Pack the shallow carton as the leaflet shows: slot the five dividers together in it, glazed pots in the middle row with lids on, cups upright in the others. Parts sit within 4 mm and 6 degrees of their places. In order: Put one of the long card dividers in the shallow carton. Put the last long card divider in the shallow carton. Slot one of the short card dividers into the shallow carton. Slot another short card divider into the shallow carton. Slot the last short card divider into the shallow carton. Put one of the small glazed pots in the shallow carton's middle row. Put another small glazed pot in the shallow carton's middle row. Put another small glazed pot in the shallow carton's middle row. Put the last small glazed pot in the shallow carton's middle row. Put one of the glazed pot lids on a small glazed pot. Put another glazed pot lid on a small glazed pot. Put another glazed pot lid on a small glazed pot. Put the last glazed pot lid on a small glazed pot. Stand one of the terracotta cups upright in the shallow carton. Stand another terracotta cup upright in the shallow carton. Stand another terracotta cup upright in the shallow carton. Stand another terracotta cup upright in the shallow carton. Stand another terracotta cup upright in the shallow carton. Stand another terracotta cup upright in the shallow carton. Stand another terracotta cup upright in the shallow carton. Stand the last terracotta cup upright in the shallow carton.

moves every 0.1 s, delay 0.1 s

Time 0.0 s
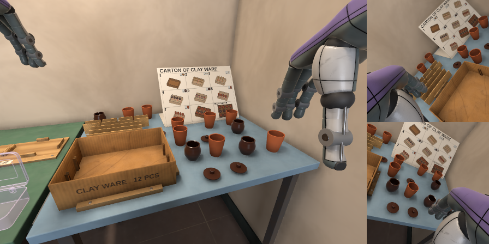C523 R538521296500600500511500599096t515488623i521606624m504606625r487607622e604501257 L429503319500600500489500401096t515512623i521394624m504394625r487393622e390511263 E507524

hold
R507498504
R517494511
R530494520
R540496526
R544500529
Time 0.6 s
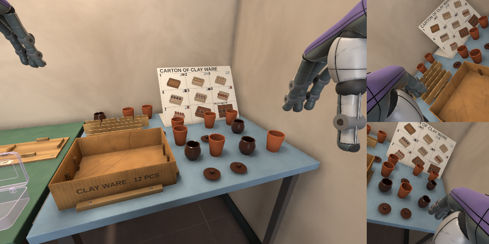C523 R547519302500600500511500599096t515488623i521606624m504606625r487607622e607504255 L429503319500600500489500401096t515512623i521394624m504394625r487393622e390511263 E507524

R546501530
R547502530e512513489
R547502531e509510491
R546502530e506507494
R547503530
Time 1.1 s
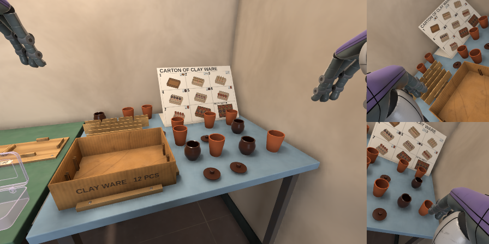C523 R571519318500600500511501599096t515488623i521606624m504606625r487607622e613511250 L429503319500600500489500401096t515512623i521394624m504394625r487393622e390511263 E507524

R545503529
R546503530
R540502527
R531501521
R519500513
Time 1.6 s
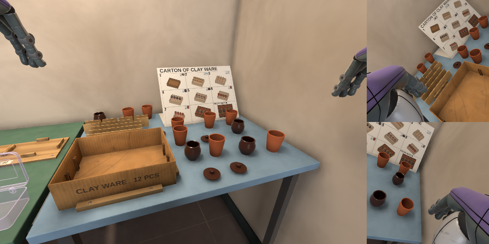C523 R593521332499600499511501599096t515488623i521606624m504606625r487607622e614514251 L429503319500600500489500401096t515512623i521394624m504394625r487393622e390511263 E507524

R508500506
hold
hold
hold
hold
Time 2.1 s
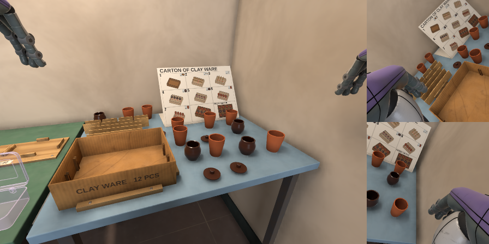C523 R597521335500600500511500599096t515488623i521606624m504606625r487607622e613515252 L429503319500600500489500401096t515512623i521394624m504394625r487393622e390511263 E507524

hold
B503503500
B508509500
B515515500
B520521500
B524526500
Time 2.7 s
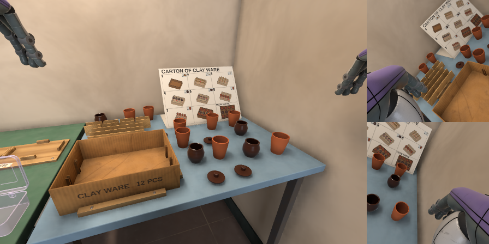C523 R597521335500600500511500599096t515488623i521606624m504606625r487607622e614515251 L429503319500600500489500401096t515512623i521394624m504394625r487393622e391511262 E507524

B528530500
B532533500
B534536500
B535537500
B536538500
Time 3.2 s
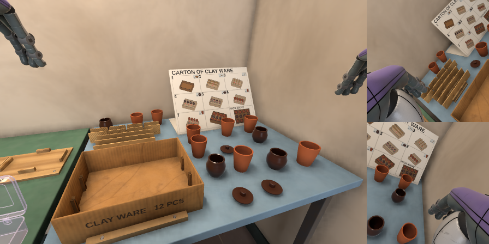C523 R596521335500600500511500599096t515488623i521606624m504606625r487607622e615515250 L429503319500600500489500401096t515512623i521394624m504394625r487393622e391511261 E507524

B535536500
B533535500
B531533500
B527529500
B523524500
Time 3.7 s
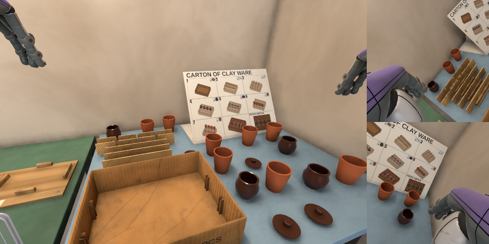C523 R597521335500600500511500599096t515488623i521606624m504606625r487607622e615515251 L429503319500600500489500401096t515512623i521394624m504394625r487393622e391511261 E507524

B518519500
B513514500
B507508500
hold
hold
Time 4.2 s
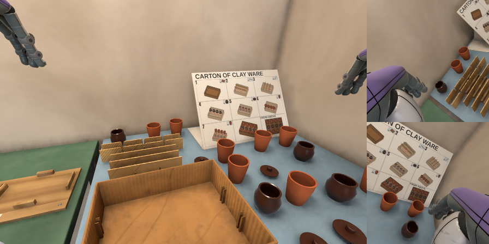C523 R597521335500600500511500599096t515488623i521606624m504606625r487607622e614514252 L429503319500600500489500401096t515512623i521394624m504394625r487393622e390511263 E507524

hold
hold
hold
hold
R500501500
Re501497498 L500501500e498498497
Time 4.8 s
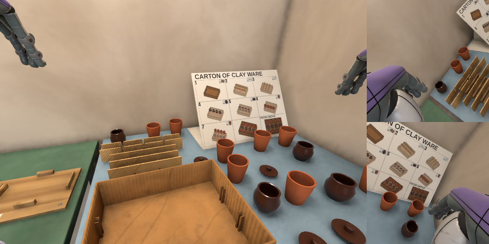C523 R597521335500600500511500599096t515488623i521606624m504606625r487607622e613515252 L429503319500600500489500401096t515512623i521394624m504394625r487393622e390511263 E507524

Re502495496 Le496496495
Re502493495 Le495494494
Re503492495 Le495493493
Re503491494 L500502501e494493491
R500502500e503489494 Le494491491
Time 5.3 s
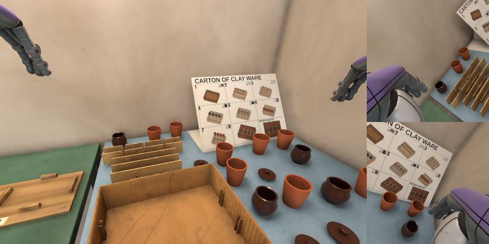C523 R597526337500600500511500599096t515488623i521606624m504606625r487607622e614517252 L430508320500600500489500401096t515512623i521394624m504394625r487393622e388514262 E507524

Re503488493 Le494490490
Re502489494 Le494489490
Re502489494 Le494490491
Re502487494 Le494488490
Re502486494 Le494487489
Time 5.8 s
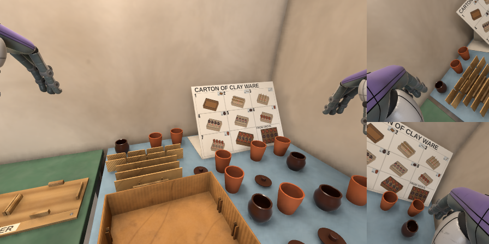C523 R597536339500600500511500599096t515488623i521606624m504606625r487607622e616521252 L430519323500600500489500401096t515512623i521394624m504394625r487393622e385519260 E507524

R500500500e502486494 Le494486489
Re502486494 L500500500e495486489
Re502488495 Le496488491
Re501489496 Le496489492
Re501488496 Le496488492
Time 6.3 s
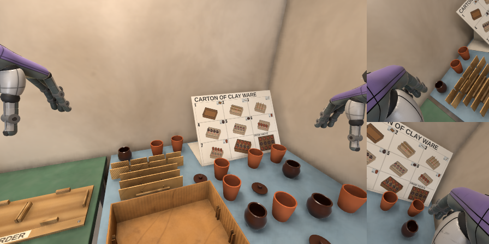C523 R597547342500600500511500599096t515488623i521606624m504606625r487607622e617525251 L430529326500600500489500401096t515512623i521394624m504394625r487393622e383523258 E507524

Re501486495 Le496487491
R501500500e501488496 L500500499e497489493
R501499500e501492497 L500499499e498492495
R500499500e500495498 Le499494497
Re500496499 L500499500e499496498
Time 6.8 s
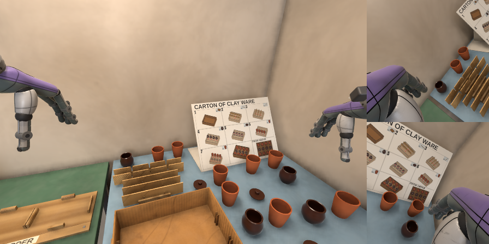C523 R598556344500600500511500599096t515488623i521606624m504606625r487607622e618528251 L431538328500600500489500401096t515512623i521394624m504394625r487393622e382526256 E507524

Le500496499
hold
hold
hold
hold
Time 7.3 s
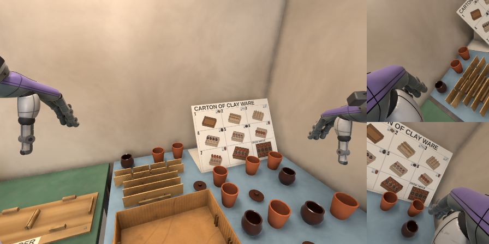C523 R598558344500600500511500599096t515488623i521606624m504606625r487607622e618529251 L431540328500600500489500401096t515512623i521394624m504394625r487393622e382527256 E507524

E496512
E487539
E476572
E467599
E465606
E470592
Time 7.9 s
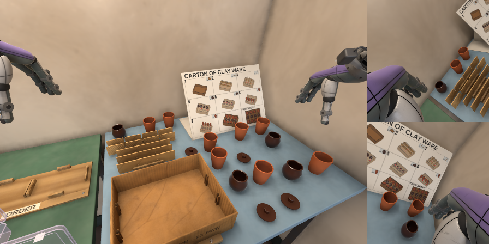C533 R591554351500600500506500600096t515488623i521606624m504606625r487607622e616525259 L425536325500600500495500400096t515512623i521394624m504394625r487393622e380523250 E504534

E480560
hold
hold
hold
hold
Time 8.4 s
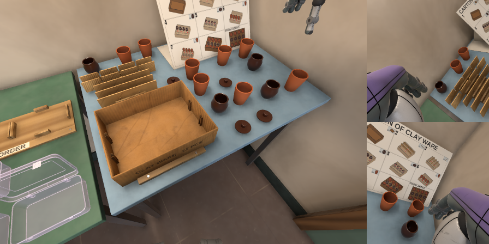C555 R575546366500600500493500600096t515488623i521606624m504606625r487607622e611518278 L413529319500600500507500400096t515512623i521394624m504394625r487393622e378515239 E496556

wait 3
Lr500502500
Li501500500m501500500r500520501
Li502500500r501552487
Li502500500m502500500r502562457
Lr502542447
Lr502514461
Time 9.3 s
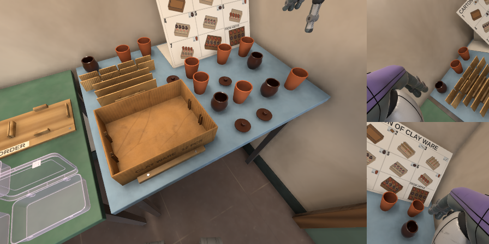C555 R574546366500600500493500600096t515488623i521606624m504606625r487607622e611518279 L413528319500600500507500400096t515512623i523395624m505394625r488446607e378515239 E496556

Lr501502487
Lr500500495
L500501501t500497501i501506501m500503500
L502504506500499500500t500492501i501511501m500508500
L504508512500498500500t500488501i500514501m500512500r500500499
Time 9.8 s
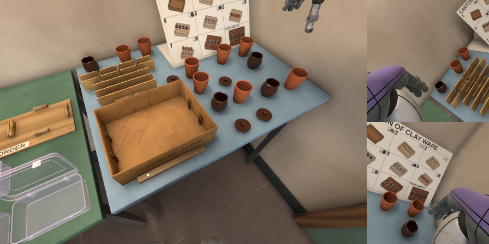C555 R574546366500600500493500600096t515488623i521606624m504606625r487607622e611518279 L413528319500600500507500400096t515512623i523395624m506394625r490460568e378515239 E496556

L505511516500497500500t500488500i500512500m500512500
L505513518500496500500t500489500i500511500m500512500
L506516519500496500500t500488500i500511500m500512500
L507520521500496500500t500486500i500512500m500512500
L507522522501496500500t500488500i500512500m500512500
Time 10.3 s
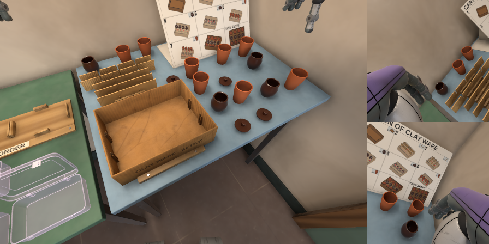C555 R574546366500600500493500600096t515488623i521606624m504606625r487607622e611518279 L415533326500600500512500401068t515496624i524414626m506411625r490460566e380516245 E496556

L508523522501496500500t500489500i500512500m500512500
L507523521500496500500t500490500i500511500m500512500
L507522522500496500500t500491500i500506500m500511500
L507522522500496500500t500492500i500504500m500505500
L508523522501496500500t500497500m500503500
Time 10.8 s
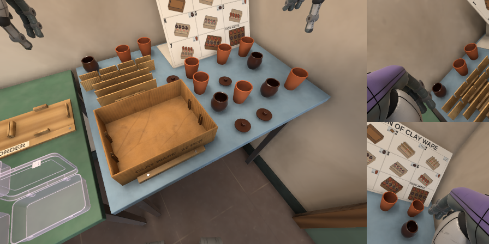C555 R574546366500600500493500600096t515488623i521606624m504606625r487607622e611518279 L419546339500600500520499402029t515477624i524434626m506432625r490460566e383518254 E496556

L507523521501496500500t500501500
L507523521501496500500t500496499i500503499m500504499r500500499
L507523521500496500500t500498500i500500499m500501500r501500500
L507522521500496501500t500496499i500502499m500502499r500500499e511504518
L507523522500496501500t500500501i500499500m500499500r500500501e512504518
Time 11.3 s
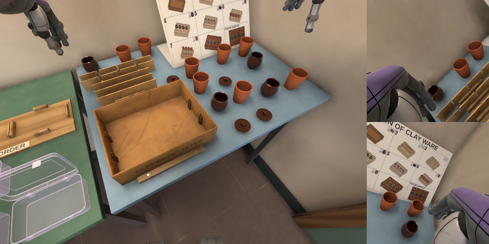C555 R574546366500600500493500600096t515488623i521606624m504606625r487607622e611518279 L423558350501600500527500404020t515471624i524437625m506436625r490460566e388521264 E496556

L507522522501496500500e512505517
L507523521501495500500
L507523521501495500500
L507522521500496500500r500500499
L506522521500496500500t500500499
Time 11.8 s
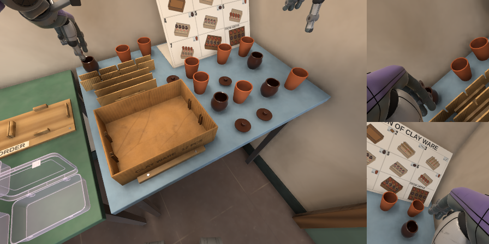C555 R574546366500600500493500600096t515488623i521606624m504606625r487607622e611518279 L427570361500600500534500406020t515471625i524436625m506436625r490460567e395524274 E496556

L507522521501496500500
L508524523501496500500
L509529527501495500500
L510533531500494501500
L509530528500495501500
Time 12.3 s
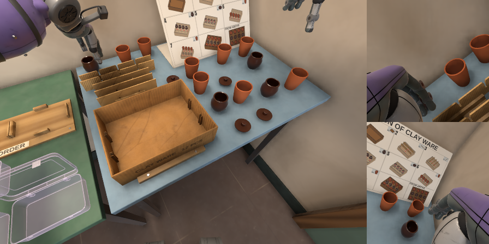C555 R574546366500600500493500600096t515488623i521606624m504606625r487607622e611518279 L430582373501600500541500409020t515471624i524436625m506435625r490460566e405530284 E496556

L507522521501496500500
L504513512
L502505506501499500500
L501502503
L500501501
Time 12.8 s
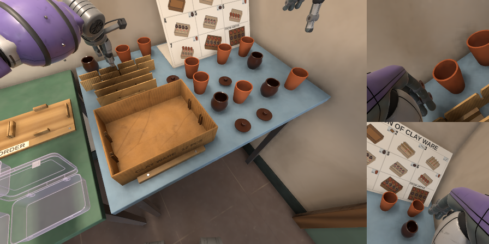C555 R574546366500600500493500600096t515488623i521606624m504606625r487607622e611518279 L433592382500600500547500412020t515471624i524436625m506435625r490460566e417535291 E496556

hold
hold
L499509499t500498500i500501500m500502500e501501501
L499517499t500496500i500503500m500504500e502503501
L500520500e504507501
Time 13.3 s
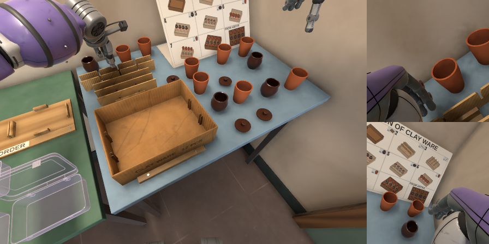C555 R574546366500600500493500600096t515488623i521606624m504606625r487607622e611518279 L433595383500600500547500412019t515470624i524436625m506436625r490460566e417536291 E496556

L500516500t500497500i500503500m500504500
L500508500t500497500i500503500m500504500
Lt500497500i500503500m500504500
Lt500497500i500504500m500504500
Lt500497500i500504500m500504500
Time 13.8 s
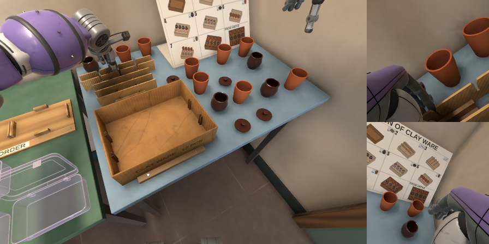C555 R574546366500600500493500600096t515488623i521606624m504606625r487607622e611518279 L433600383500600500547500412008t515465624i524441625m506443625r490460566e418538291 E496556

Lt500497500i500504500m500504500
Lt500497500i500504500m500504500
Lt500497500i500504500m501500500
Lt499500500i500504500m500499500
L501498500t500496498i499501499m500503498
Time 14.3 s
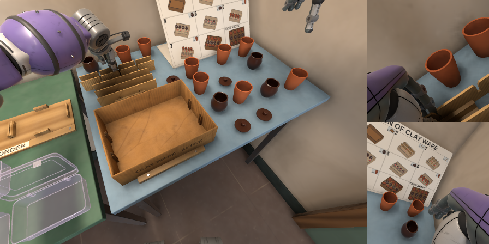C555 R574546366500600500493500600096t515488623i521606624m504606625r487607622e611518279 L433600383500600500547500412001t516462624i524446625m506446626r490460566e418538291 E496556

L501485500t501490496i498504498m499506497r500500497
L501469499t502485494i498506497m499508496
L504456493r500500497
L510453484500501501500m500506497r500500497
L519464471500503501500t501488496e479481489
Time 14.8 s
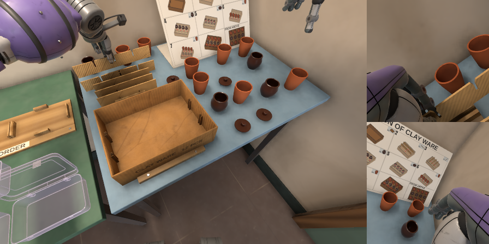C555 R574546366500600500493500600096t515488623i521606624m504606625r487607622e611518278 L435587381500600501547500412000t516460623i524447625m506447625r490460563e415534290 E496556

L527478460501504500500r500500497e476486485
L531490453500505500500i498507497r500499497e479494485
L532495451500505500500e483497487
L533497450500505500500e487497490
L533497450500505501500r500499498
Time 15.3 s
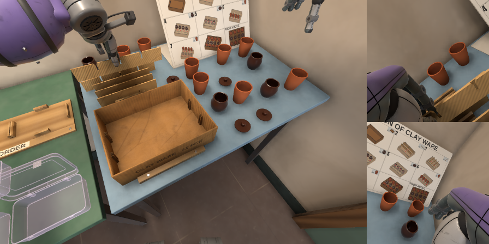C555 R574546366500600500493500600096t515488623i521606624m504606625r487607622e611518279 L449578360499600503540503408000t515460623i523447625m507447625r490459558e405528283 E496556

L533496450500505501500
L533497450500505500500
L532499451500505500500r500499499e502499502
L532500453500505500500e508499506
L526504462500504500500e509501507
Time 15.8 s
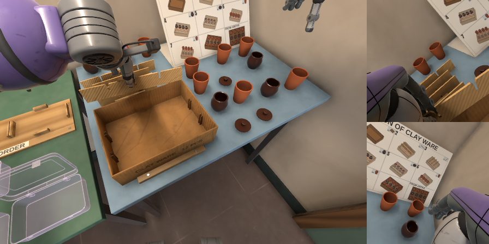C555 R574546366500600500493500600096t515488623i521606624m504606625r487607622e611518279 L466575334498600505531506405000t515460623i523447625m507447625r490458556e403527282 E496556

L519507472
L510507485499501500500
L505503493
L503502497499501500500
hold
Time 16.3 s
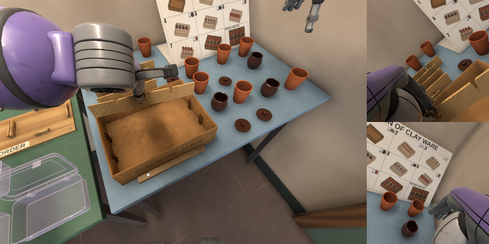C555 R574546366500600500493500600096t515488623i521606624m504606625r487607622e611518279 L473578324498600506528506404000t515460623i523447625m507447625r490457556e406528284 E496556

hold
hold
L499508500501501500500
L499517499502502499500
L499524499502500499500
L500524499501496500500
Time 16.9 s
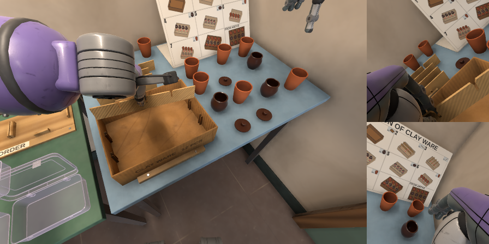C555 R574546366500600500493500600096t515488623i521606624m504606625r487607622e611518279 L473580324498600506527506404000t515460623i523447625m507447625r490457556e405531284 E496556

L501517499500492500500
L501508499500490500500
L500502499500490500500e510501507
L500500499500492500500
L500500500500495500500
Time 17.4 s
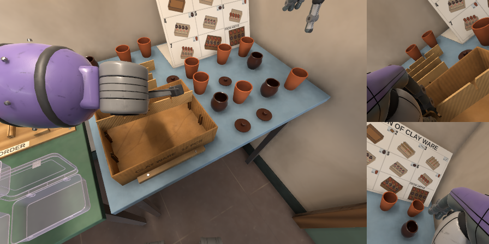C555 R574546366500600500493500600096t515488623i521606624m504606625r487607622e611518279 L473589323498600507539507408000t515460623i523447625m507447625r490457556e409536286 E496556

hold
hold
hold
L500502500501500500500
L500505500
L500507500
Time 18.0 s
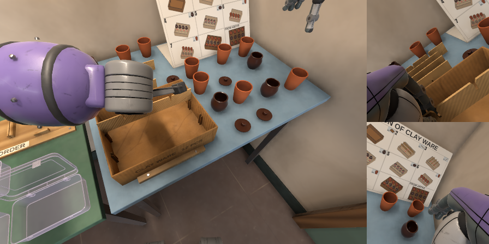C555 R574546366500600500493500600096t515488623i521606624m504606625r487607622e611518279 L473589323498600507543507410000t515460623i523447625m507447625r490457556e410536286 E496556

L500507500
L500505500
hold
hold
hold
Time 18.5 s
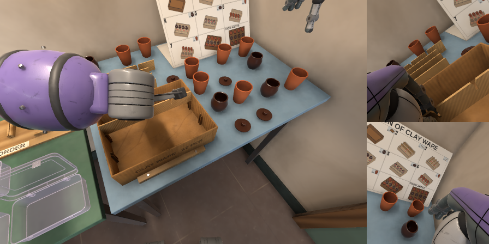C555 R574546366500600500493500600096t515488623i521606624m504606625r487607622e611518279 L473591323498600508543508410000t515460623i523447625m507447625r490457556e410538286 E496556

L500508501
L500516501
L500522500
L500522500
L499516500e501505499
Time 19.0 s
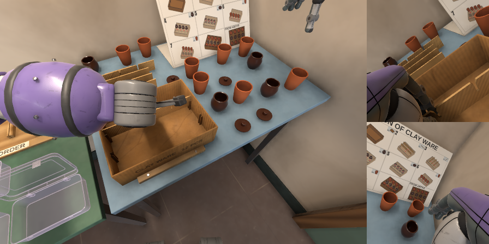C555 R574546366500600500493500600096t515488623i521606624m504606625r487607622e611518278 L473597324498600507543508410000t515460623i523447625m507447625r490457556e411541286 E496556

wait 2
Lt500488496i499506498
L500500500t500491497i500505498m499505498
L500501500t500497499i500502499m500502499
L500502500t500501500i499500500m500499500
L500502500t500501500i499499500
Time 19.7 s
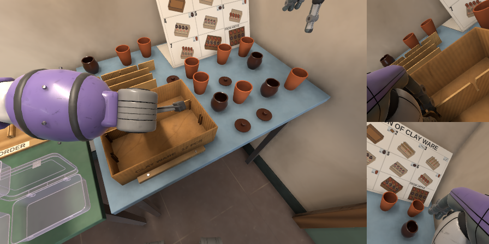C555 R574546366500600500493500600096t515488623i521606624m504606625r487607622e611518279 L473601324498600508543508410000t515461624i524446625m506447625r490457556e411542286 E496556

Lt500502500i499498500m500498500
Lt500502500i500497500m500497500
Lt500503500i500496500m500497500
Lm500495500r500501502
L500498500t500502500i501497500r500501505
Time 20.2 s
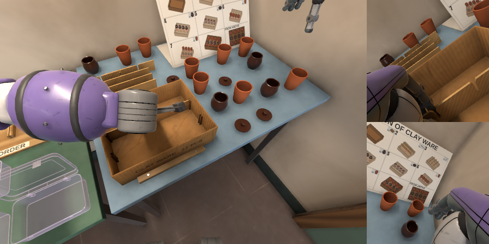C555 R574546366500600500493500600096t515488623i521606624m504606625r487607622e611518279 L473602324498600508543508410005t515464624i523443625m506444625r490457556e411542286 E496556

L500485500t500506500i501494500m500493500r500501505
L498469503r500501506
L491460513499499500500r500501505
L483461525t500502501r500501504e487474496
R500500500 L475472538498499499500e486477493
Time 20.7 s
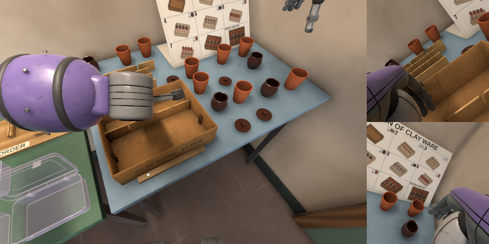C555 R574546366500600500493500600096t515488623i521606624m504606625r487607622e611518279 L471591326498600507543507410019t515470624i524436625m507436625r490459563e409538286 E496556

L470485545498499499500i500499500r500500501e487485492
L468497548498499499500r500500501e492495494
L467503550499499499500e496498497
L466509549499499500500
L466511549499499500500
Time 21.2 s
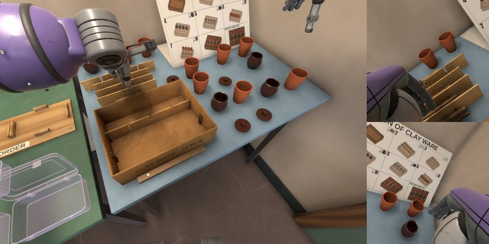C555 R574546366500600500493500600096t515488623i521606624m504606625r487607622e611518278 L457584348500600503545503411021t515471625i524435625m507436625r490460566e404531283 E496556

L468512548499499500500
L469513546499498499500
L476514536e513504509
L483514525500499500500
L490510514
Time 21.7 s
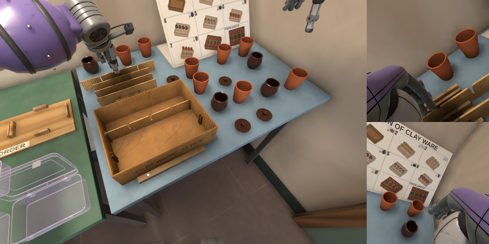C555 R574546366500600500493500600096t515488623i521606624m504606625r487607622e611518278 L440590371501600500547499412021t515471625i524435625m507436625r490460566e409533286 E496556

L495507507
hold
hold
hold
hold
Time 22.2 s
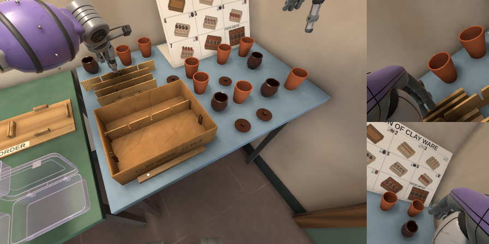C555 R574546366500600500493500600096t515488623i521606624m504606625r487607622e611518278 L438593375500600500547500412021t515471625i524435625m507436625r490460566e411534288 E496556

L500509500t500496499i500502500m500502500
L500518500t500494499i500504500m500504500
L500520500t500494500
L501515500i500504500m500504500
L501509500t500497500i500504500m500504500
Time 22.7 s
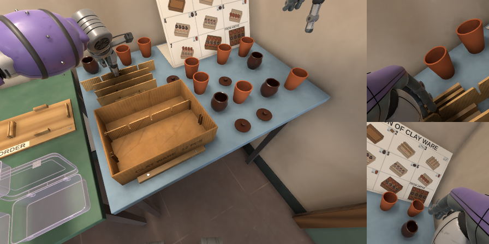C555 R574546366500600500493500600096t515488623i521606624m504606625r487607622e611518278 L437597375500600500548500412014t515467624i524438625m506438625r490460566e412537288 E496556

Lt500496500i500504500m500504500
Lt500495500i500504500m500504500
Li500504500m500504500
Lt500495500i500505500m500504500
Lt500500499i500505500m499500500
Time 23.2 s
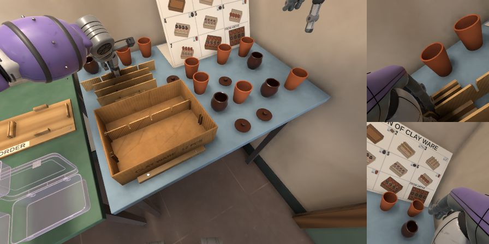C555 R574546366500600500493500600096t515488623i521606624m504606625r487607622e611518278 L438601375500600500547500412002t515461625i524443625m507444625r490460566e413538288 E496556

Lt500497499i500501500m500501500
Lt501491497i499502498m500503498r500500499
Lt501485495i498505497m500506497r500500497
Lt502483494i498507497m499508496
Li498508497r500500497
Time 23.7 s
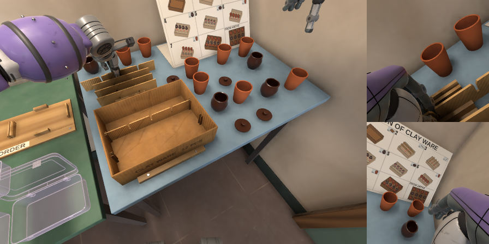C555 R574546366500600500493500600096t515488623i521606624m504606625r487607622e611518278 L438601375500600500548500412000t515459624i524445625m507445625r490460565e413538288 E496556

Lr500500497
hold
Lr500500497
hold
L500497500r500499497
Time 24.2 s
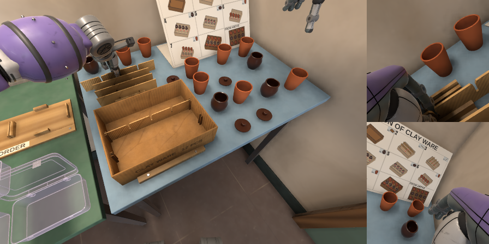C555 R574546366500600500493500600096t515488623i521606624m504606625r487607622e611518278 L438601375500600500547500412000t515459624i524445625m506445625r490460560e413538288 E496556

L500485500
L500471499
L505459492500501500500t502486494r500499498e491477498
L511455484500502500500
L518460472500503501500
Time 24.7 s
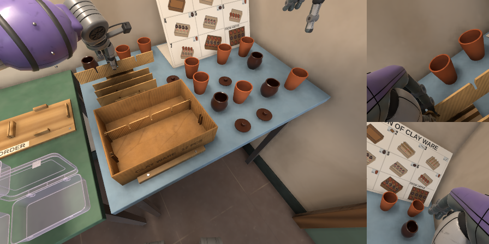C555 R574546366500600500493500600096t515488623i521606624m504606625r487607622e611518278 L439587373500600501547501412000t515459624i524445625m506446625r490458557e410533287 E496556

L524471462500503501500
L529481455500504500500
L530489453500504500500
L531495451500504500500e493495494
L531497452500504500500
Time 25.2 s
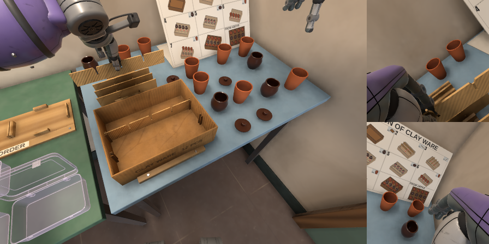C555 R574546366500600500493500600096t515488623i521606624m504606625r487607622e611518278 L451576355499600502542502409000t515459624i524445625m506446625r490458556e403527282 E496556

L531499452499504500500
L532500451499505500500
L532500452500505501500e508500507
L532500451500504501500e513499511
L532501451500504500500e519501514
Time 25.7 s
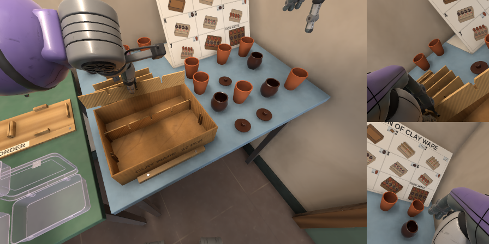C555 R574546366500600500493500600096t515488623i521606624m504606625r487607622e611518278 L468575328498600504534504406000t515459624i524445625m506446625r490458556e403527282 E496556

L530504454500504500500e521498516
L525506463500504500500e522492515
L517507474e518488512
L510507485499501500500e513488508
L504504493e506492503
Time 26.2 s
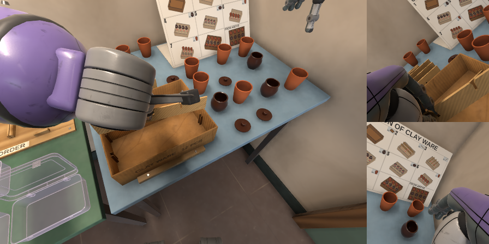C555 R574546366500600500493500600096t515488623i521606624m504606625r487607622e611518279 L480577310499600505529505404000t515459624i524445625m506446625r490458556e413524289 E496556

L502501497e503497501
Le501500501
Lt501486495r500499500
hold
hold
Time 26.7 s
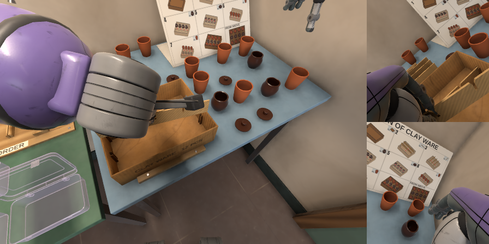C555 R574546366500600500493500600096t515488623i521606624m504606625r487607622e611517278 L481577308499600504528505404000t515459624i524446625m506446625r490457556e415521290 E496556

hold
L500509501
L500518502
L500524501501498500500
L500524499501495500500e508512504
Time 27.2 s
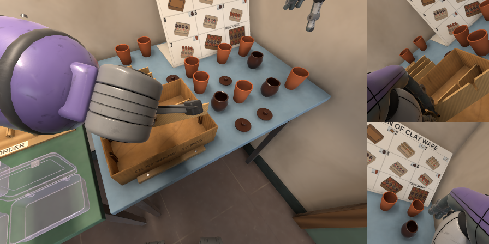C555 R574545366500600500493500600096t515488623i521606624m504606625r487607622e611517278 L481582308499600504529505404000t515459624i524446625m506446625r490457556e415524290 E496556

L501517499500492500500e511503506
L501508499500491500500e513493507
L501503499500491500500e513493506
L500500499500492500500e511495504
L500500499500494500500
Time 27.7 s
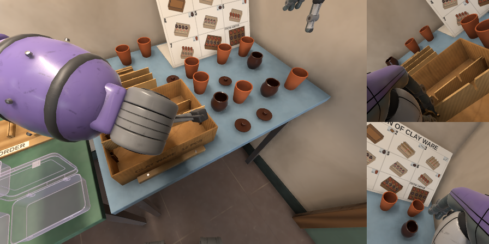C555 R574546366500600500493500600096t515488623i521606624m504606625r487607622e611518279 L482589308498600505542505409000t515459624i524446625m506446625r490457556e420526293 E496556

hold
hold
hold
L501501500e502493502
L501502500499499499500e503493501
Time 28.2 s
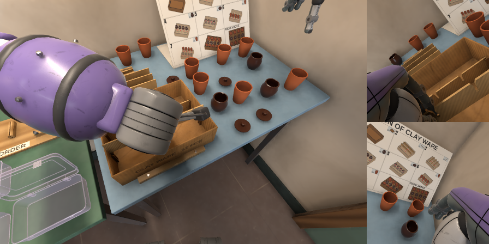C555 R574547366500600500493500600096t515488623i521606624m504606625r487607622e611518278 L482589308498600505545505411000t515459624i524446625m506446625r490457556e422526294 E496556

L501503500e502493501
L500504501e501493501
L500506500
L500505500
L500504500
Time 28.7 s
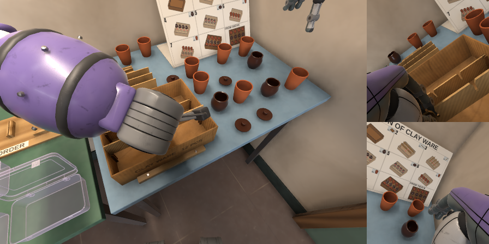C555 R574546366500600500493500600096t515488623i521606624m504606625r487607622e611518278 L482590308499600504546504411000t515459624i524446625m506446625r490457556e423522295 E496556

hold
hold
hold
L500508500
L500516500
L500523499
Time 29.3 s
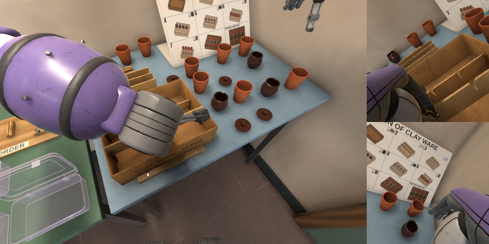C555 R574546366500600500493500600096t515488623i521606624m504606625r487607622e611518278 L482592308499600504546504411000t515459624i524446625m506446625r490457556e423524295 E496556

L500524499e505513501
L500515500
hold
hold
hold
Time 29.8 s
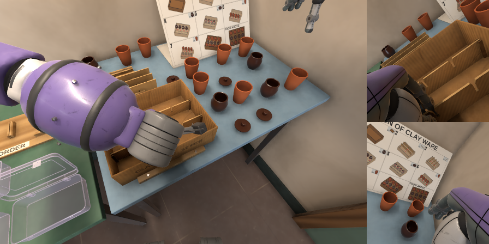C555 R574546366500600500493500600096t515488623i521606624m504606625r487607622e611518278 L482601308499600504546504411000t515459624i524446625m506446625r490457556e425529295 E496556

L500501500t501490497i499506498m500506498
L500503500t500496499i500502499m500502499
Lt500501500i500499500m500499500
Li500498500m500498500
Lt500502500i500498500m500498500
Lt500502500i500497500m500498500
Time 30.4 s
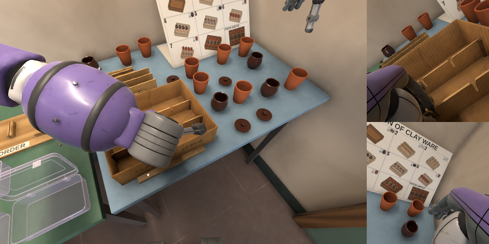C555 R574546366500600500493500600096t515488623i521606624m504606625r487607622e611518278 L482602308499600504546504411002t515461624i524444625m506444625r490457556e425529295 E496556

Lt500505500i500496500m500496500r500501501
Lt500505500r500501505
Lm500497500r500503506
L500495500t500504500i500497500m500497500r500502507
L499483501t500505500i500495500m500495500r500501505
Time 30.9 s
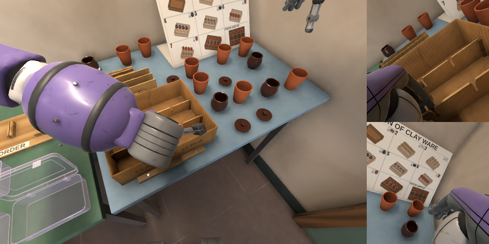C555 R574546366500600500493500600096t515488623i521606624m504606625r487607622e611518278 L482602308499600504546504411011t515466624i524440625m506440625r490459561e425529295 E496556

L495473508i500496500
L487470521r500500502
L480474533499499500500e474476487
L475478541e474478485
L473483544499500500500e477484485
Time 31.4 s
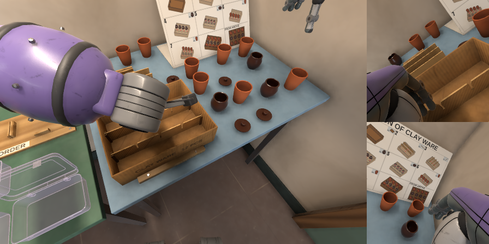C555 R574546366500600500493500600096t515488623i521606624m504606625r487607622e611518279 L476589318499600503547504412020t514471624i524435625m506435625r490460566e418521292 E496556

L472487544499500499500e478490485
L473489544499500499500e483494488
L472492546e490496492
L472500545499499500500
L473509543
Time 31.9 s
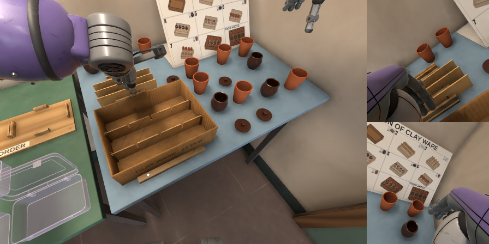C555 R574546366500600500493500600096t515488623i521606624m504606625r487607622e612518279 L463584338499600501547501412020t514471624i524435625m506435625r490460566e408516285 E496556

L478518535
L487523521
L495521509500500500500
L499514503
L499507501
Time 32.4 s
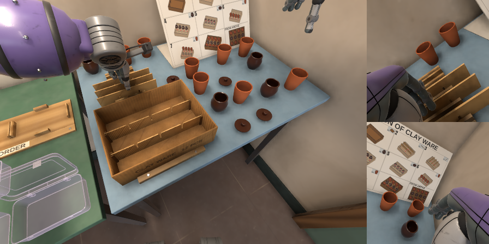C555 R574546366500600500493500600096t515488623i521606624m504606625r487607622e611518278 L454592353500600499547500412020t514471624i524435625m506435625r490460566e408521286 E496556

hold
hold
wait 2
L501509500t501498500i500501500m500502500e501502501
L501518500t501495500i500504500m500505500e501506501
L500519500500501500500m500505500e501508501
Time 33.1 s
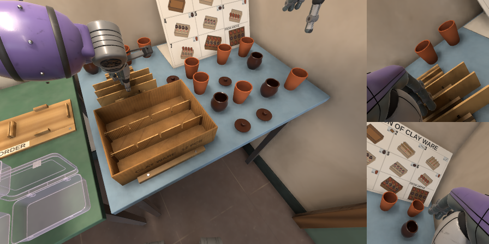C555 R574546366500600500493500600096t515488623i521606624m504606625r487607622e611518279 L454594353500600500547500412020t515471624i524435625m506435625r490460566e409522286 E496556

L500515499t500495500i500504500m500505500e500506500
L500508500t500496500i500504500m500505500
Lt500496500i500504500m500505500
L500500500t500496500i500505500m500505500
Lt500496500i500505500m500505500
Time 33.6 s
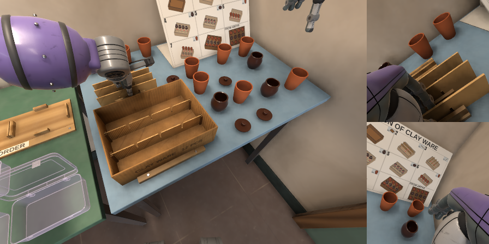C555 R574546366500600500493500600096t515488623i521606624m504606625r487607622e611518278 L454600353500600500547500412006t515463624i524442625m506443625r490460566e409525287 E496556

Lt500496500i500505500m500505500
Lt499500500i500505500m500500499
Lt500494498i499502499m500503498
Lt501487495i498504497m499506496r500500497
Lt502483493i498506497m499508496
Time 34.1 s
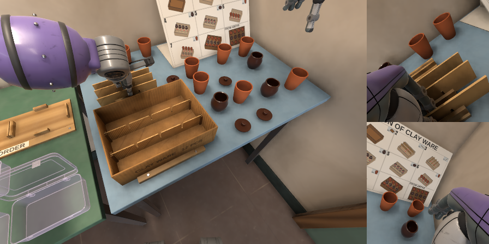C555 R574546366500600500493500600096t515488623i521606624m504606625r487607622e611518278 L454600353500600500547500412001t515462625i524447626m506446625r490460566e409525287 E496556

Lr500500497
L500492500r500500497
L501478500t501486495i498507497m500508496
L503462498500502500500r500500497
L508451495500506500500e493474493
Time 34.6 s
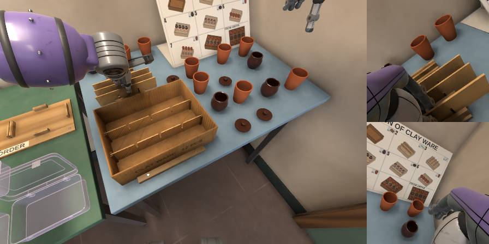C555 R574546366500600500493500600096t515488623i521606624m504606625r487607622e611518278 L454597353500600500547500412000t515460624i524446625m506447625r490460561e409523286 E496556

L512453492500511500500r500499497e492473492
L518465489501516500500e492480491
L521481486500519500500e493491493
L523489485500520499500r500499498e494494494
L523494485500520499500
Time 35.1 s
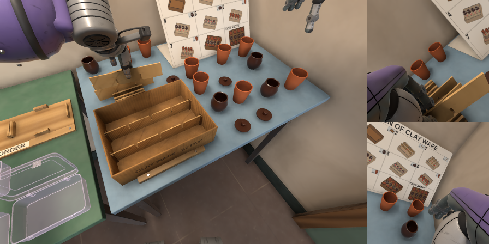C555 R574546366500600500493500600096t515488623i521606624m504606625r487607622e611518279 L461578348500600501526501404000t515460624i524446625m507447625r490459558e405514283 E496556

L523497485501520500500
L522499485501520500500r500499499
L522500485500520500500
L522499485500520499500
L523499486500520499500e499498499
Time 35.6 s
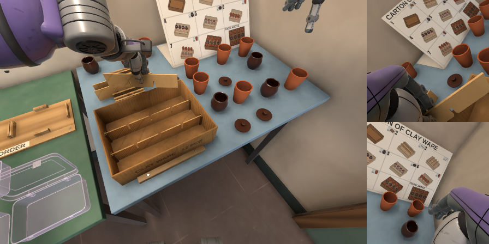C555 R574546366500600500493500600096t515488623i521606624m504606625r487607622e611518278 L473576341500600502490502400000t515460624i524446625m507447625r490457556e403513281 E496556

L522499486501520499500e501498500
L523499485501520500500e502496501
L523499485500520500500
L523499485500520500500
L522500486501519499500
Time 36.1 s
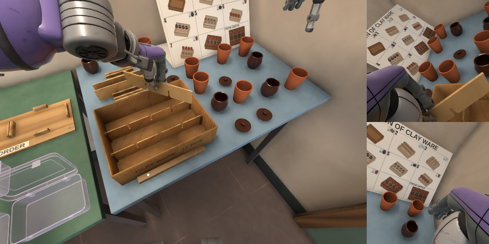C555 R574546366500600500493500600096t515488623i521606624m504606625r487607622e611518278 L485575333501600503456503410000t515460624i524446625m507447625r490457555e404511282 E496556

L521502485501519499500
L520504486500518499500
L515507490500513500500
L510508494500509500500
L505506497
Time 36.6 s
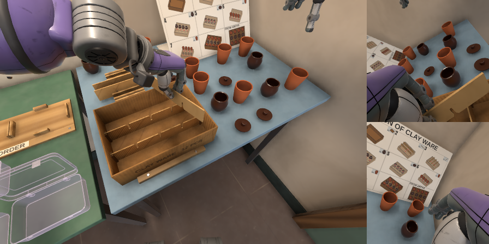C555 R574546366500600500493500600096t515488623i521606624m504606625r487607622e611518278 L495576326503600503430504429000t515460624i524446625m507447625r490457555e407512284 E496556

L501502499500502499500
hold
L500500500
hold
hold
L500508500500500502500
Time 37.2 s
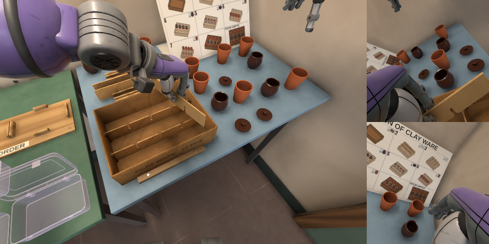C555 R574546366500600500493500600096t515488623i521606624m504606625r487607622e611518278 L496578325504600503427505432000t515460624i524446625m507447625r490457555e407514284 E496556

L500516499501500503500e504503505
L500517499501503502500t502485495
L500513500501506500500
L499511500500510500500
L499509500500513500500
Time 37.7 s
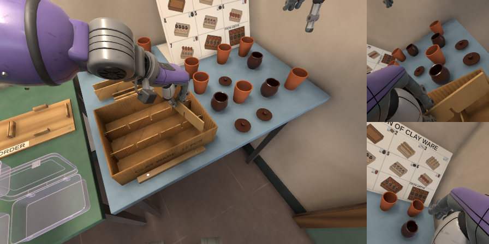C555 R574546366500600500493500600096t515488623i521606624m504606625r487607622e611518278 L496584325501600504424504435000t515460624i524446625m507447625r490457555e408516285 E496556

L500508501500514500500
L500509500500513500500
L500511500500509500500
L499514500500505500500
L500514500
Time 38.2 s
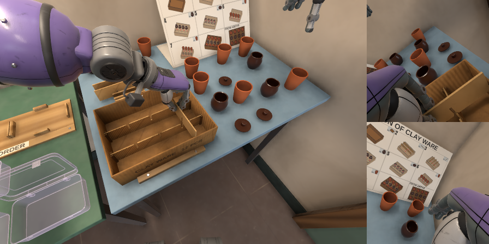C555 R574546366500600500493500600096t515488623i521606624m504606625r487607622e611518278 L496588325502600504412503452000t516459624i524446625m507447625r490457555e409517286 E496556

L500513500e502505502
L500509500
L500505500
hold
hold
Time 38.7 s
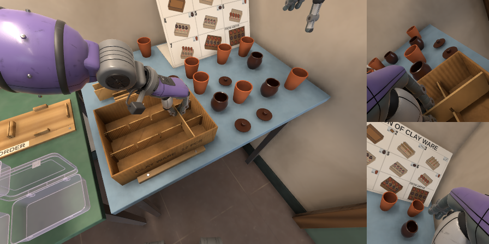C555 R574546366500600500493500600096t515488623i521606624m504606625r487607622e611518278 L496595325502600504411504454000t516459624i524446625m507447625r490457555e409519287 E496556

hold
L500500500500501499500
L499501499
L499503499500501500500
L500504500500501500500
L500506500
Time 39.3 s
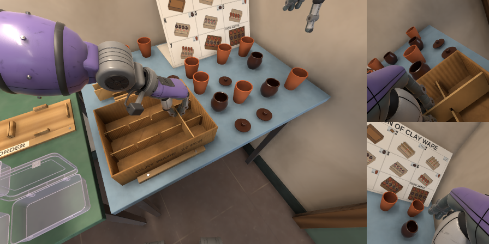C555 R574546366500600500493500600096t515488623i521606624m504606625r487607622e611518278 L496595325503600504411504455000t516459624i524446625m507447625r490457555e409520287 E496556

L500507500
L500511500
L500513500
L500510500
hold
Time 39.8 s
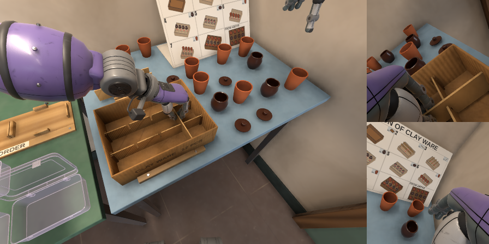C555 R574546366500600500493500600096t515488623i521606624m504606625r487607622e611518278 L496600325503600503410504456000t516459624i524446625m507447625r490457555e410523287 E496556

L500501500
hold
Lt501489496i499505498m499506497
L500501500t500496499i500502499m499502499
L500502500t500501500i500499500m500499500
Lt500501500i500499500m500499500
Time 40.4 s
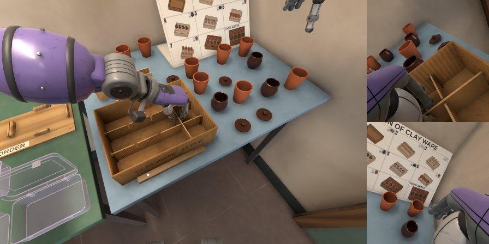C555 R574546366500600500493500600096t515488623i521606624m504606625r487607622e611518278 L496601325503600504411504456000t515460624i524445625m507446625r490457555e410524287 E496556

Lt500502500i500498500m501498500
Lt500502500i500498500m500498500
Lt500506500i500495500m500494500r500501502
Lt500505500i500496500r500501505
Lr500503506
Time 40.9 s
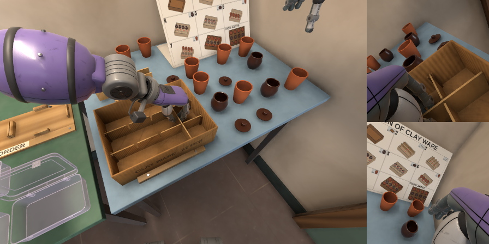C555 R574546366500600500493500600096t515488623i521606624m504606625r487607622e611518278 L496602325503600504411504456008t515465625i524441625m507441625r490458557e410524287 E496556

L500498500m499499500r500502506
L500485500t500504500i500496500m499496500r500501505
L498471502500499500500r500500504e496480496
L492463507500493500500t500504500e493476493
L486463512500487500500e490477491
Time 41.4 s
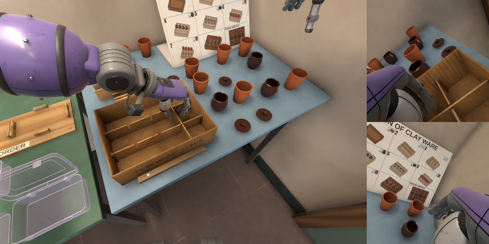C555 R574546366500600500493500600096t515488623i521606624m504606625r487607622e611518278 L496596325503600504411504455018t515469625i524437625m506436625r490460565e409521286 E496556

L481474515499483500500i500499500
L479484519499481500500
L479494519499481500500
L479497519500480500500
L479500519500480500500
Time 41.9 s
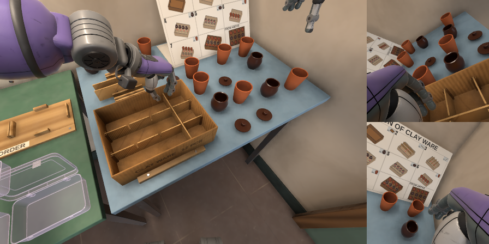C555 R574546366500600500493500600096t515488623i521606624m504606625r487607622e611518278 L485584334502600503430504429021t515471624i524435625m506435625r490460566e404514282 E496556

L478501519499480500500
L479502519499481500500
L478502519500480500500
L478502519500481500500e501499501
L478501519500481501500e502499501
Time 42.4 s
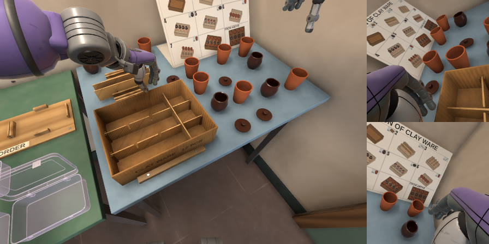C555 R574546366500600500493500600096t515488623i521606624m504606625r487607622e611518278 L474584344502600503459503409021t515471624i524435625m506435625r490460566e402517281 E496556

L479501519499480501500e502500502
L480501518499480500500e503503503
L479502519500480500500e503502503
L478501519500481500500e506501505
L478501519500481501500
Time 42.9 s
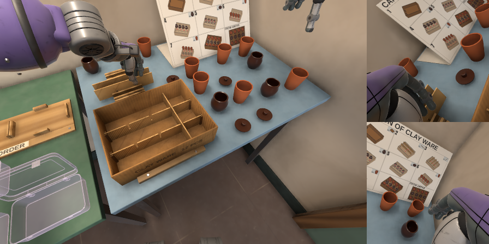C555 R574546366500600500493500600096t515488623i521606624m504606625r487607622e611517278 L463585354501600502494502400021t515471624i524435625m506435625r490460566e404517282 E496556

L479501519499480501500
L479503519499480500500
L479503519500481500500
L479506518500481500500
L480510517500482500500
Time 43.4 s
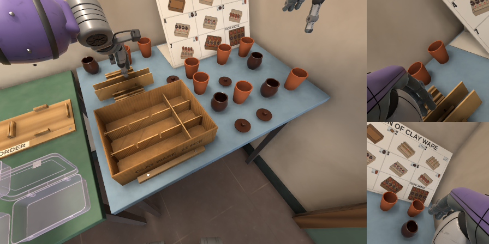C555 R574546366500600500493500600096t515488623i521606624m504606625r487607622e611518278 L451587363500600501529500404021t515471624i524435625m506435625r490460566e407519285 E496556

L484514514500486501500e512507509
L490516509500490501500e510506507
L494513505500494501500e507506505
L497506502e503502502
L499502501
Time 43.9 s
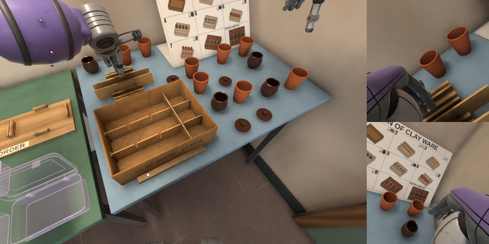C555 R574546366500600500493500600096t515488623i521606624m504606625r487607622e611518278 L445593369500600500547500412021t515471624i524435625m506435625r490460566e412522289 E496556

hold
hold
hold
L500509500500499499500t500497500i500502500m500503500
L500518500t500494500i500505500m500505500
L500520500m500505500
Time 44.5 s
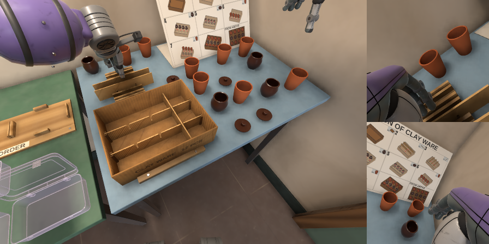C555 R574546366500600500493500600096t515488623i521606624m504606625r487607622e611518278 L445593369499600500547500412021t515471624i524435625m506435625r490460566e413523289 E496556

L500515500t500495500i500505500m500505500
Lt500495500i500505500m500505500
L500503500t500495500i500505500m500505500
L500500500t500495500i500505500m500506500
Lt500495500i500505500m500506500
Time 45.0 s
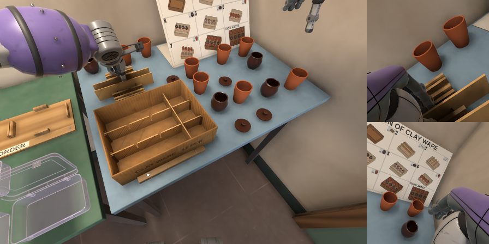C555 R574546366500600500493500600096t515488623i521606624m504606625r487607622e611518278 L445601369500600500547500412004t515463625i524443625m506444626r490460566e414527290 E496556

Lt500499499i500503500m500501499
Lt500493497i499502498m500503497
Lt501487495i498504498m500506496r500500497
Lt502483494i498506497m499507496
L500498500t502485494r500500497
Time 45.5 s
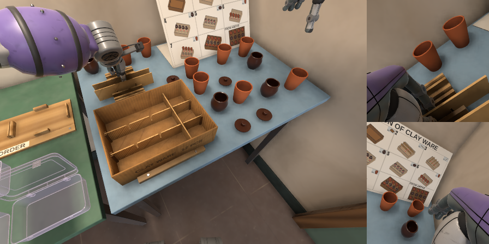C555 R574546366500600500493500600096t515488623i521606624m504606625r487607622e611518278 L445601369500600500547500412000t515461624i524446625m506446625r490460566e414527290 E496556

L500485500m499508496r500500497
L501469499500501500500
L504456494500504500500r500500497e491474493
L508452488500509500500i498507497r500499497
L513459481501514500500
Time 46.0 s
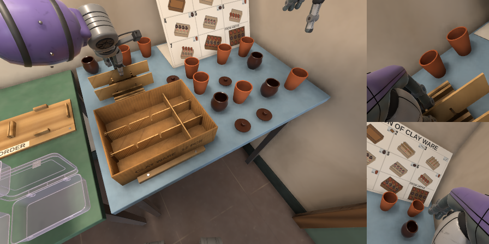C555 R574547366500600500493500600096t515488623i521606624m504606625r487607622e611518278 L446590368500600500545500411000t515459624i524446625m506446625r490460560e411521288 E496556

L516474475500517500500
L518484473500520500500t501486495r500499498
L519491473500520500500
L519496472500520500500e487495487
L518499472500520499500r500499499
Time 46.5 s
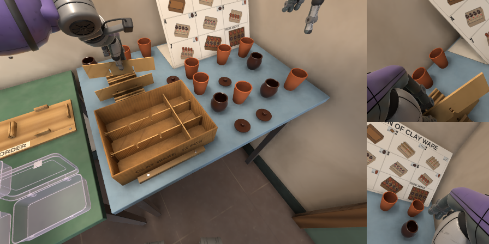C555 R574547366500600500493500600096t515488623i521606624m504606625r487607622e611518279 L454577356500600502516502401000t515459624i523446625m506446625r490458557e402515281 E496556

L519499472500520499500
L519498473500520499500
L519499473500520500500
L519500472500520500500e492498491
L518499473501520500500e494496492
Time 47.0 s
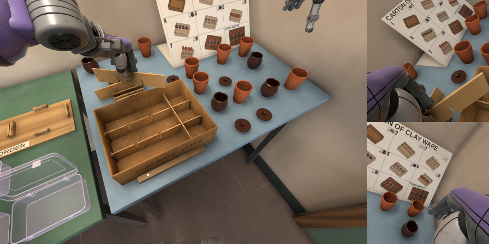C555 R574546366500600500493500600096t515488623i521606624m504606625r487607622e611518278 L464575341501600502480502402000t515459624i523446625m506446625r490457556e397514274 E496556

L519499472500520499500
L519500472500520499500
L519500472500520500500
L518501472500520500500
L517502474500519500500
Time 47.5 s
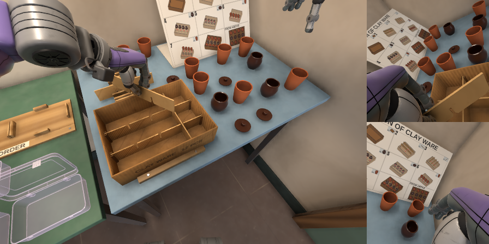C555 R574546366500600500493500600096t515488623i521606624m504606625r487607622e611518278 L474575327502600503447504415000t515459624i523446625m506446625r490457556e394513271 E496556

L514506478500516499500
L511508485500511499500
L506507491500506500500
L503504496500503500500
hold
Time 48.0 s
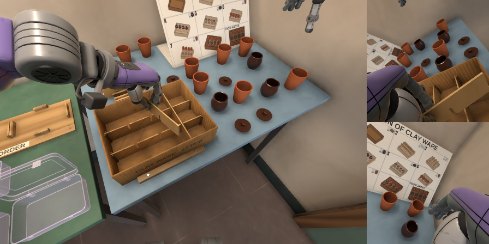C555 R574546366500600500493500600096t515488623i521606624m504606625r487607622e611518278 L480578317503600503428504431000t515459624i523446625m506446625r490457556e393515271 E496556

hold
hold
L500508500500501499500e499503500
L499516499500502498500e499507500
L499518499500505499500
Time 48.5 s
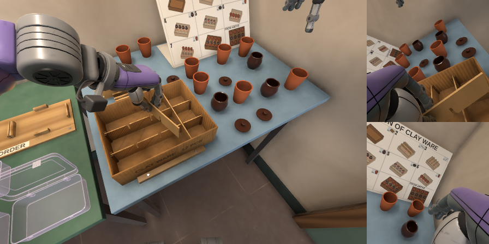C555 R574546366500600500493500600096t515488623i521606624m504606625r487607622e611518279 L481579317504600503427505432000t515459624i523446625m506446625r490457556e393515271 E496556

L499514500500507499500
L500511500500510500500
L500510500500513500500
L500508500500515500500
L500509500500514500500
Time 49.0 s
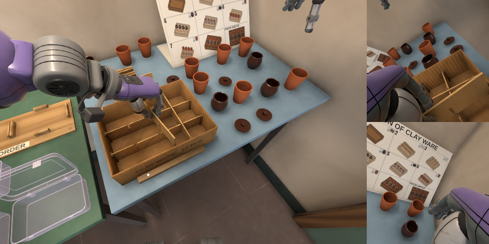C555 R574546366500600500493500600096t515488623i521606624m504606625r487607622e611518278 L481586317505600502419506441000t515459624i523446625m506446625r490457556e394517272 E496556

L500511500500509500500
L500513500500505500500
L500514500e503503504
L500513500500501500500
L500509500
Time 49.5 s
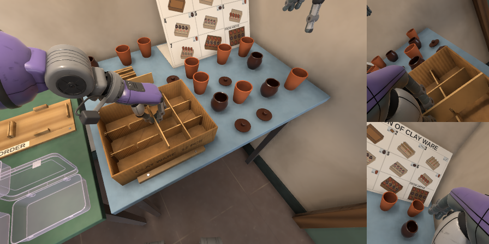C555 R574546366500600500493500600096t515488623i521606624m504606625r487607622e611518278 L481592317505600501410506456000t515459624i523446625m506446625r490457556e395519273 E496556

L499505500
hold
hold
hold
L500503500
L500505500
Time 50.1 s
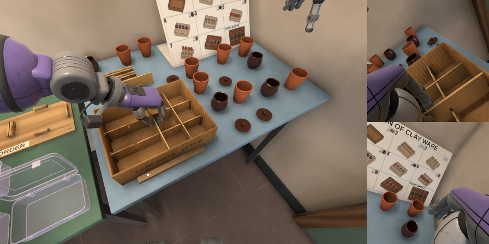C555 R574546366500600500493500600096t515488623i521606624m504606625r487607622e611518278 L480595317505600502410506456000t515459624i523446625m506446625r490457556e395520274 E496556

L500507500
L500508500
L500511500
L500514500
L500510500
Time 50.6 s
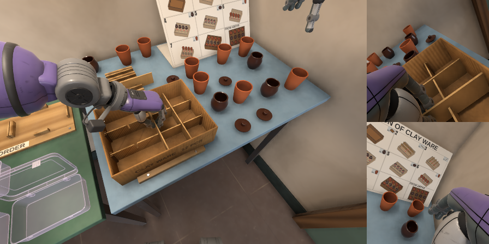C555 R574546366500600500493500600096t515488623i521606624m504606625r487607622e611518278 L480598317506600502410506456000t515459624i523446625m506446625r490457556e396522275 E496556

hold
hold
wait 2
L500501500t500490496i500505498m500505497
L500502500t500497499i500502499m500502499
Lt500501500i500499500m500499500
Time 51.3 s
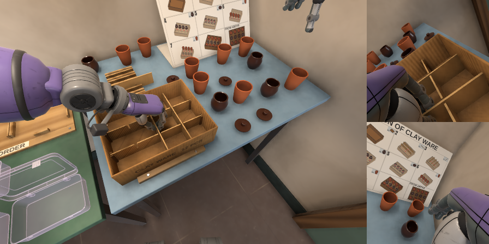C555 R574546366500600500493500600096t515488623i521606624m504606625r487607622e611518278 L480601317506600502410506456000t515459624i523446625m506446625r490457556e396523275 E496556

Lt500501500m500499500
Lt500502500i499498500m500498500
Lt500502500i500497500m500498500
Lt500505500i500495500m500495500r500501502
Lr500501505
Lr500501505
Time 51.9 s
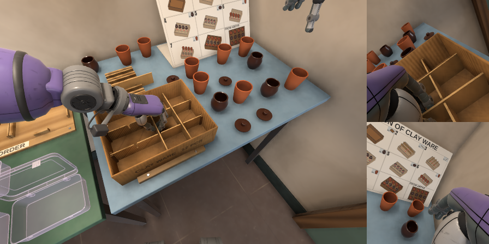C555 R574546366500600500493500600096t515488623i521606624m504606625r487607622e611518278 L480602317505600502410506456004t515463624i523443625m506444625r490457556e396524275 E496556

L500498500t500503500i500498500m500497500r500501506
L500485500500499500500t500505500i500496500m500495500r500501505
L499471502500498500500r500501504
L495461507500493500500e495479492
L491462513499487501500r500500501e494480492
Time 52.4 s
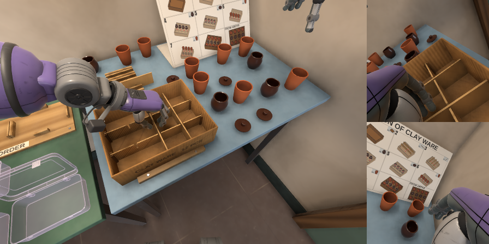C555 R574546366500600500493500600096t515488623i521606624m504606625r487607622e611518278 L480598317506600502411506456017t515469624i523437625m506437625r490459564e395521274 E496556

L489471518499483501500r500500501e497485494
L487484519499481500500e498494496
L487493519499480500500e499497498
L487497519499480500500
L487498519500480501500
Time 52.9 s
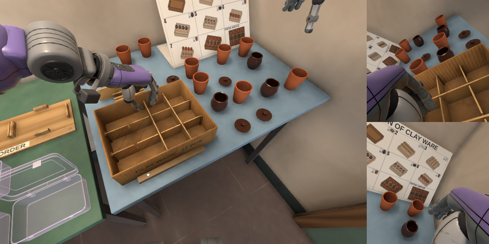C555 R574546366500600500493500600096t515488623i521606624m504606625r487607622e611518278 L474584325505600501428504431020t515471624i523436625m506435625r490460566e393515271 E496556

L486499520500480501500
L487500519500480501500
L487500520500480500500
L487500520500480500500
L487500519499480501500e507498508
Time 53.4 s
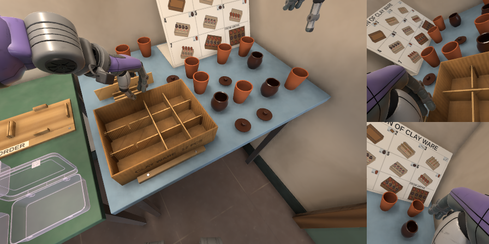C555 R574546366500600500493500600096t515488623i521606624m504606625r487607622e611518278 L468583334503600502453503412020t515471624i523436625m506435625r490460566e394516272 E496556

L487499519499480501500e508497509
L487499519500480501500e508498509
L487500519500481501500
L487499520500480501500
L487500519499480500500
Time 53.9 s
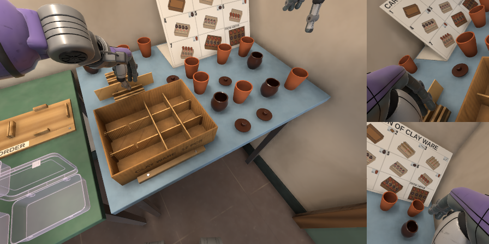C555 R574546366500600500493500600096t515488623i521606624m504606625r487607622e611518278 L461583344502600502488502401020t515471624i523436625m506435625r490460566e398516276 E496556

L487501519499480500500
L487501519500481501500
L487503520500480501500e515500513
L487509519499480501500e517501514
L488514518499482501500
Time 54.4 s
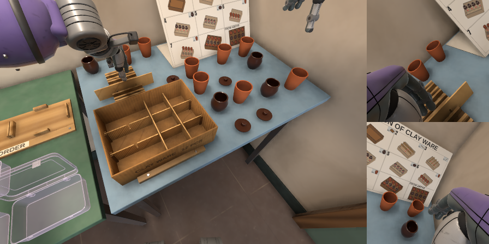C555 R574546366500600500493500600096t515488623i521606624m504606625r487607622e611518278 L454583354501600501523501403020t515471624i523436625m506435625r490460566e404517282 E496556

L491520513500487501500
L494522509501491501500
L497517504500495500500
L499508502
hold
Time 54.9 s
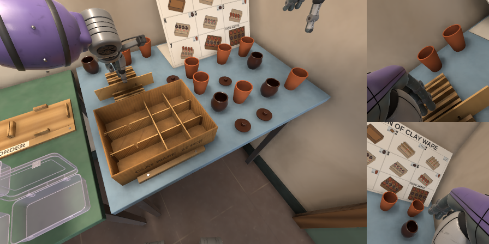C555 R574546366500600500493500600096t515488623i521606624m504606625r487607622e611518278 L449592361500600500547499412020t515471624i523436625m506435625r490460566e410521287 E496556

L500501500
hold
hold
L500509500t500496500i500504500m500505500
L500517499
L500520498t500496500i500504500m500505500
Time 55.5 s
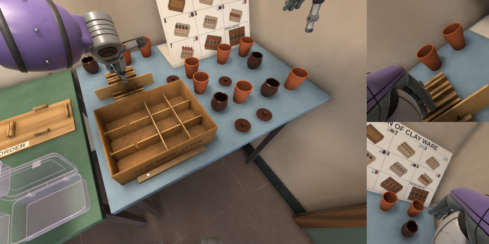C555 R574546366500600500493500600096t515488623i521606624m504606625r487607622e611518279 L449594362500600500547500412019t515470624i523436625m506436625r490460566e410523288 E496556

L500515499501500501500t500497500i500504500m500505500e503505502
L501509499t500497500i500504500m500505500
Lt500497500i500504500m500505500
Lt500497500i500504500m500505500
L500500499t500496500i500504500m500505500
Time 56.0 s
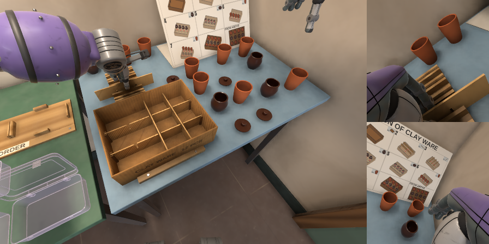C555 R574546366500600500493500600096t515488623i521606624m504606625r487607622e611518278 L449601361500600500547501412007t515465624i523442625m506444625r490460566e411525288 E496556

Li500505500
Lt500496500i500504500m500500499
Lt500497499i500501499m499503498
Lt501491497i499503498m499506497r500500498
Lt501486494i498506497m499509496r500500497
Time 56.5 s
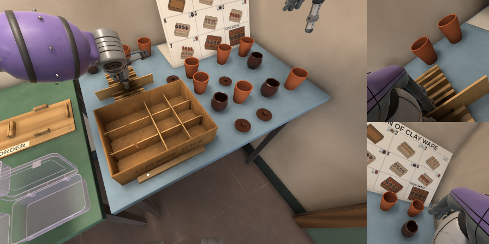C555 R574546366500600500493500600096t515488623i521606624m504606625r487607622e611518278 L449601361499600500547501412001t515462625i524447626m507446625r490460566e411525288 E496556

L500500500i498507497
L500492500t501486495i498507497m499509496r500500497
L500477500r500500497
L501461497500502499500
L503451491500506499500t502486495i499506498r500500497e487473489
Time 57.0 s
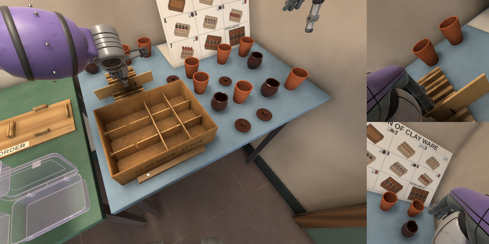C555 R574546366500600500493500600096t515488623i521606624m504606625r487607622e611518278 L449599361499600500547501412000t515461624i523447625m506448625r490460562e411524288 E496556

L504454484500512500500
L506467477500516500500
L507479473500519500500i499507497r500499498
L508488472500520500500
L508494473500520500500
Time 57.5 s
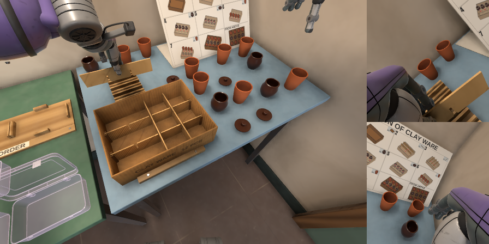C555 R574546366500600500493500600096t515488623i521606624m504606625r487607622e611518278 L452578352500600501527501404000t515461624i523447625m505448625r490459558e401514279 E496556

L509498472500520500500t501486495r500499499e481499480
L508499473500520499500e483498480
L508499472500520499500
L508500472500520500500r500499499
L508499473500520500500
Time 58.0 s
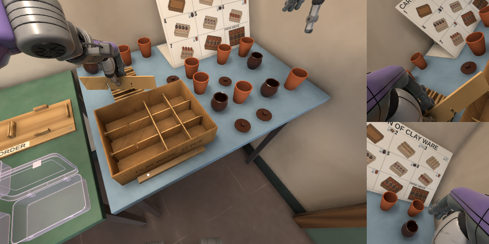C555 R574547366500600500493500600096t515488623i521606624m504606625r487607622e611518278 L456576337501600502491502400000t515461624i524447625m505448625r490458557e392514269 E496556

L508499472500520499500
L508499472500520499500
L508499472501520499500
L508499472500520500500e490499483
L508500472500520500500e494499486
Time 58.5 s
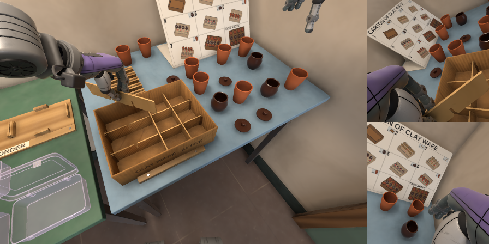C555 R574546366500600500493500600096t515488623i521606624m504606625r487607622e611518278 L461575323502600503457504410000t515461624i524447625m505448625r490457556e386515260 E496556

L509502472500520500500e492500486
L507505475500518499500
L506506482500514499500
L503509488499509500500
L502505494
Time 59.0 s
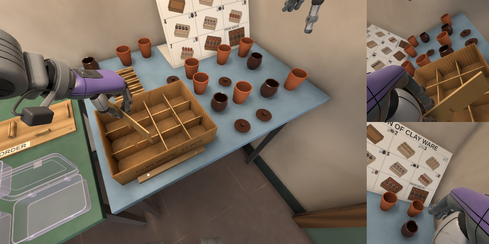C555 R574547366500600500493500600096t515488623i521606624m504606625r487607622e612518279 L465577310503600503430505429000t515461624i524447625m505448625r490457556e383517254 E496556

L501502498500502500500
L500501499
hold
L500500500
hold
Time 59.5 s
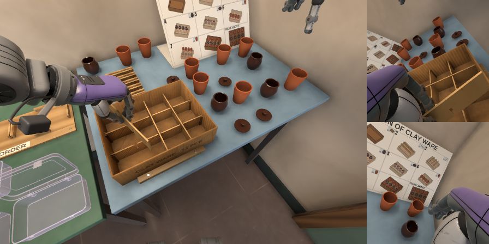C555 R574547366500600500493500600096t515488623i521606624m504606625r487607622e611518279 L465579309503600503427504432000t515461624i524447625m505448625r490457556e383517253 E496556

hold
L501508500501501501500
L501516500502502502500
L501517500501505501500
L500514500501507500500
L500511500501510500500
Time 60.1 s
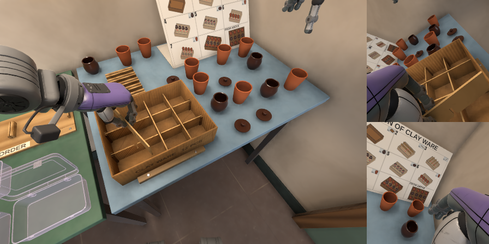C555 R574547366500600500493500600096t515488623i521606624m504606625r487607622e611518278 L465584309502600504423504436000t515461624i524447625m505448625r490457556e383519255 E496556

L499510500500513500500
L500508500500514500500
L500508500500513500500e503498506
L500511500500510500500e502498506
L500513500500506500500
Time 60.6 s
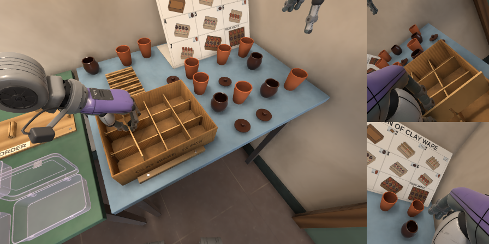C555 R574547366500600500493500600096t515488623i521606624m504606625r487607622e611518278 L465589309503600504412504452000t515461624i524447625m505448625r490457556e384520256 E496556

L500514500
L500513500t500486495i498508497
L500509500
L500505500
hold
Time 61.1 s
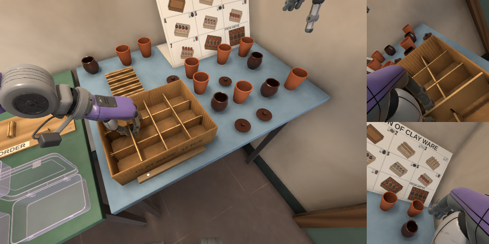C555 R574546366500600500493500600096t515488623i521606624m504606625r487607622e611518278 L465595309503600504410504457000t515461624i524448625m505448625r490457556e385521258 E496556

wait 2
L499501500
L499502499500499500500
L499504499
L500506500
L500507500
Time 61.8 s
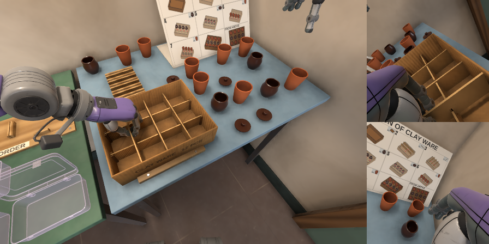C555 R574546366500600500493500600096t515488623i521606624m504606625r487607622e611518278 L465596308503600504410504456000t515461624i524448625m505448625r490457556e385521258 E496556

L500507500
L500510500
L500513500
L500510500
hold
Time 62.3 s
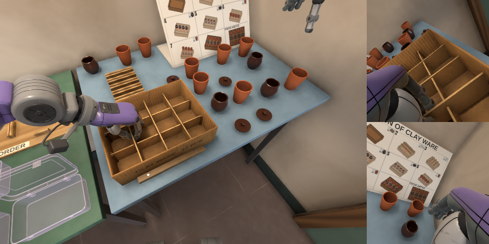C555 R574546366500600500493500600096t515488623i521606624m504606625r487607622e611518279 L465600308503600504410504456000t515461624i524448625m505448625r490457556e385524260 E496556

hold
hold
L500501500t500493497i499504498m500504498
L500502500t499500500i500501500m500501500
Lt500501500i500499500m500499500
Lt500501500i500498500m500498500
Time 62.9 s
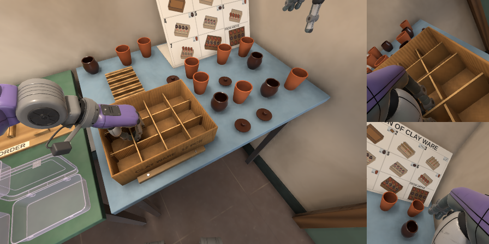C555 R574546366500600500493500600096t515488623i521606624m504606625r487607622e611518278 L465602308503600504410504456000t514463624i524447625m505448626r490457556e385524260 E496556

Lt500501500i500497500m500497500
Lt500502500i500497500m500497500
Lt500505500i500494500m500493500r500501504
Lt501503500r500501505
Lm501496500r500501505
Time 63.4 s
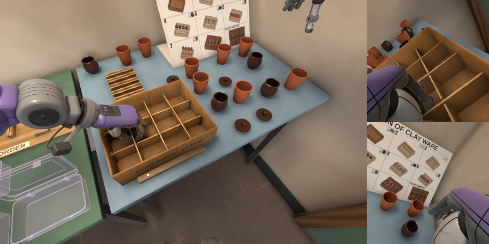C555 R574546366500600500493500600096t515488623i521606624m504606625r487607622e611518278 L465602308503600504410504456009t514466624i524442625m505442626r490458558e385524260 E496556

L500497500t500502500i500497500m501497499r500501505
L500484501t500504500i500495500m501496499r500501505
L498470504500498500500m500496500r500501504
L490463513500493500500e495484490
L483463524499487500500
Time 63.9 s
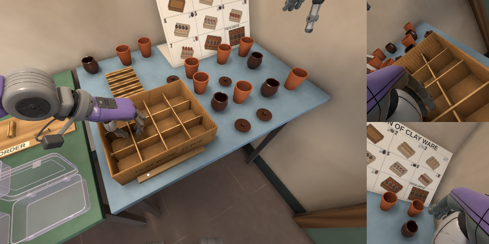C555 R574546366500600500493500600096t515488623i521606624m504606625r487607622e611518278 L464594310503600504411504454020t515470624i524436625m506436625r490459565e385522258 E496556

L477474532499483500500
L475486536499481500500
L474495537500480500500
L475498536500480501500
L474500537499480501500e505495509
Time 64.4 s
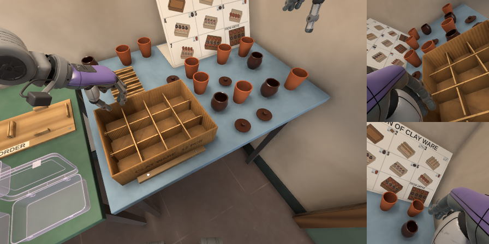C555 R574546366500600500493500600096t515488623i521606624m504606625r487607622e611518278 L452585326502600504430504429020t515471624i524435625m506435625r490459566e384518256 E496556

L474501538499480500500e506495511
L474502537500480500500e506497511
L474502536500480500500e508500514
L474501537500480500500e509499515
L474502537500481501500e511498517
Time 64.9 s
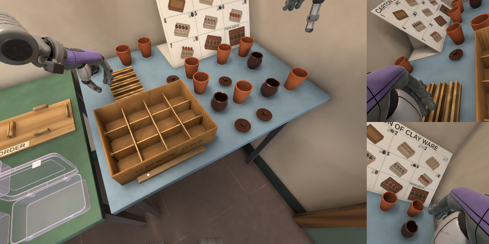C555 R574546366500600500493500600096t515488623i521606624m504606625r487607622e611518278 L440585343501600502456502410020t515471624i524435625m506435625r490459566e387516262 E496556

L473502538500480501500
L474502537500480501500
L474502537500480500500
L475502537500480500500
L474502538500480500500
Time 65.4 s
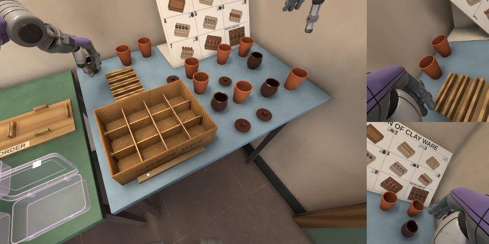C555 R574546366500600500493500600096t515488623i521606624m504606625r487607622e611518279 L425586364501600501494501400020t515471624i524435625m506435625r490459566e394517272 E496556

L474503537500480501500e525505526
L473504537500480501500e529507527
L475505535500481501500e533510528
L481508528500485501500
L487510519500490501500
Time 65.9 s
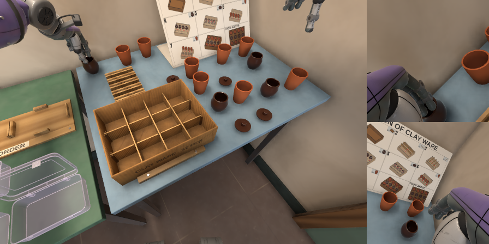C555 R574546366500600500493500600096t515488623i521606624m504606625r487607622e611518278 L411587383501600500528500404020t515471624i524435625m506435625r490459566e407520285 E496556

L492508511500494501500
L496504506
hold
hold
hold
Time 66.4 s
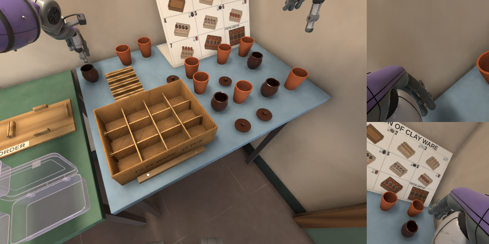C555 R574546366500600500493500600096t515488623i521606624m504606625r487607622e611518278 L409590387500600500535500406020t515471624i524435625m506435625r490459566e415525291 E496556

L501499498500499500500
L504497489500496500500
L507496479500493500500
L508499473500491500500
L508503474500492499500
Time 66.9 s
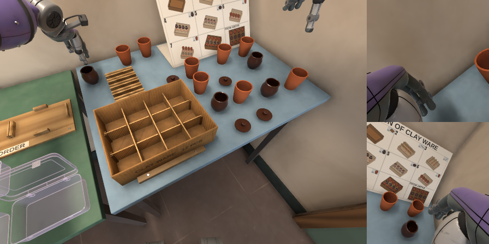C555 R574546366500600500493500600096t515488623i521606624m504606625r487607622e611518278 L410589381500600500541500409020t515471624i524435625m506435625r490459566e411521288 E496556

L505503483500495499500
L502501494
hold
L500501500
hold
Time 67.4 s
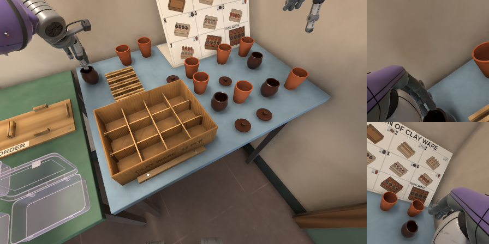C555 R574546366500600500493500600096t515488623i521606624m504606625r487607622e611518278 L412590376500600500547500412020t515471624i524435625m506435625r490459566e406518284 E496556

hold
L502498496500496500500
L504496493500492500500
L505498491500491500500
L504503492499492500500
L502504495499495501500
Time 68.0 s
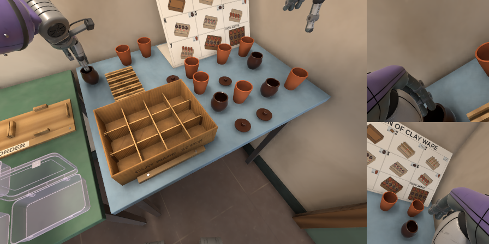C555 R574546366500600500493500600096t515488623i521606624m504606625r487607622e611518279 L414589373500600500555500417020t515471624i524435625m506435625r490459566e405517283 E496556

hold
L500500500500499500500
hold
hold
L500509500500501500500t500497500i500501500m500503500
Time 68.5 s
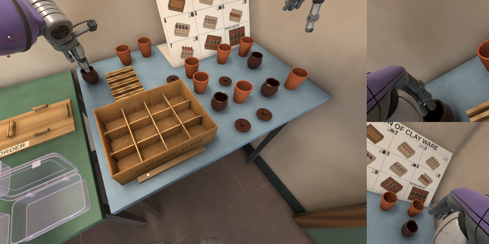C555 R574546366500600500493500600096t515488623i521606624m504606625r487607622e611518278 L414590372500600500559500419020t515471624i524435625m506435625r490459566e406517284 E496556

L500517500t500495500i500504500m500505500
L500519500m500505500
L501515500t500496500i500504500m500505500
L501508500t500496500i500504500m500505500
Li500504500m500505500
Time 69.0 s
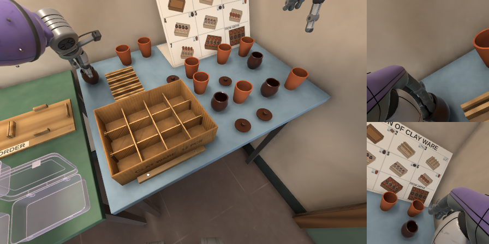C555 R574546366500600500493500600096t515488623i521606624m504606625r487607622e611518278 L414597372500600500558500419011t515466624i524439625m506441625r490459566e406520285 E496556

L500500500t500496500i500504500m500505500
Lt500498500i500504500m500506500
Lt500498499i499500500m500502499
Lt501492497i499502499m500503498r500500499
Lt502485495i499505498m499505496r500500497
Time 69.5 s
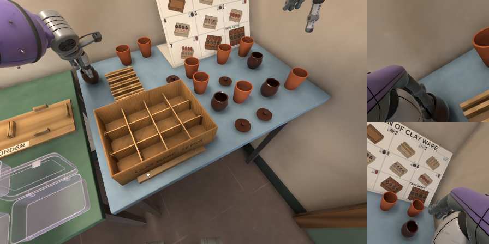C555 R574546366500600500493500600096t515488623i521606624m504606625r487607622e611518278 L414597372500600500558500419005t515464625i524443625m506446626r490459566e407521285 E496556

Lt501484494i499507497m499507496
L500498500m499508496r500500497
L500485500t501486495r500500497
L502470498i499506498e495483494
Re501499500 L512462490500504500500r500500497e491476489
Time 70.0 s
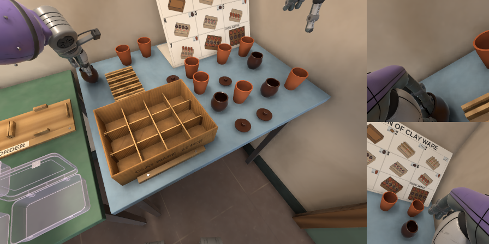C555 R574546366500600500493500600096t515488623i521606624m504606625r487607622e611518278 L414596372500600500558500419002t515461624i524444625m506445625r490459562e406520284 E496556

L524463481500509500500e488475486
L535470473500513500500r500499497
L540479468499515500500
L543487466499516500500
L545490465499516500500r500499499e494489490
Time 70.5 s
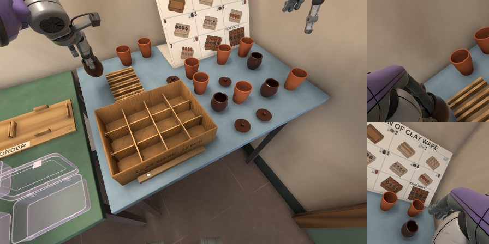C555 R574547366500600500493500600096t515488623i521606624m504606625r487607622e611518279 L430579360500600500541500409002t515461624i524444625m506445625r490458557e400510277 E496556

L546492465499517499500e496490492
L545492465499517499500e498493495
L545493465499516500500e499493497
L545493465499516500500e502493500
L546493464499517500500e505491502
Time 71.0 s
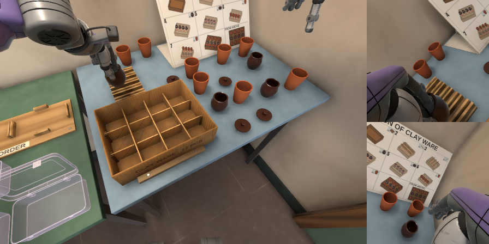C555 R574546366500600500493500600096t515488623i521606624m504606625r487607622e611518279 L451575344500600500516500401002t515461624i524444625m506445625r490458557e398505273 E496556

L545494465499517499500e509491505
L546496464499517499500e512492508
L545500465499516500500e514496512
L544509466499516500500e517500516
L540517469499515499500e519505518
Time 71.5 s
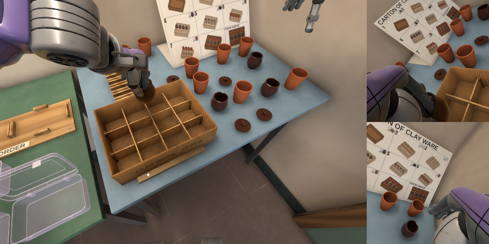C555 R574546366500600500493500600096t515488623i521606624m504606625r487607622e611518279 L477573324499600499484499401002t515461624i524444625m506445625r490458557e403501277 E496556

L527523478499510499500e515510516
L514524488500505499500e510514512
L505517496500502500500
L502509499
hold
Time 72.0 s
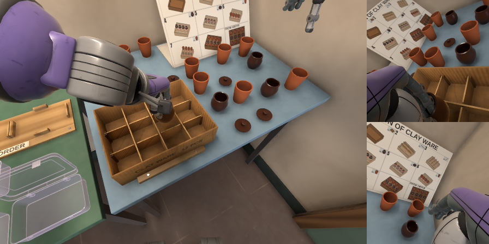C555 R574546366500600500493500600096t515488623i521606624m504606625r487607622e611518278 L487582316499600499471498404002t515461624i524444625m506445625r490458557e410505284 E496556

L500501500
hold
hold
L500513500t500487495i499505498m500509495r500499499
L500526501
L500533501
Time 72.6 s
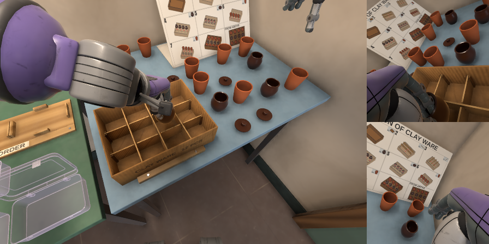C555 R574546366500600500493500600096t515488623i521606624m504606625r487607622e611518279 L487584316499600499471498404002t515461624i524444625m506445625r490457556e410507285 E496556

Re501500500 L500529500e503520506
L500517499e501512503
Le500503501
L500500500
hold
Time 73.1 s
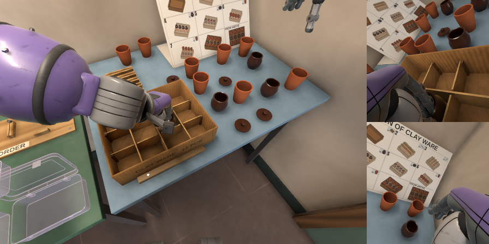C555 R574546366500600500493500600096t515488623i521606624m504606625r487607622e611518279 L487596316499600498471498404001t515461624i523444624m507446625r490457556e411515287 E496556

L500500500t500490497i499503499m499507497
L500501500t500497499i500501500m499502499
L500502500t500501500i500499500m500499500
Lt500501500i500499500m500499500
L500501500t500502500i500498500m500498500
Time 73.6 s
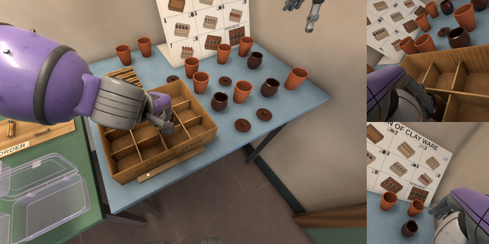C555 R574546366500600500493500600096t515488623i521606624m504606625r487607622e611518279 L487597316499600498471498404004t515463624i523443625m507444626r490457556e411516288 E496556

Lt500502500i500497500m500498500
Lt500502500
L500498501i500498500m500498500
L502487503t500505500i500495500m500492499r500502505
L506475507t500505500r500501505
L520472512m499495500r500501505e516478506
L536476517501500500500i500499501r500501505e532481515
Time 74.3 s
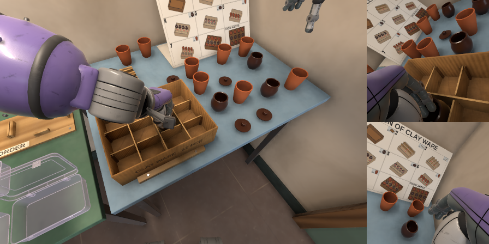C555 R574546366500600500493500600096t515488623i521606624m504606625r487607622e611518279 L488592317499600499471499404017t515469624i523437625m507437625r490458559e412513287 E496556

L546484521r500501505e544490520
L549490523t500501500r500501504e545495519
L548497523e546503517
L550499523501500499500e546505514
L550502523i500499500e548509512
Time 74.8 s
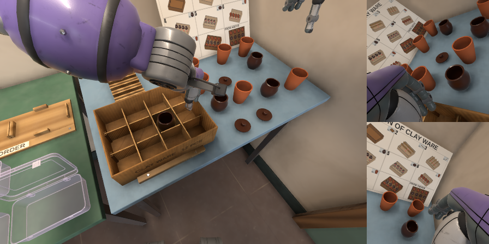C555 R574546366500600500493500600096t515488623i521606624m504606625r487607622e611518279 L509584328499600499471499404020t515471624i523436626m506435625r490459566e432508296 E496556

L545507521e545513509
L534511516e534512506
L520516509
L509511505
L504507503
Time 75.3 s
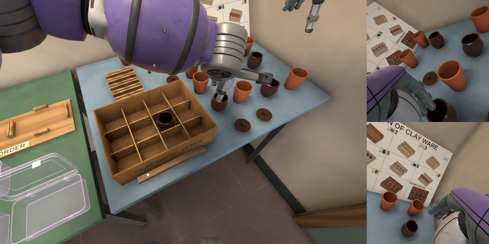C555 R574546366500600500493500600096t515488623i521606624m504606625r487607622e611518278 L530588337500600499471499404021t515471624i523435626m506435625r490459566e452513300 E496556

hold
hold
hold
L499509499t500498501i500504500m500503500
L499518499t500496501i500506500m500505500
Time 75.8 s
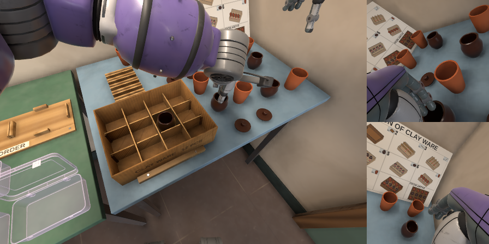C555 R574546366500600500493500600096t515488623i521606624m504606625r487607622e611518279 L531590338500600500471500404021t515471624i523435626m506435625r490459566e454515301 E496556

L500520499t500496500i500506500m500505500
L500515500t500494500i500506500m500505500
L500508500t500494500i500502500m500505500
Lm500505500
Lt500494500m500505500
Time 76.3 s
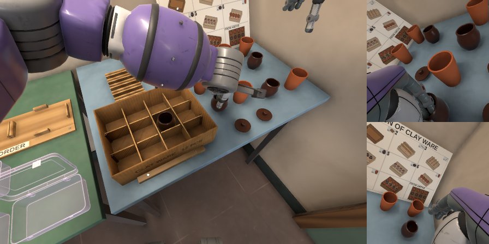C555 R574546366500600500493500600096t515488623i521606624m504606625r487607622e611518279 L531598338500600500471500404007t515465625i523442626m506442625r490459566e454520301 E496556

Lt500497499i500502499m500501499
L500501500t501492497i500506498m499503498r500500499
Lt502486494i499508497m499506496r500500497
Lt502483494i498509497m499508496
Lt502484494r500500497
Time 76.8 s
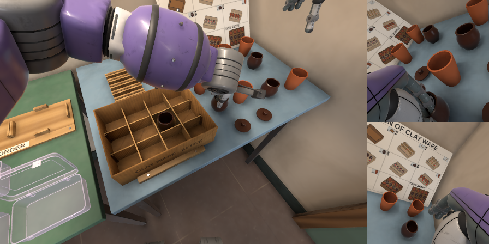C555 R574546366500600500493500600096t515488623i521606624m504606625r487607622e611518279 L531598338500600500471500404003t515462624i524444625m506444625r490459565e454520301 E496556

L500497500i499507498r500500497
L500486500t501490497i500504499m500506498e497489499
L499473500r500500497e495480498
L494460498t501489496i499505498m500506497e488473497
L487454494r500499497e480468494
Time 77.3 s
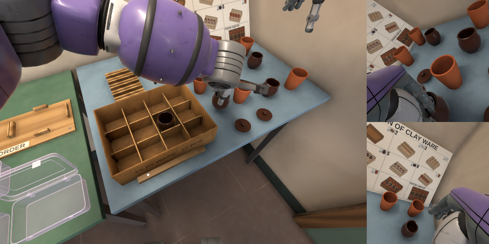C555 R574546366500600500493500600096t515488623i521606624m504606625r487607622e611518278 L530593337500600500471500404003t515462624i524444625m506444626r490459560e453517301 E496556

L476457488t501487495i499506498m499507496e472469492
L466467483t502485495m499508496r500499498e463476490
L458476481r500499498e456480487
L455486480e454486485
L456502480498500501500i498506497r499499499e457495486
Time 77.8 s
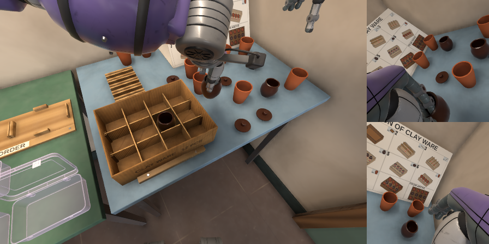C555 R574546366500600500493500600096t515488623i521606624m504606625r487607622e611518279 L517574331500600501471501404002t515462624i524445625m506444625r490458556e438503296 E496556

L463518483
L477526489
L490525495
L498517498
L500509500
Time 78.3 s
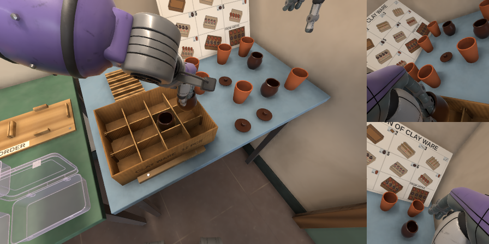C555 R574546366500600500493500600096t515488623i521606624m504606625r487607622e612518279 L502581324500600499471499404002t515461624i523444625m506444625r489457555e424506292 E496556

L500503500
hold
hold
hold
L501513501
L502527502499500500500e506516506
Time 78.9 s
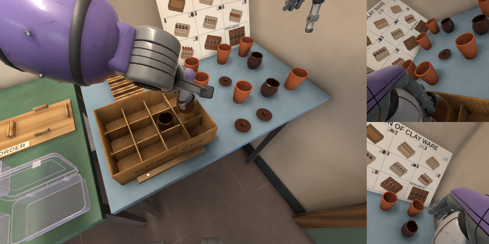C555 R574546366500600500493500600096t515488623i521606624m504606625r487607622e611518279 L502583324500600499471499404002t515461624i523444625m506444625r489457555e424508293 E496556

L502534501e507519507
L501528501
L500518500
hold
Lt501485494i499506498
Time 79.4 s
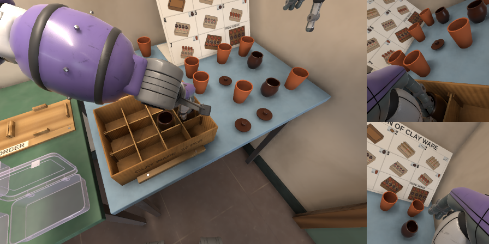C555 R574546366500600500493500600096t515488623i521606624m504606625r487607622e611518278 L502596324499600498471498404002t515461624i523444625m506444625r489457555e426516295 E496556

hold
Lt500489496i500504499m500507497
L500501500t500496499i500502499m500502499
L500502500t500501500i500500499m500499500
Lt500501500i499499500
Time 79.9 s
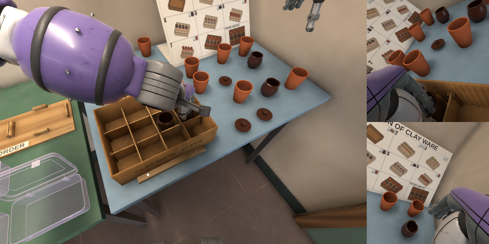C555 R574546366500600500493500600096t515488623i521606624m504606625r487607622e611518279 L502596324500600498471498404002t515461624i523444625m507444625r489457555e426516295 E496556

Lt500502500i500498500m500498500
Lt500502500i500497500m500498500
Lt500503500i500497500m500497500
L500498500i500499500
L499488502r500502504
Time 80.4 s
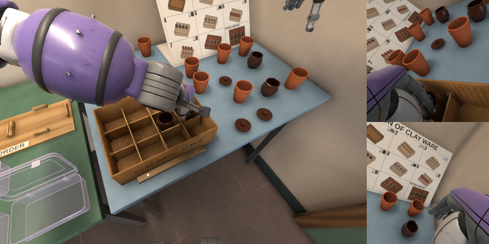C555 R574546366500600500493500600096t515488623i521606624m504606625r487607622e611518279 L502596324499600498471498404010t514466624i523440625m507440625r489457555e426516295 E496556

L495476504i500499501r500501505
L481470504r500500506e479476487
L465469504i501499500r501501506e467476479
L455471503e458480472
L453474502500500500500r500501504e457483468
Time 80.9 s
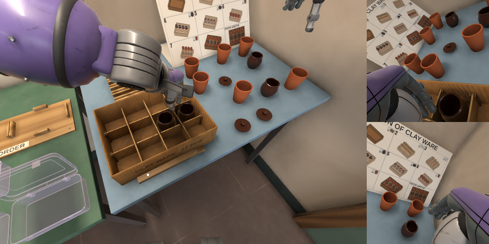C555 R574546366500600500493500600096t515488623i521606624m504606625r487607622e611518279 L492584326500600498471498404012t515466624i524440625m507439625r490459563e418508290 E496556

L453476502
L453475503r500500501
L453476503500499500500
L452476502e464507461
L452476502
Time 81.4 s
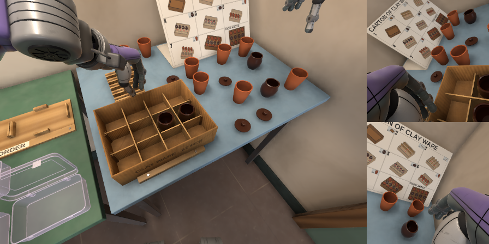C555 R574546366500600500493500600096t515488623i521606624m504606625r487607622e611518279 L468571327500600499472499404012t515466624i524439625m507439625r490460566e398503272 E496556

L452476503501500500500e472513462
L453476503e477512464
L452476503e482512468
L453475503e485511471
L455477502500499501500e489510476
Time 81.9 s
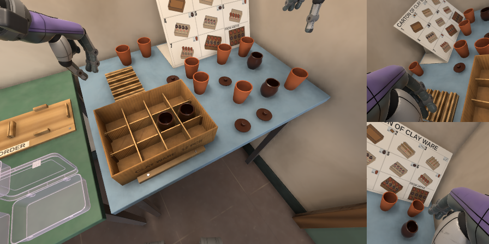C555 R574546366500600500493500600096t515488623i521606624m504606625r487607622e611518279 L443558328500600500472500404012t515466624i524439625m507439625r490460566e384509253 E496556

L462481502
L471486502
L485492501500500500500
L494497500
hold
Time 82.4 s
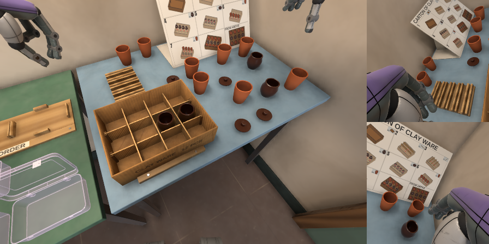C555 R574546366500600500493500600096t515488623i521606624m504606625r487607622e611518279 L428551329500600500473500404012t515466624i524439625m507439625r490460566e380513244 E496556

hold
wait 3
Ri501500500r500492501
Ri502500500m501500500r500462496
Ri502500500m502500500r502437471
Rm502500500r502446450
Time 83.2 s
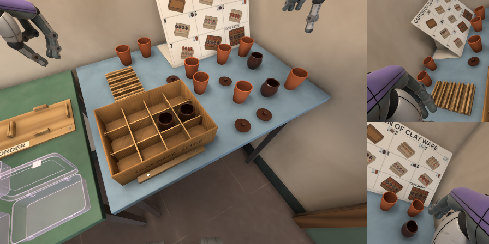C555 R574546366500600500493500600096t515488623i522605624m504606625r487601622e611518279 L428551329500600500473500404012t515466624i524439625m507439625r490460566e380513244 E496556

Rr503473454
Rr501495473
Rr500500491
Rr500501495
R500501502t500505501i501491501m500494500
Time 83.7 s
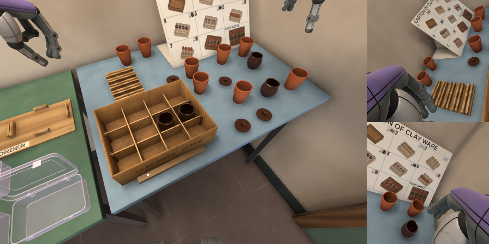C555 R574546366500600500493500600096t515488623i523606624m506606625r490540569e611518279 L428551329500600500473500404012t515466624i524439625m507439625r490460566e380513244 E496556

R500503506500501500500t500511501i501486501m500489500
R501505510t500511501i500486500m500488500
R501506511500501500500t500512500i500489500m500488500
R500507511500501500500t500512500i500488500m500488500
R501509512t500513500i500487500m500488500
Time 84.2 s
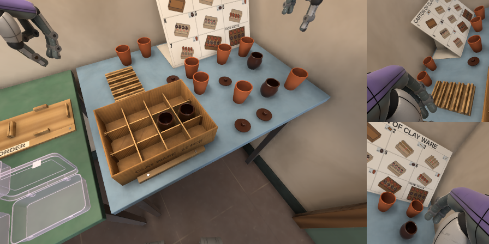C555 R575548369500600500494500600076t515500624i524589625m506593625r490540566e610518281 L428551329500600500473500404012t515466624i524439625m507439625r490460566e380513244 E496556

R501512514500502500500t500513500i500488500m500488500
R501514516t500511500i500488500m500488500
R501514516501502500500t500510500i500488500m500488500
R501515515t500509500i500495500m500488500
R501516515500502500500t500510500i500495500m500495500
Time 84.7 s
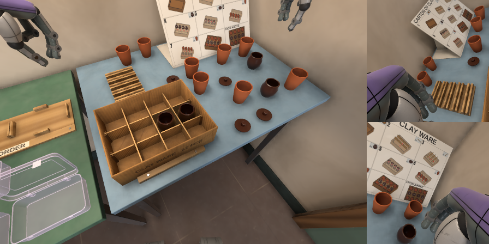C555 R575554377500600500497500600038t515519624i524570625m506574625r490540566e606520285 L428551329500600500473500404012t515466624i524439625m507439625r490460566e380513244 E496556

R501516515t500503500m500495500
R501516515501502499500t500504500
R501516514
R501516514500501500500t500508498i499496499m500496498r500500499
R501518513500501500500t500501500i500499500m500499500r500499500
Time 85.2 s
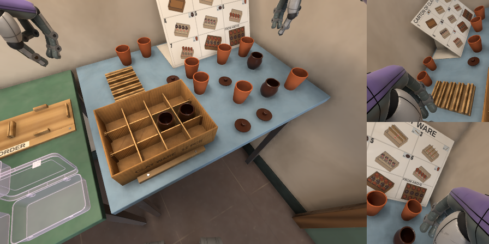C555 R575562385500600500499500600023t515527624i524565625m506565625r490540566e601524290 L428551329500600500473500404012t515466624i524439625m507439625r490460566e380513244 E496556

R500518512t500500501i500501500e491504507
R501518511500502500500t500498501r500500501
R501518510m500501500
R500520509
R500519508501501499500
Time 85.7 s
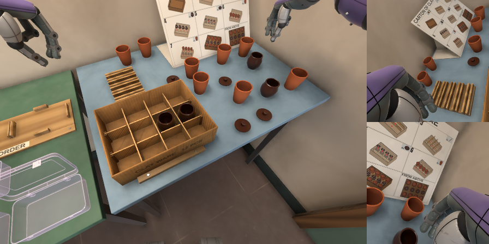C555 R576571390500600499502501600021t515529625i524565625m506564625r490540566e595527294 L428551329500600500473500404012t515466624i524439625m507439625r490460566e380513244 E496556

R500520507
R501520506
R501520506
R500521505500501500500
R500522503
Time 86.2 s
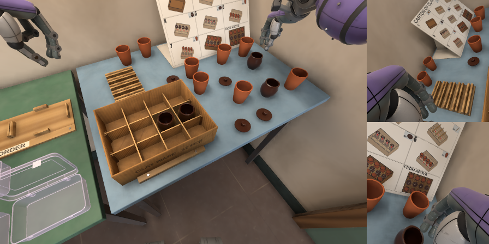C555 R576581394501600500503500600021t515529625i524565625m506565625r490540566e590531297 L428551329500600500473500404012t515466624i524439625m507439625r490460566e380513244 E496556

R500519502
R500512501
R500505500
R500501500
hold
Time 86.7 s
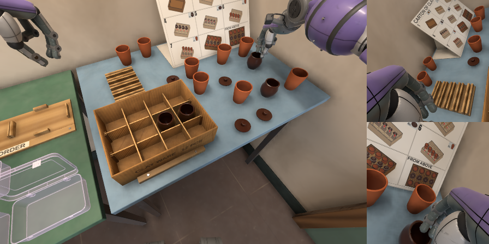C555 R576590395500600500503500600021t515529625i524565625m506565625r490540566e588535298 L428551329500600500473500404012t515466624i524439625m507439625r490460566e380513244 E496556

hold
hold
R500509500t500506500i500495500m500495500
R500518500500500501500
R500520500i500495500m500495500
R499515500t500505500i500495500m500495500
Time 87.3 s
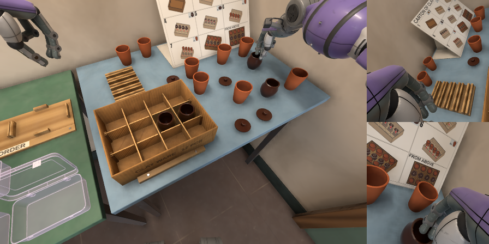C555 R576592395500600500503500600017t515531625i524563625m506563625r490540566e588537298 L428551329500600500473500404012t515466624i524439625m507439625r490460566e380513244 E496556

Rt500505500i500495500m500495500
R500503500t500505500i500495500m500495500
Rt500500499i500494500m500499500
Rt500504499i500498500m500498499
Rt501511496i499497498m500496497r500500498
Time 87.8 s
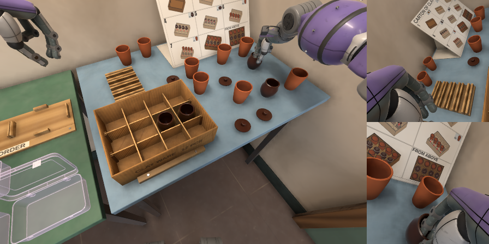C555 R576597395500600500503500600005t515536625i524555626m506557626r490540566e586539298 L428551329500600500473500404012t515466624i524439625m507439625r490460566e380513244 E496556

Rt502517494i498496497m500493496r500500497
Rt502518494i498494497m499492496r500500497
R500500500t501516494r500500497
R500498500t501515495r500500497
R500485500t501514495i499492497r500500497e504489500
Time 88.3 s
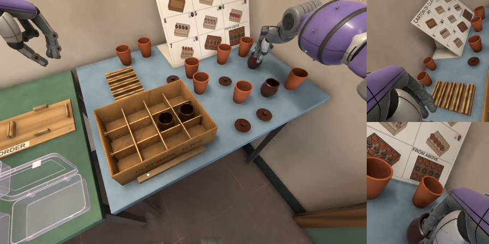C555 R576598395500600500503500600002t515539624i523555625m506557625r490540563e586539298 L428551329500600500473500404012t515466624i524439625m507439625r490460566e380513244 E496556

R498470498500499500500r500500497
R487463489500495500500
R475464479500490500500r500501497
R466472471500487500500
R460480465499485500500
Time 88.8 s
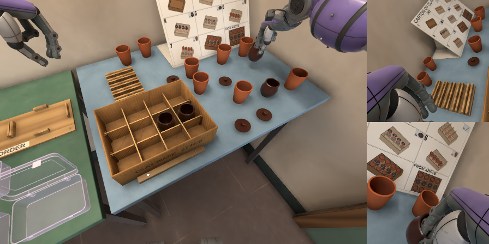C555 R571584391500600500497500600002t515539624i524555625m506557625r490541559e593532295 L428551329500600500473500404012t515466624i524439625m507439625r490460566e380513244 E496556

R456488462499483500500r500501499
R456492463499483500500e513495489
R455494462499482500500e509495493
R455495462499483501500r500501499e506497495
R455495462499483501500e503500497
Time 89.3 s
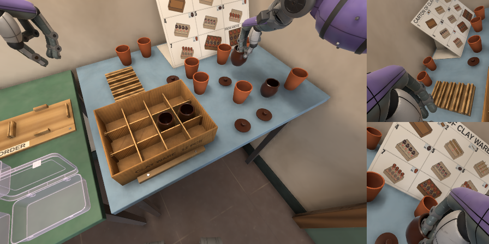C555 R549577373501600501468500595002t515539624i524555625m506557625r490542557e602529289 L428551329500600500473500404012t515466624i524439625m507439625r490460566e380513244 E496556

R456495463499483500500e500499500
R455496462499482500500e497498503
R454495462499482500500
R455494462499483500500
R456495463499483500500
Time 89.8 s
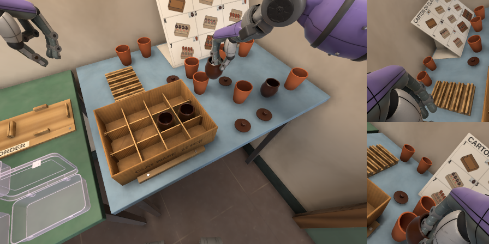C555 R526575353501600500441500581002t515539624i524555625m506557625r490543556e601529289 L428551329500600500473500404012t515466624i524439625m507439625r490460566e380513244 E496556

R456495463499483501500
R455495462499483501500e485497512
R456495462499483500500e481495514
R456495463499483500500e477498515 L500500500
R456498463500483500500e473500516
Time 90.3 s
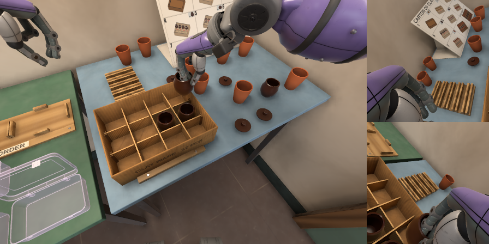C555 R504572333501600500420501559002t515539624i524555625m506557625r490543556e594527295 L428551329500600500473500404012t515466624i524439625m507439625r490460566e380513244 E496556

R457502464500484500500e473502515
R459511465499484500500e471507514
R462518468499485500500e472511512
R474524478500490500500e479514508
R486523488500495501500e490513503
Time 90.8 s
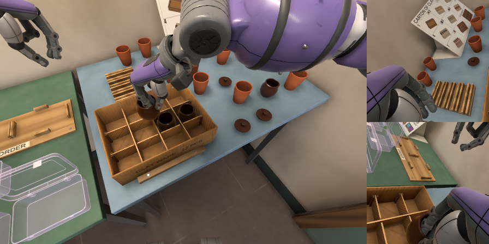C555 R482576315502600500406502534002t515539624i524555625m506557625r490543556e579530303 L428551329500600500473500404012t515466624i524439625m507439625r490460566e380513244 E496556

R496517495
R498509498
hold
hold
hold
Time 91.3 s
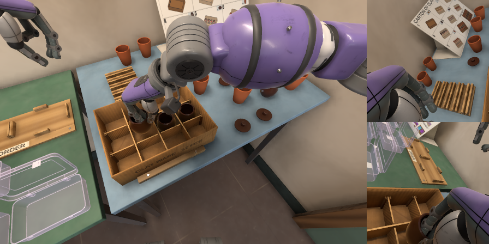C555 R478583311502600500404502529002t515539624i524555625m506557625r490543556e576534303 L428551329500600500473500404012t515466624i524439625m507439625r490460566e380513244 E496556

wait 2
R500513501
R500527502
R500533501
R500528500
R500518499
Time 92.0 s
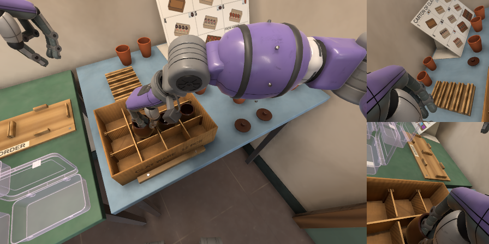C555 R478590312502600500404502529002t515539624i524555625m506557625r490543556e575539303 L428551329500600500473500404012t515466624i524439625m507439625r490460566e380513244 E496556

R500506500
hold
hold
R500501500t500507498i499496499m500496499
R500502500t501500500i500499500m500499500
R500502500t500499500i500501500m500501500
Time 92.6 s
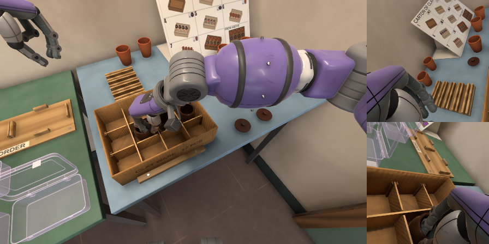C555 R478596312501600500404502529002t515539624i524555625m506557625r490543556e575542302 L428551329500600500473500404012t515466624i524439625m507439625r490460566e380513244 E496556

Rt500499500i500502500m500502500
Rt500499500i500503500m500503500
Rt500498500i500503500m500503500
Rt500497500i500503500
Rm500501500
R500498500t500498500r500498504
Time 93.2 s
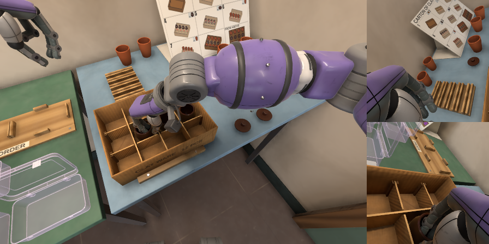C555 R478597312501600500404501529009t515536625i524559625m506561626r490543556e575543302 L428551329500600500473500404012t515466624i524439625m507439625r490460566e380513244 E496556

R500486502t500495500i500505500m500504500r500497506
R503473505500501500500t500495500r500497507
R520472511500505500500r500499506e518480497
R540480517500509500500e535482488
R551488520500511500500
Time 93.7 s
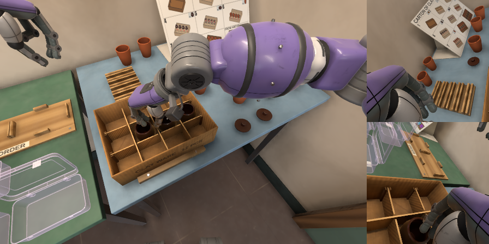C555 R481588314501600500405501532020t515530625i524564625m506565626r490540563e579537302 L428551329500600500473500404012t515466624i524439625m507439625r490460566e380513244 E496556

R554492522500511500500r500500501
R553497521500511500500
R554499522500511500500
R554499522500511500500e534493472
R555498523500512500500
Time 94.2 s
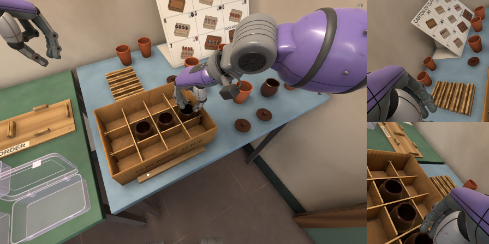C555 R506585324501600500413501549021t515529625i524565625m506565626r490540565e600534290 L428551329500600500473500404012t515466624i524439625m507439625r490460566e380513244 E496556

R553499522500512500500
R554500522500511500500
R555499523500511499500
R554499522500512499500
R554499522500512500500e513494481
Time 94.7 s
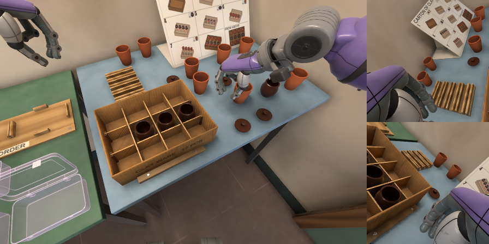C555 R534584336500600500424500565021t515529625i524565625m506565626r490540565e614532276 L428551329500600500473500404012t515466624i524439625m507439625r490460566e380513244 E496556

R554499522500512500500e511494483
R555499522501512500500e509496485
R555502522500511500500
R553505521500511500500
R551508521500511500500
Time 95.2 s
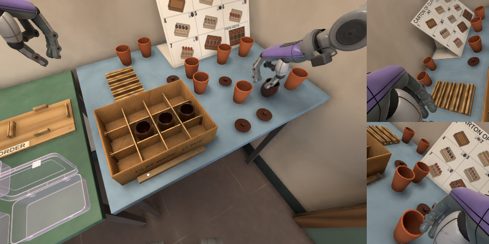C555 R562584347500600500440500580021t515529625i524565625m506565626r490540565e619530267 L428551329500600500473500404012t515466624i524439625m507439625r490460566e380513244 E496556

R539512516501509499500
R525515510501505499500
R512512505500503499500
R505507502
R502502501
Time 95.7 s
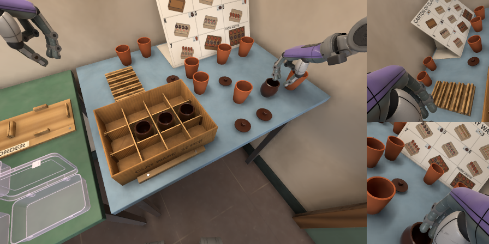C555 R582590355500600500452500588021t515529625i524565625m506565626r490540565e620531266 L428551329500600500473500404012t515466624i524439625m507439625r490460566e380513244 E496556

R501501500501500500500
R500500500
hold
R499501500t500504500i500497500m501496500
R499509500t500506500i500495500m501494500
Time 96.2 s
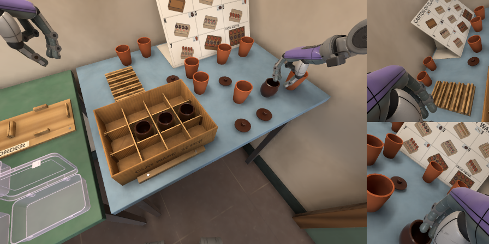C555 R583590356500600500453500588021t515529625i524565625m506565626r490540565e620532266 L428551329500600500473500404012t515466624i524439625m507439625r490460566e380513244 E496556

R499517499i500495500
R499518499499500500500t500505500i500495500m500494500
R500515500t500505500i500495500m500494500
R500508500t500505500i500494500m500499500
Ri500494500
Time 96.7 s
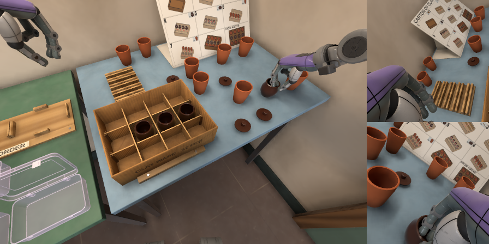C555 R582597356500600500453500588006t515536625i524558626m507557626r490540565e619534267 L428551329500600500473500404012t515466624i524439625m507439625r490460566e380513244 E496556

Rt500503498i500498499m499496498
Rt501509497i499497498m499491497r500501499
R500501500t501512495i498496497m499490496r500500497
Rm500493497
R500500500t501512496r500500497
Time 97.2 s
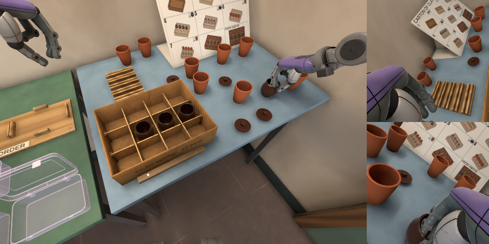C555 R582598355500600500453500588003t515537624i524555625m506555626r490540564e619534267 L428551329500600500473500404012t515466624i524439625m507439625r490460566e380513244 E496556

Rt501512496r500500497
R500497500m499493497
R500484500t501513496r500501497e502491498
R498469500i499495499r500501497
R490456496500498500500t501514495i499494498m499492496
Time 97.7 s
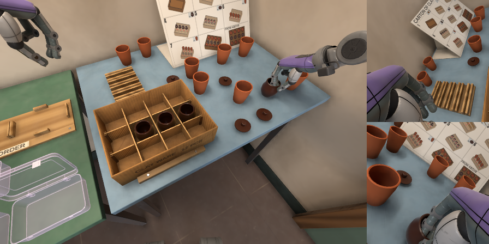C555 R582597355500600500453501588002t515538624i523555625m507555626r490540560e619533267 L428551329500600500473500404012t515466624i524439625m507439625r490460566e380513244 E496556

R480454491500496500500t501514495i499493498r500501498
R466460486500493500500t501515494m499491495
R455472481500492500500
R448483478499490500500i499493497r500501499
R446490477499490500500
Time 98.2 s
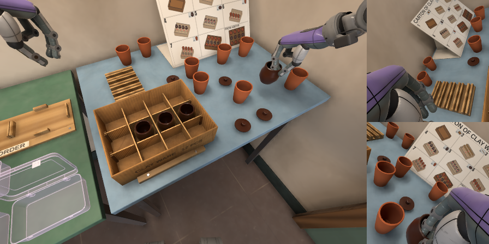C555 R572577351501600500447500585002t515539624i523555625m507555626r490542557e620528266 L428551329500600500473500404012t515466624i524439625m507439625r490460566e380513244 E496556

R445496477499489500500e494497512
R445499477500489501500e491498516
R445499476500490501500e488499519
R445500476499490500500e484501523
R445499476500489500500e483500524
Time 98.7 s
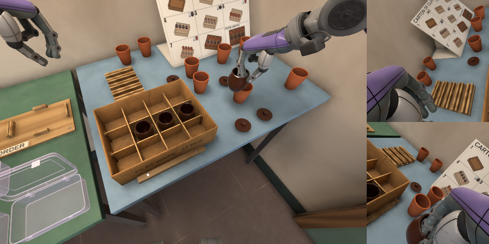C555 R544573339501600500432500574002t515538624i523555625m507555625r490543556e616527273 L428551329500600500473500404012t515466624i524439625m507439625r490460566e380513244 E496556

R445500476500489500500e480501526
R446499477500490500500e476501528
R445498477499490501500e470500530
R446500476499489500500e467501530
R445500476500489500500e463501530
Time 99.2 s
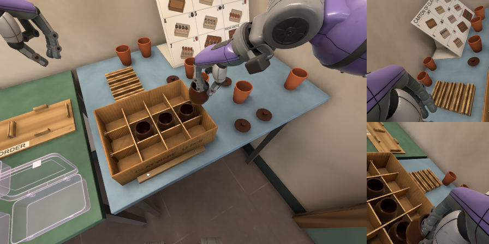C555 R514573326501600500419501559002t515538624i523555625m507555625r490543556e604527287 L428551329500600500473500404012t515466624i524439625m507439625r490460566e380513244 E496556

R447499477500490500500e460500528
R446499477500490501500e457500526
R446501477500490501500e453501524
R446504476500490500500e452503521
R448509477500490500500e451506517
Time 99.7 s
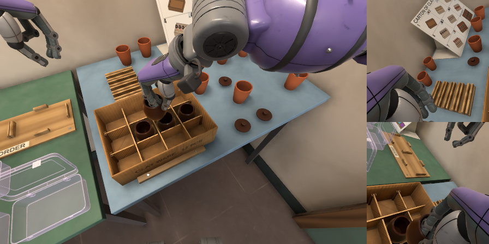C555 R485573313501600499409502542002t515538624i523554625m507555625r490543556e582527302 L428551329500600500473500404012t515466624i524439625m507439625r490460566e380513244 E496556

R450514479500490501500e452510512
R465520485500493501500e467512507
R479521491500496501500e480512503
R492516496e492512500
R496508498e497505500
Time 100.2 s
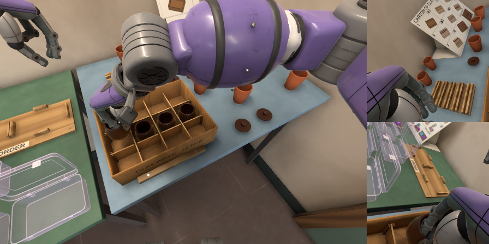C555 R465581304502600499404502529002t515538624i523554625m507555625r490543556e562532307 L428551329500600500473500404012t515466624i524439625m507439625r490460566e380513244 E496556

Re500501500
hold
hold
hold
hold
hold
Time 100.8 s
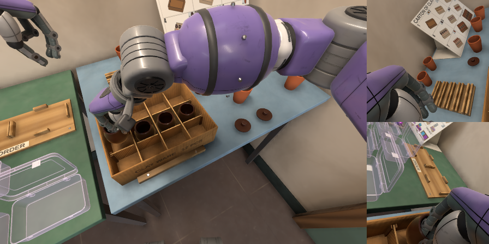C555 R463583303501600499404501529002t515538624i523554625m507555625r490543556e561533307 L428551329500600500473500404012t515466624i524439625m507439625r490460566e380513244 E496556

R497514499501500499500
R495527499
R496532499
R499529500
R500518500
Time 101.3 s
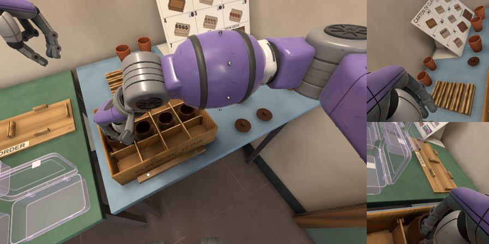C555 R462593303502600500404502529002t515538624i523554625m507555625r490543556e559538306 L428551329500600500473500404012t515466624i524439625m507439625r490460566e380513244 E496556

Rt500515495i499494498
hold
hold
R500501500t500508497i499497499m499496498
R500502500t500500499i500500499m500499500
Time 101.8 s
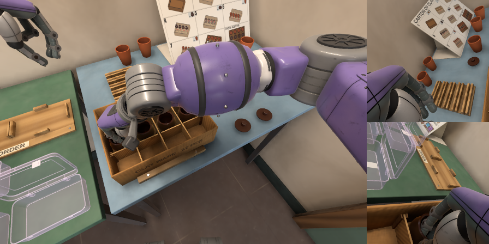C555 R462596303502600500404502529002t515538624i524555625m507555625r490543556e559542306 L428551329500600500473500404012t515466624i524439625m507439625r490460566e380513244 E496556

R500502500t500499500i500501500m500501500
Rt500499500i500502500m500502500
Rt500498500i500503500
Rt500498500i500503500m500503500
Rt500497500i500503500
R500499500t500498500m500503500r500499502
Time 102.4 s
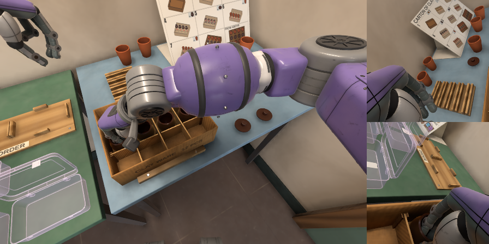C555 R462597303502600500404502529009t515535624i524558625m507558626r490543556e559542306 L428551329500600500473500404012t515466624i524439625m507439625r490460566e380513244 E496556

R498492501i500502500r500499505
R497483502r500497506
R500475505r500498506
R504473509r500499505
R507476511e507480502
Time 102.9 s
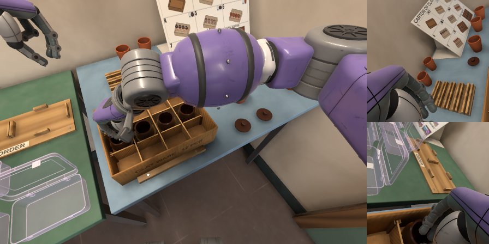C555 R462589304502600500404502529013t515533624i524560625m507561626r490540563e559539307 L428551329500600500473500404012t515466624i524439625m507439625r490460566e380513244 E496556

R507483510e507485501
R504491506r500500501
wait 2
R500500500
Rt500495501i500507502m499497497
Rt499481503i498522504m499486485
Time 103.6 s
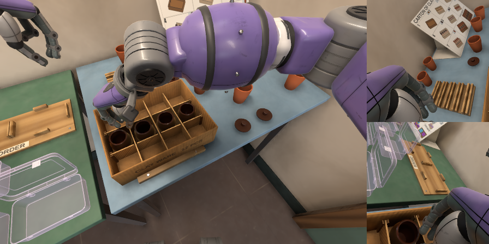C555 R464583308502600500404502529013t515533624i524561625m507561626r490540566e561533307 L428551329500600500473500404012t515466624i524439625m507439625r490460566e380513244 E496556

Rt500467502i497533502m499482467
Rt500465499i494535497m499489459
Rt501472496i496524495m500498468
Ri495512496m501500484
Rm501499494
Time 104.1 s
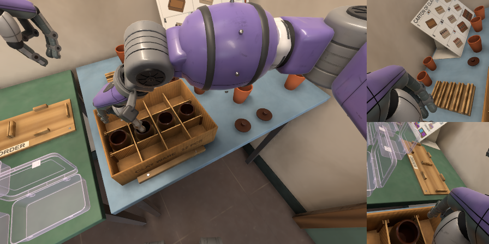C555 R464583308502600500404502529063t515495625i518602625m505544582r490540566e561533307 L428551329500600500473500404012t515466624i524439625m507439625r490460566e380513244 E496556

Rm501500496
hold
hold
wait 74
R503493500t500501501i500494502
R506487501500501500500t500507502i500487502
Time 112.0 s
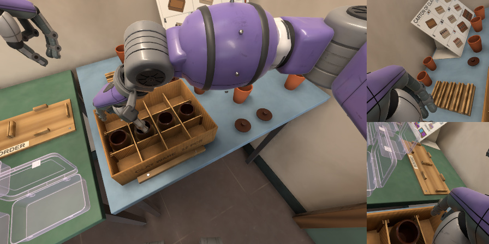C555 R464583308502600500404502529072t515488623i516606624m506544574r490540566e561533307 L428551329500600500473500404012t515466624i524439625m507439625r490460566e380513244 E496556

R511485502500503500500t500512501i500483498
R515489503500505500500t500514501i500488496
R523495504500507500500i500491488
R530501505500509500500i500490485
R533505506500510500500t500501497i501489487
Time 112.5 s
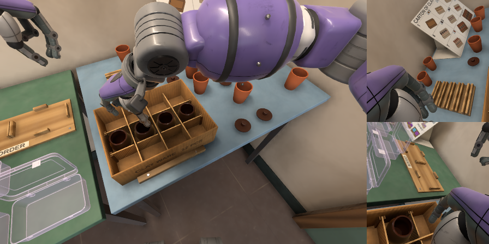C555 R471578309502600500407502536047t515503626i516585620m506544574r490540566e568530306 L428551329500600500473500404012t515466624i524439625m507439625r490460566e380513244 E496556

R534506506500511500500t500505493i501490494e532502489
R534507506500511500500t500511485i501490499e531500488
R533507505500510500500t500511484i500495500
R533507506500510500500t501509488i501496500
R533507506500510500500t501509495
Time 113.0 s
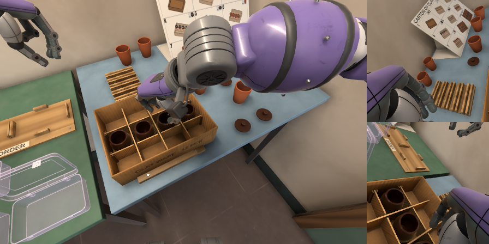C555 R488581312501600500415501552027t516515612i517569608m506544574r490540566e584532300 L428551329500600500473500404012t515466624i524439625m507439625r490460566e380513244 E496556

R534508506500510499500t501508499
R534508506500510499500t500504500
R534508506500510500500
R533507506500510500500t501503500e525500480
R533507506500511500500t500500499i500498499e525498479
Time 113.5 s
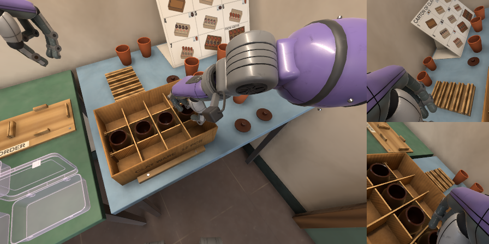C555 R504584315501600500424501566017t517524607i518568608m506544574r490540566e599534291 L428551329500600500473500404012t515466624i524439625m507439625r490460566e380513244 E496556

R533507506500510500500t500503498i500496498m500500499r500500499
R534508505500510500500t500500499i500499500m500499500r500501500
R535508506500511500500t500503499i500498499m500500499r500500499
R542510507500513500500t500501501i499502501m500500501r500500501
R550512509500516500500
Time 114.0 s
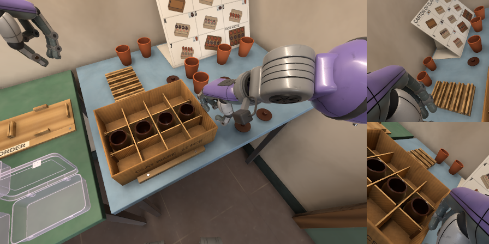C555 R523589318500600500440500580014t517526606i518565607m506543573r490540565e610534279 L428551329500600500473500404012t515466624i524439625m507439625r490460566e380513244 E496556

R555516509500517500500
R551519509500515500500i500501500
R537522506500511500500
R520522504500506500500
R509516502500503500500e501500498
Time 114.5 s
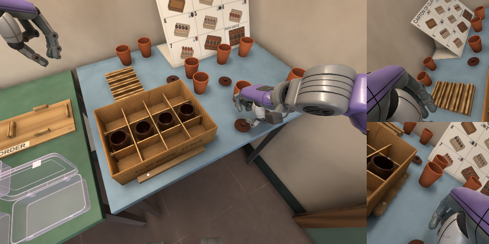C555 R547597323500600500462500592014t517527606i517567608m506544574r490540566e621534263 L428551329500600500473500404012t515466624i524439625m507439625r490460566e380513244 E496556

R504509501
hold
hold
R500500500
hold
R500502500t500503500i500497500
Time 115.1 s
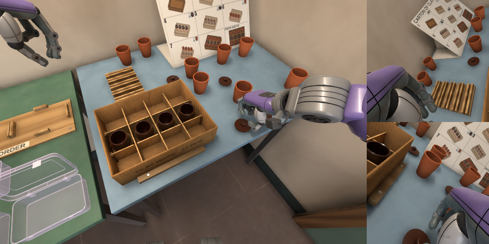C555 R550602323500600500464500593014t517527606i517567608m506544574r490540566e621535262 L428551329500600500473500404012t515466624i524439625m507439625r490460566e380513244 E496556

R500509500t501505500i501495500
R500517500500501499500
R501518501i500495500
R501515501i500495500
R500509500t500501500i500495500
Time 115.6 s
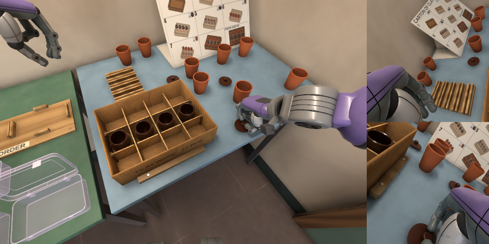C555 R550608324501600500465500594006t518532607i518561608m506544574r490540566e620537263 L428551329500600500473500404012t515466624i524439625m507439625r490460566e380513244 E496556

Rt500502500i501495500
Rt500499500i500499500
Rt500502498i500498498m500500498r500500498
Rt501505497i501496497m500500497r500500497
Ri501496498m500500497
Rt500505498i501495498m500500497r500500497
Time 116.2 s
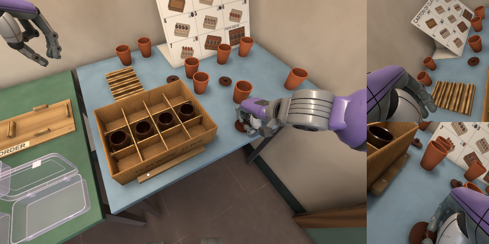C555 R550610324501600500465500594004t518533606i518558607m506544573r490540565e620538264 L428551329500600500473500404012t515466624i524439625m507439625r490460566e380513244 E496556

Rm500500497r500500497
R500498500m500500497
R500485500m500500497r500500497
R497469501
R485458502m500500497r500501497
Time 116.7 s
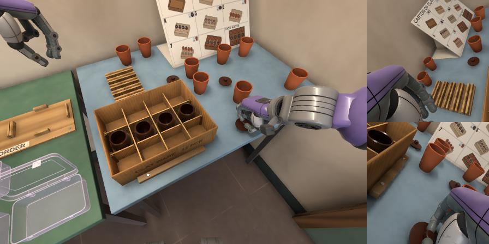C555 R550606324501600500465500594003t518534606i518559608m506544567r490540560e620537263 L428551329500600500473500404012t515466624i524439625m507439625r490460566e380513244 E496556

R471458504500500500500
R457464506501499501500m500500497r500501498e481495535
R448471507e473497544
R444478507e463500549
R444484507m500501499r500501499e457501548
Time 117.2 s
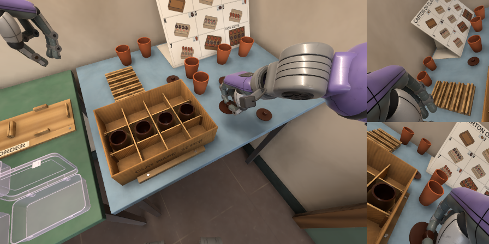C555 R531587326500600501464499593003t518534606i518559608m506544564r490541557e614534275 L428551329500600500473500404012t515466624i524439625m507439625r490460566e380513244 E496556

R443491507501500500500e454504544
R444498507e451507539
R459509505501500501500e464510524
R476516503e480512511
R489515501e491510504
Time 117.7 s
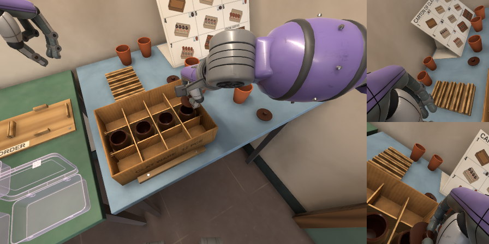C555 R505586329499600502465498594003t518534606i518559608m506545563r490542556e591536296 L428551329500600500473500404012t515466624i524439625m507439625r490460566e380513244 E496556

R496509500e496506501
R499503500e499501500
hold
R500500500
hold
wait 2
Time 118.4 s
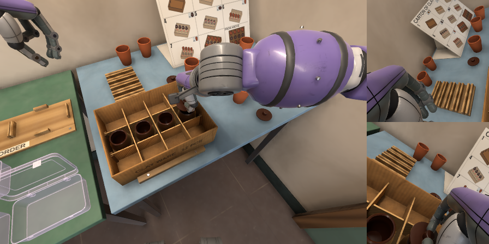C555 R503590329499600502465498593003t518534606i518559608m506545563r490542556e588539297 L428551329500600500473500404012t515466624i524439625m507439625r490460566e380513244 E496556

R502506502
R504512503
R504515502
R502513501501500501500
R501508500
hold
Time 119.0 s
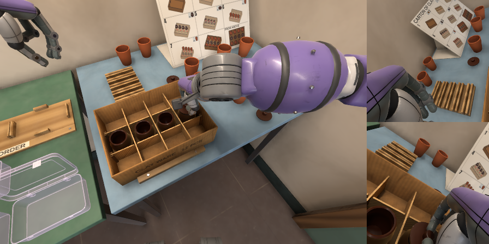C555 R504594330499600502464498593003t518534606i518559608m506545563r490542556e589542296 L428551329500600500473500404012t515466624i524439625m507439625r490460566e380513244 E496556

R500500500
hold
Rt501503499i501495498r500501500
R500501500t500501500i500498500r500501500
R500502500t500499500i500501500r500499500
Rt500499500i500502500r500499500
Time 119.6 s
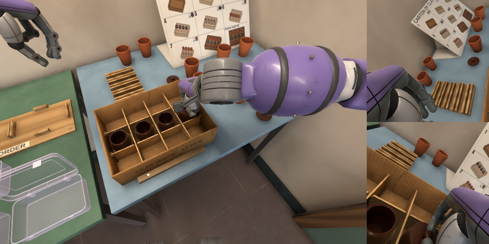C555 R505596330498600503465497593004t518533606i518559608m506545563r490543556e590542295 L428551329500600500473500404012t515466624i524439625m507439625r490460566e380513244 E496556

Rt500498499i500502499
Rt500497500i500502500
hold
R500498500t500498500i500503500m500499503r500499503
R504487500500501500500t499497500i499505500m500499507r500499505
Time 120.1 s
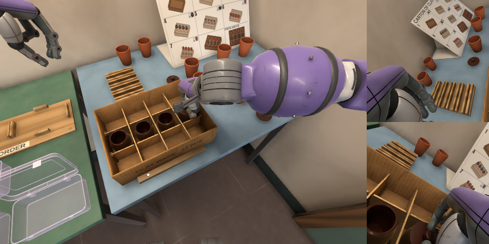C555 R505596330498600503465497593009t518530606i518562608m506545563r490542556e590543295 L428551329500600500473500404012t515466624i524439625m507439625r490460566e380513244 E496556

R511477501500503500500m500498507r500498506
R530480502499507499500m500500506r500499506e521484490
R548491503499511499500m500500505r500500505e533487479
R557499503499513500500r500500503e538492471
R559503503499514500500r500500502e537495467
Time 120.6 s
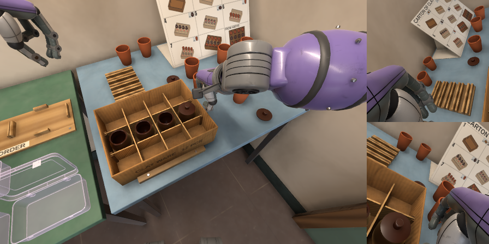C555 R519589331499600503476497597013t517527606i517567608m506543573r490540565e598537291 L428551329500600500473500404012t515466624i524439625m507439625r490460566e380513244 E496556

R559504504499514499500e534495466
R559503504499513499500e530494465
R559505504499513499500e527493465
R558508504499514500500e523494466
R557513503499513500500e519495468
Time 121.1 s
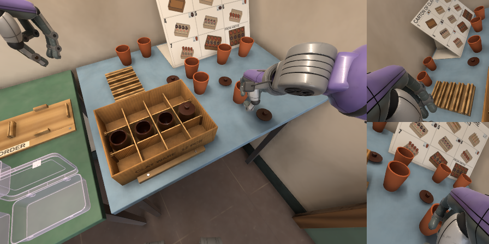C555 R547590333500600501497499600013t517527606i517567608m506543574r490540566e615534273 L428551329500600500473500404012t515466624i524439625m507439625r490460566e380513244 E496556

R552518503499512499500
R537521502500509499500
R521522501500505500500
R510517500500502500500
R505509501
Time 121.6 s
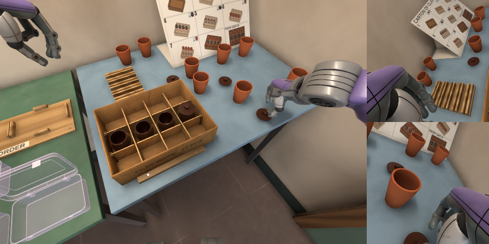C555 R570601334500600500516500599013t517527606i517567608m506543574r490540566e622534262 L428551329500600500473500404012t515466624i524439625m507439625r490460566e380513244 E496556

hold
hold
hold
R500509499t501505500i501495500
R501518499500501500500
R501520500i500495500
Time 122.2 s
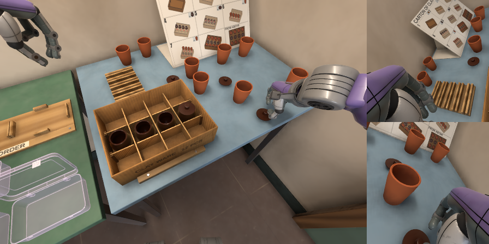C555 R570603334500600500516500599012t517528606i518566608m506543574r490540566e621535261 L428551329500600500473500404012t515466624i524439625m507439625r490460566e380513244 E496556

R500514500500500500500t500502500i500495500
R499508500i500495500
R500503500t500502500i501495500
Rt500499499i500499499
Rt500502498i500498498m500500499r500500498
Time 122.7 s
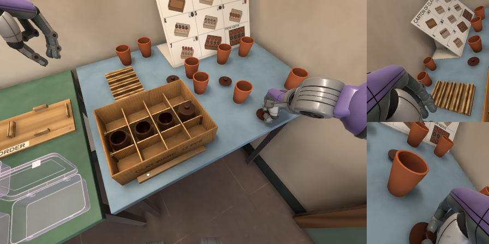C555 R570609335500600500517500599004t518532606i518558608m507543574r490540566e621537263 L428551329500600500473500404012t515466624i524439625m507439625r490460566e380513244 E496556

Rt501504498i501496497m500500497r500500497
hold
Rt500504499i501495498m500500497r500500497
Rm500500497r500500497
R500498500m500500497
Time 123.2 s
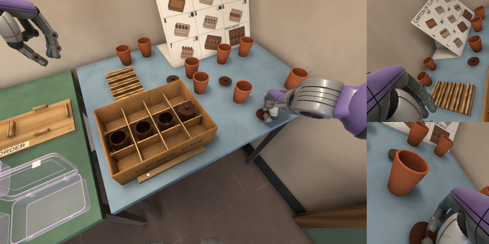C555 R570609334500600500517500599003t518533606i519559607m507543570r490540562e621537263 L428551329500600500473500404012t515466624i524439625m507439625r490460566e380513244 E496556

R500485500i501494498m500500497r500500497
R498470500
R487460498500497500500m500500497r500501497
R474458496500494500500
R460465495500491500500m500500497r500501498e493492517
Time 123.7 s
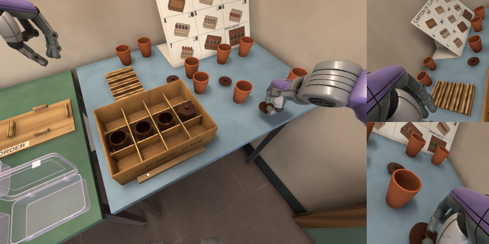C555 R567597334500600500514500599003t518533606i519558608m507543566r490541558e621534262 L428551329500600500473500404012t515466624i524439625m507439625r490460566e380513244 E496556

R451476493500489500500e487496526
R445485492500487500500e481501532
R442490491500486500500m500501499r500501499e478505534
R442493492501487500500e474504536
R442495491501487500500
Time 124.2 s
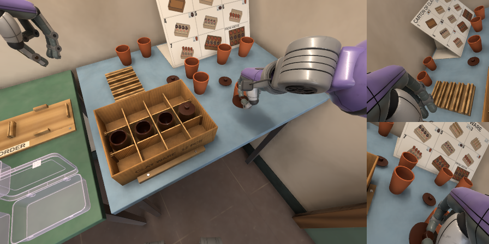C555 R541587330500600501493499600003t518533606i519558608m507544563r490542556e614533274 L428551329500600500473500404012t515466624i524439625m507439625r490460566e380513244 E496556

R442496491500487501500
R442495491500486501500
R444496492500487500500e461503532
R442497491501487500500e457501531
R444501492501487501500e457502526
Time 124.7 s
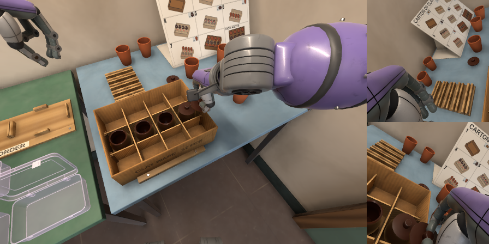C555 R514585325500600501472499596003t518533606i519558608m507544563r490542556e596536292 L428551329500600500473500404012t515466624i524439625m507439625r490460566e380513244 E496556

R446505491501487501500
R460510494500490501500
R474513496500494501500
R486511498500497501500
R493506499
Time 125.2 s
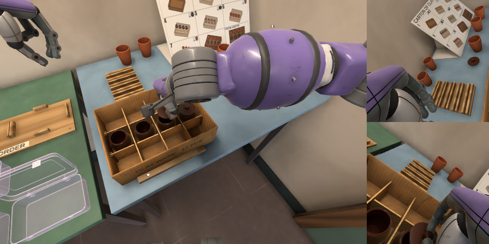C555 R489588321499600502454498589003t518533606i519558608m507544563r490542556e578539302 L428551329500600500473500404012t515466624i524439625m507439625r490460566e380513244 E496556

R498502499500499500500
hold
hold
hold
R501506501
R501512502501500501500
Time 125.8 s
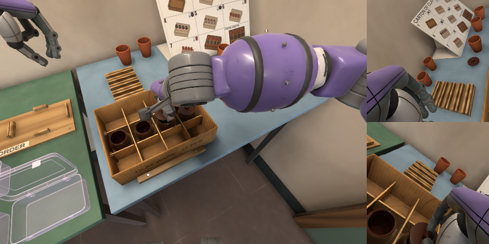C555 R488589321499600502453498588003t518533606i519558608m507544563r490542556e577540302 L428551329500600500473500404012t515466624i524439625m507439625r490460566e380513244 E496556

R501515502
R501513501
R501508500
hold
hold
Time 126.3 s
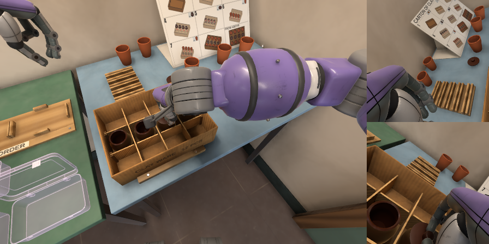C555 R489595322498600503453496588003t518533606i519558608m507544563r490542556e578544301 L428551329500600500473500404012t515466624i524439625m507439625r490460566e380513244 E496556

R500500500
Rt501503499i501496498r500501500
R500501500t500501499i500499499r500501500
R500502500t500499500i500501500r500499500
R500502500t500498500i500501500r500499500
Rt500497500i500502500
Rt500497500i500502500
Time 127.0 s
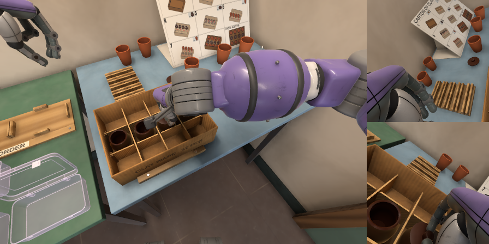C555 R489596322498600503453496588005t518532606i519560609m507544563r490542556e578544301 L428551329500600500473500404012t515466624i524439625m507439625r490460566e380513244 E496556

Ri500503500
R500498501i499504499m500499504r500499503
R503488504t499497500i499505499m500499507r500499505e503490501
R509478509m500499507r500499508e507481501
R522479522m500500506
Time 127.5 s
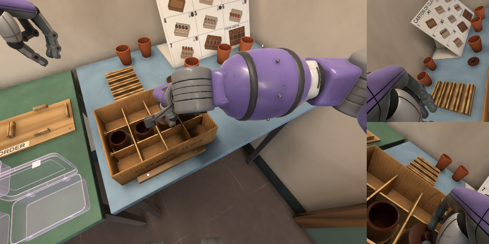C555 R489594322498600503453497588010t518529606i518565608m507543567r490541558e578543301 L428551329500600500473500404012t515466624i524439625m507439625r490460566e380513244 E496556

R534488534499500499500m500500504r500499505
R542494541m500500503
R543497541
R542499541
R542500541499501500500e518491489
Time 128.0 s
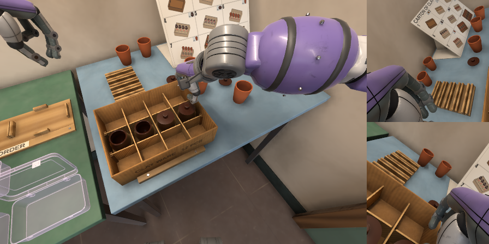C555 R506588339499600502453498588014t517527606i518567608m507543573r490540566e591536296 L428551329500600500473500404012t515466624i524439625m507439625r490460566e380513244 E496556

R543500542
R541501541
R541504541500500499500
R542508541
R539516538
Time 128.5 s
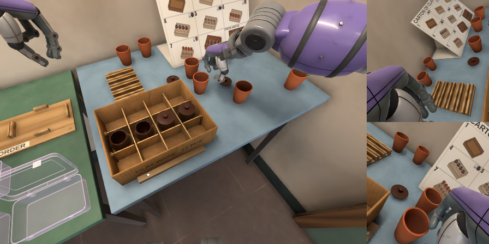C555 R527589361499600500453499588014t517527606i518567608m507543574r490540566e598534292 L428551329500600500473500404012t515466624i524439625m507439625r490460566e380513244 E496556

R536523534500500500500
R524527523e492509505
R513526512500500499500
R504518505
R502509502
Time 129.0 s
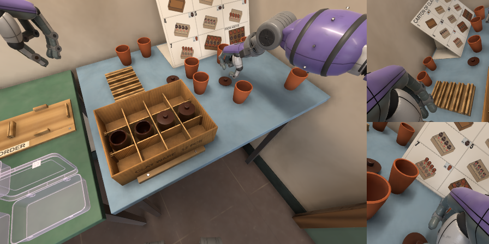C555 R542600375500600499453500588014t517527606i518567608m507543574r490540566e595538293 L428551329500600500473500404012t515466624i524439625m507439625r490460566e380513244 E496556

hold
hold
hold
R500509500t500505500i500495500
R500517501
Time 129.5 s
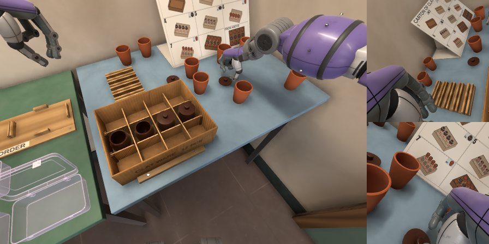C555 R543602376500600500453500588014t517527606i518567608m507543574r490540566e594539293 L428551329500600500473500404012t515466624i524439625m507439625r490460566e380513244 E496556

R500520500i500495500
R500515500i501495500
R500508500t500501500i500495500
R500503500t501502500i501495500
Rt501499500i500499500
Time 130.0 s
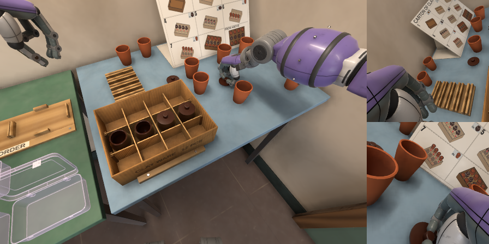C555 R543609376500600500453500588005t517532606i518559608m507543574r490540566e592543294 L428551329500600500473500404012t515466624i524439625m507439625r490460566e380513244 E496556

Rt500502499i500498499m500500499r500500499
Rt500504497i500496497m500500497r500500497
hold
Rt500505498i501494498m500500497r500500497
Rm500500497r500500497
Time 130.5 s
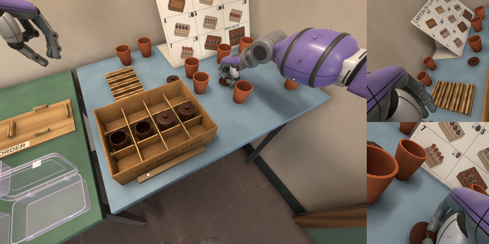C555 R543609376500600500453500588003t518533606i518559607m507543571r490540563e593543294 L428551329500600500473500404012t515466624i524439625m507439625r490460566e380513244 E496556

R500498500m500500497
R500485500m500500497r500500497
R498470499
R492456494m500500497r500501497e510478497
R484453486500499501500e509477499
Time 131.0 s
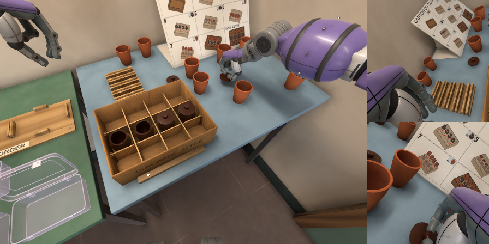C555 R542602375500600500453500588003t517533606i518558608m507543567r490540559e594540293 L428551329500600500473500404012t515466624i524439625m507439625r490460566e380513244 E496556

R473459476500498501500e509480497
R464471468500498500500m500501498r500501499
R459482464500498500500
R457489463500497500500
R456495462500497500500m500501499r500501499
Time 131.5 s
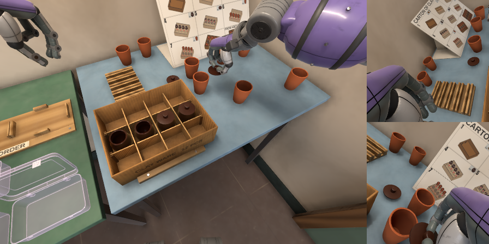C555 R526585361500600501451499587003t517533606i518558608m507544563r490542557e597532292 L428551329500600500473500404012t515466624i524439625m507439625r490460566e380513244 E496556

R455497460500497501500e489499508
R456499461
R456498461500498500500
R456498461500497500500
R456498461500497501500
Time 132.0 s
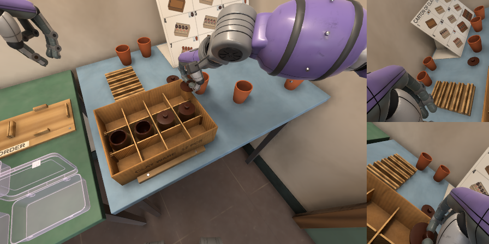C555 R503583340499600502447498585004t517533606i518558608m507545563r490543556e591532297 L428551329500600500473500404012t515466624i524439625m507439625r490460566e380513244 E496556

R456499461499497501500e469502515
R456501462500497500500e464502515
R457503462500497500500e460504514
R459508463
R468512471500498500500
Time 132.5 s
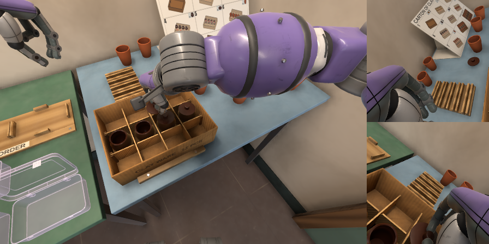C555 R481584320498600502443498582004t517533606i518558608m507545563r490543556e574534304 L428551329500600500473500404012t515466624i524439625m507439625r490460566e380513244 E496556

R479514482
R489512490
R495507496
hold
hold
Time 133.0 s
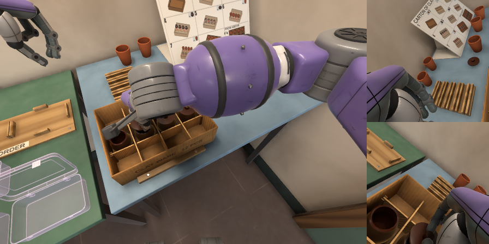C555 R473589313499600502442497581004t517533606i518558608m507545563r490543556e563539306 L428551329500600500473500404012t515466624i524439625m507439625r490460566e380513244 E496556

hold
R501506500500500501500
R501512501
R501515501
R500513501
R500508500
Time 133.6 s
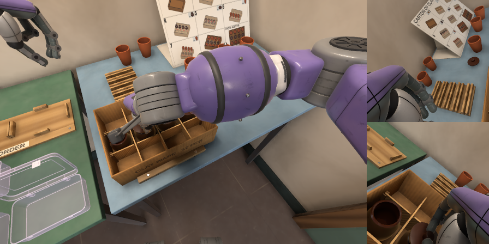C555 R473594313498600502442497581004t517533606i518558608m507545563r490543556e564542305 L428551329500600500473500404012t515466624i524439625m507439625r490460566e380513244 E496556

hold
hold
Rt500503498i501493496r500501500
Rt500503499i501495497
R500501500t500501500i500498499r499500500
R500502500t500499500i500501500r500499500
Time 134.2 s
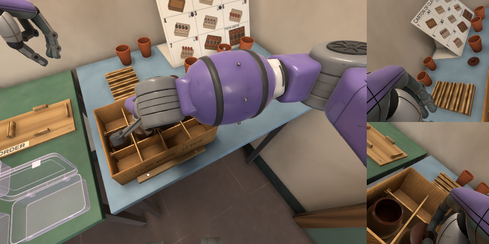C555 R473595313498600502442497581004t517533606i518558608m507545563r490543556e564543305 L428551329500600500473500404012t515466624i524439625m507439625r490460566e380513244 E496556

Rt500499500
Rt500498500i500502500
Rt500497500i500502500
Rt500497500i500503500
R500498500i499504500m500499503r500499502
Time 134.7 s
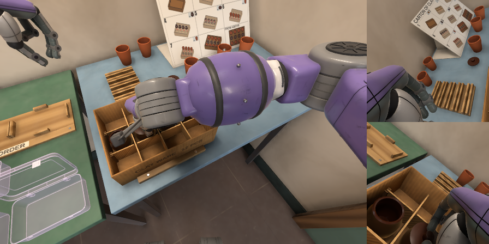C555 R473596313498600502442497581007t517531607i518561608m507545563r490542556e564544305 L428551329500600500473500404012t515466624i524439625m507439625r490460566e380513244 E496556

R501488503t500496500i499506500m500499507r500499505e501489502
R503478509t500498500m500498507r500499506e504483503
R507480525i500502499m500499507r500499506e510484501
R512489541m499500505r500499505e514487499
R515495551e515490498
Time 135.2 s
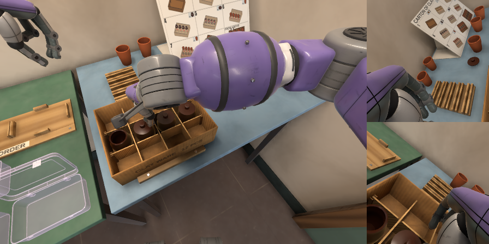C555 R474590318498600502442497581013t517527607i517567608m507543570r490541562e566539306 L428551329500600500473500404012t515466624i524439625m507439625r490460566e380513244 E496556

R516497554r500500502e510492499
R515498552500500499500m500500501
R515499553r500500501
R515500552500500500500
R516500552500500500500
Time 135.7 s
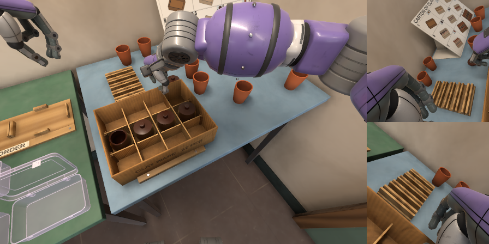C555 R482588345499600501442498581013t517527607i517567608m506543574r490540566e570535305 L428551329500600500473500404012t515466624i524439625m507439625r490460566e380513244 E496556

R516501553e490497503
R514504550500500500500e484498504
R513515545
R510528536500500499500
R506532522
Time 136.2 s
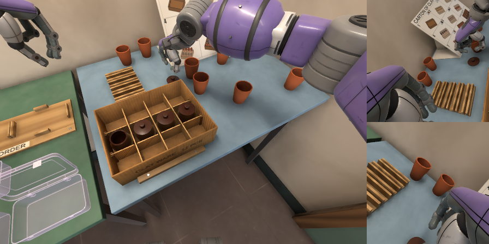C555 R490592373499600500441499581013t517527607i517567608m506543574r490540566e564535306 L428551329500600500473500404012t515466624i524439625m507439625r490460566e380513244 E496556

R502527509
R500518501
R500509500
R500504499
hold
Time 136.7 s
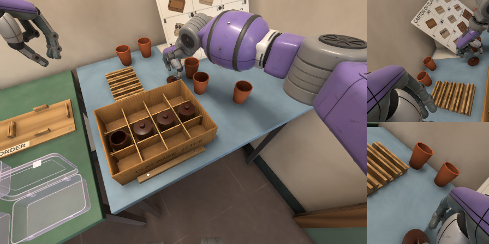C555 R491602377500600500441500581013t517527607i517567608m506543574r490540566e558542306 L428551329500600500473500404012t515466624i524439625m507439625r490460566e380513244 E496556

hold
hold
R500509501t500505500i500495500
R500517501
R500520501
R500515500t500502500i501495500
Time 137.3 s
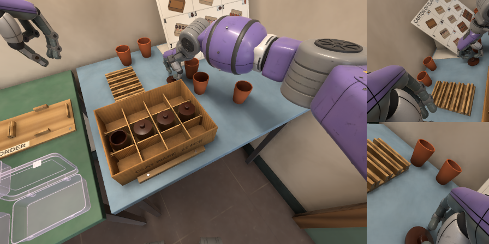C555 R491606377500600500441500581008t517530607i518564608m506543574r490540566e557544306 L428551329500600500473500404012t515466624i524439625m507439625r490460566e380513244 E496556

R500508500i501495500
Rt500502500i501495500
Rt500501500i500499500
Rt500501499i500498499r500500499
Rt501503497i501496497m500500497r500500497
Rt501504497i501495497
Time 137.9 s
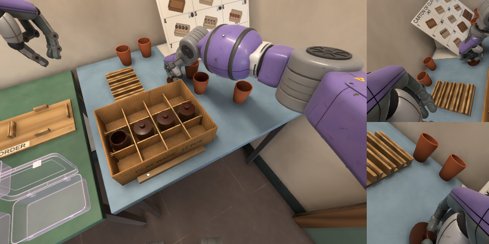C555 R491609377500600500441500581004t517533607i519559608m506543574r490540566e556546305 L428551329500600500473500404012t515466624i524439625m507439625r490460566e380513244 E496556

Rt501505498i501494498m500500497r500500497
Rm500500497r500500497
R500498500m500500497
R500486500m500500497r500500497
R499471499m500500497r500500497e509482503
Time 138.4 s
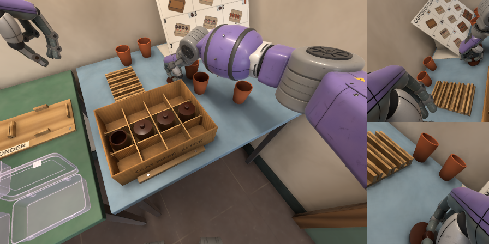C555 R491609377500600500441500581003t518533606i519558608m506543569r490540561e556546305 L428551329500600500473500404012t515466624i524439625m507439625r490460566e380513244 E496556

R496457492e514475504
R492454482500498500500m500500497r500501498e516475503
R486459469500497501500e517479501
R480470459500496501500e515485499
R477481451499495500500i501494497m500501498r500501499e510490499
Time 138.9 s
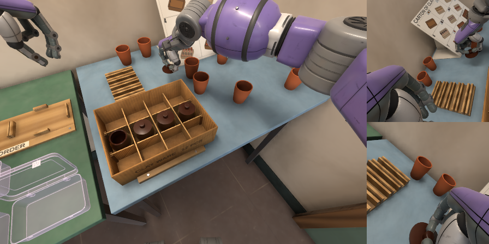C555 R488590370499600501440499580003t518533606i519558608m506543565r490541558e563535306 L428551329500600500473500404012t515466624i524439625m507439625r490460566e380513244 E496556

R476489449499494500500e505494500
R476494449500494500500e502497500
R476497448500494500500m500501499r500501499e497499501
R475497448499495500500e494501501
R475499448499495500500e489501502
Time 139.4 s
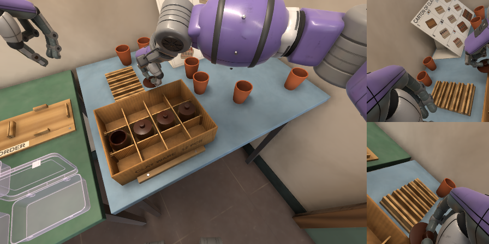C555 R477584347499600502433498574003t518533606i519558608m506544563r490542557e566532306 L428551329500600500473500404012t515466624i524439625m507439625r490460566e380513244 E496556

R474499447500494501500e486502502
R475500448500494501500e483504502
R476503448500494500500e478506502
R477507451500495500500e476507502
R482512462499496500500e481508501
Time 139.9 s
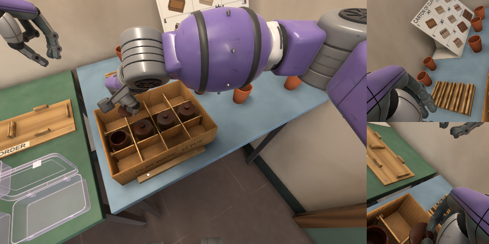C555 R463584317498600502426497567004t518533606i519558608m506545562r490543556e558534307 L428551329500600500473500404012t515466624i524439625m507439625r490460566e380513244 E496556

R489514477499497500500
R494512488
R498507494
R499502498
hold
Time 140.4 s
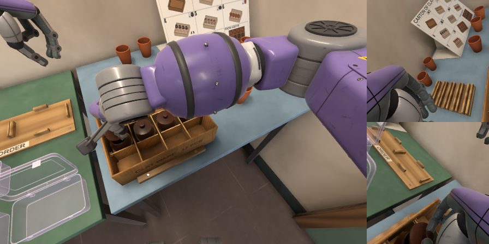C555 R458589305498600501423497564004t518533606i519558608m506545562r490543556e552538307 L428551329500600500473500404012t515466624i524439625m507439625r490460566e380513244 E496556

R500500500
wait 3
R499506501
R498512501501500500500
R498515501
R499513500
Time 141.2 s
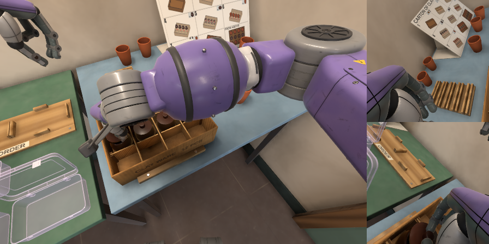C555 R457592305498600502423497564004t518533606i519558608m506545562r490543556e551539307 L428551329500600500473500404012t515466624i524439625m507439625r490460566e380513244 E496556

R500508500
R500503500
hold
hold
R500501500t500503499i501495497
R500502501t500501499i500498499
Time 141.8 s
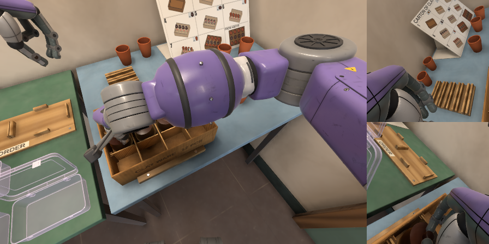C555 R457595305498600502423497563004t518533606i519558608m506545562r490543556e551542306 L428551329500600500473500404012t515466624i524439625m507439625r490460566e380513244 E496556

Rt500499500i500501500
R500501500t500498500
Rt500497500i500502500
Rt500497500i500503500
Ri500503500
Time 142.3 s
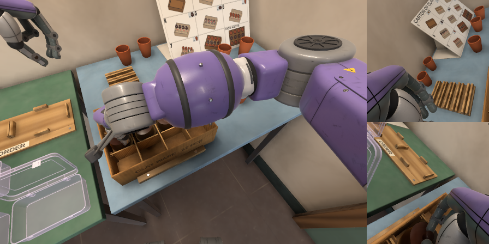C555 R457596306498600502423497564006t518531606i519560608m506545562r490543556e551542306 L428551329500600500473500404012t515466624i524439625m507439625r490460566e380513244 E496556

Rt500499500i500503500
R501492500t500501500
R502478501t500501500
R506470503i499501500m500499505r500498504e507479504
R512470506m500499506r500499505e513477503
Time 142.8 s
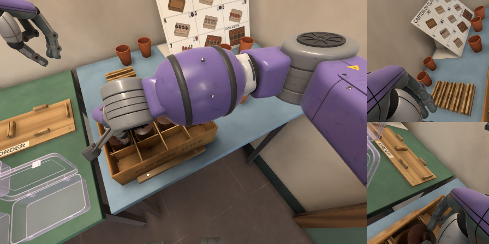C555 R457594305498600502423497564010t518530606i519563608m506545562r490543556e552540307 L428551329500600500473500404012t515466624i524439625m507439625r490460566e380513244 E496556

R513479506m500500506r500499506
R508490503m500500506r500499506
Rm500500505
Rm500499504r500499503
Rm500500502
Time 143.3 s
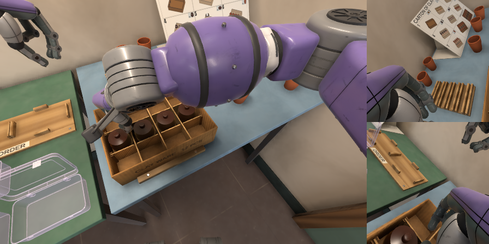C555 R462583307497600502423497563009t518530606i518564608m506544572r490541564e556534307 L428551329500600500473500404012t515466624i524439625m507439625r490460566e380513244 E496556

Rt500499502i500501502r500500501
Rt500494508i499509511m500500511
Rt501481517i499523517m499513535
Rt500467515i502532513m499543548
Rt499468508i506530504m500558538
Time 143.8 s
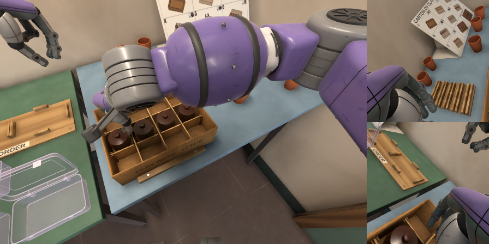C555 R462584307498600502423497563032t519518620i517581624m505548598r490540566e556534307 L428551329500600500473500404012t515466624i524439625m507439625r490460566e380513244 E496556

Rt498477500m501542516
Rt497489499i504508499m501523502
Rt498495499m501511500
hold
hold
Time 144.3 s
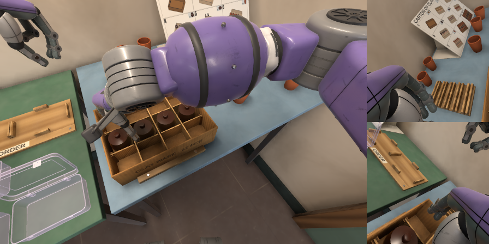C555 R462584307498600502423497563096t516488623i523606624m506603625r490540566e556534307 L428551329500600500473500404012t515466624i524439625m507439625r490460566e380513244 E496556

hold
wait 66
R505488502t500509502i500496501m500496500
R512477506500501500500t500514502i500490501m500491500
R528481514500503500500t500515501i501489500m500489500
R544492521500505500500t500511500m500489500e544494492
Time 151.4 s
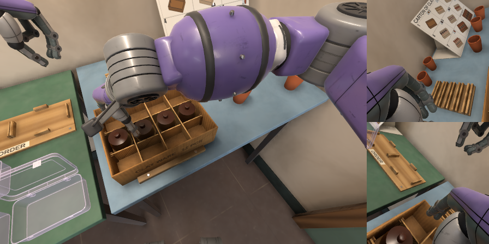C555 R464579308498600502423497564090t515496625i523599626m506602626r490540566e559531307 L428551329500600500473500404012t515466624i524439625m507439625r490460566e380513244 E496556

R553500525499506500500t499509500i500493499m500489500e553497487
R553502526499506500500t499511500i500489500m500489500e551498484
R553504526499506499500t500512500i500488500m500488500e549499481
R553505525500505499500i500488500m500488500e545499478
R553504525500505499500t500509500i500488500m500488500e544500475
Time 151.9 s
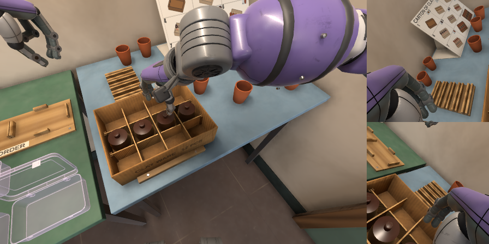C555 R489578321498600501430497571055t515514625i524582626m506584626r490540566e583530301 L428551329500600500473500404012t515466624i524439625m507439625r490460566e380513244 E496556

R555505526500506500500t500509500i500488500m500487500e540499473
R553505525500506500500t500510500i500495500m500489500e536498473
R553505525500506499500t500504500i500494500m500494500
R553505526499506499500i500498499m500499499
R553505526499506500500t500505498i500495499m500497498r500500499
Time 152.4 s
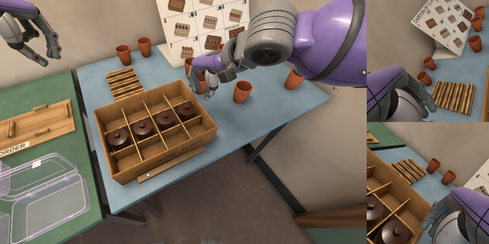C555 R517580334499600502437498578026t515526625i524569626m506567626r490540566e604529287 L428551329500600500473500404012t515466624i524439625m507439625r490460566e380513244 E496556

R554505526500506500500t500502500i500499500m500499500r500500501
R553505525500506499500t500505499i500498500m500497500r500500499e516497481
R553504525500506499500t501508498i499497499m500496499r500500498e513497483
R552504525500506500500t500499500i500500501m500501500r499500500e511498485
R553505525500505500500i500501501r500500501
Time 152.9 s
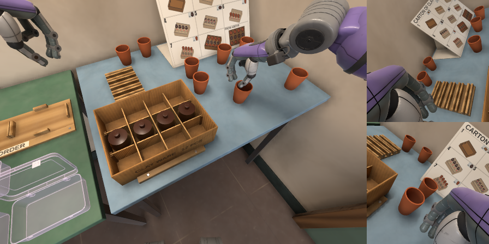C555 R542582346499600501445499583020t515530624i524565625m506564625r490540566e613529276 L428551329500600500473500404012t515466624i524439625m507439625r490460566e380513244 E496556

R554505526500505499500m500503501
R553504525500506499500
R554505525500506499500
R552505525500506500500
R552505525500506500500e495502508
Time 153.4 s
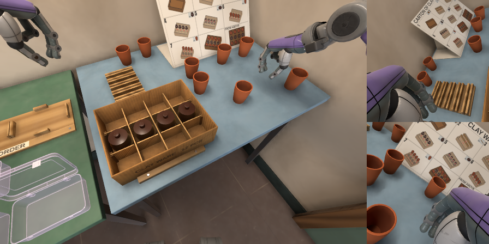C555 R572585361499600500454499589022t515529624i524565626m506566625r490540566e616530273 L428551329500600500473500404012t515466624i524439625m507439625r490460566e380513244 E496556

R552504525500506499500e493501510
R549504524500505499500e490502513
R542504520500505499500
R531502515
R518502509501502499500
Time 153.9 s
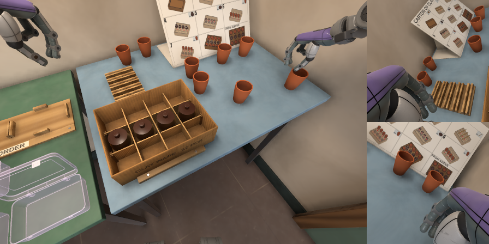C555 R598587373499600500463500593022t515528624i524565626m506566625r490540566e612531278 L428551329500600500473500404012t515466624i524439625m507439625r490460566e380513244 E496556

R510501504
R504500502
R501500501500501500500
hold
hold
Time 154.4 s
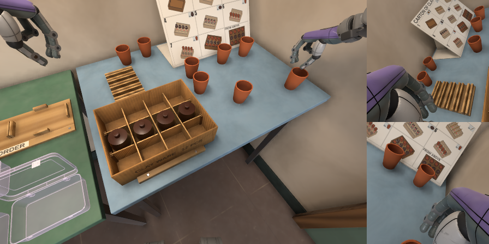C555 R603587376500600500465500594022t515528624i524565626m506566625r490540566e610532281 L428551329500600500473500404012t515466624i524439625m507439625r490460566e380513244 E496556

R500509499t500503500i500496500m500497500
R500517499t500505500i500494500m500495500
R500519500i500494500m500495500
R500515500t500504500i500493499m500495500
R499509500t500504500i500493499m500495500
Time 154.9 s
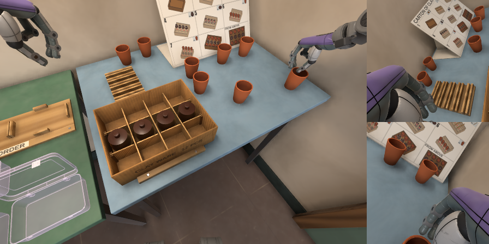C555 R603593376500600500465500594013t515532624i524560626m506561625r490540566e609534281 L428551329500600500473500404012t515466624i524439625m507439625r490460566e380513244 E496556

Rt500504500i500494500m500495500
Rt500504500i500496500m500495500
Rt500504500i500496500m500495500
Rt500504500i500498500m500495500
Rt500502499i499498499m500499499
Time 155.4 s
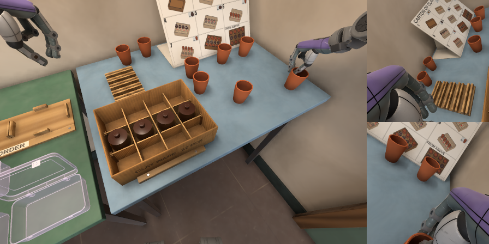C555 R603595376500600500465500594001t515537624i524553626m506554625r490540566e609535281 L428551329500600500473500404012t515466624i524439625m507439625r490460566e380513244 E496556

Rt500507497i498495498m500498498r500500499
Rt501513495i498492497m499495497r500500497
R500497500t502515494i498492497m499494497
R500485500r500500497
R497472498500499500500i498492497r500500497
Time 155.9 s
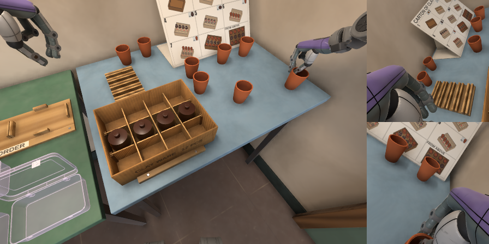C555 R603595376500600500465500594000t515539624i524551626m506552625r490540563e609535281 L428551329500600500473500404012t515466624i524439625m507439625r490460566e380513244 E496556

R484467490499495499500t501509497i499494497m500497498
R469468481499491499500t501510497r500500497e513482486
R457475475499488499500t502512496i498494497m500496498
R454483472498488499500t502514495i497493497m500495497r500501497
R452488472498487499500t502515495m500494498
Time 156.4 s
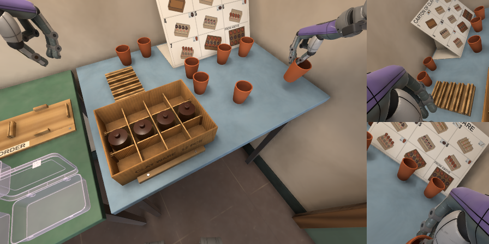C555 R592581369502600500455501589000t515539624i524551625m506552624r490540559e614529276 L428551329500600500473500404012t515466624i524439625m507439625r490460566e380513244 E496556

R452490471498487500500r500501498
R451491470498487500500r500501498
R451491471498487499500e501493499
R450490471498487499500
R451491471498487500500
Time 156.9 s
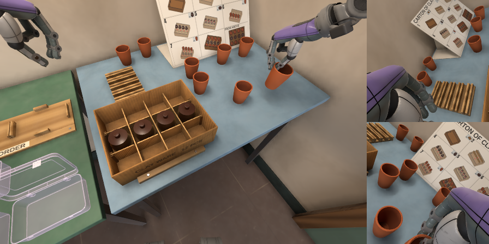C555 R570576355504600498438504578000t515540624i523551625m506552625r490542556e616526272 L428551329500600500473500404012t515466624i524439625m507439625r490460566e380513244 E496556

R450491471498486500500
R450491471498486499500
R451490471498487499500
R451491471499487499500
R451492470498487499500e486494518
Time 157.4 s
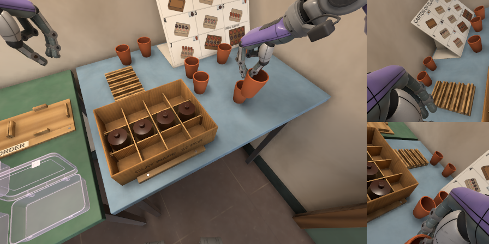C555 R542570338507600497420507560000t515540624i523551625m506552625r490542556e613524277 L428550329500600500473500404012t515466624i524439625m507439625r490460566e380513244 E496556

R451493471498487499500e482493521
R452496472498487499500e480495522
R452502471499487500500e476496523
R456514473499488500500
R461525476499489499500
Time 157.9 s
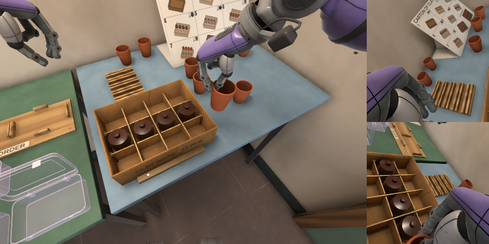C555 R517568323510599497409510539000t515540624i523551625m506552625r490542556e603522288 L428551329500600500473500404012t515466624i524439625m507439625r490460566e380513244 E496556

R474529485499493500500
R487526493499497500500
R496518497
R499509499
R500503500
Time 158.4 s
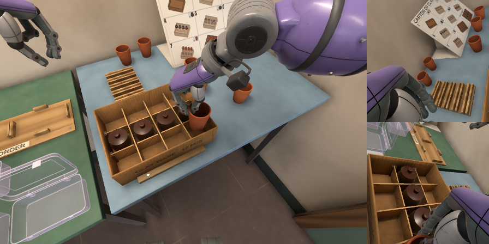C555 R505580316511599496405512529000t515540624i523551625m506552625r490542556e595527294 L428551329500600500473500404012t515466624i524439625m507439625r490460566e380513244 E496556

hold
hold
hold
R502513499502499498500
R503527499504499496500
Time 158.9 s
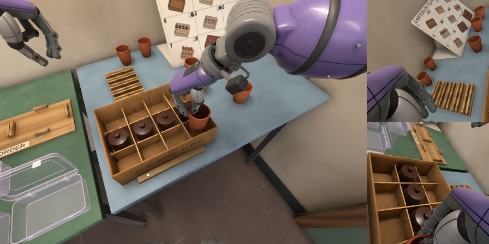C555 R505581316511599497405511529000t515540624i523551625m506552625r490542556e595528294 L428551329500600500473500404012t515466624i524439625m507439625r490460566e380513244 E496556

R502533499504500496500
R501529499t503514494m499494496r500501500e497510501
R500517499500500500500
R500506500
hold
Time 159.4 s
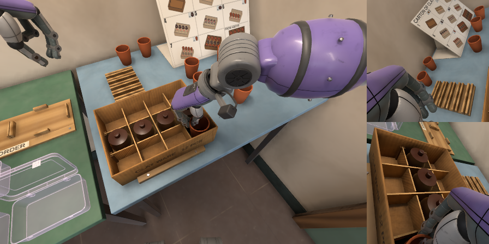C555 R506594316515599501405514529000t515540624i523551625m506552624r490543556e594533294 L428551329500600500473500404012t515466624i524439625m507439625r490460566e380513244 E496556

R500500500
Rt502511496i499494498m500496498
R500501500t501504499i500498499m500499499
R500502500t500499500i500501500m500501500
R500502500t500499500m500501500
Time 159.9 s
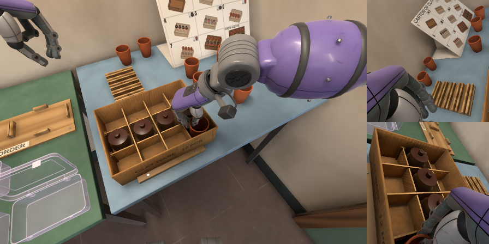C555 R506594316515599501405514529000t515539624i524552625m506552624r490543556e594533294 L428551329500600500473500404012t515466624i524439625m507439625r490460566e380513244 E496556

Rt500498500i500502500m500502500
Rt500498500i500502500m500502500
Rt500495500i500506500m500506500r500499502
Rt500496500i500507500r500499505
Rr500497506
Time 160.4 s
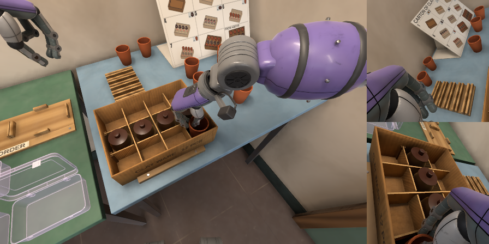C555 R506595316515599501405514529005t515536624i524555625m506556624r490543556e594533294 L428551329500600500473500404012t515466624i524439625m507439625r490460566e380513244 E496556

R501497500t500498500i500504500m500503501r500498506
R503485501t500495500i500505500m500506501r500499505
R508472504500501500500r500500504
R520470516501503502500i500503500
R533477530501506503500
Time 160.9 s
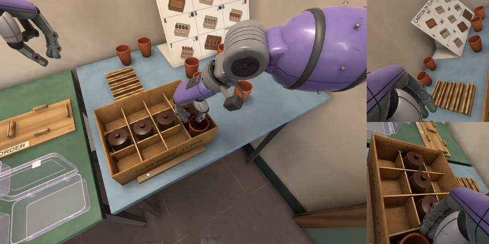C555 R508587317515599501406514530021t514529624i524564625m506565625r490540565e596530294 L428551329500600500473500404012t515466624i524439625m507439625r490460566e380513244 E496556

R541489539500508504500
R542498542500508505500
R542505542500508505500e515502485
R543507543501508504500
R543508542501508504500
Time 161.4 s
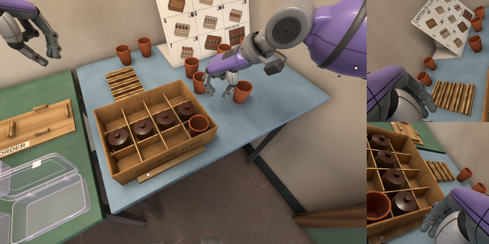C555 R527584335507600500409507541022t514528624i524565625m506565625r490540566e606529285 L428551329500600500473500404012t515466624i524439625m507439625r490460566e380513244 E496556

R541509540501507504500
R533507533501506503500
R525505524501505502500
R514503514
R507501507500502501500
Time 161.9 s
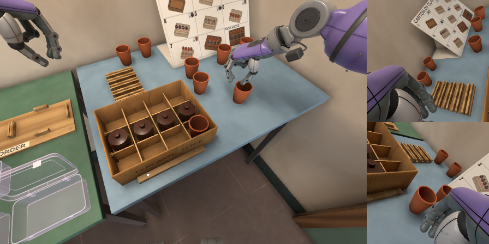C555 R545588354501600500414501551022t514528624i524565625m506565625r490540566e608533283 L428551329500600500473500404012t515466624i524439625m507439625r490460566e380513244 E496556

R502500503
hold
hold
hold
R499509499t501504501i500496500m500495500
R499518499
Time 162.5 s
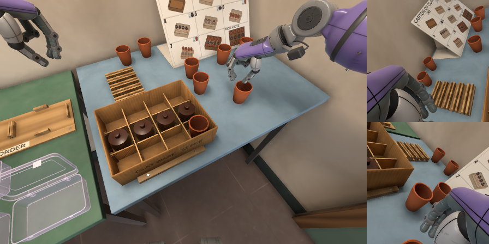C555 R547588356500600500415500553022t514528624i524565625m506565625r490540566e607533283 L428551329500600500473500404012t515466624i524439625m507439625r490460566e380513244 E496556

R500520500t500504500i500496500m500495500e498504502
R500515501t500506500i500495500m500495500
R500508500m500495500
Rt500505500i500495500m500494500
Rt500505500i500495500m500494500
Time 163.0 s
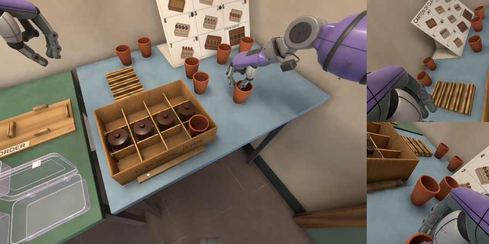C555 R546595355500600500415500553008t515535625i524558625m506557626r490540566e607535283 L428551329500600500473500404012t515466624i524439625m507439625r490460566e380513244 E496556

Rt500505500i500495500m500495500
Rt500505500i500495500m500499500
Rt500504498i500499499m500497498
Rt501510496i499497498m500494496r500500498
Rt501511495i498496497m499493496r500500497
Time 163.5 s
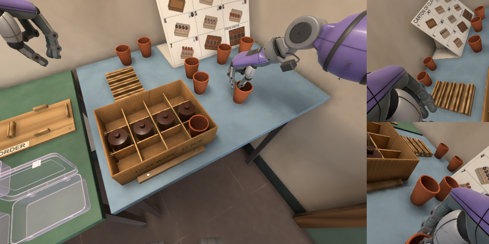C555 R546595355500600500415500553000t515539625i524553626m506554626r490540566e607535283 L428551329500600500473500404012t515466624i524439625m507439625r490460566e380513244 E496556

R500498500m499494497
R500486500i499495498r500500497
R498472499r500500497
R491461494500498499500
R483457486500497499500r500500497
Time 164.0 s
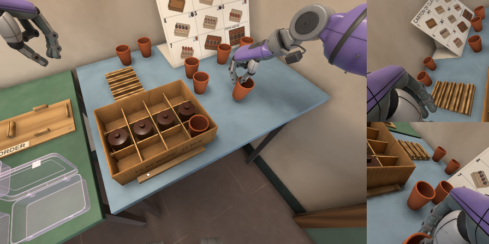C555 R546588355500600500415500553000t515540624i524553625m506552625r490540561e607533283 L428551329500600500473500404012t515466624i524439625m507439625r490460566e380513244 E496556

R472463478499496498500t501512496m500494498
R465473471499495498500t501514495i498494498m500494497r500501497e498485503
R459482467499495498500t502516495i498493498m500493497e495487506
R459487466499495498500r500501498e491490509
R457491464498494498500r500501499e488493512
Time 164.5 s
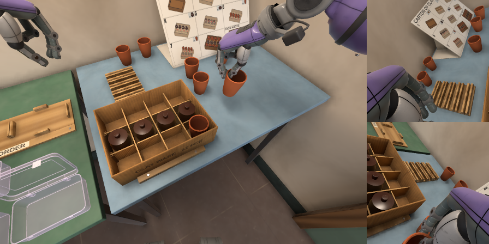C555 R532574344503600500412503547000t515540624i523553625m506552625r490541557e607526284 L428551329500600500473500404012t515466624i524439625m507439625r490460566e380513244 E496556

R457493465498494498500t501515494m499493496e484493515
R457495464498494498500r500501499e482493516
R458494466499494498500
R457498465499494498500
R457503464499494498500
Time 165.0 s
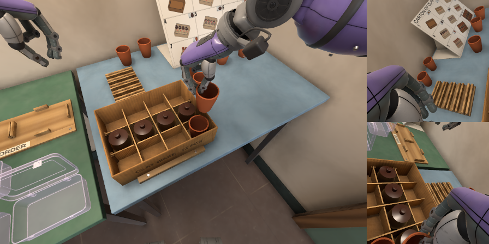C555 R510570325507600498408507537000t515540624i523553625m506552625r490543556e599522291 L428551329500600500473500404012t515466624i524439625m507439625r490460566e380513244 E496556

R459510466499495499500
R464518471499495499500e471504517
R475524479e478507512
R488523490499498500500
R496517496
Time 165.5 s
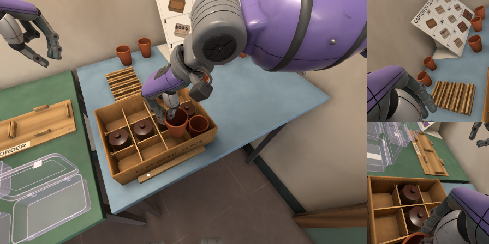C555 R491578309511599498405511529000t515540624i523553625m506552625r490543556e585523300 L428552329500600500473500404012t515466624i524439625m507439625r490460566e380513244 E496556

R498508499500500500500
hold
hold
hold
hold
hold
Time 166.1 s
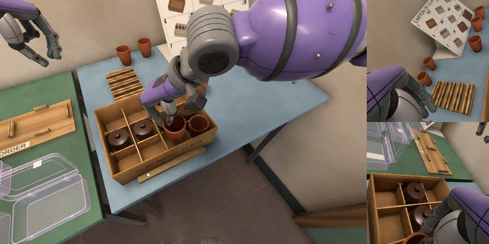C555 R490581308511599497405511529000t515540624i523553625m506552625r490543556e583526301 L428551329500600500473500404012t515466624i524439625m507439625r490460566e380513244 E496556

R501514501497500500500
R502527501494500499500
R503533501
R501528500
R500517499
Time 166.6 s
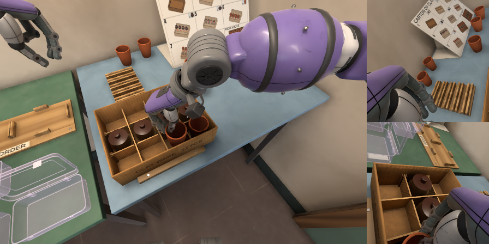C555 R491591308511599492405513528000t515540624i523553625m506552625r490543556e583531301 L428551329500600500473500404012t515466624i524439625m507439625r490460566e380513244 E496556

R500507500
hold
hold
R500501500t500511496i499495498m500495498
R500502500t500504498i500498499m500498499
Rt500499500i500501500m500501500
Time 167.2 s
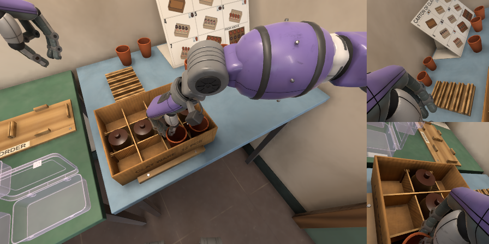C555 R491595308511599492405513528000t515540624i523553625m506552625r490543556e583534301 L428551329500600500473500404012t515466624i524439625m507439625r490460566e380513244 E496556

Rt500499500i500502500m500501500
Rt500499500i500502500m500502500
Rt500498500i500503500m500503500
Rt500495500i500506500m500507500r500499502
Rt500495500i500505500m500507500r500499505
Rr500499505
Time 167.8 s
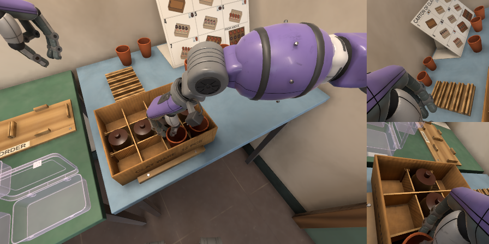C555 R491595308511599492405513528008t515535624i523559625m506558625r490542557e583534301 L428551329500600500473500404012t515466624i524439625m507439625r490460566e380513244 E496556

Rm500502500r500499506
Rr500499505
R501495500t500496500i500504500m500504500r500499504
R503483500i500505500m500505500e504488500
R506473506500500501500t500496500r500500501e509483498
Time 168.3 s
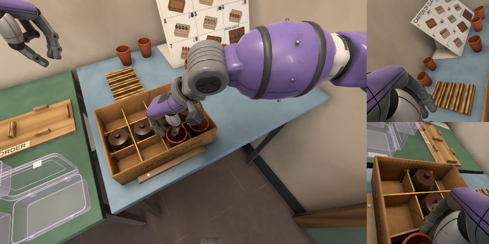C555 R491594308511599492405513528017t515531624i523562625m506563625r490540565e583534301 L428551329500600500473500404012t515466624i524439625m507439625r490460566e380513244 E496556

R511470522501500502500r500500501e510483496
R514475538501500502500
R517485548502500502500
R517495550502500503500
R517500551502500503500
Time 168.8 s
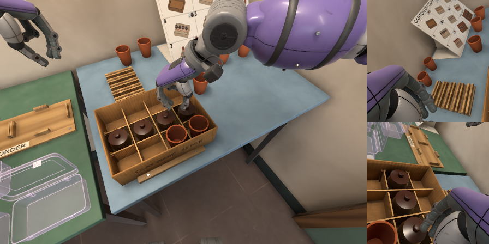C555 R497582322509599494405510528022t515528624i524565625m506566625r490540566e587528299 L428551329500600500473500404012t515466624i524439625m507439625r490460566e380513244 E496556

R517503551502500503500e498504501
R518505552503500503500
R518506551503500503500
R518507550503500502500
R516509545502500502500
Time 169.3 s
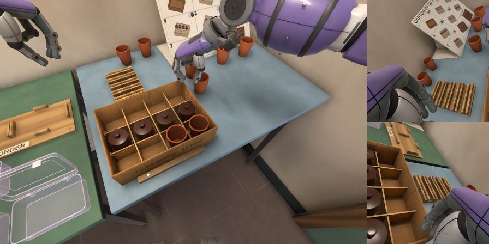C555 R506584351502600497404503528022t515528624i524566625m506566625r490540566e585531300 L428551329500600500473500404012t515466624i524439625m507439625r490460566e380513244 E496556

R511510535502501502500
R507510522
R504506512
R502503506501500500500
hold
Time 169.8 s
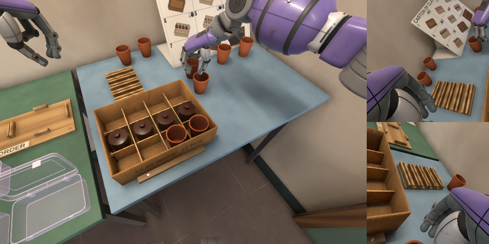C555 R511588365500600499404500529023t515528624i524566625m506566625r490540566e578536302 L428551329500600500473500404012t515466624i524439625m507439625r490460566e380513244 E496556

hold
hold
R500508499t500502500i500499500m500499500
R500517499501500500500t500505500i500496500m500495500
R500520499t500505500e499506500
R500515500t500505500i500495500m500495500
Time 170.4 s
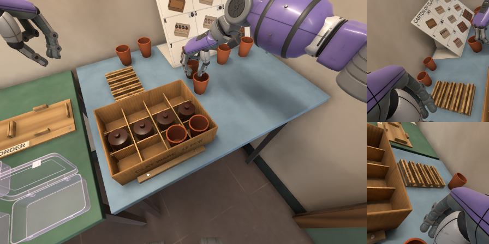C555 R511591365500600500404500529019t515530624i524564625m506564625r490540566e578538302 L428551329500600500473500404012t515466624i524439625m507439625r490460566e380513244 E496556

R500507500t500504500i500495500m500495500
Rt500504500i500495500m500495500
Rt500504500i500495500m500495500
Rt500504500i500495500m500495500
Rt500504500i500495500m500495500
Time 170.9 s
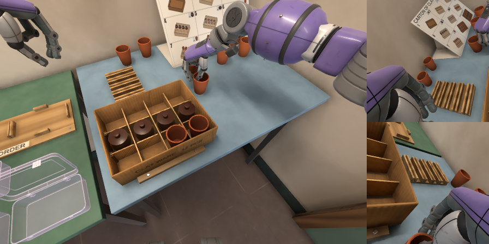C555 R511595365500600500404500529005t515537624i524557625m506556625r490540566e578539302 L428551329500600500473500404012t515466624i524439625m507439625r490460566e380513244 E496556

Ri500495500m500500499
Rt500506498i499498499m500498498
Rt501512495i499496497m499495497r500500497
R500498500t502516493i498494496m499492496
R499485500t502515494r500500497
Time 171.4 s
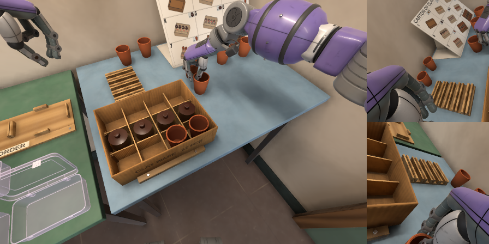C555 R511595365500600500404500529000t515539624i524554625m506554625r490540565e578539302 L428551329500600500473500404012t515466624i524439625m507439625r490460566e380513244 E496556

R499469499i498493498r500500497
R496456494r500500497
R492451486499500499500m500493497r500500497
R485454474499500498500e509473498
R479465464499500498500t501514495i499493497r500501497e509476497
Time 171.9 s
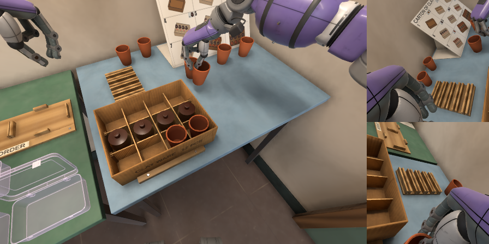C555 R509579362500600500404500529000t515540624i523553625m506553624r490540560e580531302 L428551329500600500473500404012t515466624i524439625m507439625r490460566e380513244 E496556

R475477456499500498500e509481496
R473486452499500498500e506485497
R471493449499500498500r500501498e500489500
R471497450498500498500e495490502
R471500449498500498500e492490503
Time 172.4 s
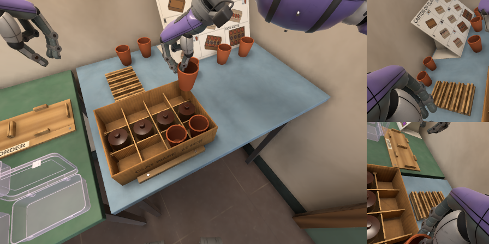C555 R497567340504600500404504529000t515539624i524553625m507553625r490542557e584521301 L428551329500600500473500404012t515466624i524439625m507439625r490460566e380513244 E496556

R471499449499500498500e486489505
R472503450499500497500e481492507
R471507450498500497500e478493508
R473515453 Le500500500
R475523456499499499500
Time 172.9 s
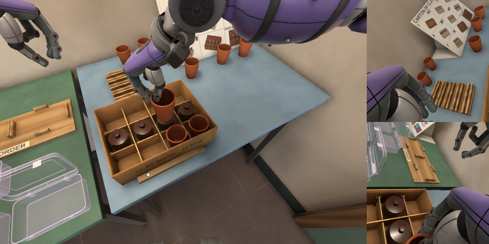C555 R482569314509600498405509529000t515539624i524553625m507553625r490542556e576518304 L428552329500600500473500404012t515466624i524439625m507439625r490460566e380513244 E496556

R484528469499499499500
R491523486499500499500e489510504
R497518494e494507502
R499509498e499503501
Rt501515494m499494497r499501500
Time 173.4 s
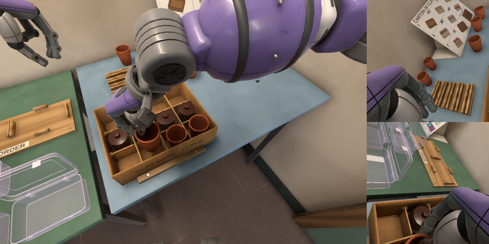C555 R475580300511599496405512529000t515539624i524553625m507553625r490542556e567521306 L428551329500600500473500404012t515466624i524439625m507439625r490460566e380513244 E496556

hold
hold
R500500500
R500503500
R499514499501500499500
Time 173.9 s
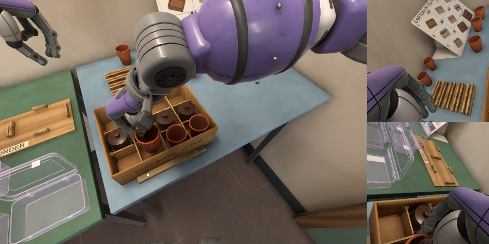C555 R475581300511599496405511529000t515540624i524553625m506553625r489543556e567521306 L428550329500600500473500404012t515466624i524439625m507439625r490460566e380513244 E496556

R499525498502500499500
R500531498502500499500
R501529499
R501518499
hold
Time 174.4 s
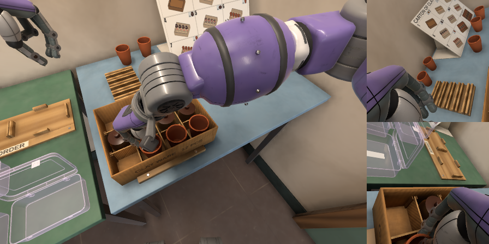C555 R475593299512599498405512529000t515540624i524553625m506553625r489543556e565529307 L428550329500600500473500404012t515466624i524439625m507439625r490460566e380513244 E496556

hold
hold
R500501501t501508498i499497499m500497499
R500502501t500501500i500499500m500499500
Rt500499500i500501500m500501500
Rt500499500i500502500m500502500
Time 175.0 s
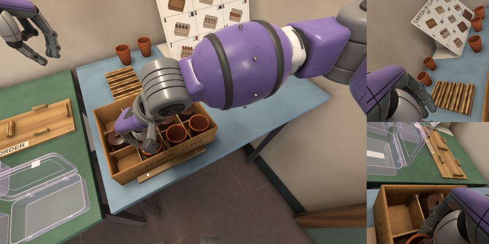C555 R475594299512599499405512529000t515539624i524553625m506553625r489543556e565530307 L428550329500600500473500404012t515466624i524439625m507439625r490460566e380513244 E496556

Rt500498500i500503500m500503500
Rt500498500i500503500m500503500
Rt500496500i500505500m500505500r500498504
Rr500499505
Ri500503500r501499505
R500498500r501499505
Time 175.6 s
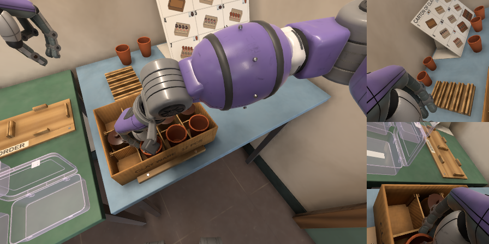C555 R475594299512599499405512529011t515534624i524559625m506559625r489542559e565530307 L428550329500600500473500404012t515466624i524439625m507439625r490460566e380513244 E496556

R503485500r500499505e505486500
R509472501500501500500r500499504
R525468508500506500500m500501500
R541475515500510501500
R551483520501512501500
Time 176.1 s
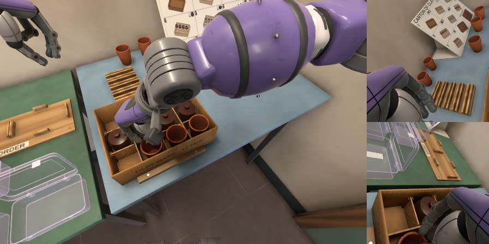C555 R480585300512599498406512532012t515533624i524560625m506560625r490540566e571524306 L428551329500600500473500404012t515466624i524439625m507439625r490460566e380513244 E496556

R554490521501513501500e553493475
R554494522501513500500e549494472
R554495522501513500500e548497468
R556495522500513501500e545499464
R555494522501513501500
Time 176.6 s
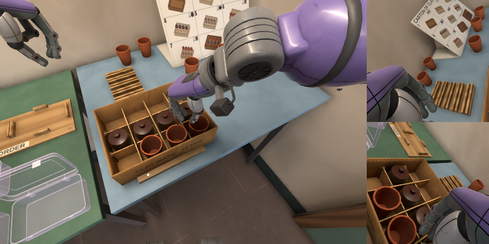C555 R507580312509600498416509553013t515533624i524560625m506561625r490540566e598521292 L428551329500600500473500404012t515466624i524439625m507439625r490460566e380513244 E496556

R555495522501513500500
R554494522501513500500
R556494523501514500500
R554495522501513501500
R555495522501513501500
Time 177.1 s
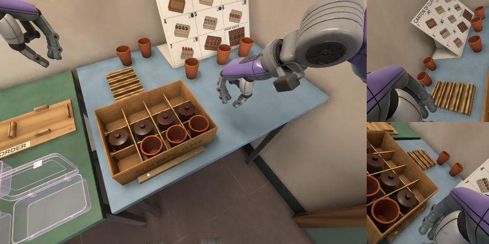C555 R535578323507600498430506572013t515533624i524560625m506561625r490540566e616523273 L428552329500600500473500404012t515466624i524439625m507439625r490460566e380513244 E496556

R555494522501513501500
R555494522501514500500
R556495523500514500500
R555495522501513500500
R554494522501513501500
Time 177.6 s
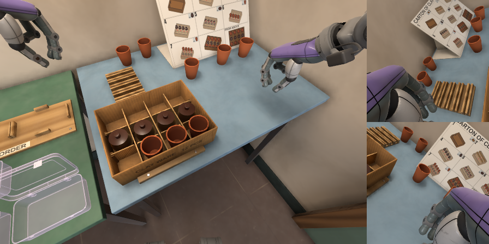C555 R561575334504600498448504585013t515533624i524560625m506561625r490540566e623524259 L428552329500600500473500404012t515466624i524439625m507439625r490460566e380513244 E496556

R555494522501514501500
R555494522501514501500
R555495522501513500500
R553494522502513500500e499496502 Le501500500
R552494521502513500500
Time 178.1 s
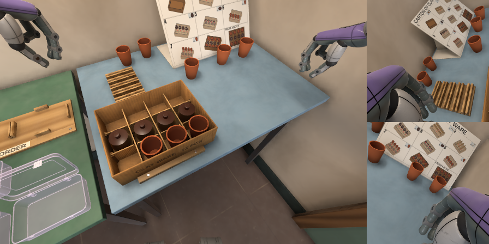C555 R592572347501600498471502596013t515533624i524560625m506561625r490540566e625524255 L428552329500600500473500404012t515466624i524439625m507439625r490460566e380513244 E496556

R549494519501512500500
R544496517501510500500
R533497514501508500500
R519498508501505500500
hold
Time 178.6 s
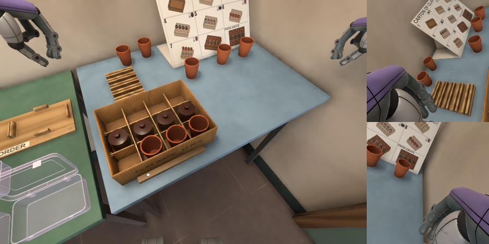C555 R614569356500600500489500599013t515533624i524560625m506561625r490540566e623523259 L428551329500600500473500404012t515466624i524439625m507439625r490460566e380513244 E496556

hold
hold
B500498503
B503493513
B507487527
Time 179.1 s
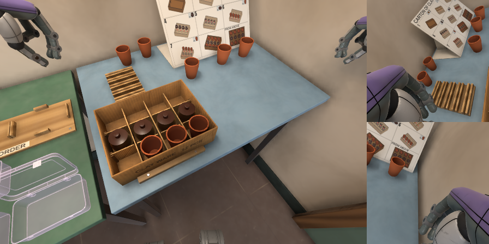C555 R618569357500600500492500600013t515533624i524560625m506561625r490540566e623523259 L428551329500600500473500404012t515466624i524439625m507439625r490460566e380513244 E496556

B511481541
B515475553
B518470563
B520467570
B521466574
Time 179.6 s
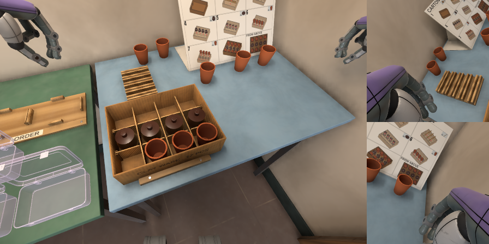C555 R618568357500600500492500600013t515533624i524560625m506561625r490540566e624523263 L428551329500600500473500404012t515466624i524439625m507439625r490460566e381513242 E496556

B521465575
B520468570
B518471564
B515475555
B512479544
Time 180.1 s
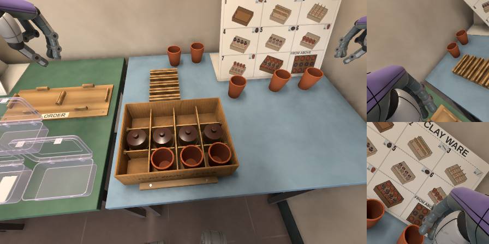C555 R617569357500600500492500600013t515533624i524560625m506561625r490540566e623523259 L428551329500600500473500404012t515466624i524439625m507439625r490460566e380513244 E496556

B508485531
B504492516
hold
hold
hold
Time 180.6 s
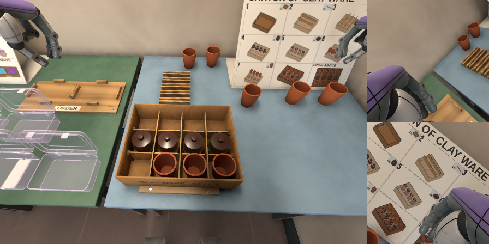C555 R618569357500600500492500600013t515533624i524560625m506561625r490540566e623523259 L428551329500600500473500404012t515466624i524439625m507439625r490460566e380513243 E496556

hold
R501501499t500499500i500501500
R506503494t500495500i500505500m500504500
R511508489500499500500
R517518483
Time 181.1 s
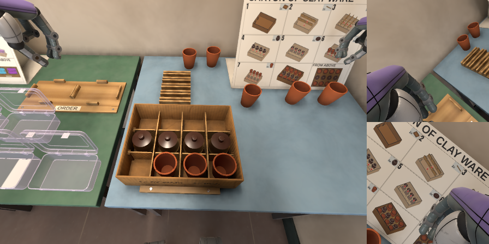C555 R618569356500600500492500600015t515532624i524562625m506562625r490540566e624523258 L428551329500600500473500404012t515466624i524439625m507439625r490460566e380513244 E496556

R520527480500498500500
R521532479
R520532481500499500500
R514527486500499500500
R508520493
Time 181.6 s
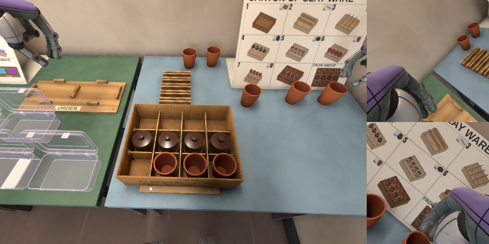C555 R628582347500600500490500599022t515528624i524565625m506565625r490540566e626526250 L428551329500600500473500404012t515466624i524439625m507439625r490460566e380513244 E496556

R504512497
R502506498
hold
hold
hold
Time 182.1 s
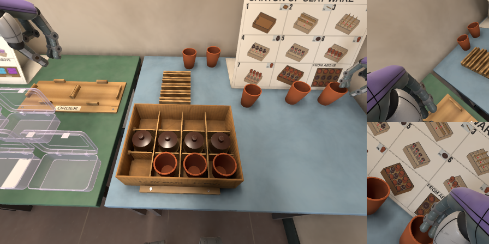C555 R630588345500600500489500599022t515528624i524565625m506565625r490540566e627527249 L428551329500600500473500404012t515466624i524439625m507439625r490460566e380513244 E496556

R499509501t500506500i500496500m500496500
R499517500
R499519500t500506500i500495500m500496500
R500514500t500505500i500495500m500496500
R500509500t500505500i500495500m500496500
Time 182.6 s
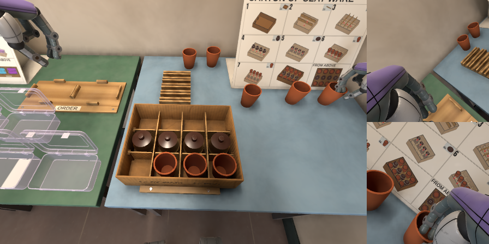C555 R630593345500600500489500599013t515534624i524561625m506561625r490540566e626528249 L428551329500600500473500404012t515466624i524439625m507439625r490460566e380513244 E496556

Rt500505500i500495500m500495500
Rt500505500i500495500m500495500
Rt500502499i500499500m500500499
Rt501508497i499497499m500498499r500500499
Rt501514494i498495497m499496497r500500497
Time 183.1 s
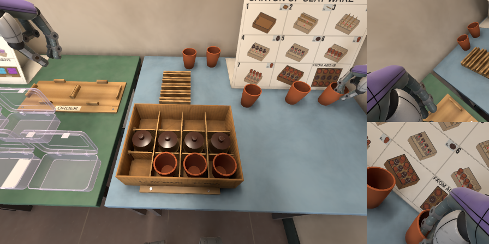C555 R630595345500600500489500599004t515538625i524556626m506557625r490540566e626528250 L428551329500600500473500404012t515466624i524439625m507439625r490460566e380513244 E496556

Rt502516494i498493497m499493497
Rt502514495r500500497
R500498500i499492497m500493497r500500497
R500485500
R498470500500499500500r500500497
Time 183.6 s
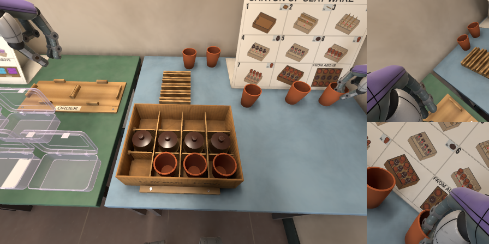C555 R630595344500600500489500599001t515540624i524556625m506557625r490540561e626528250 L428551329500600500473500404012t515466624i524439625m507439625r490460566e380513244 E496556

R490457497500496500500
R481452493500492500500r500501497
R468460488500487501500
R458473485500483502500
R451483483500481502500r500501499
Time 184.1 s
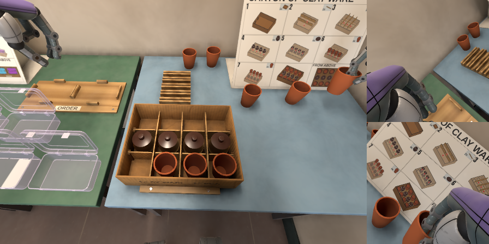C555 R620575341499600501475499597001t515541624i524556625m507557625r490541557e627525245 L428551329500600500473500404012t515466624i524439625m507439625r490460566e380513244 E496556

R450491482500480502500
R448497482500479502500
R449499482500480503500m499493497r500501499
R449500482500480503500
R450500482501480503500
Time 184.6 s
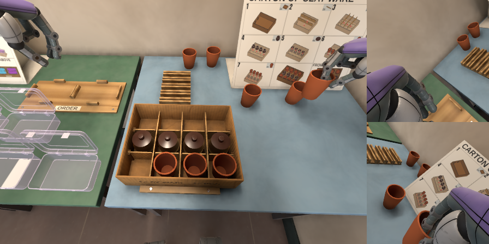C555 R595571332497600501444497583001t515541624i524556625m506557625r490543556e628525241 L428551329500600500473500404012t515466624i524439625m507439625r490460566e380513244 E496556

R450500483501480503500
R449500482500479502500
R450500482500480502500
R450500483500480502500
R450499483500480503500e496498520 Le501500500
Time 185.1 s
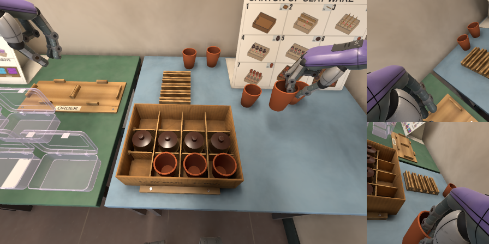C555 R569571322493600500418494557001t515541624i524556625m506556625r490543556e627525245 L428551329500600500473500404012t515466624i524439625m507439625r490460566e380513244 E496556

R449499482500480503500e495497523
R451499483501480502500e494496525
R449500482501480502500
R449499483501480502500
R450500482500480502500
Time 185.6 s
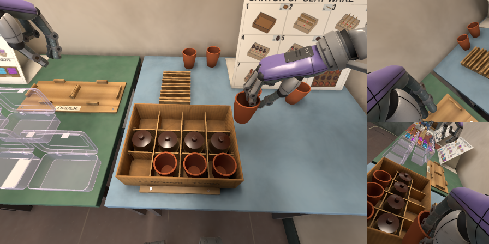C555 R543571313490600498404491525001t515541624i524556625m506556625r490543556e624524257 L428551329500600500473500404012t515466624i524439625m507439625r490460566e380513244 E496556

R450500482500480502500
R449499482501480503500e476499540
R450499483501480503500e473498540
R450499483501480502500e470499540
R450500482501480502500e463501541
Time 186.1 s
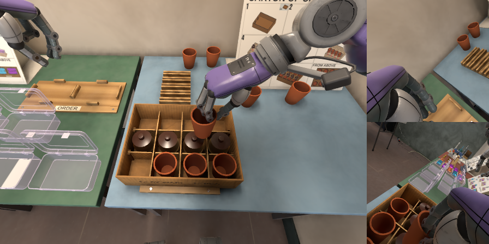C555 R517571304488599496401488489001t515541624i524556625m506556625r490543556e613524277 L428551329500600500473500404012t515466624i524439625m507439625r490460566e380513244 E496556

R449500482501480502500e459502540
R450500483500480502500e455503538
R451500483500481502500e452504534
R452507483501481503500e451508529
R456514484501483503500
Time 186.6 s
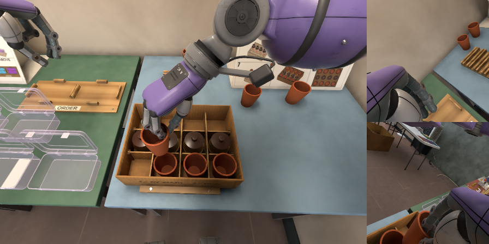C555 R490571294488599492412486454001t515541624i524556625m506556625r490543556e591524297 L428551329500600500473500404012t515466624i524439625m507439625r490460566e380513244 E496556

R470521489500488502500
R485524495500494501500
R496518499
R499510499
hold
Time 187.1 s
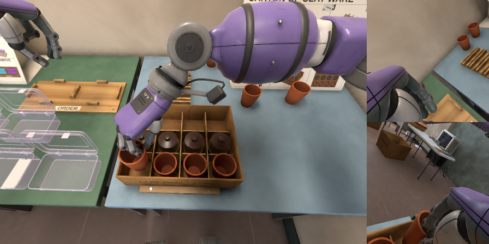C555 R479580290487599490420484442001t515541624i524556625m506556625r490543556e576532304 L428551329500600500473500404012t515466624i524439625m507439625r490460566e380513244 E496556

hold
hold
hold
R497513500501499501500
R495526499501499502500e496513500
R496533499e497516499
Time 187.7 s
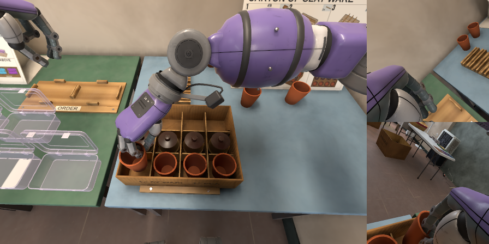C555 R478585290486599491421484441001t515541624i524556625m506556625r490543556e575533304 L428551329500600500473500404012t515466624i524439625m507439625r490460566e380513244 E496556

R499529500e499515498
R500518500t501512496m499493496e501511498
R500507500e501504499
R500500500
hold
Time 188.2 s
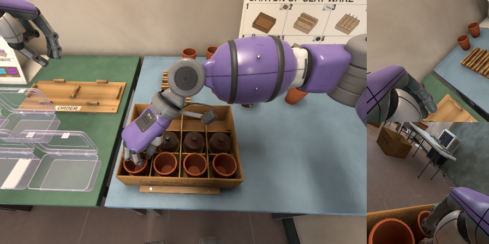C555 R478594290485599491421483441001t515540624i524556625m506556624r490543556e574540303 L428551329500600500473500404012t515466624i524439625m507439625r490460566e380513244 E496556

Rt501510497i499494498m500495498
R500501500t500503499i500498499m500498499
R500502500t500499500i500501500m500501500
Rt500499500i500501500m500501500
Rt500498500i500502500m500502500
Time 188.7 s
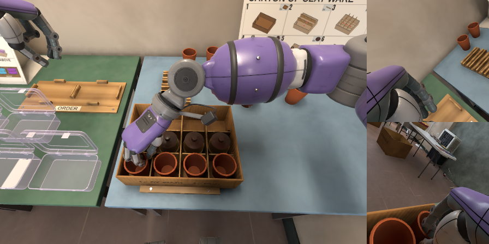C555 R478595290485599491421483441004t515539624i524557625m506557625r490543556e574540303 L428551329500600500473500404012t515466624i524439625m507439625r490460566e380513244 E496556

Rt500498500i500503500m500502500
Rt500497500i500503500m500503500
Rt500497500r500500501
R500498500t500497500r500498505
R500486500500501500500t501493500i500505500m500505500r500499505
R503474501500503500500r500499505
R518474509500508499500r500499505e522481495
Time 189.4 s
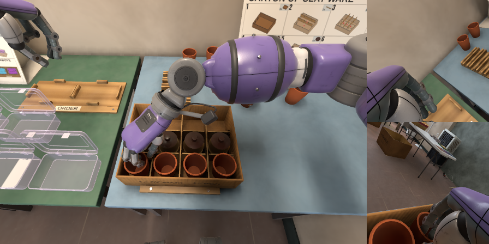C555 R478593290485599491421483441014t515533624i524561625m506562625r490541560e574539303 L428551329500600500473500404012t515466624i524439625m507439625r490460566e380513244 E496556

R536481520500513498500t500498500r500499505e539482486
R547489526499516498500e548488478
R549494527499517498500e546492474
R549498527499517498500e542494472
R549499528500517498500e538493471
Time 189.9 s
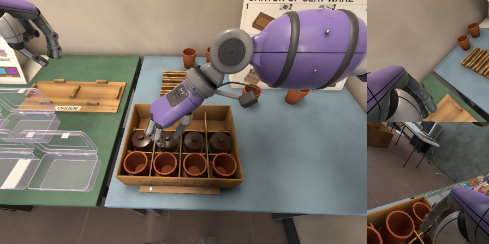C555 R493584298486599494411485458022t515529624i524565625m506565625r490541566e593531295 L428551329500600500473500404012t515466624i524439625m507439625r490460566e380513244 E496556

R549501527500517497500
R551501528499517497500
R549501527499517497500
R550501528500517497500
R549501528500517497500e519495475
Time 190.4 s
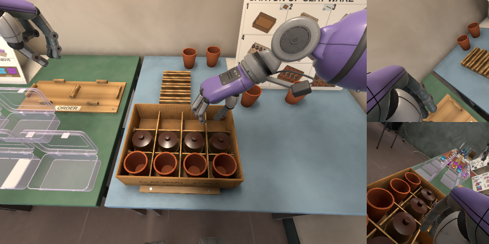C555 R521584314489599497401488491022t515528624i524565625m506565625r490541566e610529280 L428551329500600500473500404012t515466624i524439625m507439625r490460566e380513244 E496556

R550501528500517498500e516493477
R549501528500517498500e513495480
R549500527499517497500
R549500527499517497500
R549500528500518497500
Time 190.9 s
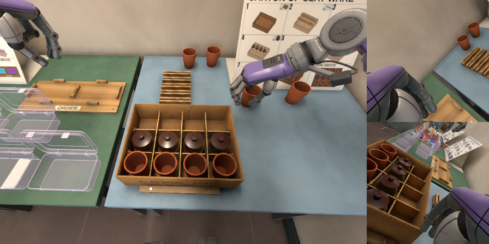C555 R544584327491600500402492518022t515528624i524565625m506565625r490541566e618527269 L428551329500600500473500404012t515466624i524439625m507439625r490460566e380513244 E496556

R548501527500517497500
R549501527500517497500
R550501528500518497500
R550502528500518497500e500497500
R549503528500517498500e498497504
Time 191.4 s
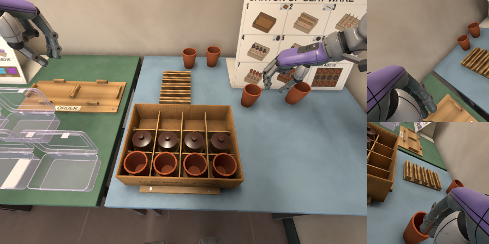C555 R570584342496600500412496548022t515528624i524565625m506565625r490541566e621528265 L428551329500600500473500404012t515466624i524439625m507439625r490460566e380513244 E496556

R546504526500516498500
R537507521500513498500
R525508515500509498500
R514507509500505498500
R506504504
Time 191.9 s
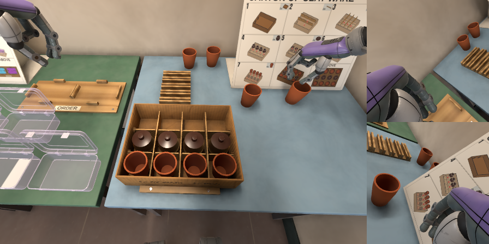C555 R593586355499600500428499570022t515528624i524565625m506565625r490541566e619528268 L428551329500600500473500404012t515466624i524439625m507439625r490460566e380513244 E496556

R502501501501501499500
hold
hold
hold
R499509501499500500500t500503500i500497500m500498500
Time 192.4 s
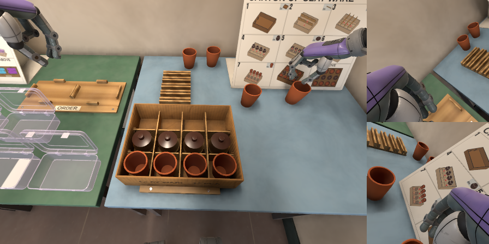C555 R596588356500600501431500572022t515528624i524565625m506565625r490541566e619528268 L428551329500600500473500404012t515466624i524439625m507439625r490460566e380513244 E496556

R499517501t500505500i500495500m500496500
R499520500t500505500
R500515499t500504500i500495500m500496500
R500508500t500504500i500495500m500496500
Rt500504500i500495500m500496500
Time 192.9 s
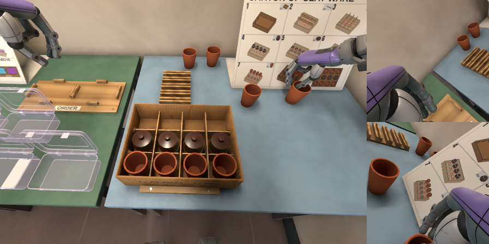C555 R595595356500600500431501572013t515534624i524560625m506561625r490541566e618530269 L428551329500600500473500404012t515466624i524439625m507439625r490460566e380513244 E496556

Rt500504500i500495500m500496500
Rt500504500i500495500m500496500
Rt500504500i500495500m500496500
Rt500504500m501495500
Rt499500500i499499499m500495500
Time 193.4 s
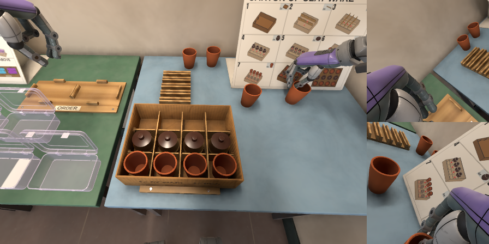C555 R595595356500600500431500572001t515538624i524554626m506556625r490541566e618531270 L428551329500600500473500404012t515466624i524439625m507439625r490460566e380513244 E496556

Rt500506498i498496498m500499499
R500498499t501512495i498493497m499497497r500500497
R500487500t502515494i498492497m500497497
R498473499500499501500m500495497r500500497
R487463495500497500500r500500497e504485494
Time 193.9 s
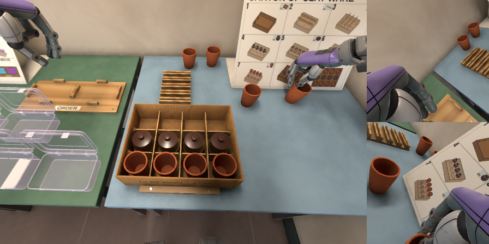C555 R595593356500600500431501572000t515540624i524552625m506553624r490541563e618530269 L428551329500600500473500404012t515466624i524439625m507439625r490460566e380513244 E496556

R475462488499495499500t502512496
R463469483499493499500t502514495r500500497
R456478480499491499500t502515494i498492497r500501497
R452485478499490498500
R451488477498490498500r500501497
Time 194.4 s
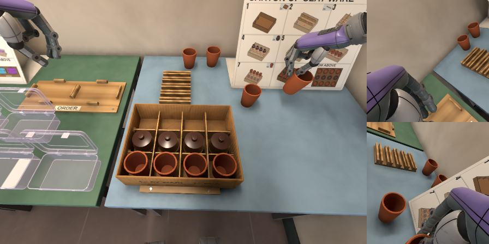C555 R582577350502600499424502565000t515541624i524552625m506553624r490541559e620524266 L428551329500600500473500404012t515466624i524439625m507439625r490460566e380513244 E496556

R451491477498490499500e497494506
R449492477498490499500e495493509
R451493478499490499500r500501499e494493511
R451493477499490499500
R450492477499490499500
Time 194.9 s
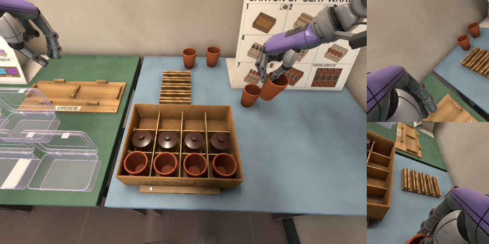C555 R556573338506600498414506551000t515541624i524552625m506553624r490542556e618522269 L428551329500600500473500404012t515466624i524439625m507439625r490460566e380513244 E496556

R451492477498490499500
R451493477498490499500
R451496477499490498500
R456509480499491498500e480496524
R464521483499493499500e481502521
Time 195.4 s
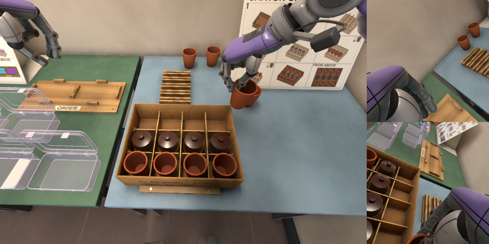C555 R531569325509600497407510534000t515541624i524552625m506553624r490543556e611519279 L428551329500600500473500404012t515466624i524439625m507439625r490460566e380513244 E496556

R477528489499496500500e489506513
R490526495
R498516499
R500509499
R500503500500499500500
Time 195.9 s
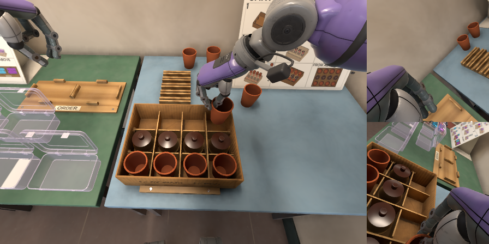C555 R520580321510599497405511528000t515541624i524552625m506553624r490543556e605521286 L428551329500600500473500404012t515466624i524439625m507439625r490460566e380513244 E496556

hold
hold
R500500500
R500502500
R501513502499500499500
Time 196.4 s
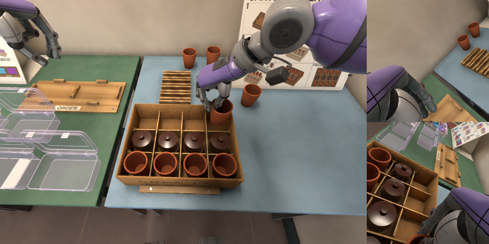C555 R520581321510599497404511527000t515541624i524552625m506553624r490543556e605522286 L428551329500600500473500404012t515466624i524439625m507439625r490460566e380513244 E496556

R502525504498500499500
R502531503498500499500
R501528501
R500517500
Rt503515495
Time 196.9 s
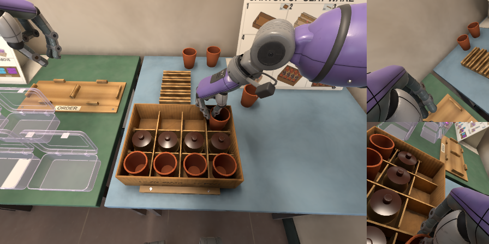C555 R521592322512599494405513527000t515541624i524552625m506553624r490543556e604527287 L428551329500600500473500404012t515466624i524439625m507439625r490460566e380513244 E496556

hold
R500500500
Rt502511496i498494498m499496498
R500501500t501504498i499498499m500499499
R500502500t500499500i500500499m500501500
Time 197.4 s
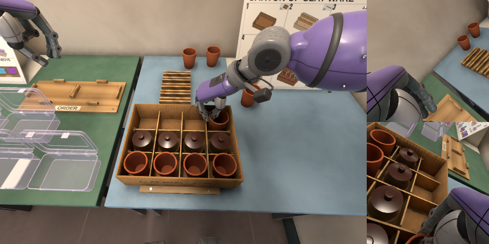C555 R521594322512599495405513527000t515541624i524552626m506553624r490543556e603528287 L428551329500600500473500404012t515466624i524439625m507439625r490460566e380513244 E496556

Rt500499500i500501500
Rt500498500i500502500m500502500
Rt500498500i500503500m500503500
Rt500494500i500507500m500506500r500499502
Rt500495500r500499505
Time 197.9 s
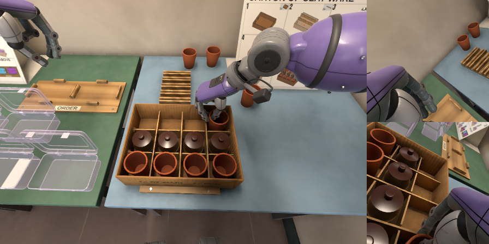C555 R521595322512599495405513527002t515538624i524554625m506556624r490543556e603528287 L428551329500600500473500404012t515466624i524439625m507439625r490460566e380513244 E496556

Rm500503501r500499505
R500498500t500498500i500502500m500502501r500499506
R503487500t500495500i500505500m500505501r500499505e502492498
R507475500500501500500r500499504e508486493
R517468506501505501500e513485487
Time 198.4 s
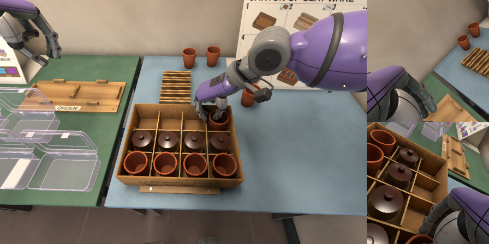C555 R521593322512599495405513527015t515532624i524562626m506562625r490541563e604527287 L428551329500600500473500404012t515466624i524439625m507439625r490460566e380513244 E496556

R527472513501510502500
R538485520502514503500r500500501
R545498524502517503500
R548507524503517503500
R547510524503517503500
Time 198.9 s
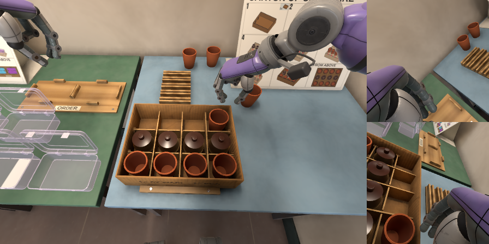C555 R534582328508600496410509542022t515529624i524565626m506565626r490540566e613524277 L428551329500600500473500404012t515466624i524439625m507439625r490460566e380513244 E496556

R547510524503517503500e513503479
R544509524503517503500e510500483
R536507519502514502500
R526506513502510501500
R515503508501505501500
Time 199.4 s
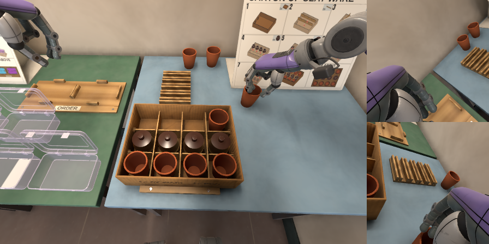C555 R559587341501600499427501569022t515529624i524565626m506565626r490540566e619525267 L428551329500600500473500404012t515466624i524439625m507439625r490460566e380513244 E496556

R508501504501503500500
R502500501
hold
hold
hold
R499509500t500503500i500496500m500496500
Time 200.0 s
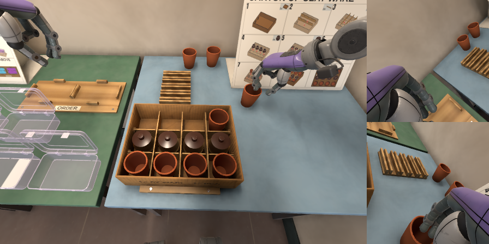C555 R563588343500600500431500573022t515529624i524565626m506565626r490540566e620526266 L428551329500600500473500404012t515466624i524439625m507439625r490460566e380513244 E496556

R499518500t500505500i500494500m500494500
R500520500499499500500i500494500
R500514500t500504500i500494499m500494499
R500508500t500504500i500494499m500494499
Rt500504500i500494500m500495500
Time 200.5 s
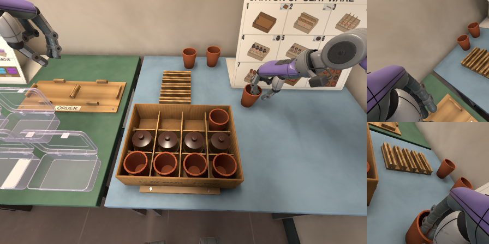C555 R563595343500600499431501572011t515533624i524559626m506559625r490540566e619528267 L428551329500600500473500404012t515466624i524439625m507439625r490460566e380513244 E496556

Rt500504500m500495500
Rt500501500i499500500m499500500
Rt501507497i499499498m500498498r500500499
Rt502513495i499496498m499496497r500500497
Rt502515494i499494497m500493496
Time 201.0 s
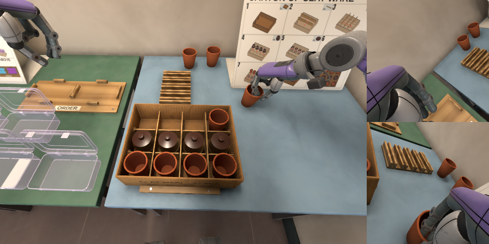C555 R563595343500600500431500572004t515536624i523555625m506555625r490540566e619528267 L428551329500600500473500404012t515466624i524439625m507439625r490460566e380513244 E496556

Rt501513496r500500497
R500498500i498494498r500500497
R500486500m499493497
R499473500i499494498r500500497
R492462496501500501500
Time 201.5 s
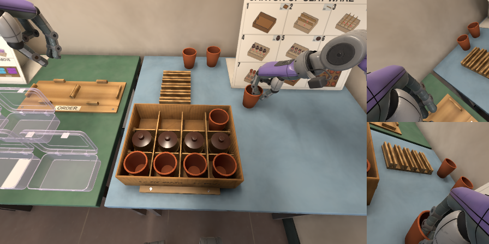C555 R563593343500600499431501572001t515539624i523554625m507555625r490541561e619528267 L428551329500600500473500404012t515466624i524439625m507439625r490460566e380513244 E496556

R484457491501499502500i499493497r500501497
R473460484502498502500
R465467479502497502500e500488500
R460477477502497503500i499494498m499492496r500501498
R456481475503496504500
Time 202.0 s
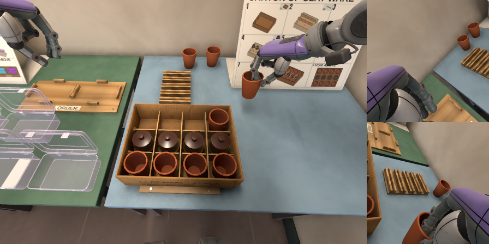C555 R555576339498600502429497571001t515539624i523554625m506555625r490541558e621523265 L428551329500600500473500404012t515466624i524439625m507439625r490460566e380513244 E496556

R455487474503496504500
R455490474503496503500
R453496473503497504500
R455502474503497504500
R459514475502497503500t500511496r500501500e487504521
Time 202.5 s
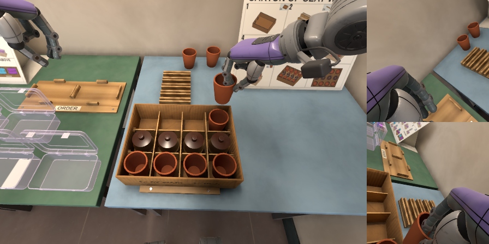C555 R529568324492599508425489566001t515539624i523554625m506555625r490542556e618522270 L428551329500600500473500404012t515466624i524439625m507439625r490460566e380513244 E496556

R466524480502497503500e486510520
R478528487e490513514
R490524494
R497516498
R499509499
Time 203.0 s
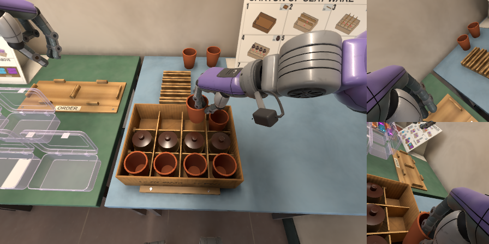C555 R515579316488599510424484562001t515539624i523554625m506555625r490543556e612526278 L428551329500600500473500404012t515466624i524439625m507439625r490460566e380513244 E496556

hold
hold
hold
R500513503501499502500
R499526505502499504500
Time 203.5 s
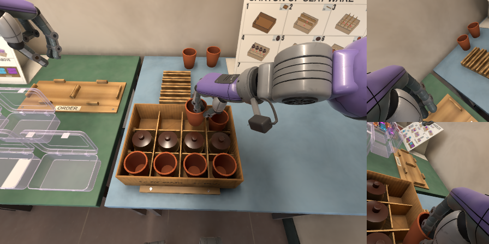C555 R514581315487599510424484562001t515539624i523554625m506555625r490543556e612528278 L428551329500600500473500404012t515466624i524439625m507439625r490460566e380513244 E496556

R500533503
R500529501
R500518500
hold
R500500500
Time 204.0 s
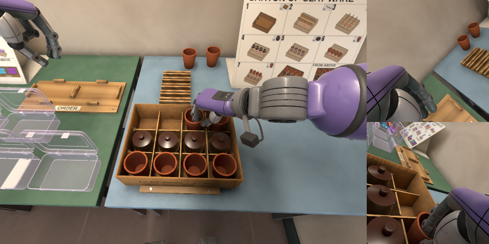C555 R514594317484598511424480561001t515539624i523554625m506555625r490543556e611536278 L428551329500600500473500404012t515466624i524439625m507439625r490460566e380513244 E496556

Rt499511496
R500500500t499508497i499496498m500494497
R500501500t500503499i500499499m500498499
R500502500t501500500i500501500m500501500
Rt500499500i500502500
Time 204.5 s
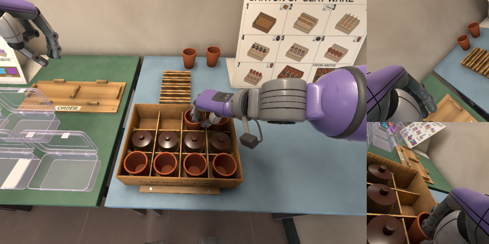C555 R514594317484598512424480561002t514538624i523554625m506555625r490543556e611536278 L428551329500600500473500404012t515466624i524439625m507439625r490460566e380513244 E496556

Rt500498500i500502500m500502500
Rt500497500i500503500m500502500
Rt500497500m500503500
Rt500498500i500503500
R500498500t500498500i500504500m500503500r500498504
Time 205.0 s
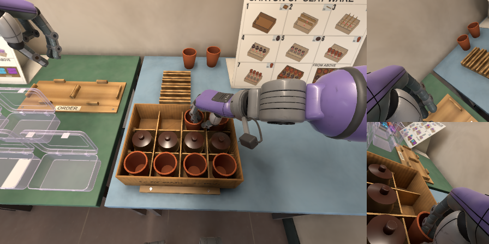C555 R514595317484598512424480561009t515534624i523558625m506559625r490543556e611536278 L428551329500600500473500404012t515466624i524439625m507439625r490460566e380513244 E496556

R498485502t500495501i500507501m500506500r500497506
R497472507500502500500r500497507e498481506
R501466520499507499500t500496500r500499506e497478508
R506470533497512499500i501501500
R510483544496516499500
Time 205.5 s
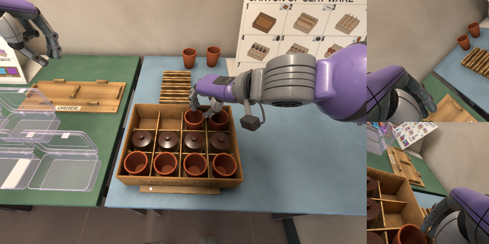C555 R513586320485598512426481565020t515530625i523565626m506565625r490540563e611530280 L428551329500600500473500404012t515466624i524439625m507439625r490460566e380513244 E496556

R511497550497519498500r500500501
R512505552497520498500e483499518
R511506553497520498500
R512505552497519498500
R512505553497520498500
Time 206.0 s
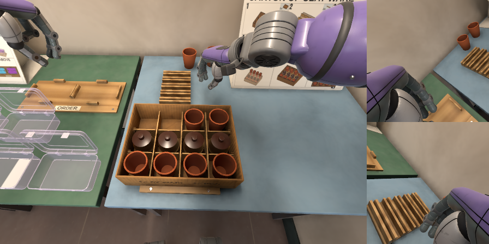C555 R520583348491599509453488588021t515529624i524565626m506565625r490540566e603528287 L428551329500600500473500404012t515466624i524439625m507439625r490460566e380513244 E496556

R512506553497520498500e474500520
R512506553497520498500e470500521
R512506554498520498500e468501520
R511506552498520498500e463503520
R512506552498520498500e458503520
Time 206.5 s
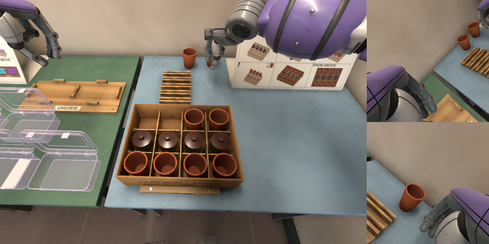C555 R526586375496600504487496599022t515529624i524565626m506565625r490540566e589528298 L428551329500600500473500404012t515466624i524439625m507439625r490460566e380513244 E496556

R511505550498519498500
R510506542498516498500
R507504530499511498500
R505502517500506498500
R503501509501503499500
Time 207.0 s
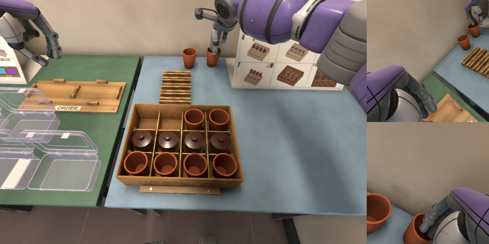C555 R531588396499600499514501599022t515529624i524565626m506565625r490540566e567531306 L428551329500600500473500404012t515466624i524439625m507439625r490460566e380513244 E496556

R501501504
hold
hold
hold
R500510500t500504501i500494500m500495500
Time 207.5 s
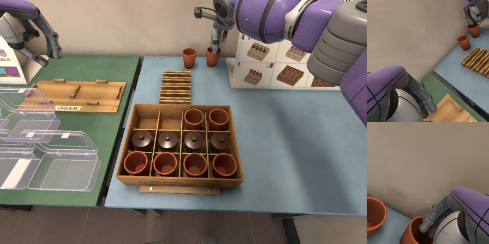C555 R531588398500600500515500599022t515529624i524565626m506565625r490540566e563531307 L428551329500600500473500404012t515466624i524439625m507439625r490460566e380513244 E496556

R500518501
R499520501499501499500t500504500i500494500m500495500
R499514501t500506500i500494500m500495500
R499509499500500500500t500506500i500494500m500495500
Ri499493500m500495500
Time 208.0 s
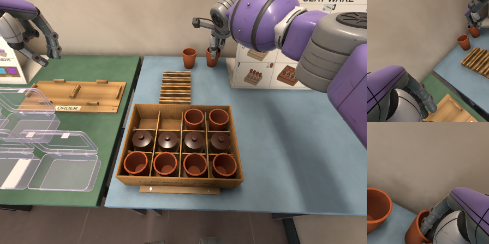C555 R531595398500600500516500599010t515534625i524558626m506559625r490540566e560535307 L428551329500600500473500404012t515466624i524439625m507439625r490460566e380513244 E496556

Rt500506500m500495500
Rt501505498i499497499m500498499
Rt501512496i499495498m500497498r500500498
Rt502517493i498493496m499494496r500500497
Rt502517493i498492496m499493496
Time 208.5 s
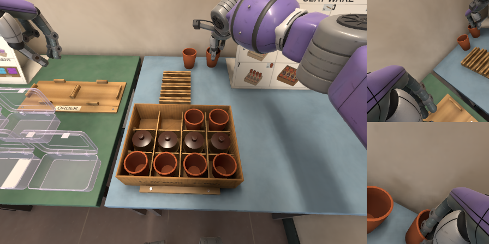C555 R531596398500600500516500599003t515537625i524554626m507556626r490540565e561535307 L428551329500600500473500404012t515466624i524439625m507439625r490460566e380513244 E496556

Rt502517494i498490496m499492496r500500497
R500498500r500500497
R500486500
R499473498500499500500r500500497
R493471484501494500500e526480497
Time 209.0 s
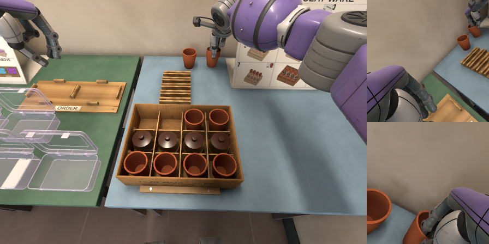C555 R531592398500600500516500599001t514539624i524554626m506555625r490540560e561534307 L428551329500600500473500404012t515466624i524439625m507439625r490460566e380513244 E496556

R486476468502490501500
R482483455502486501500r500501498
R479485450502484501500
R478487449502484501500
R478488449502484501500r500501499e528492487
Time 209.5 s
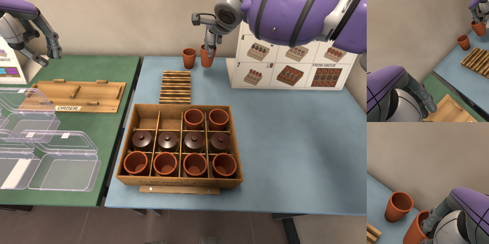C555 R523581379499600504495496600001t514539624i524554626m506555625r490541557e579527303 L428551329500600500473500404012t515466624i524439625m507439625r490460566e380513244 E496556

R478488448502483501500e524491488
R478488448502483501500e520493489
R478489448501483501500r500501499e517496490
R478488449502483501500e512495492
R478489448502483501500e510496493
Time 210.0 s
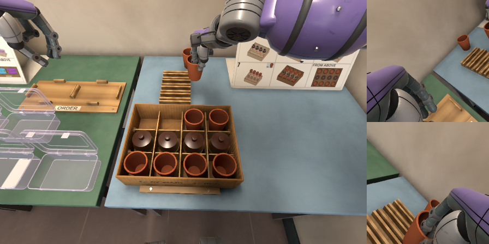C555 R512575352496600508466490594001t514539624i524554626m506555625r490542556e591524297 L428551329500600500473500404012t515466624i524439625m507439625r490460566e380513244 E496556

R478489449502484501500e507496495
R478489448502483501500e506495496
R478490449502483501500
R479500452502484501500
R481514457501486501500
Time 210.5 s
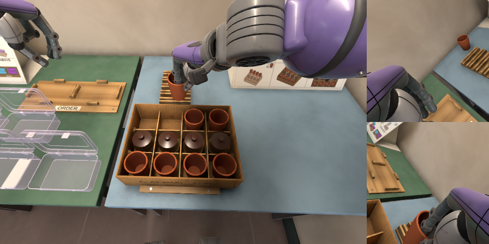C555 R501570326491599512441485579001t514539624i524554626m506555625r490543555e595522294 L428551329500600500473500404012t515466624i524439625m507439625r490460566e380513244 E496556

R487524470500490501500
R493526484e497516502
R498520495500498500500e497510501
R499512499
R500504500
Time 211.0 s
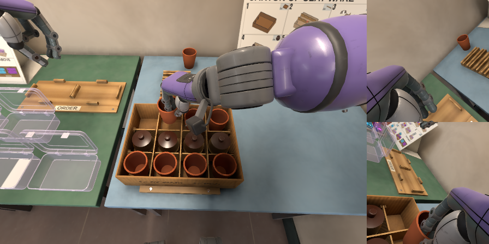C555 R496580315489599512432484571001t514539624i524554626m506555625r490543555e594528295 L428551329500600500473500404012t515466624i524439625m507439625r490460566e380513244 E496556

hold
hold
R500513504498500500500
R499527507496500499500t503516495
R499532506
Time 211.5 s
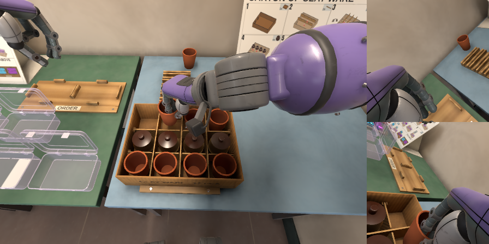C555 R496585316490599510432486572001t514539624i524554626m506555625r490543555e593530295 L428551329500600500473500404012t515466624i524439625m507439625r490460566e380513244 E496556

R500528502
R501518500500500500500
hold
R500500500
Re499496501
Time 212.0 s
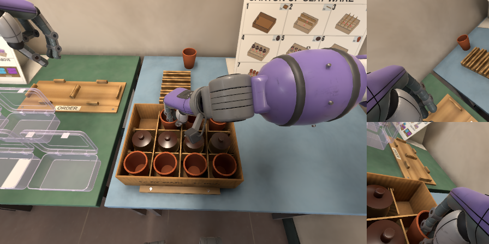C555 R496594317490599508431488572001t515539625i525554626m506555625r490543555e592537295 L428551329500600500473500404012t515466624i524439625m507439625r490460566e380513244 E496556

hold
hold
R500501500t502512496i498492497m500494497
R500502500t501504499i499497499m500498499
R500502500t500499500i500501500m500501500
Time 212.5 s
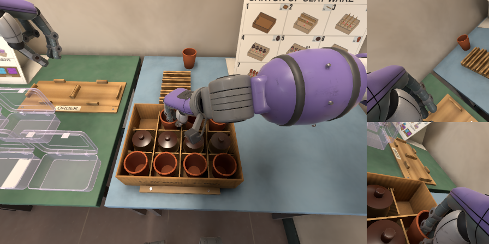C555 R496594317490599508431488572001t515539625i525554626m507556625r490543555e592536295 L428551329500600500473500404012t515466624i524439625m507439625r490460566e380513244 E496556

Rt500499500i500501500
Rt500498500i500502500m500502500
Rt500498500i500503500m500503500
Rt500495500i500507500m500506500r500499502
Rt501496500r500499505
Ri499503500m500502500r500499505
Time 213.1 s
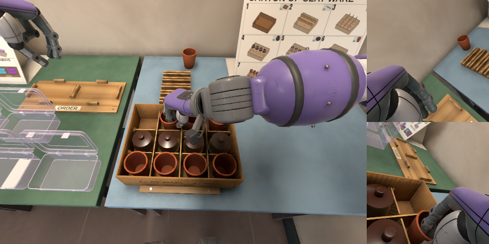C555 R496595317490599508431488572010t514535625i525558626m506560626r490543556e592536295 L428551329500600500473500404012t515466624i524439625m507439625r490460566e380513244 E496556

Rt501500500m500499500r500499505
R499493502t500497500i499503500m500502500r500499505
R498480504t500496500m500503500r500499505
R499471514499502499500
R503471531499506499500
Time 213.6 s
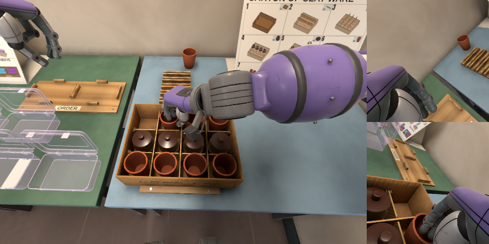C555 R496593318490599508432488572017t515531625i523563626m506563625r490541563e592534296 L428551329500600500473500404012t515466624i524439625m507439625r490460566e380513244 E496556

R507478547498509499500e494479505
R510490553498511499500
R511498557498512498500
R511503558498512498500
R510505557498511498500e483499509
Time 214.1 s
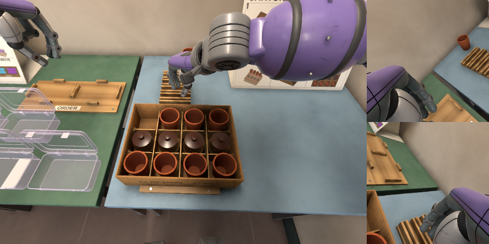C555 R499582340494600506443492582022t515528625i523565626m506565626r490540566e589527298 L428551329500600500473500404012t515466624i524439625m507439625r490460566e380513244 E496556

R510506556499511499500e479499510
R511506557499511498500e475501511
R511506557499511498500e472504511
R510507557499511498500e466505512
R510507558499512498500e458507512
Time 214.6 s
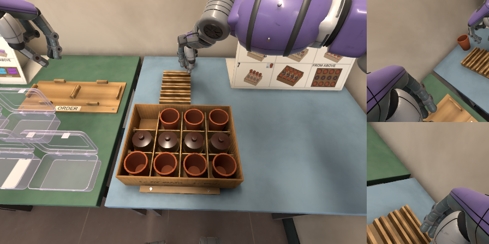C555 R504585370497600502460497592022t515528625i523565626m506565626r490540566e577527304 L428551329500600500473500404012t515466624i524439625m507439625r490460566e380513244 E496556

R509507550499510499500e458508510
R508505541500508499500
R505503527500505499500
R503502515500503499500
R501503506
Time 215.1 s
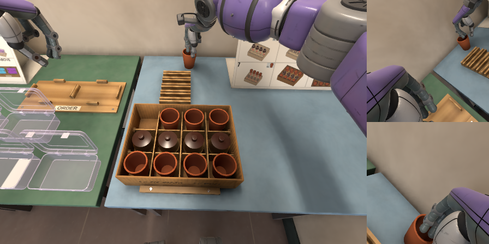C555 R508587392499600500475500597022t515528625i523565626m506565626r490540566e557530308 L428551329500600500473500404012t515466624i524439625m507439625r490460566e380513244 E496556

R501501502501501499500
hold
hold
hold
R499509501t500507500i500493500m500494500
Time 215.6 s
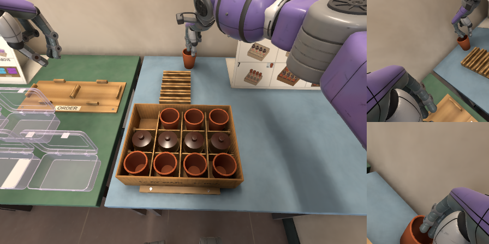C555 R509588394500600500477500597022t515528625i523565626m506565626r490540566e555531308 L428551329500600500473500404012t515466624i524439625m507439625r490460566e380513244 E496556

R499518501
R499520501t500507499i500492499m500494499
R500515501t500506499i500492499m500494499
R500508500t500505500i500493500m500495500
Rt500502500i500497500m500496500
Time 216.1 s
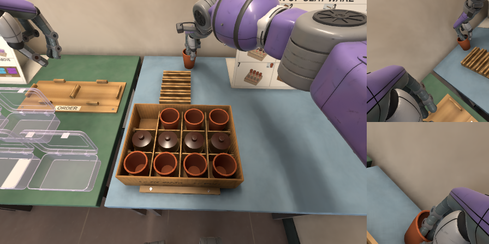C555 R509595395500600500477500597006t515536624i524556626m507558625r490540566e552535307 L428551329500600500473500404012t515466624i524439625m507439625r490460566e380513244 E496556

Rt501504498i499498498m500500499
Rt501510496i499495497m499498498r500500498
Rt502517493i499494496m499496497r500500497
Rm499494497
Rt502512496r500500497
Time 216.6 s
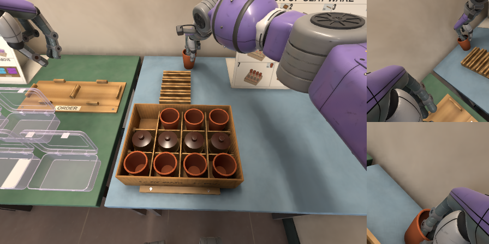C555 R509595395500600500477500597003t515538624i524554625m506557625r490540564e552535307 L428551329500600500473500404012t515466624i524439625m507439625r490460566e380513244 E496556

Rt501509497i498494498m500495498r500500497
R500498500
R500486500r500500497
R499474497501499501500
R493471483501496501500
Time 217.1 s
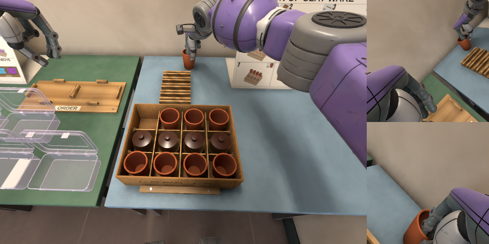C555 R509594395500600500477500597003t515538623i523554625m506557625r490540560e553534308 L428551329500600500473500404012t515466624i524439625m507439625r490460566e380513244 E496556

R488476467502494501500t502509497m499494497r500501498e537480497
R484481456502492501500t502511497i499493497m499493497e539481494
R483485452502491502500t502512496i499492497r500501498e534486493
R482487450501490502500t502513496m500492497r500501499e528490493
R482487451501490501500e522490493
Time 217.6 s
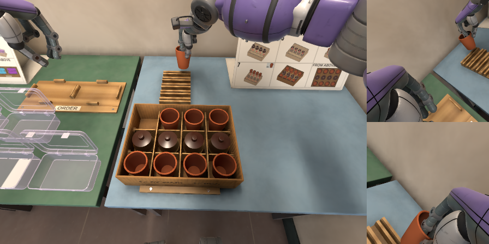C555 R502582378498600504466496594002t515538624i524554625m506557625r490541557e570526306 L428551329500600500473500404012t515466624i524439625m507439625r490460566e380513244 E496556

R481488449502490501500r500501499
R481488450502490502500
R481489450502490502500
R481489449502490501500e507493497
R481489449502491501500e505493498
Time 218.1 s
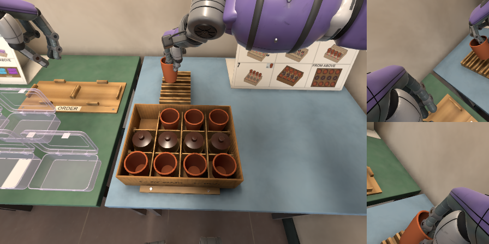C555 R493576353494600508451490586002t515539624i524554625m507557625r490543556e579523303 L428551329500600500473500404012t515466624i524439625m507439625r490460566e380513244 E496556

R481488449501491501500e503493499
R481489450501490502500e499495500
R481491452502490502500e494497502
R483504454502491501500e492504503 Le500500499
R486518461501493501500e490513504
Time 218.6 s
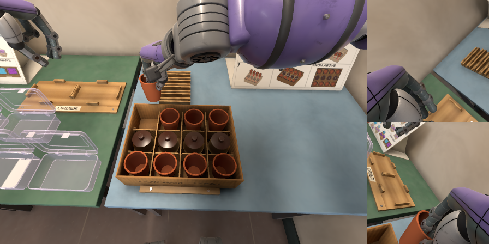C555 R483570327490599511437485576002t515539624i524554625m507557625r490543555e579519302 L428551329500600500473500404012t515466624i524439625m507439625r490460566e380513244 E496556

R490525475501495501500
R495526488
R499517498
R500509500t503513495m499492495
R500503500
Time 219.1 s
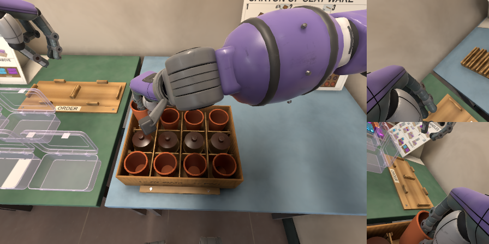C555 R479580316488599512432483571002t515538624i524553625m507557625r490543555e576528304 L428551329500600500473500404012t515466624i524439625m507439625r490460566e380513244 E496556

hold
hold
R500500500
R500501500
R499512503502500500500
R497524507504500499500
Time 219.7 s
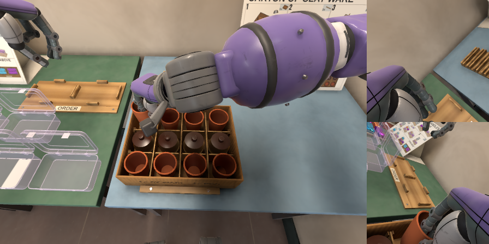C555 R479581316488599512432483571002t515538624i524554625m507556625r490543555e576528304 L428551329500600500473500404012t515466624i524439625m507439625r490460566e380513244 E496556

R498531506e494520500
R499529503502500500500e497517499
R500520500
hold
hold
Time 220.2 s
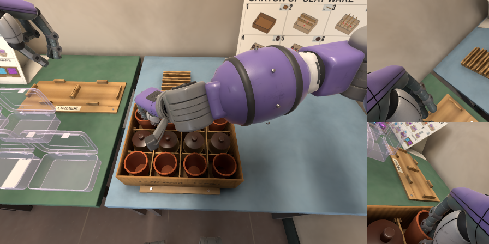C555 R478594318489598516432481571002t515538624i524554625m507556625r490543555e574537303 L428551329500600500473500404012t515466624i524439625m507439625r490460566e380513244 E496556

hold
R500501500t501507498i498495498m499496498
R500502500t500501500i500499500m500499500
Rt500499500i500501500m500501500
Rt500499500i500502500m500502500
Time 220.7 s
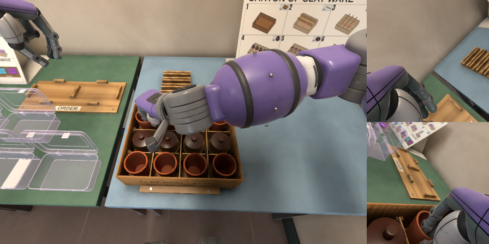C555 R478595318489598516432481571004t515537624i524554626m506557625r490543555e574537303 L428551329500600500473500404012t515466624i524439625m507439625r490460566e380513244 E496556

Rt500498500i500502500
Rt500498500i500503500m500503500
Rt500498500
R500498501t500498500i500504500m500501500r500499503
R499489502t500493500i500509500m500506500r500499505
R498478505t500493500m500506500r500499506
R501468512498500498500r500499506
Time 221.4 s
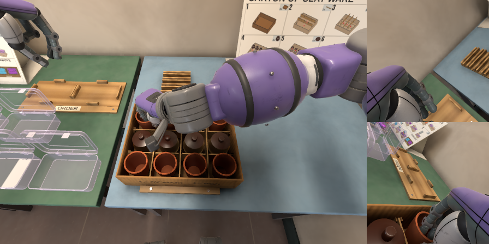C555 R478593318489598516432481571014t515533624i524561626m506561625r490542558e574536304 L428551329500600500473500404012t515466624i524439625m507439625r490460566e380513244 E496556

R505464521496499497500r500499505e505465501
R508465530495499496500r500499504e504463500
R511469536494500496500e504468498
R512473539493500495500e501473498
R511477539493500496500
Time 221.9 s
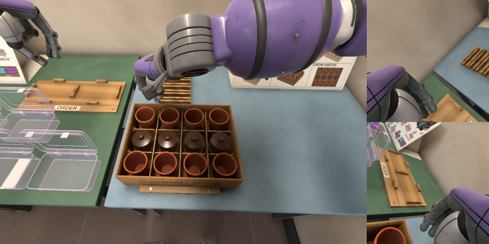C555 R480578327493599511430488571024t515527624i524566626m506567625r490540565e576520304 L428551329500600500473500404012t515466624i524439625m507439625r490460566e380512244 E496556

R509484532493500496500
R507489524495500497500
R504494513
R502498505
hold
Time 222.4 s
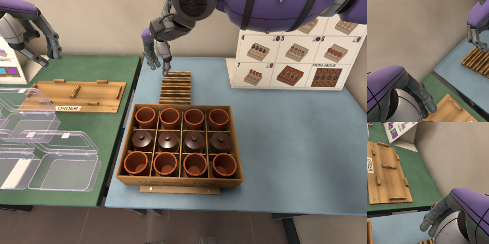C555 R485569344500600499430500571024t515527624i524566626m506567625r490540566e574515304 L428551329500600500473500404012t515466624i524439625m507439625r490460566e380513244 E496556

hold
hold
hold
hold
hold
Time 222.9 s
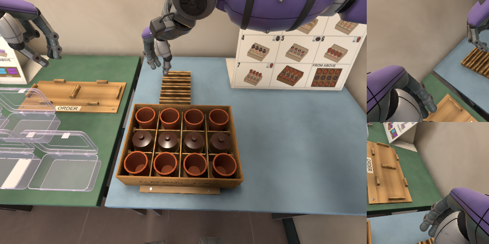C555 R486569344500600500430500571024t515527624i524566626m506567625r490540566e574515304 L428551329500600500473500404012t515466624i524439625m507439625r490460566e380513244 E496556

hold
hold
hold
hold
hold
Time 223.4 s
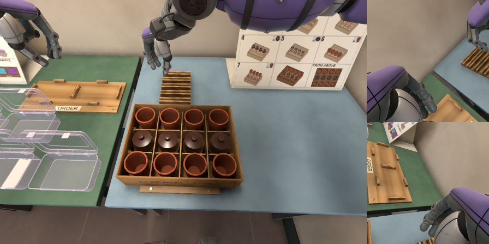C555 R486569344500600500430500571024t515527624i524566626m506567625r490540566e574515304 L428551329500600500473500404012t515466624i524439625m507439625r490460566e380513244 E496556

done
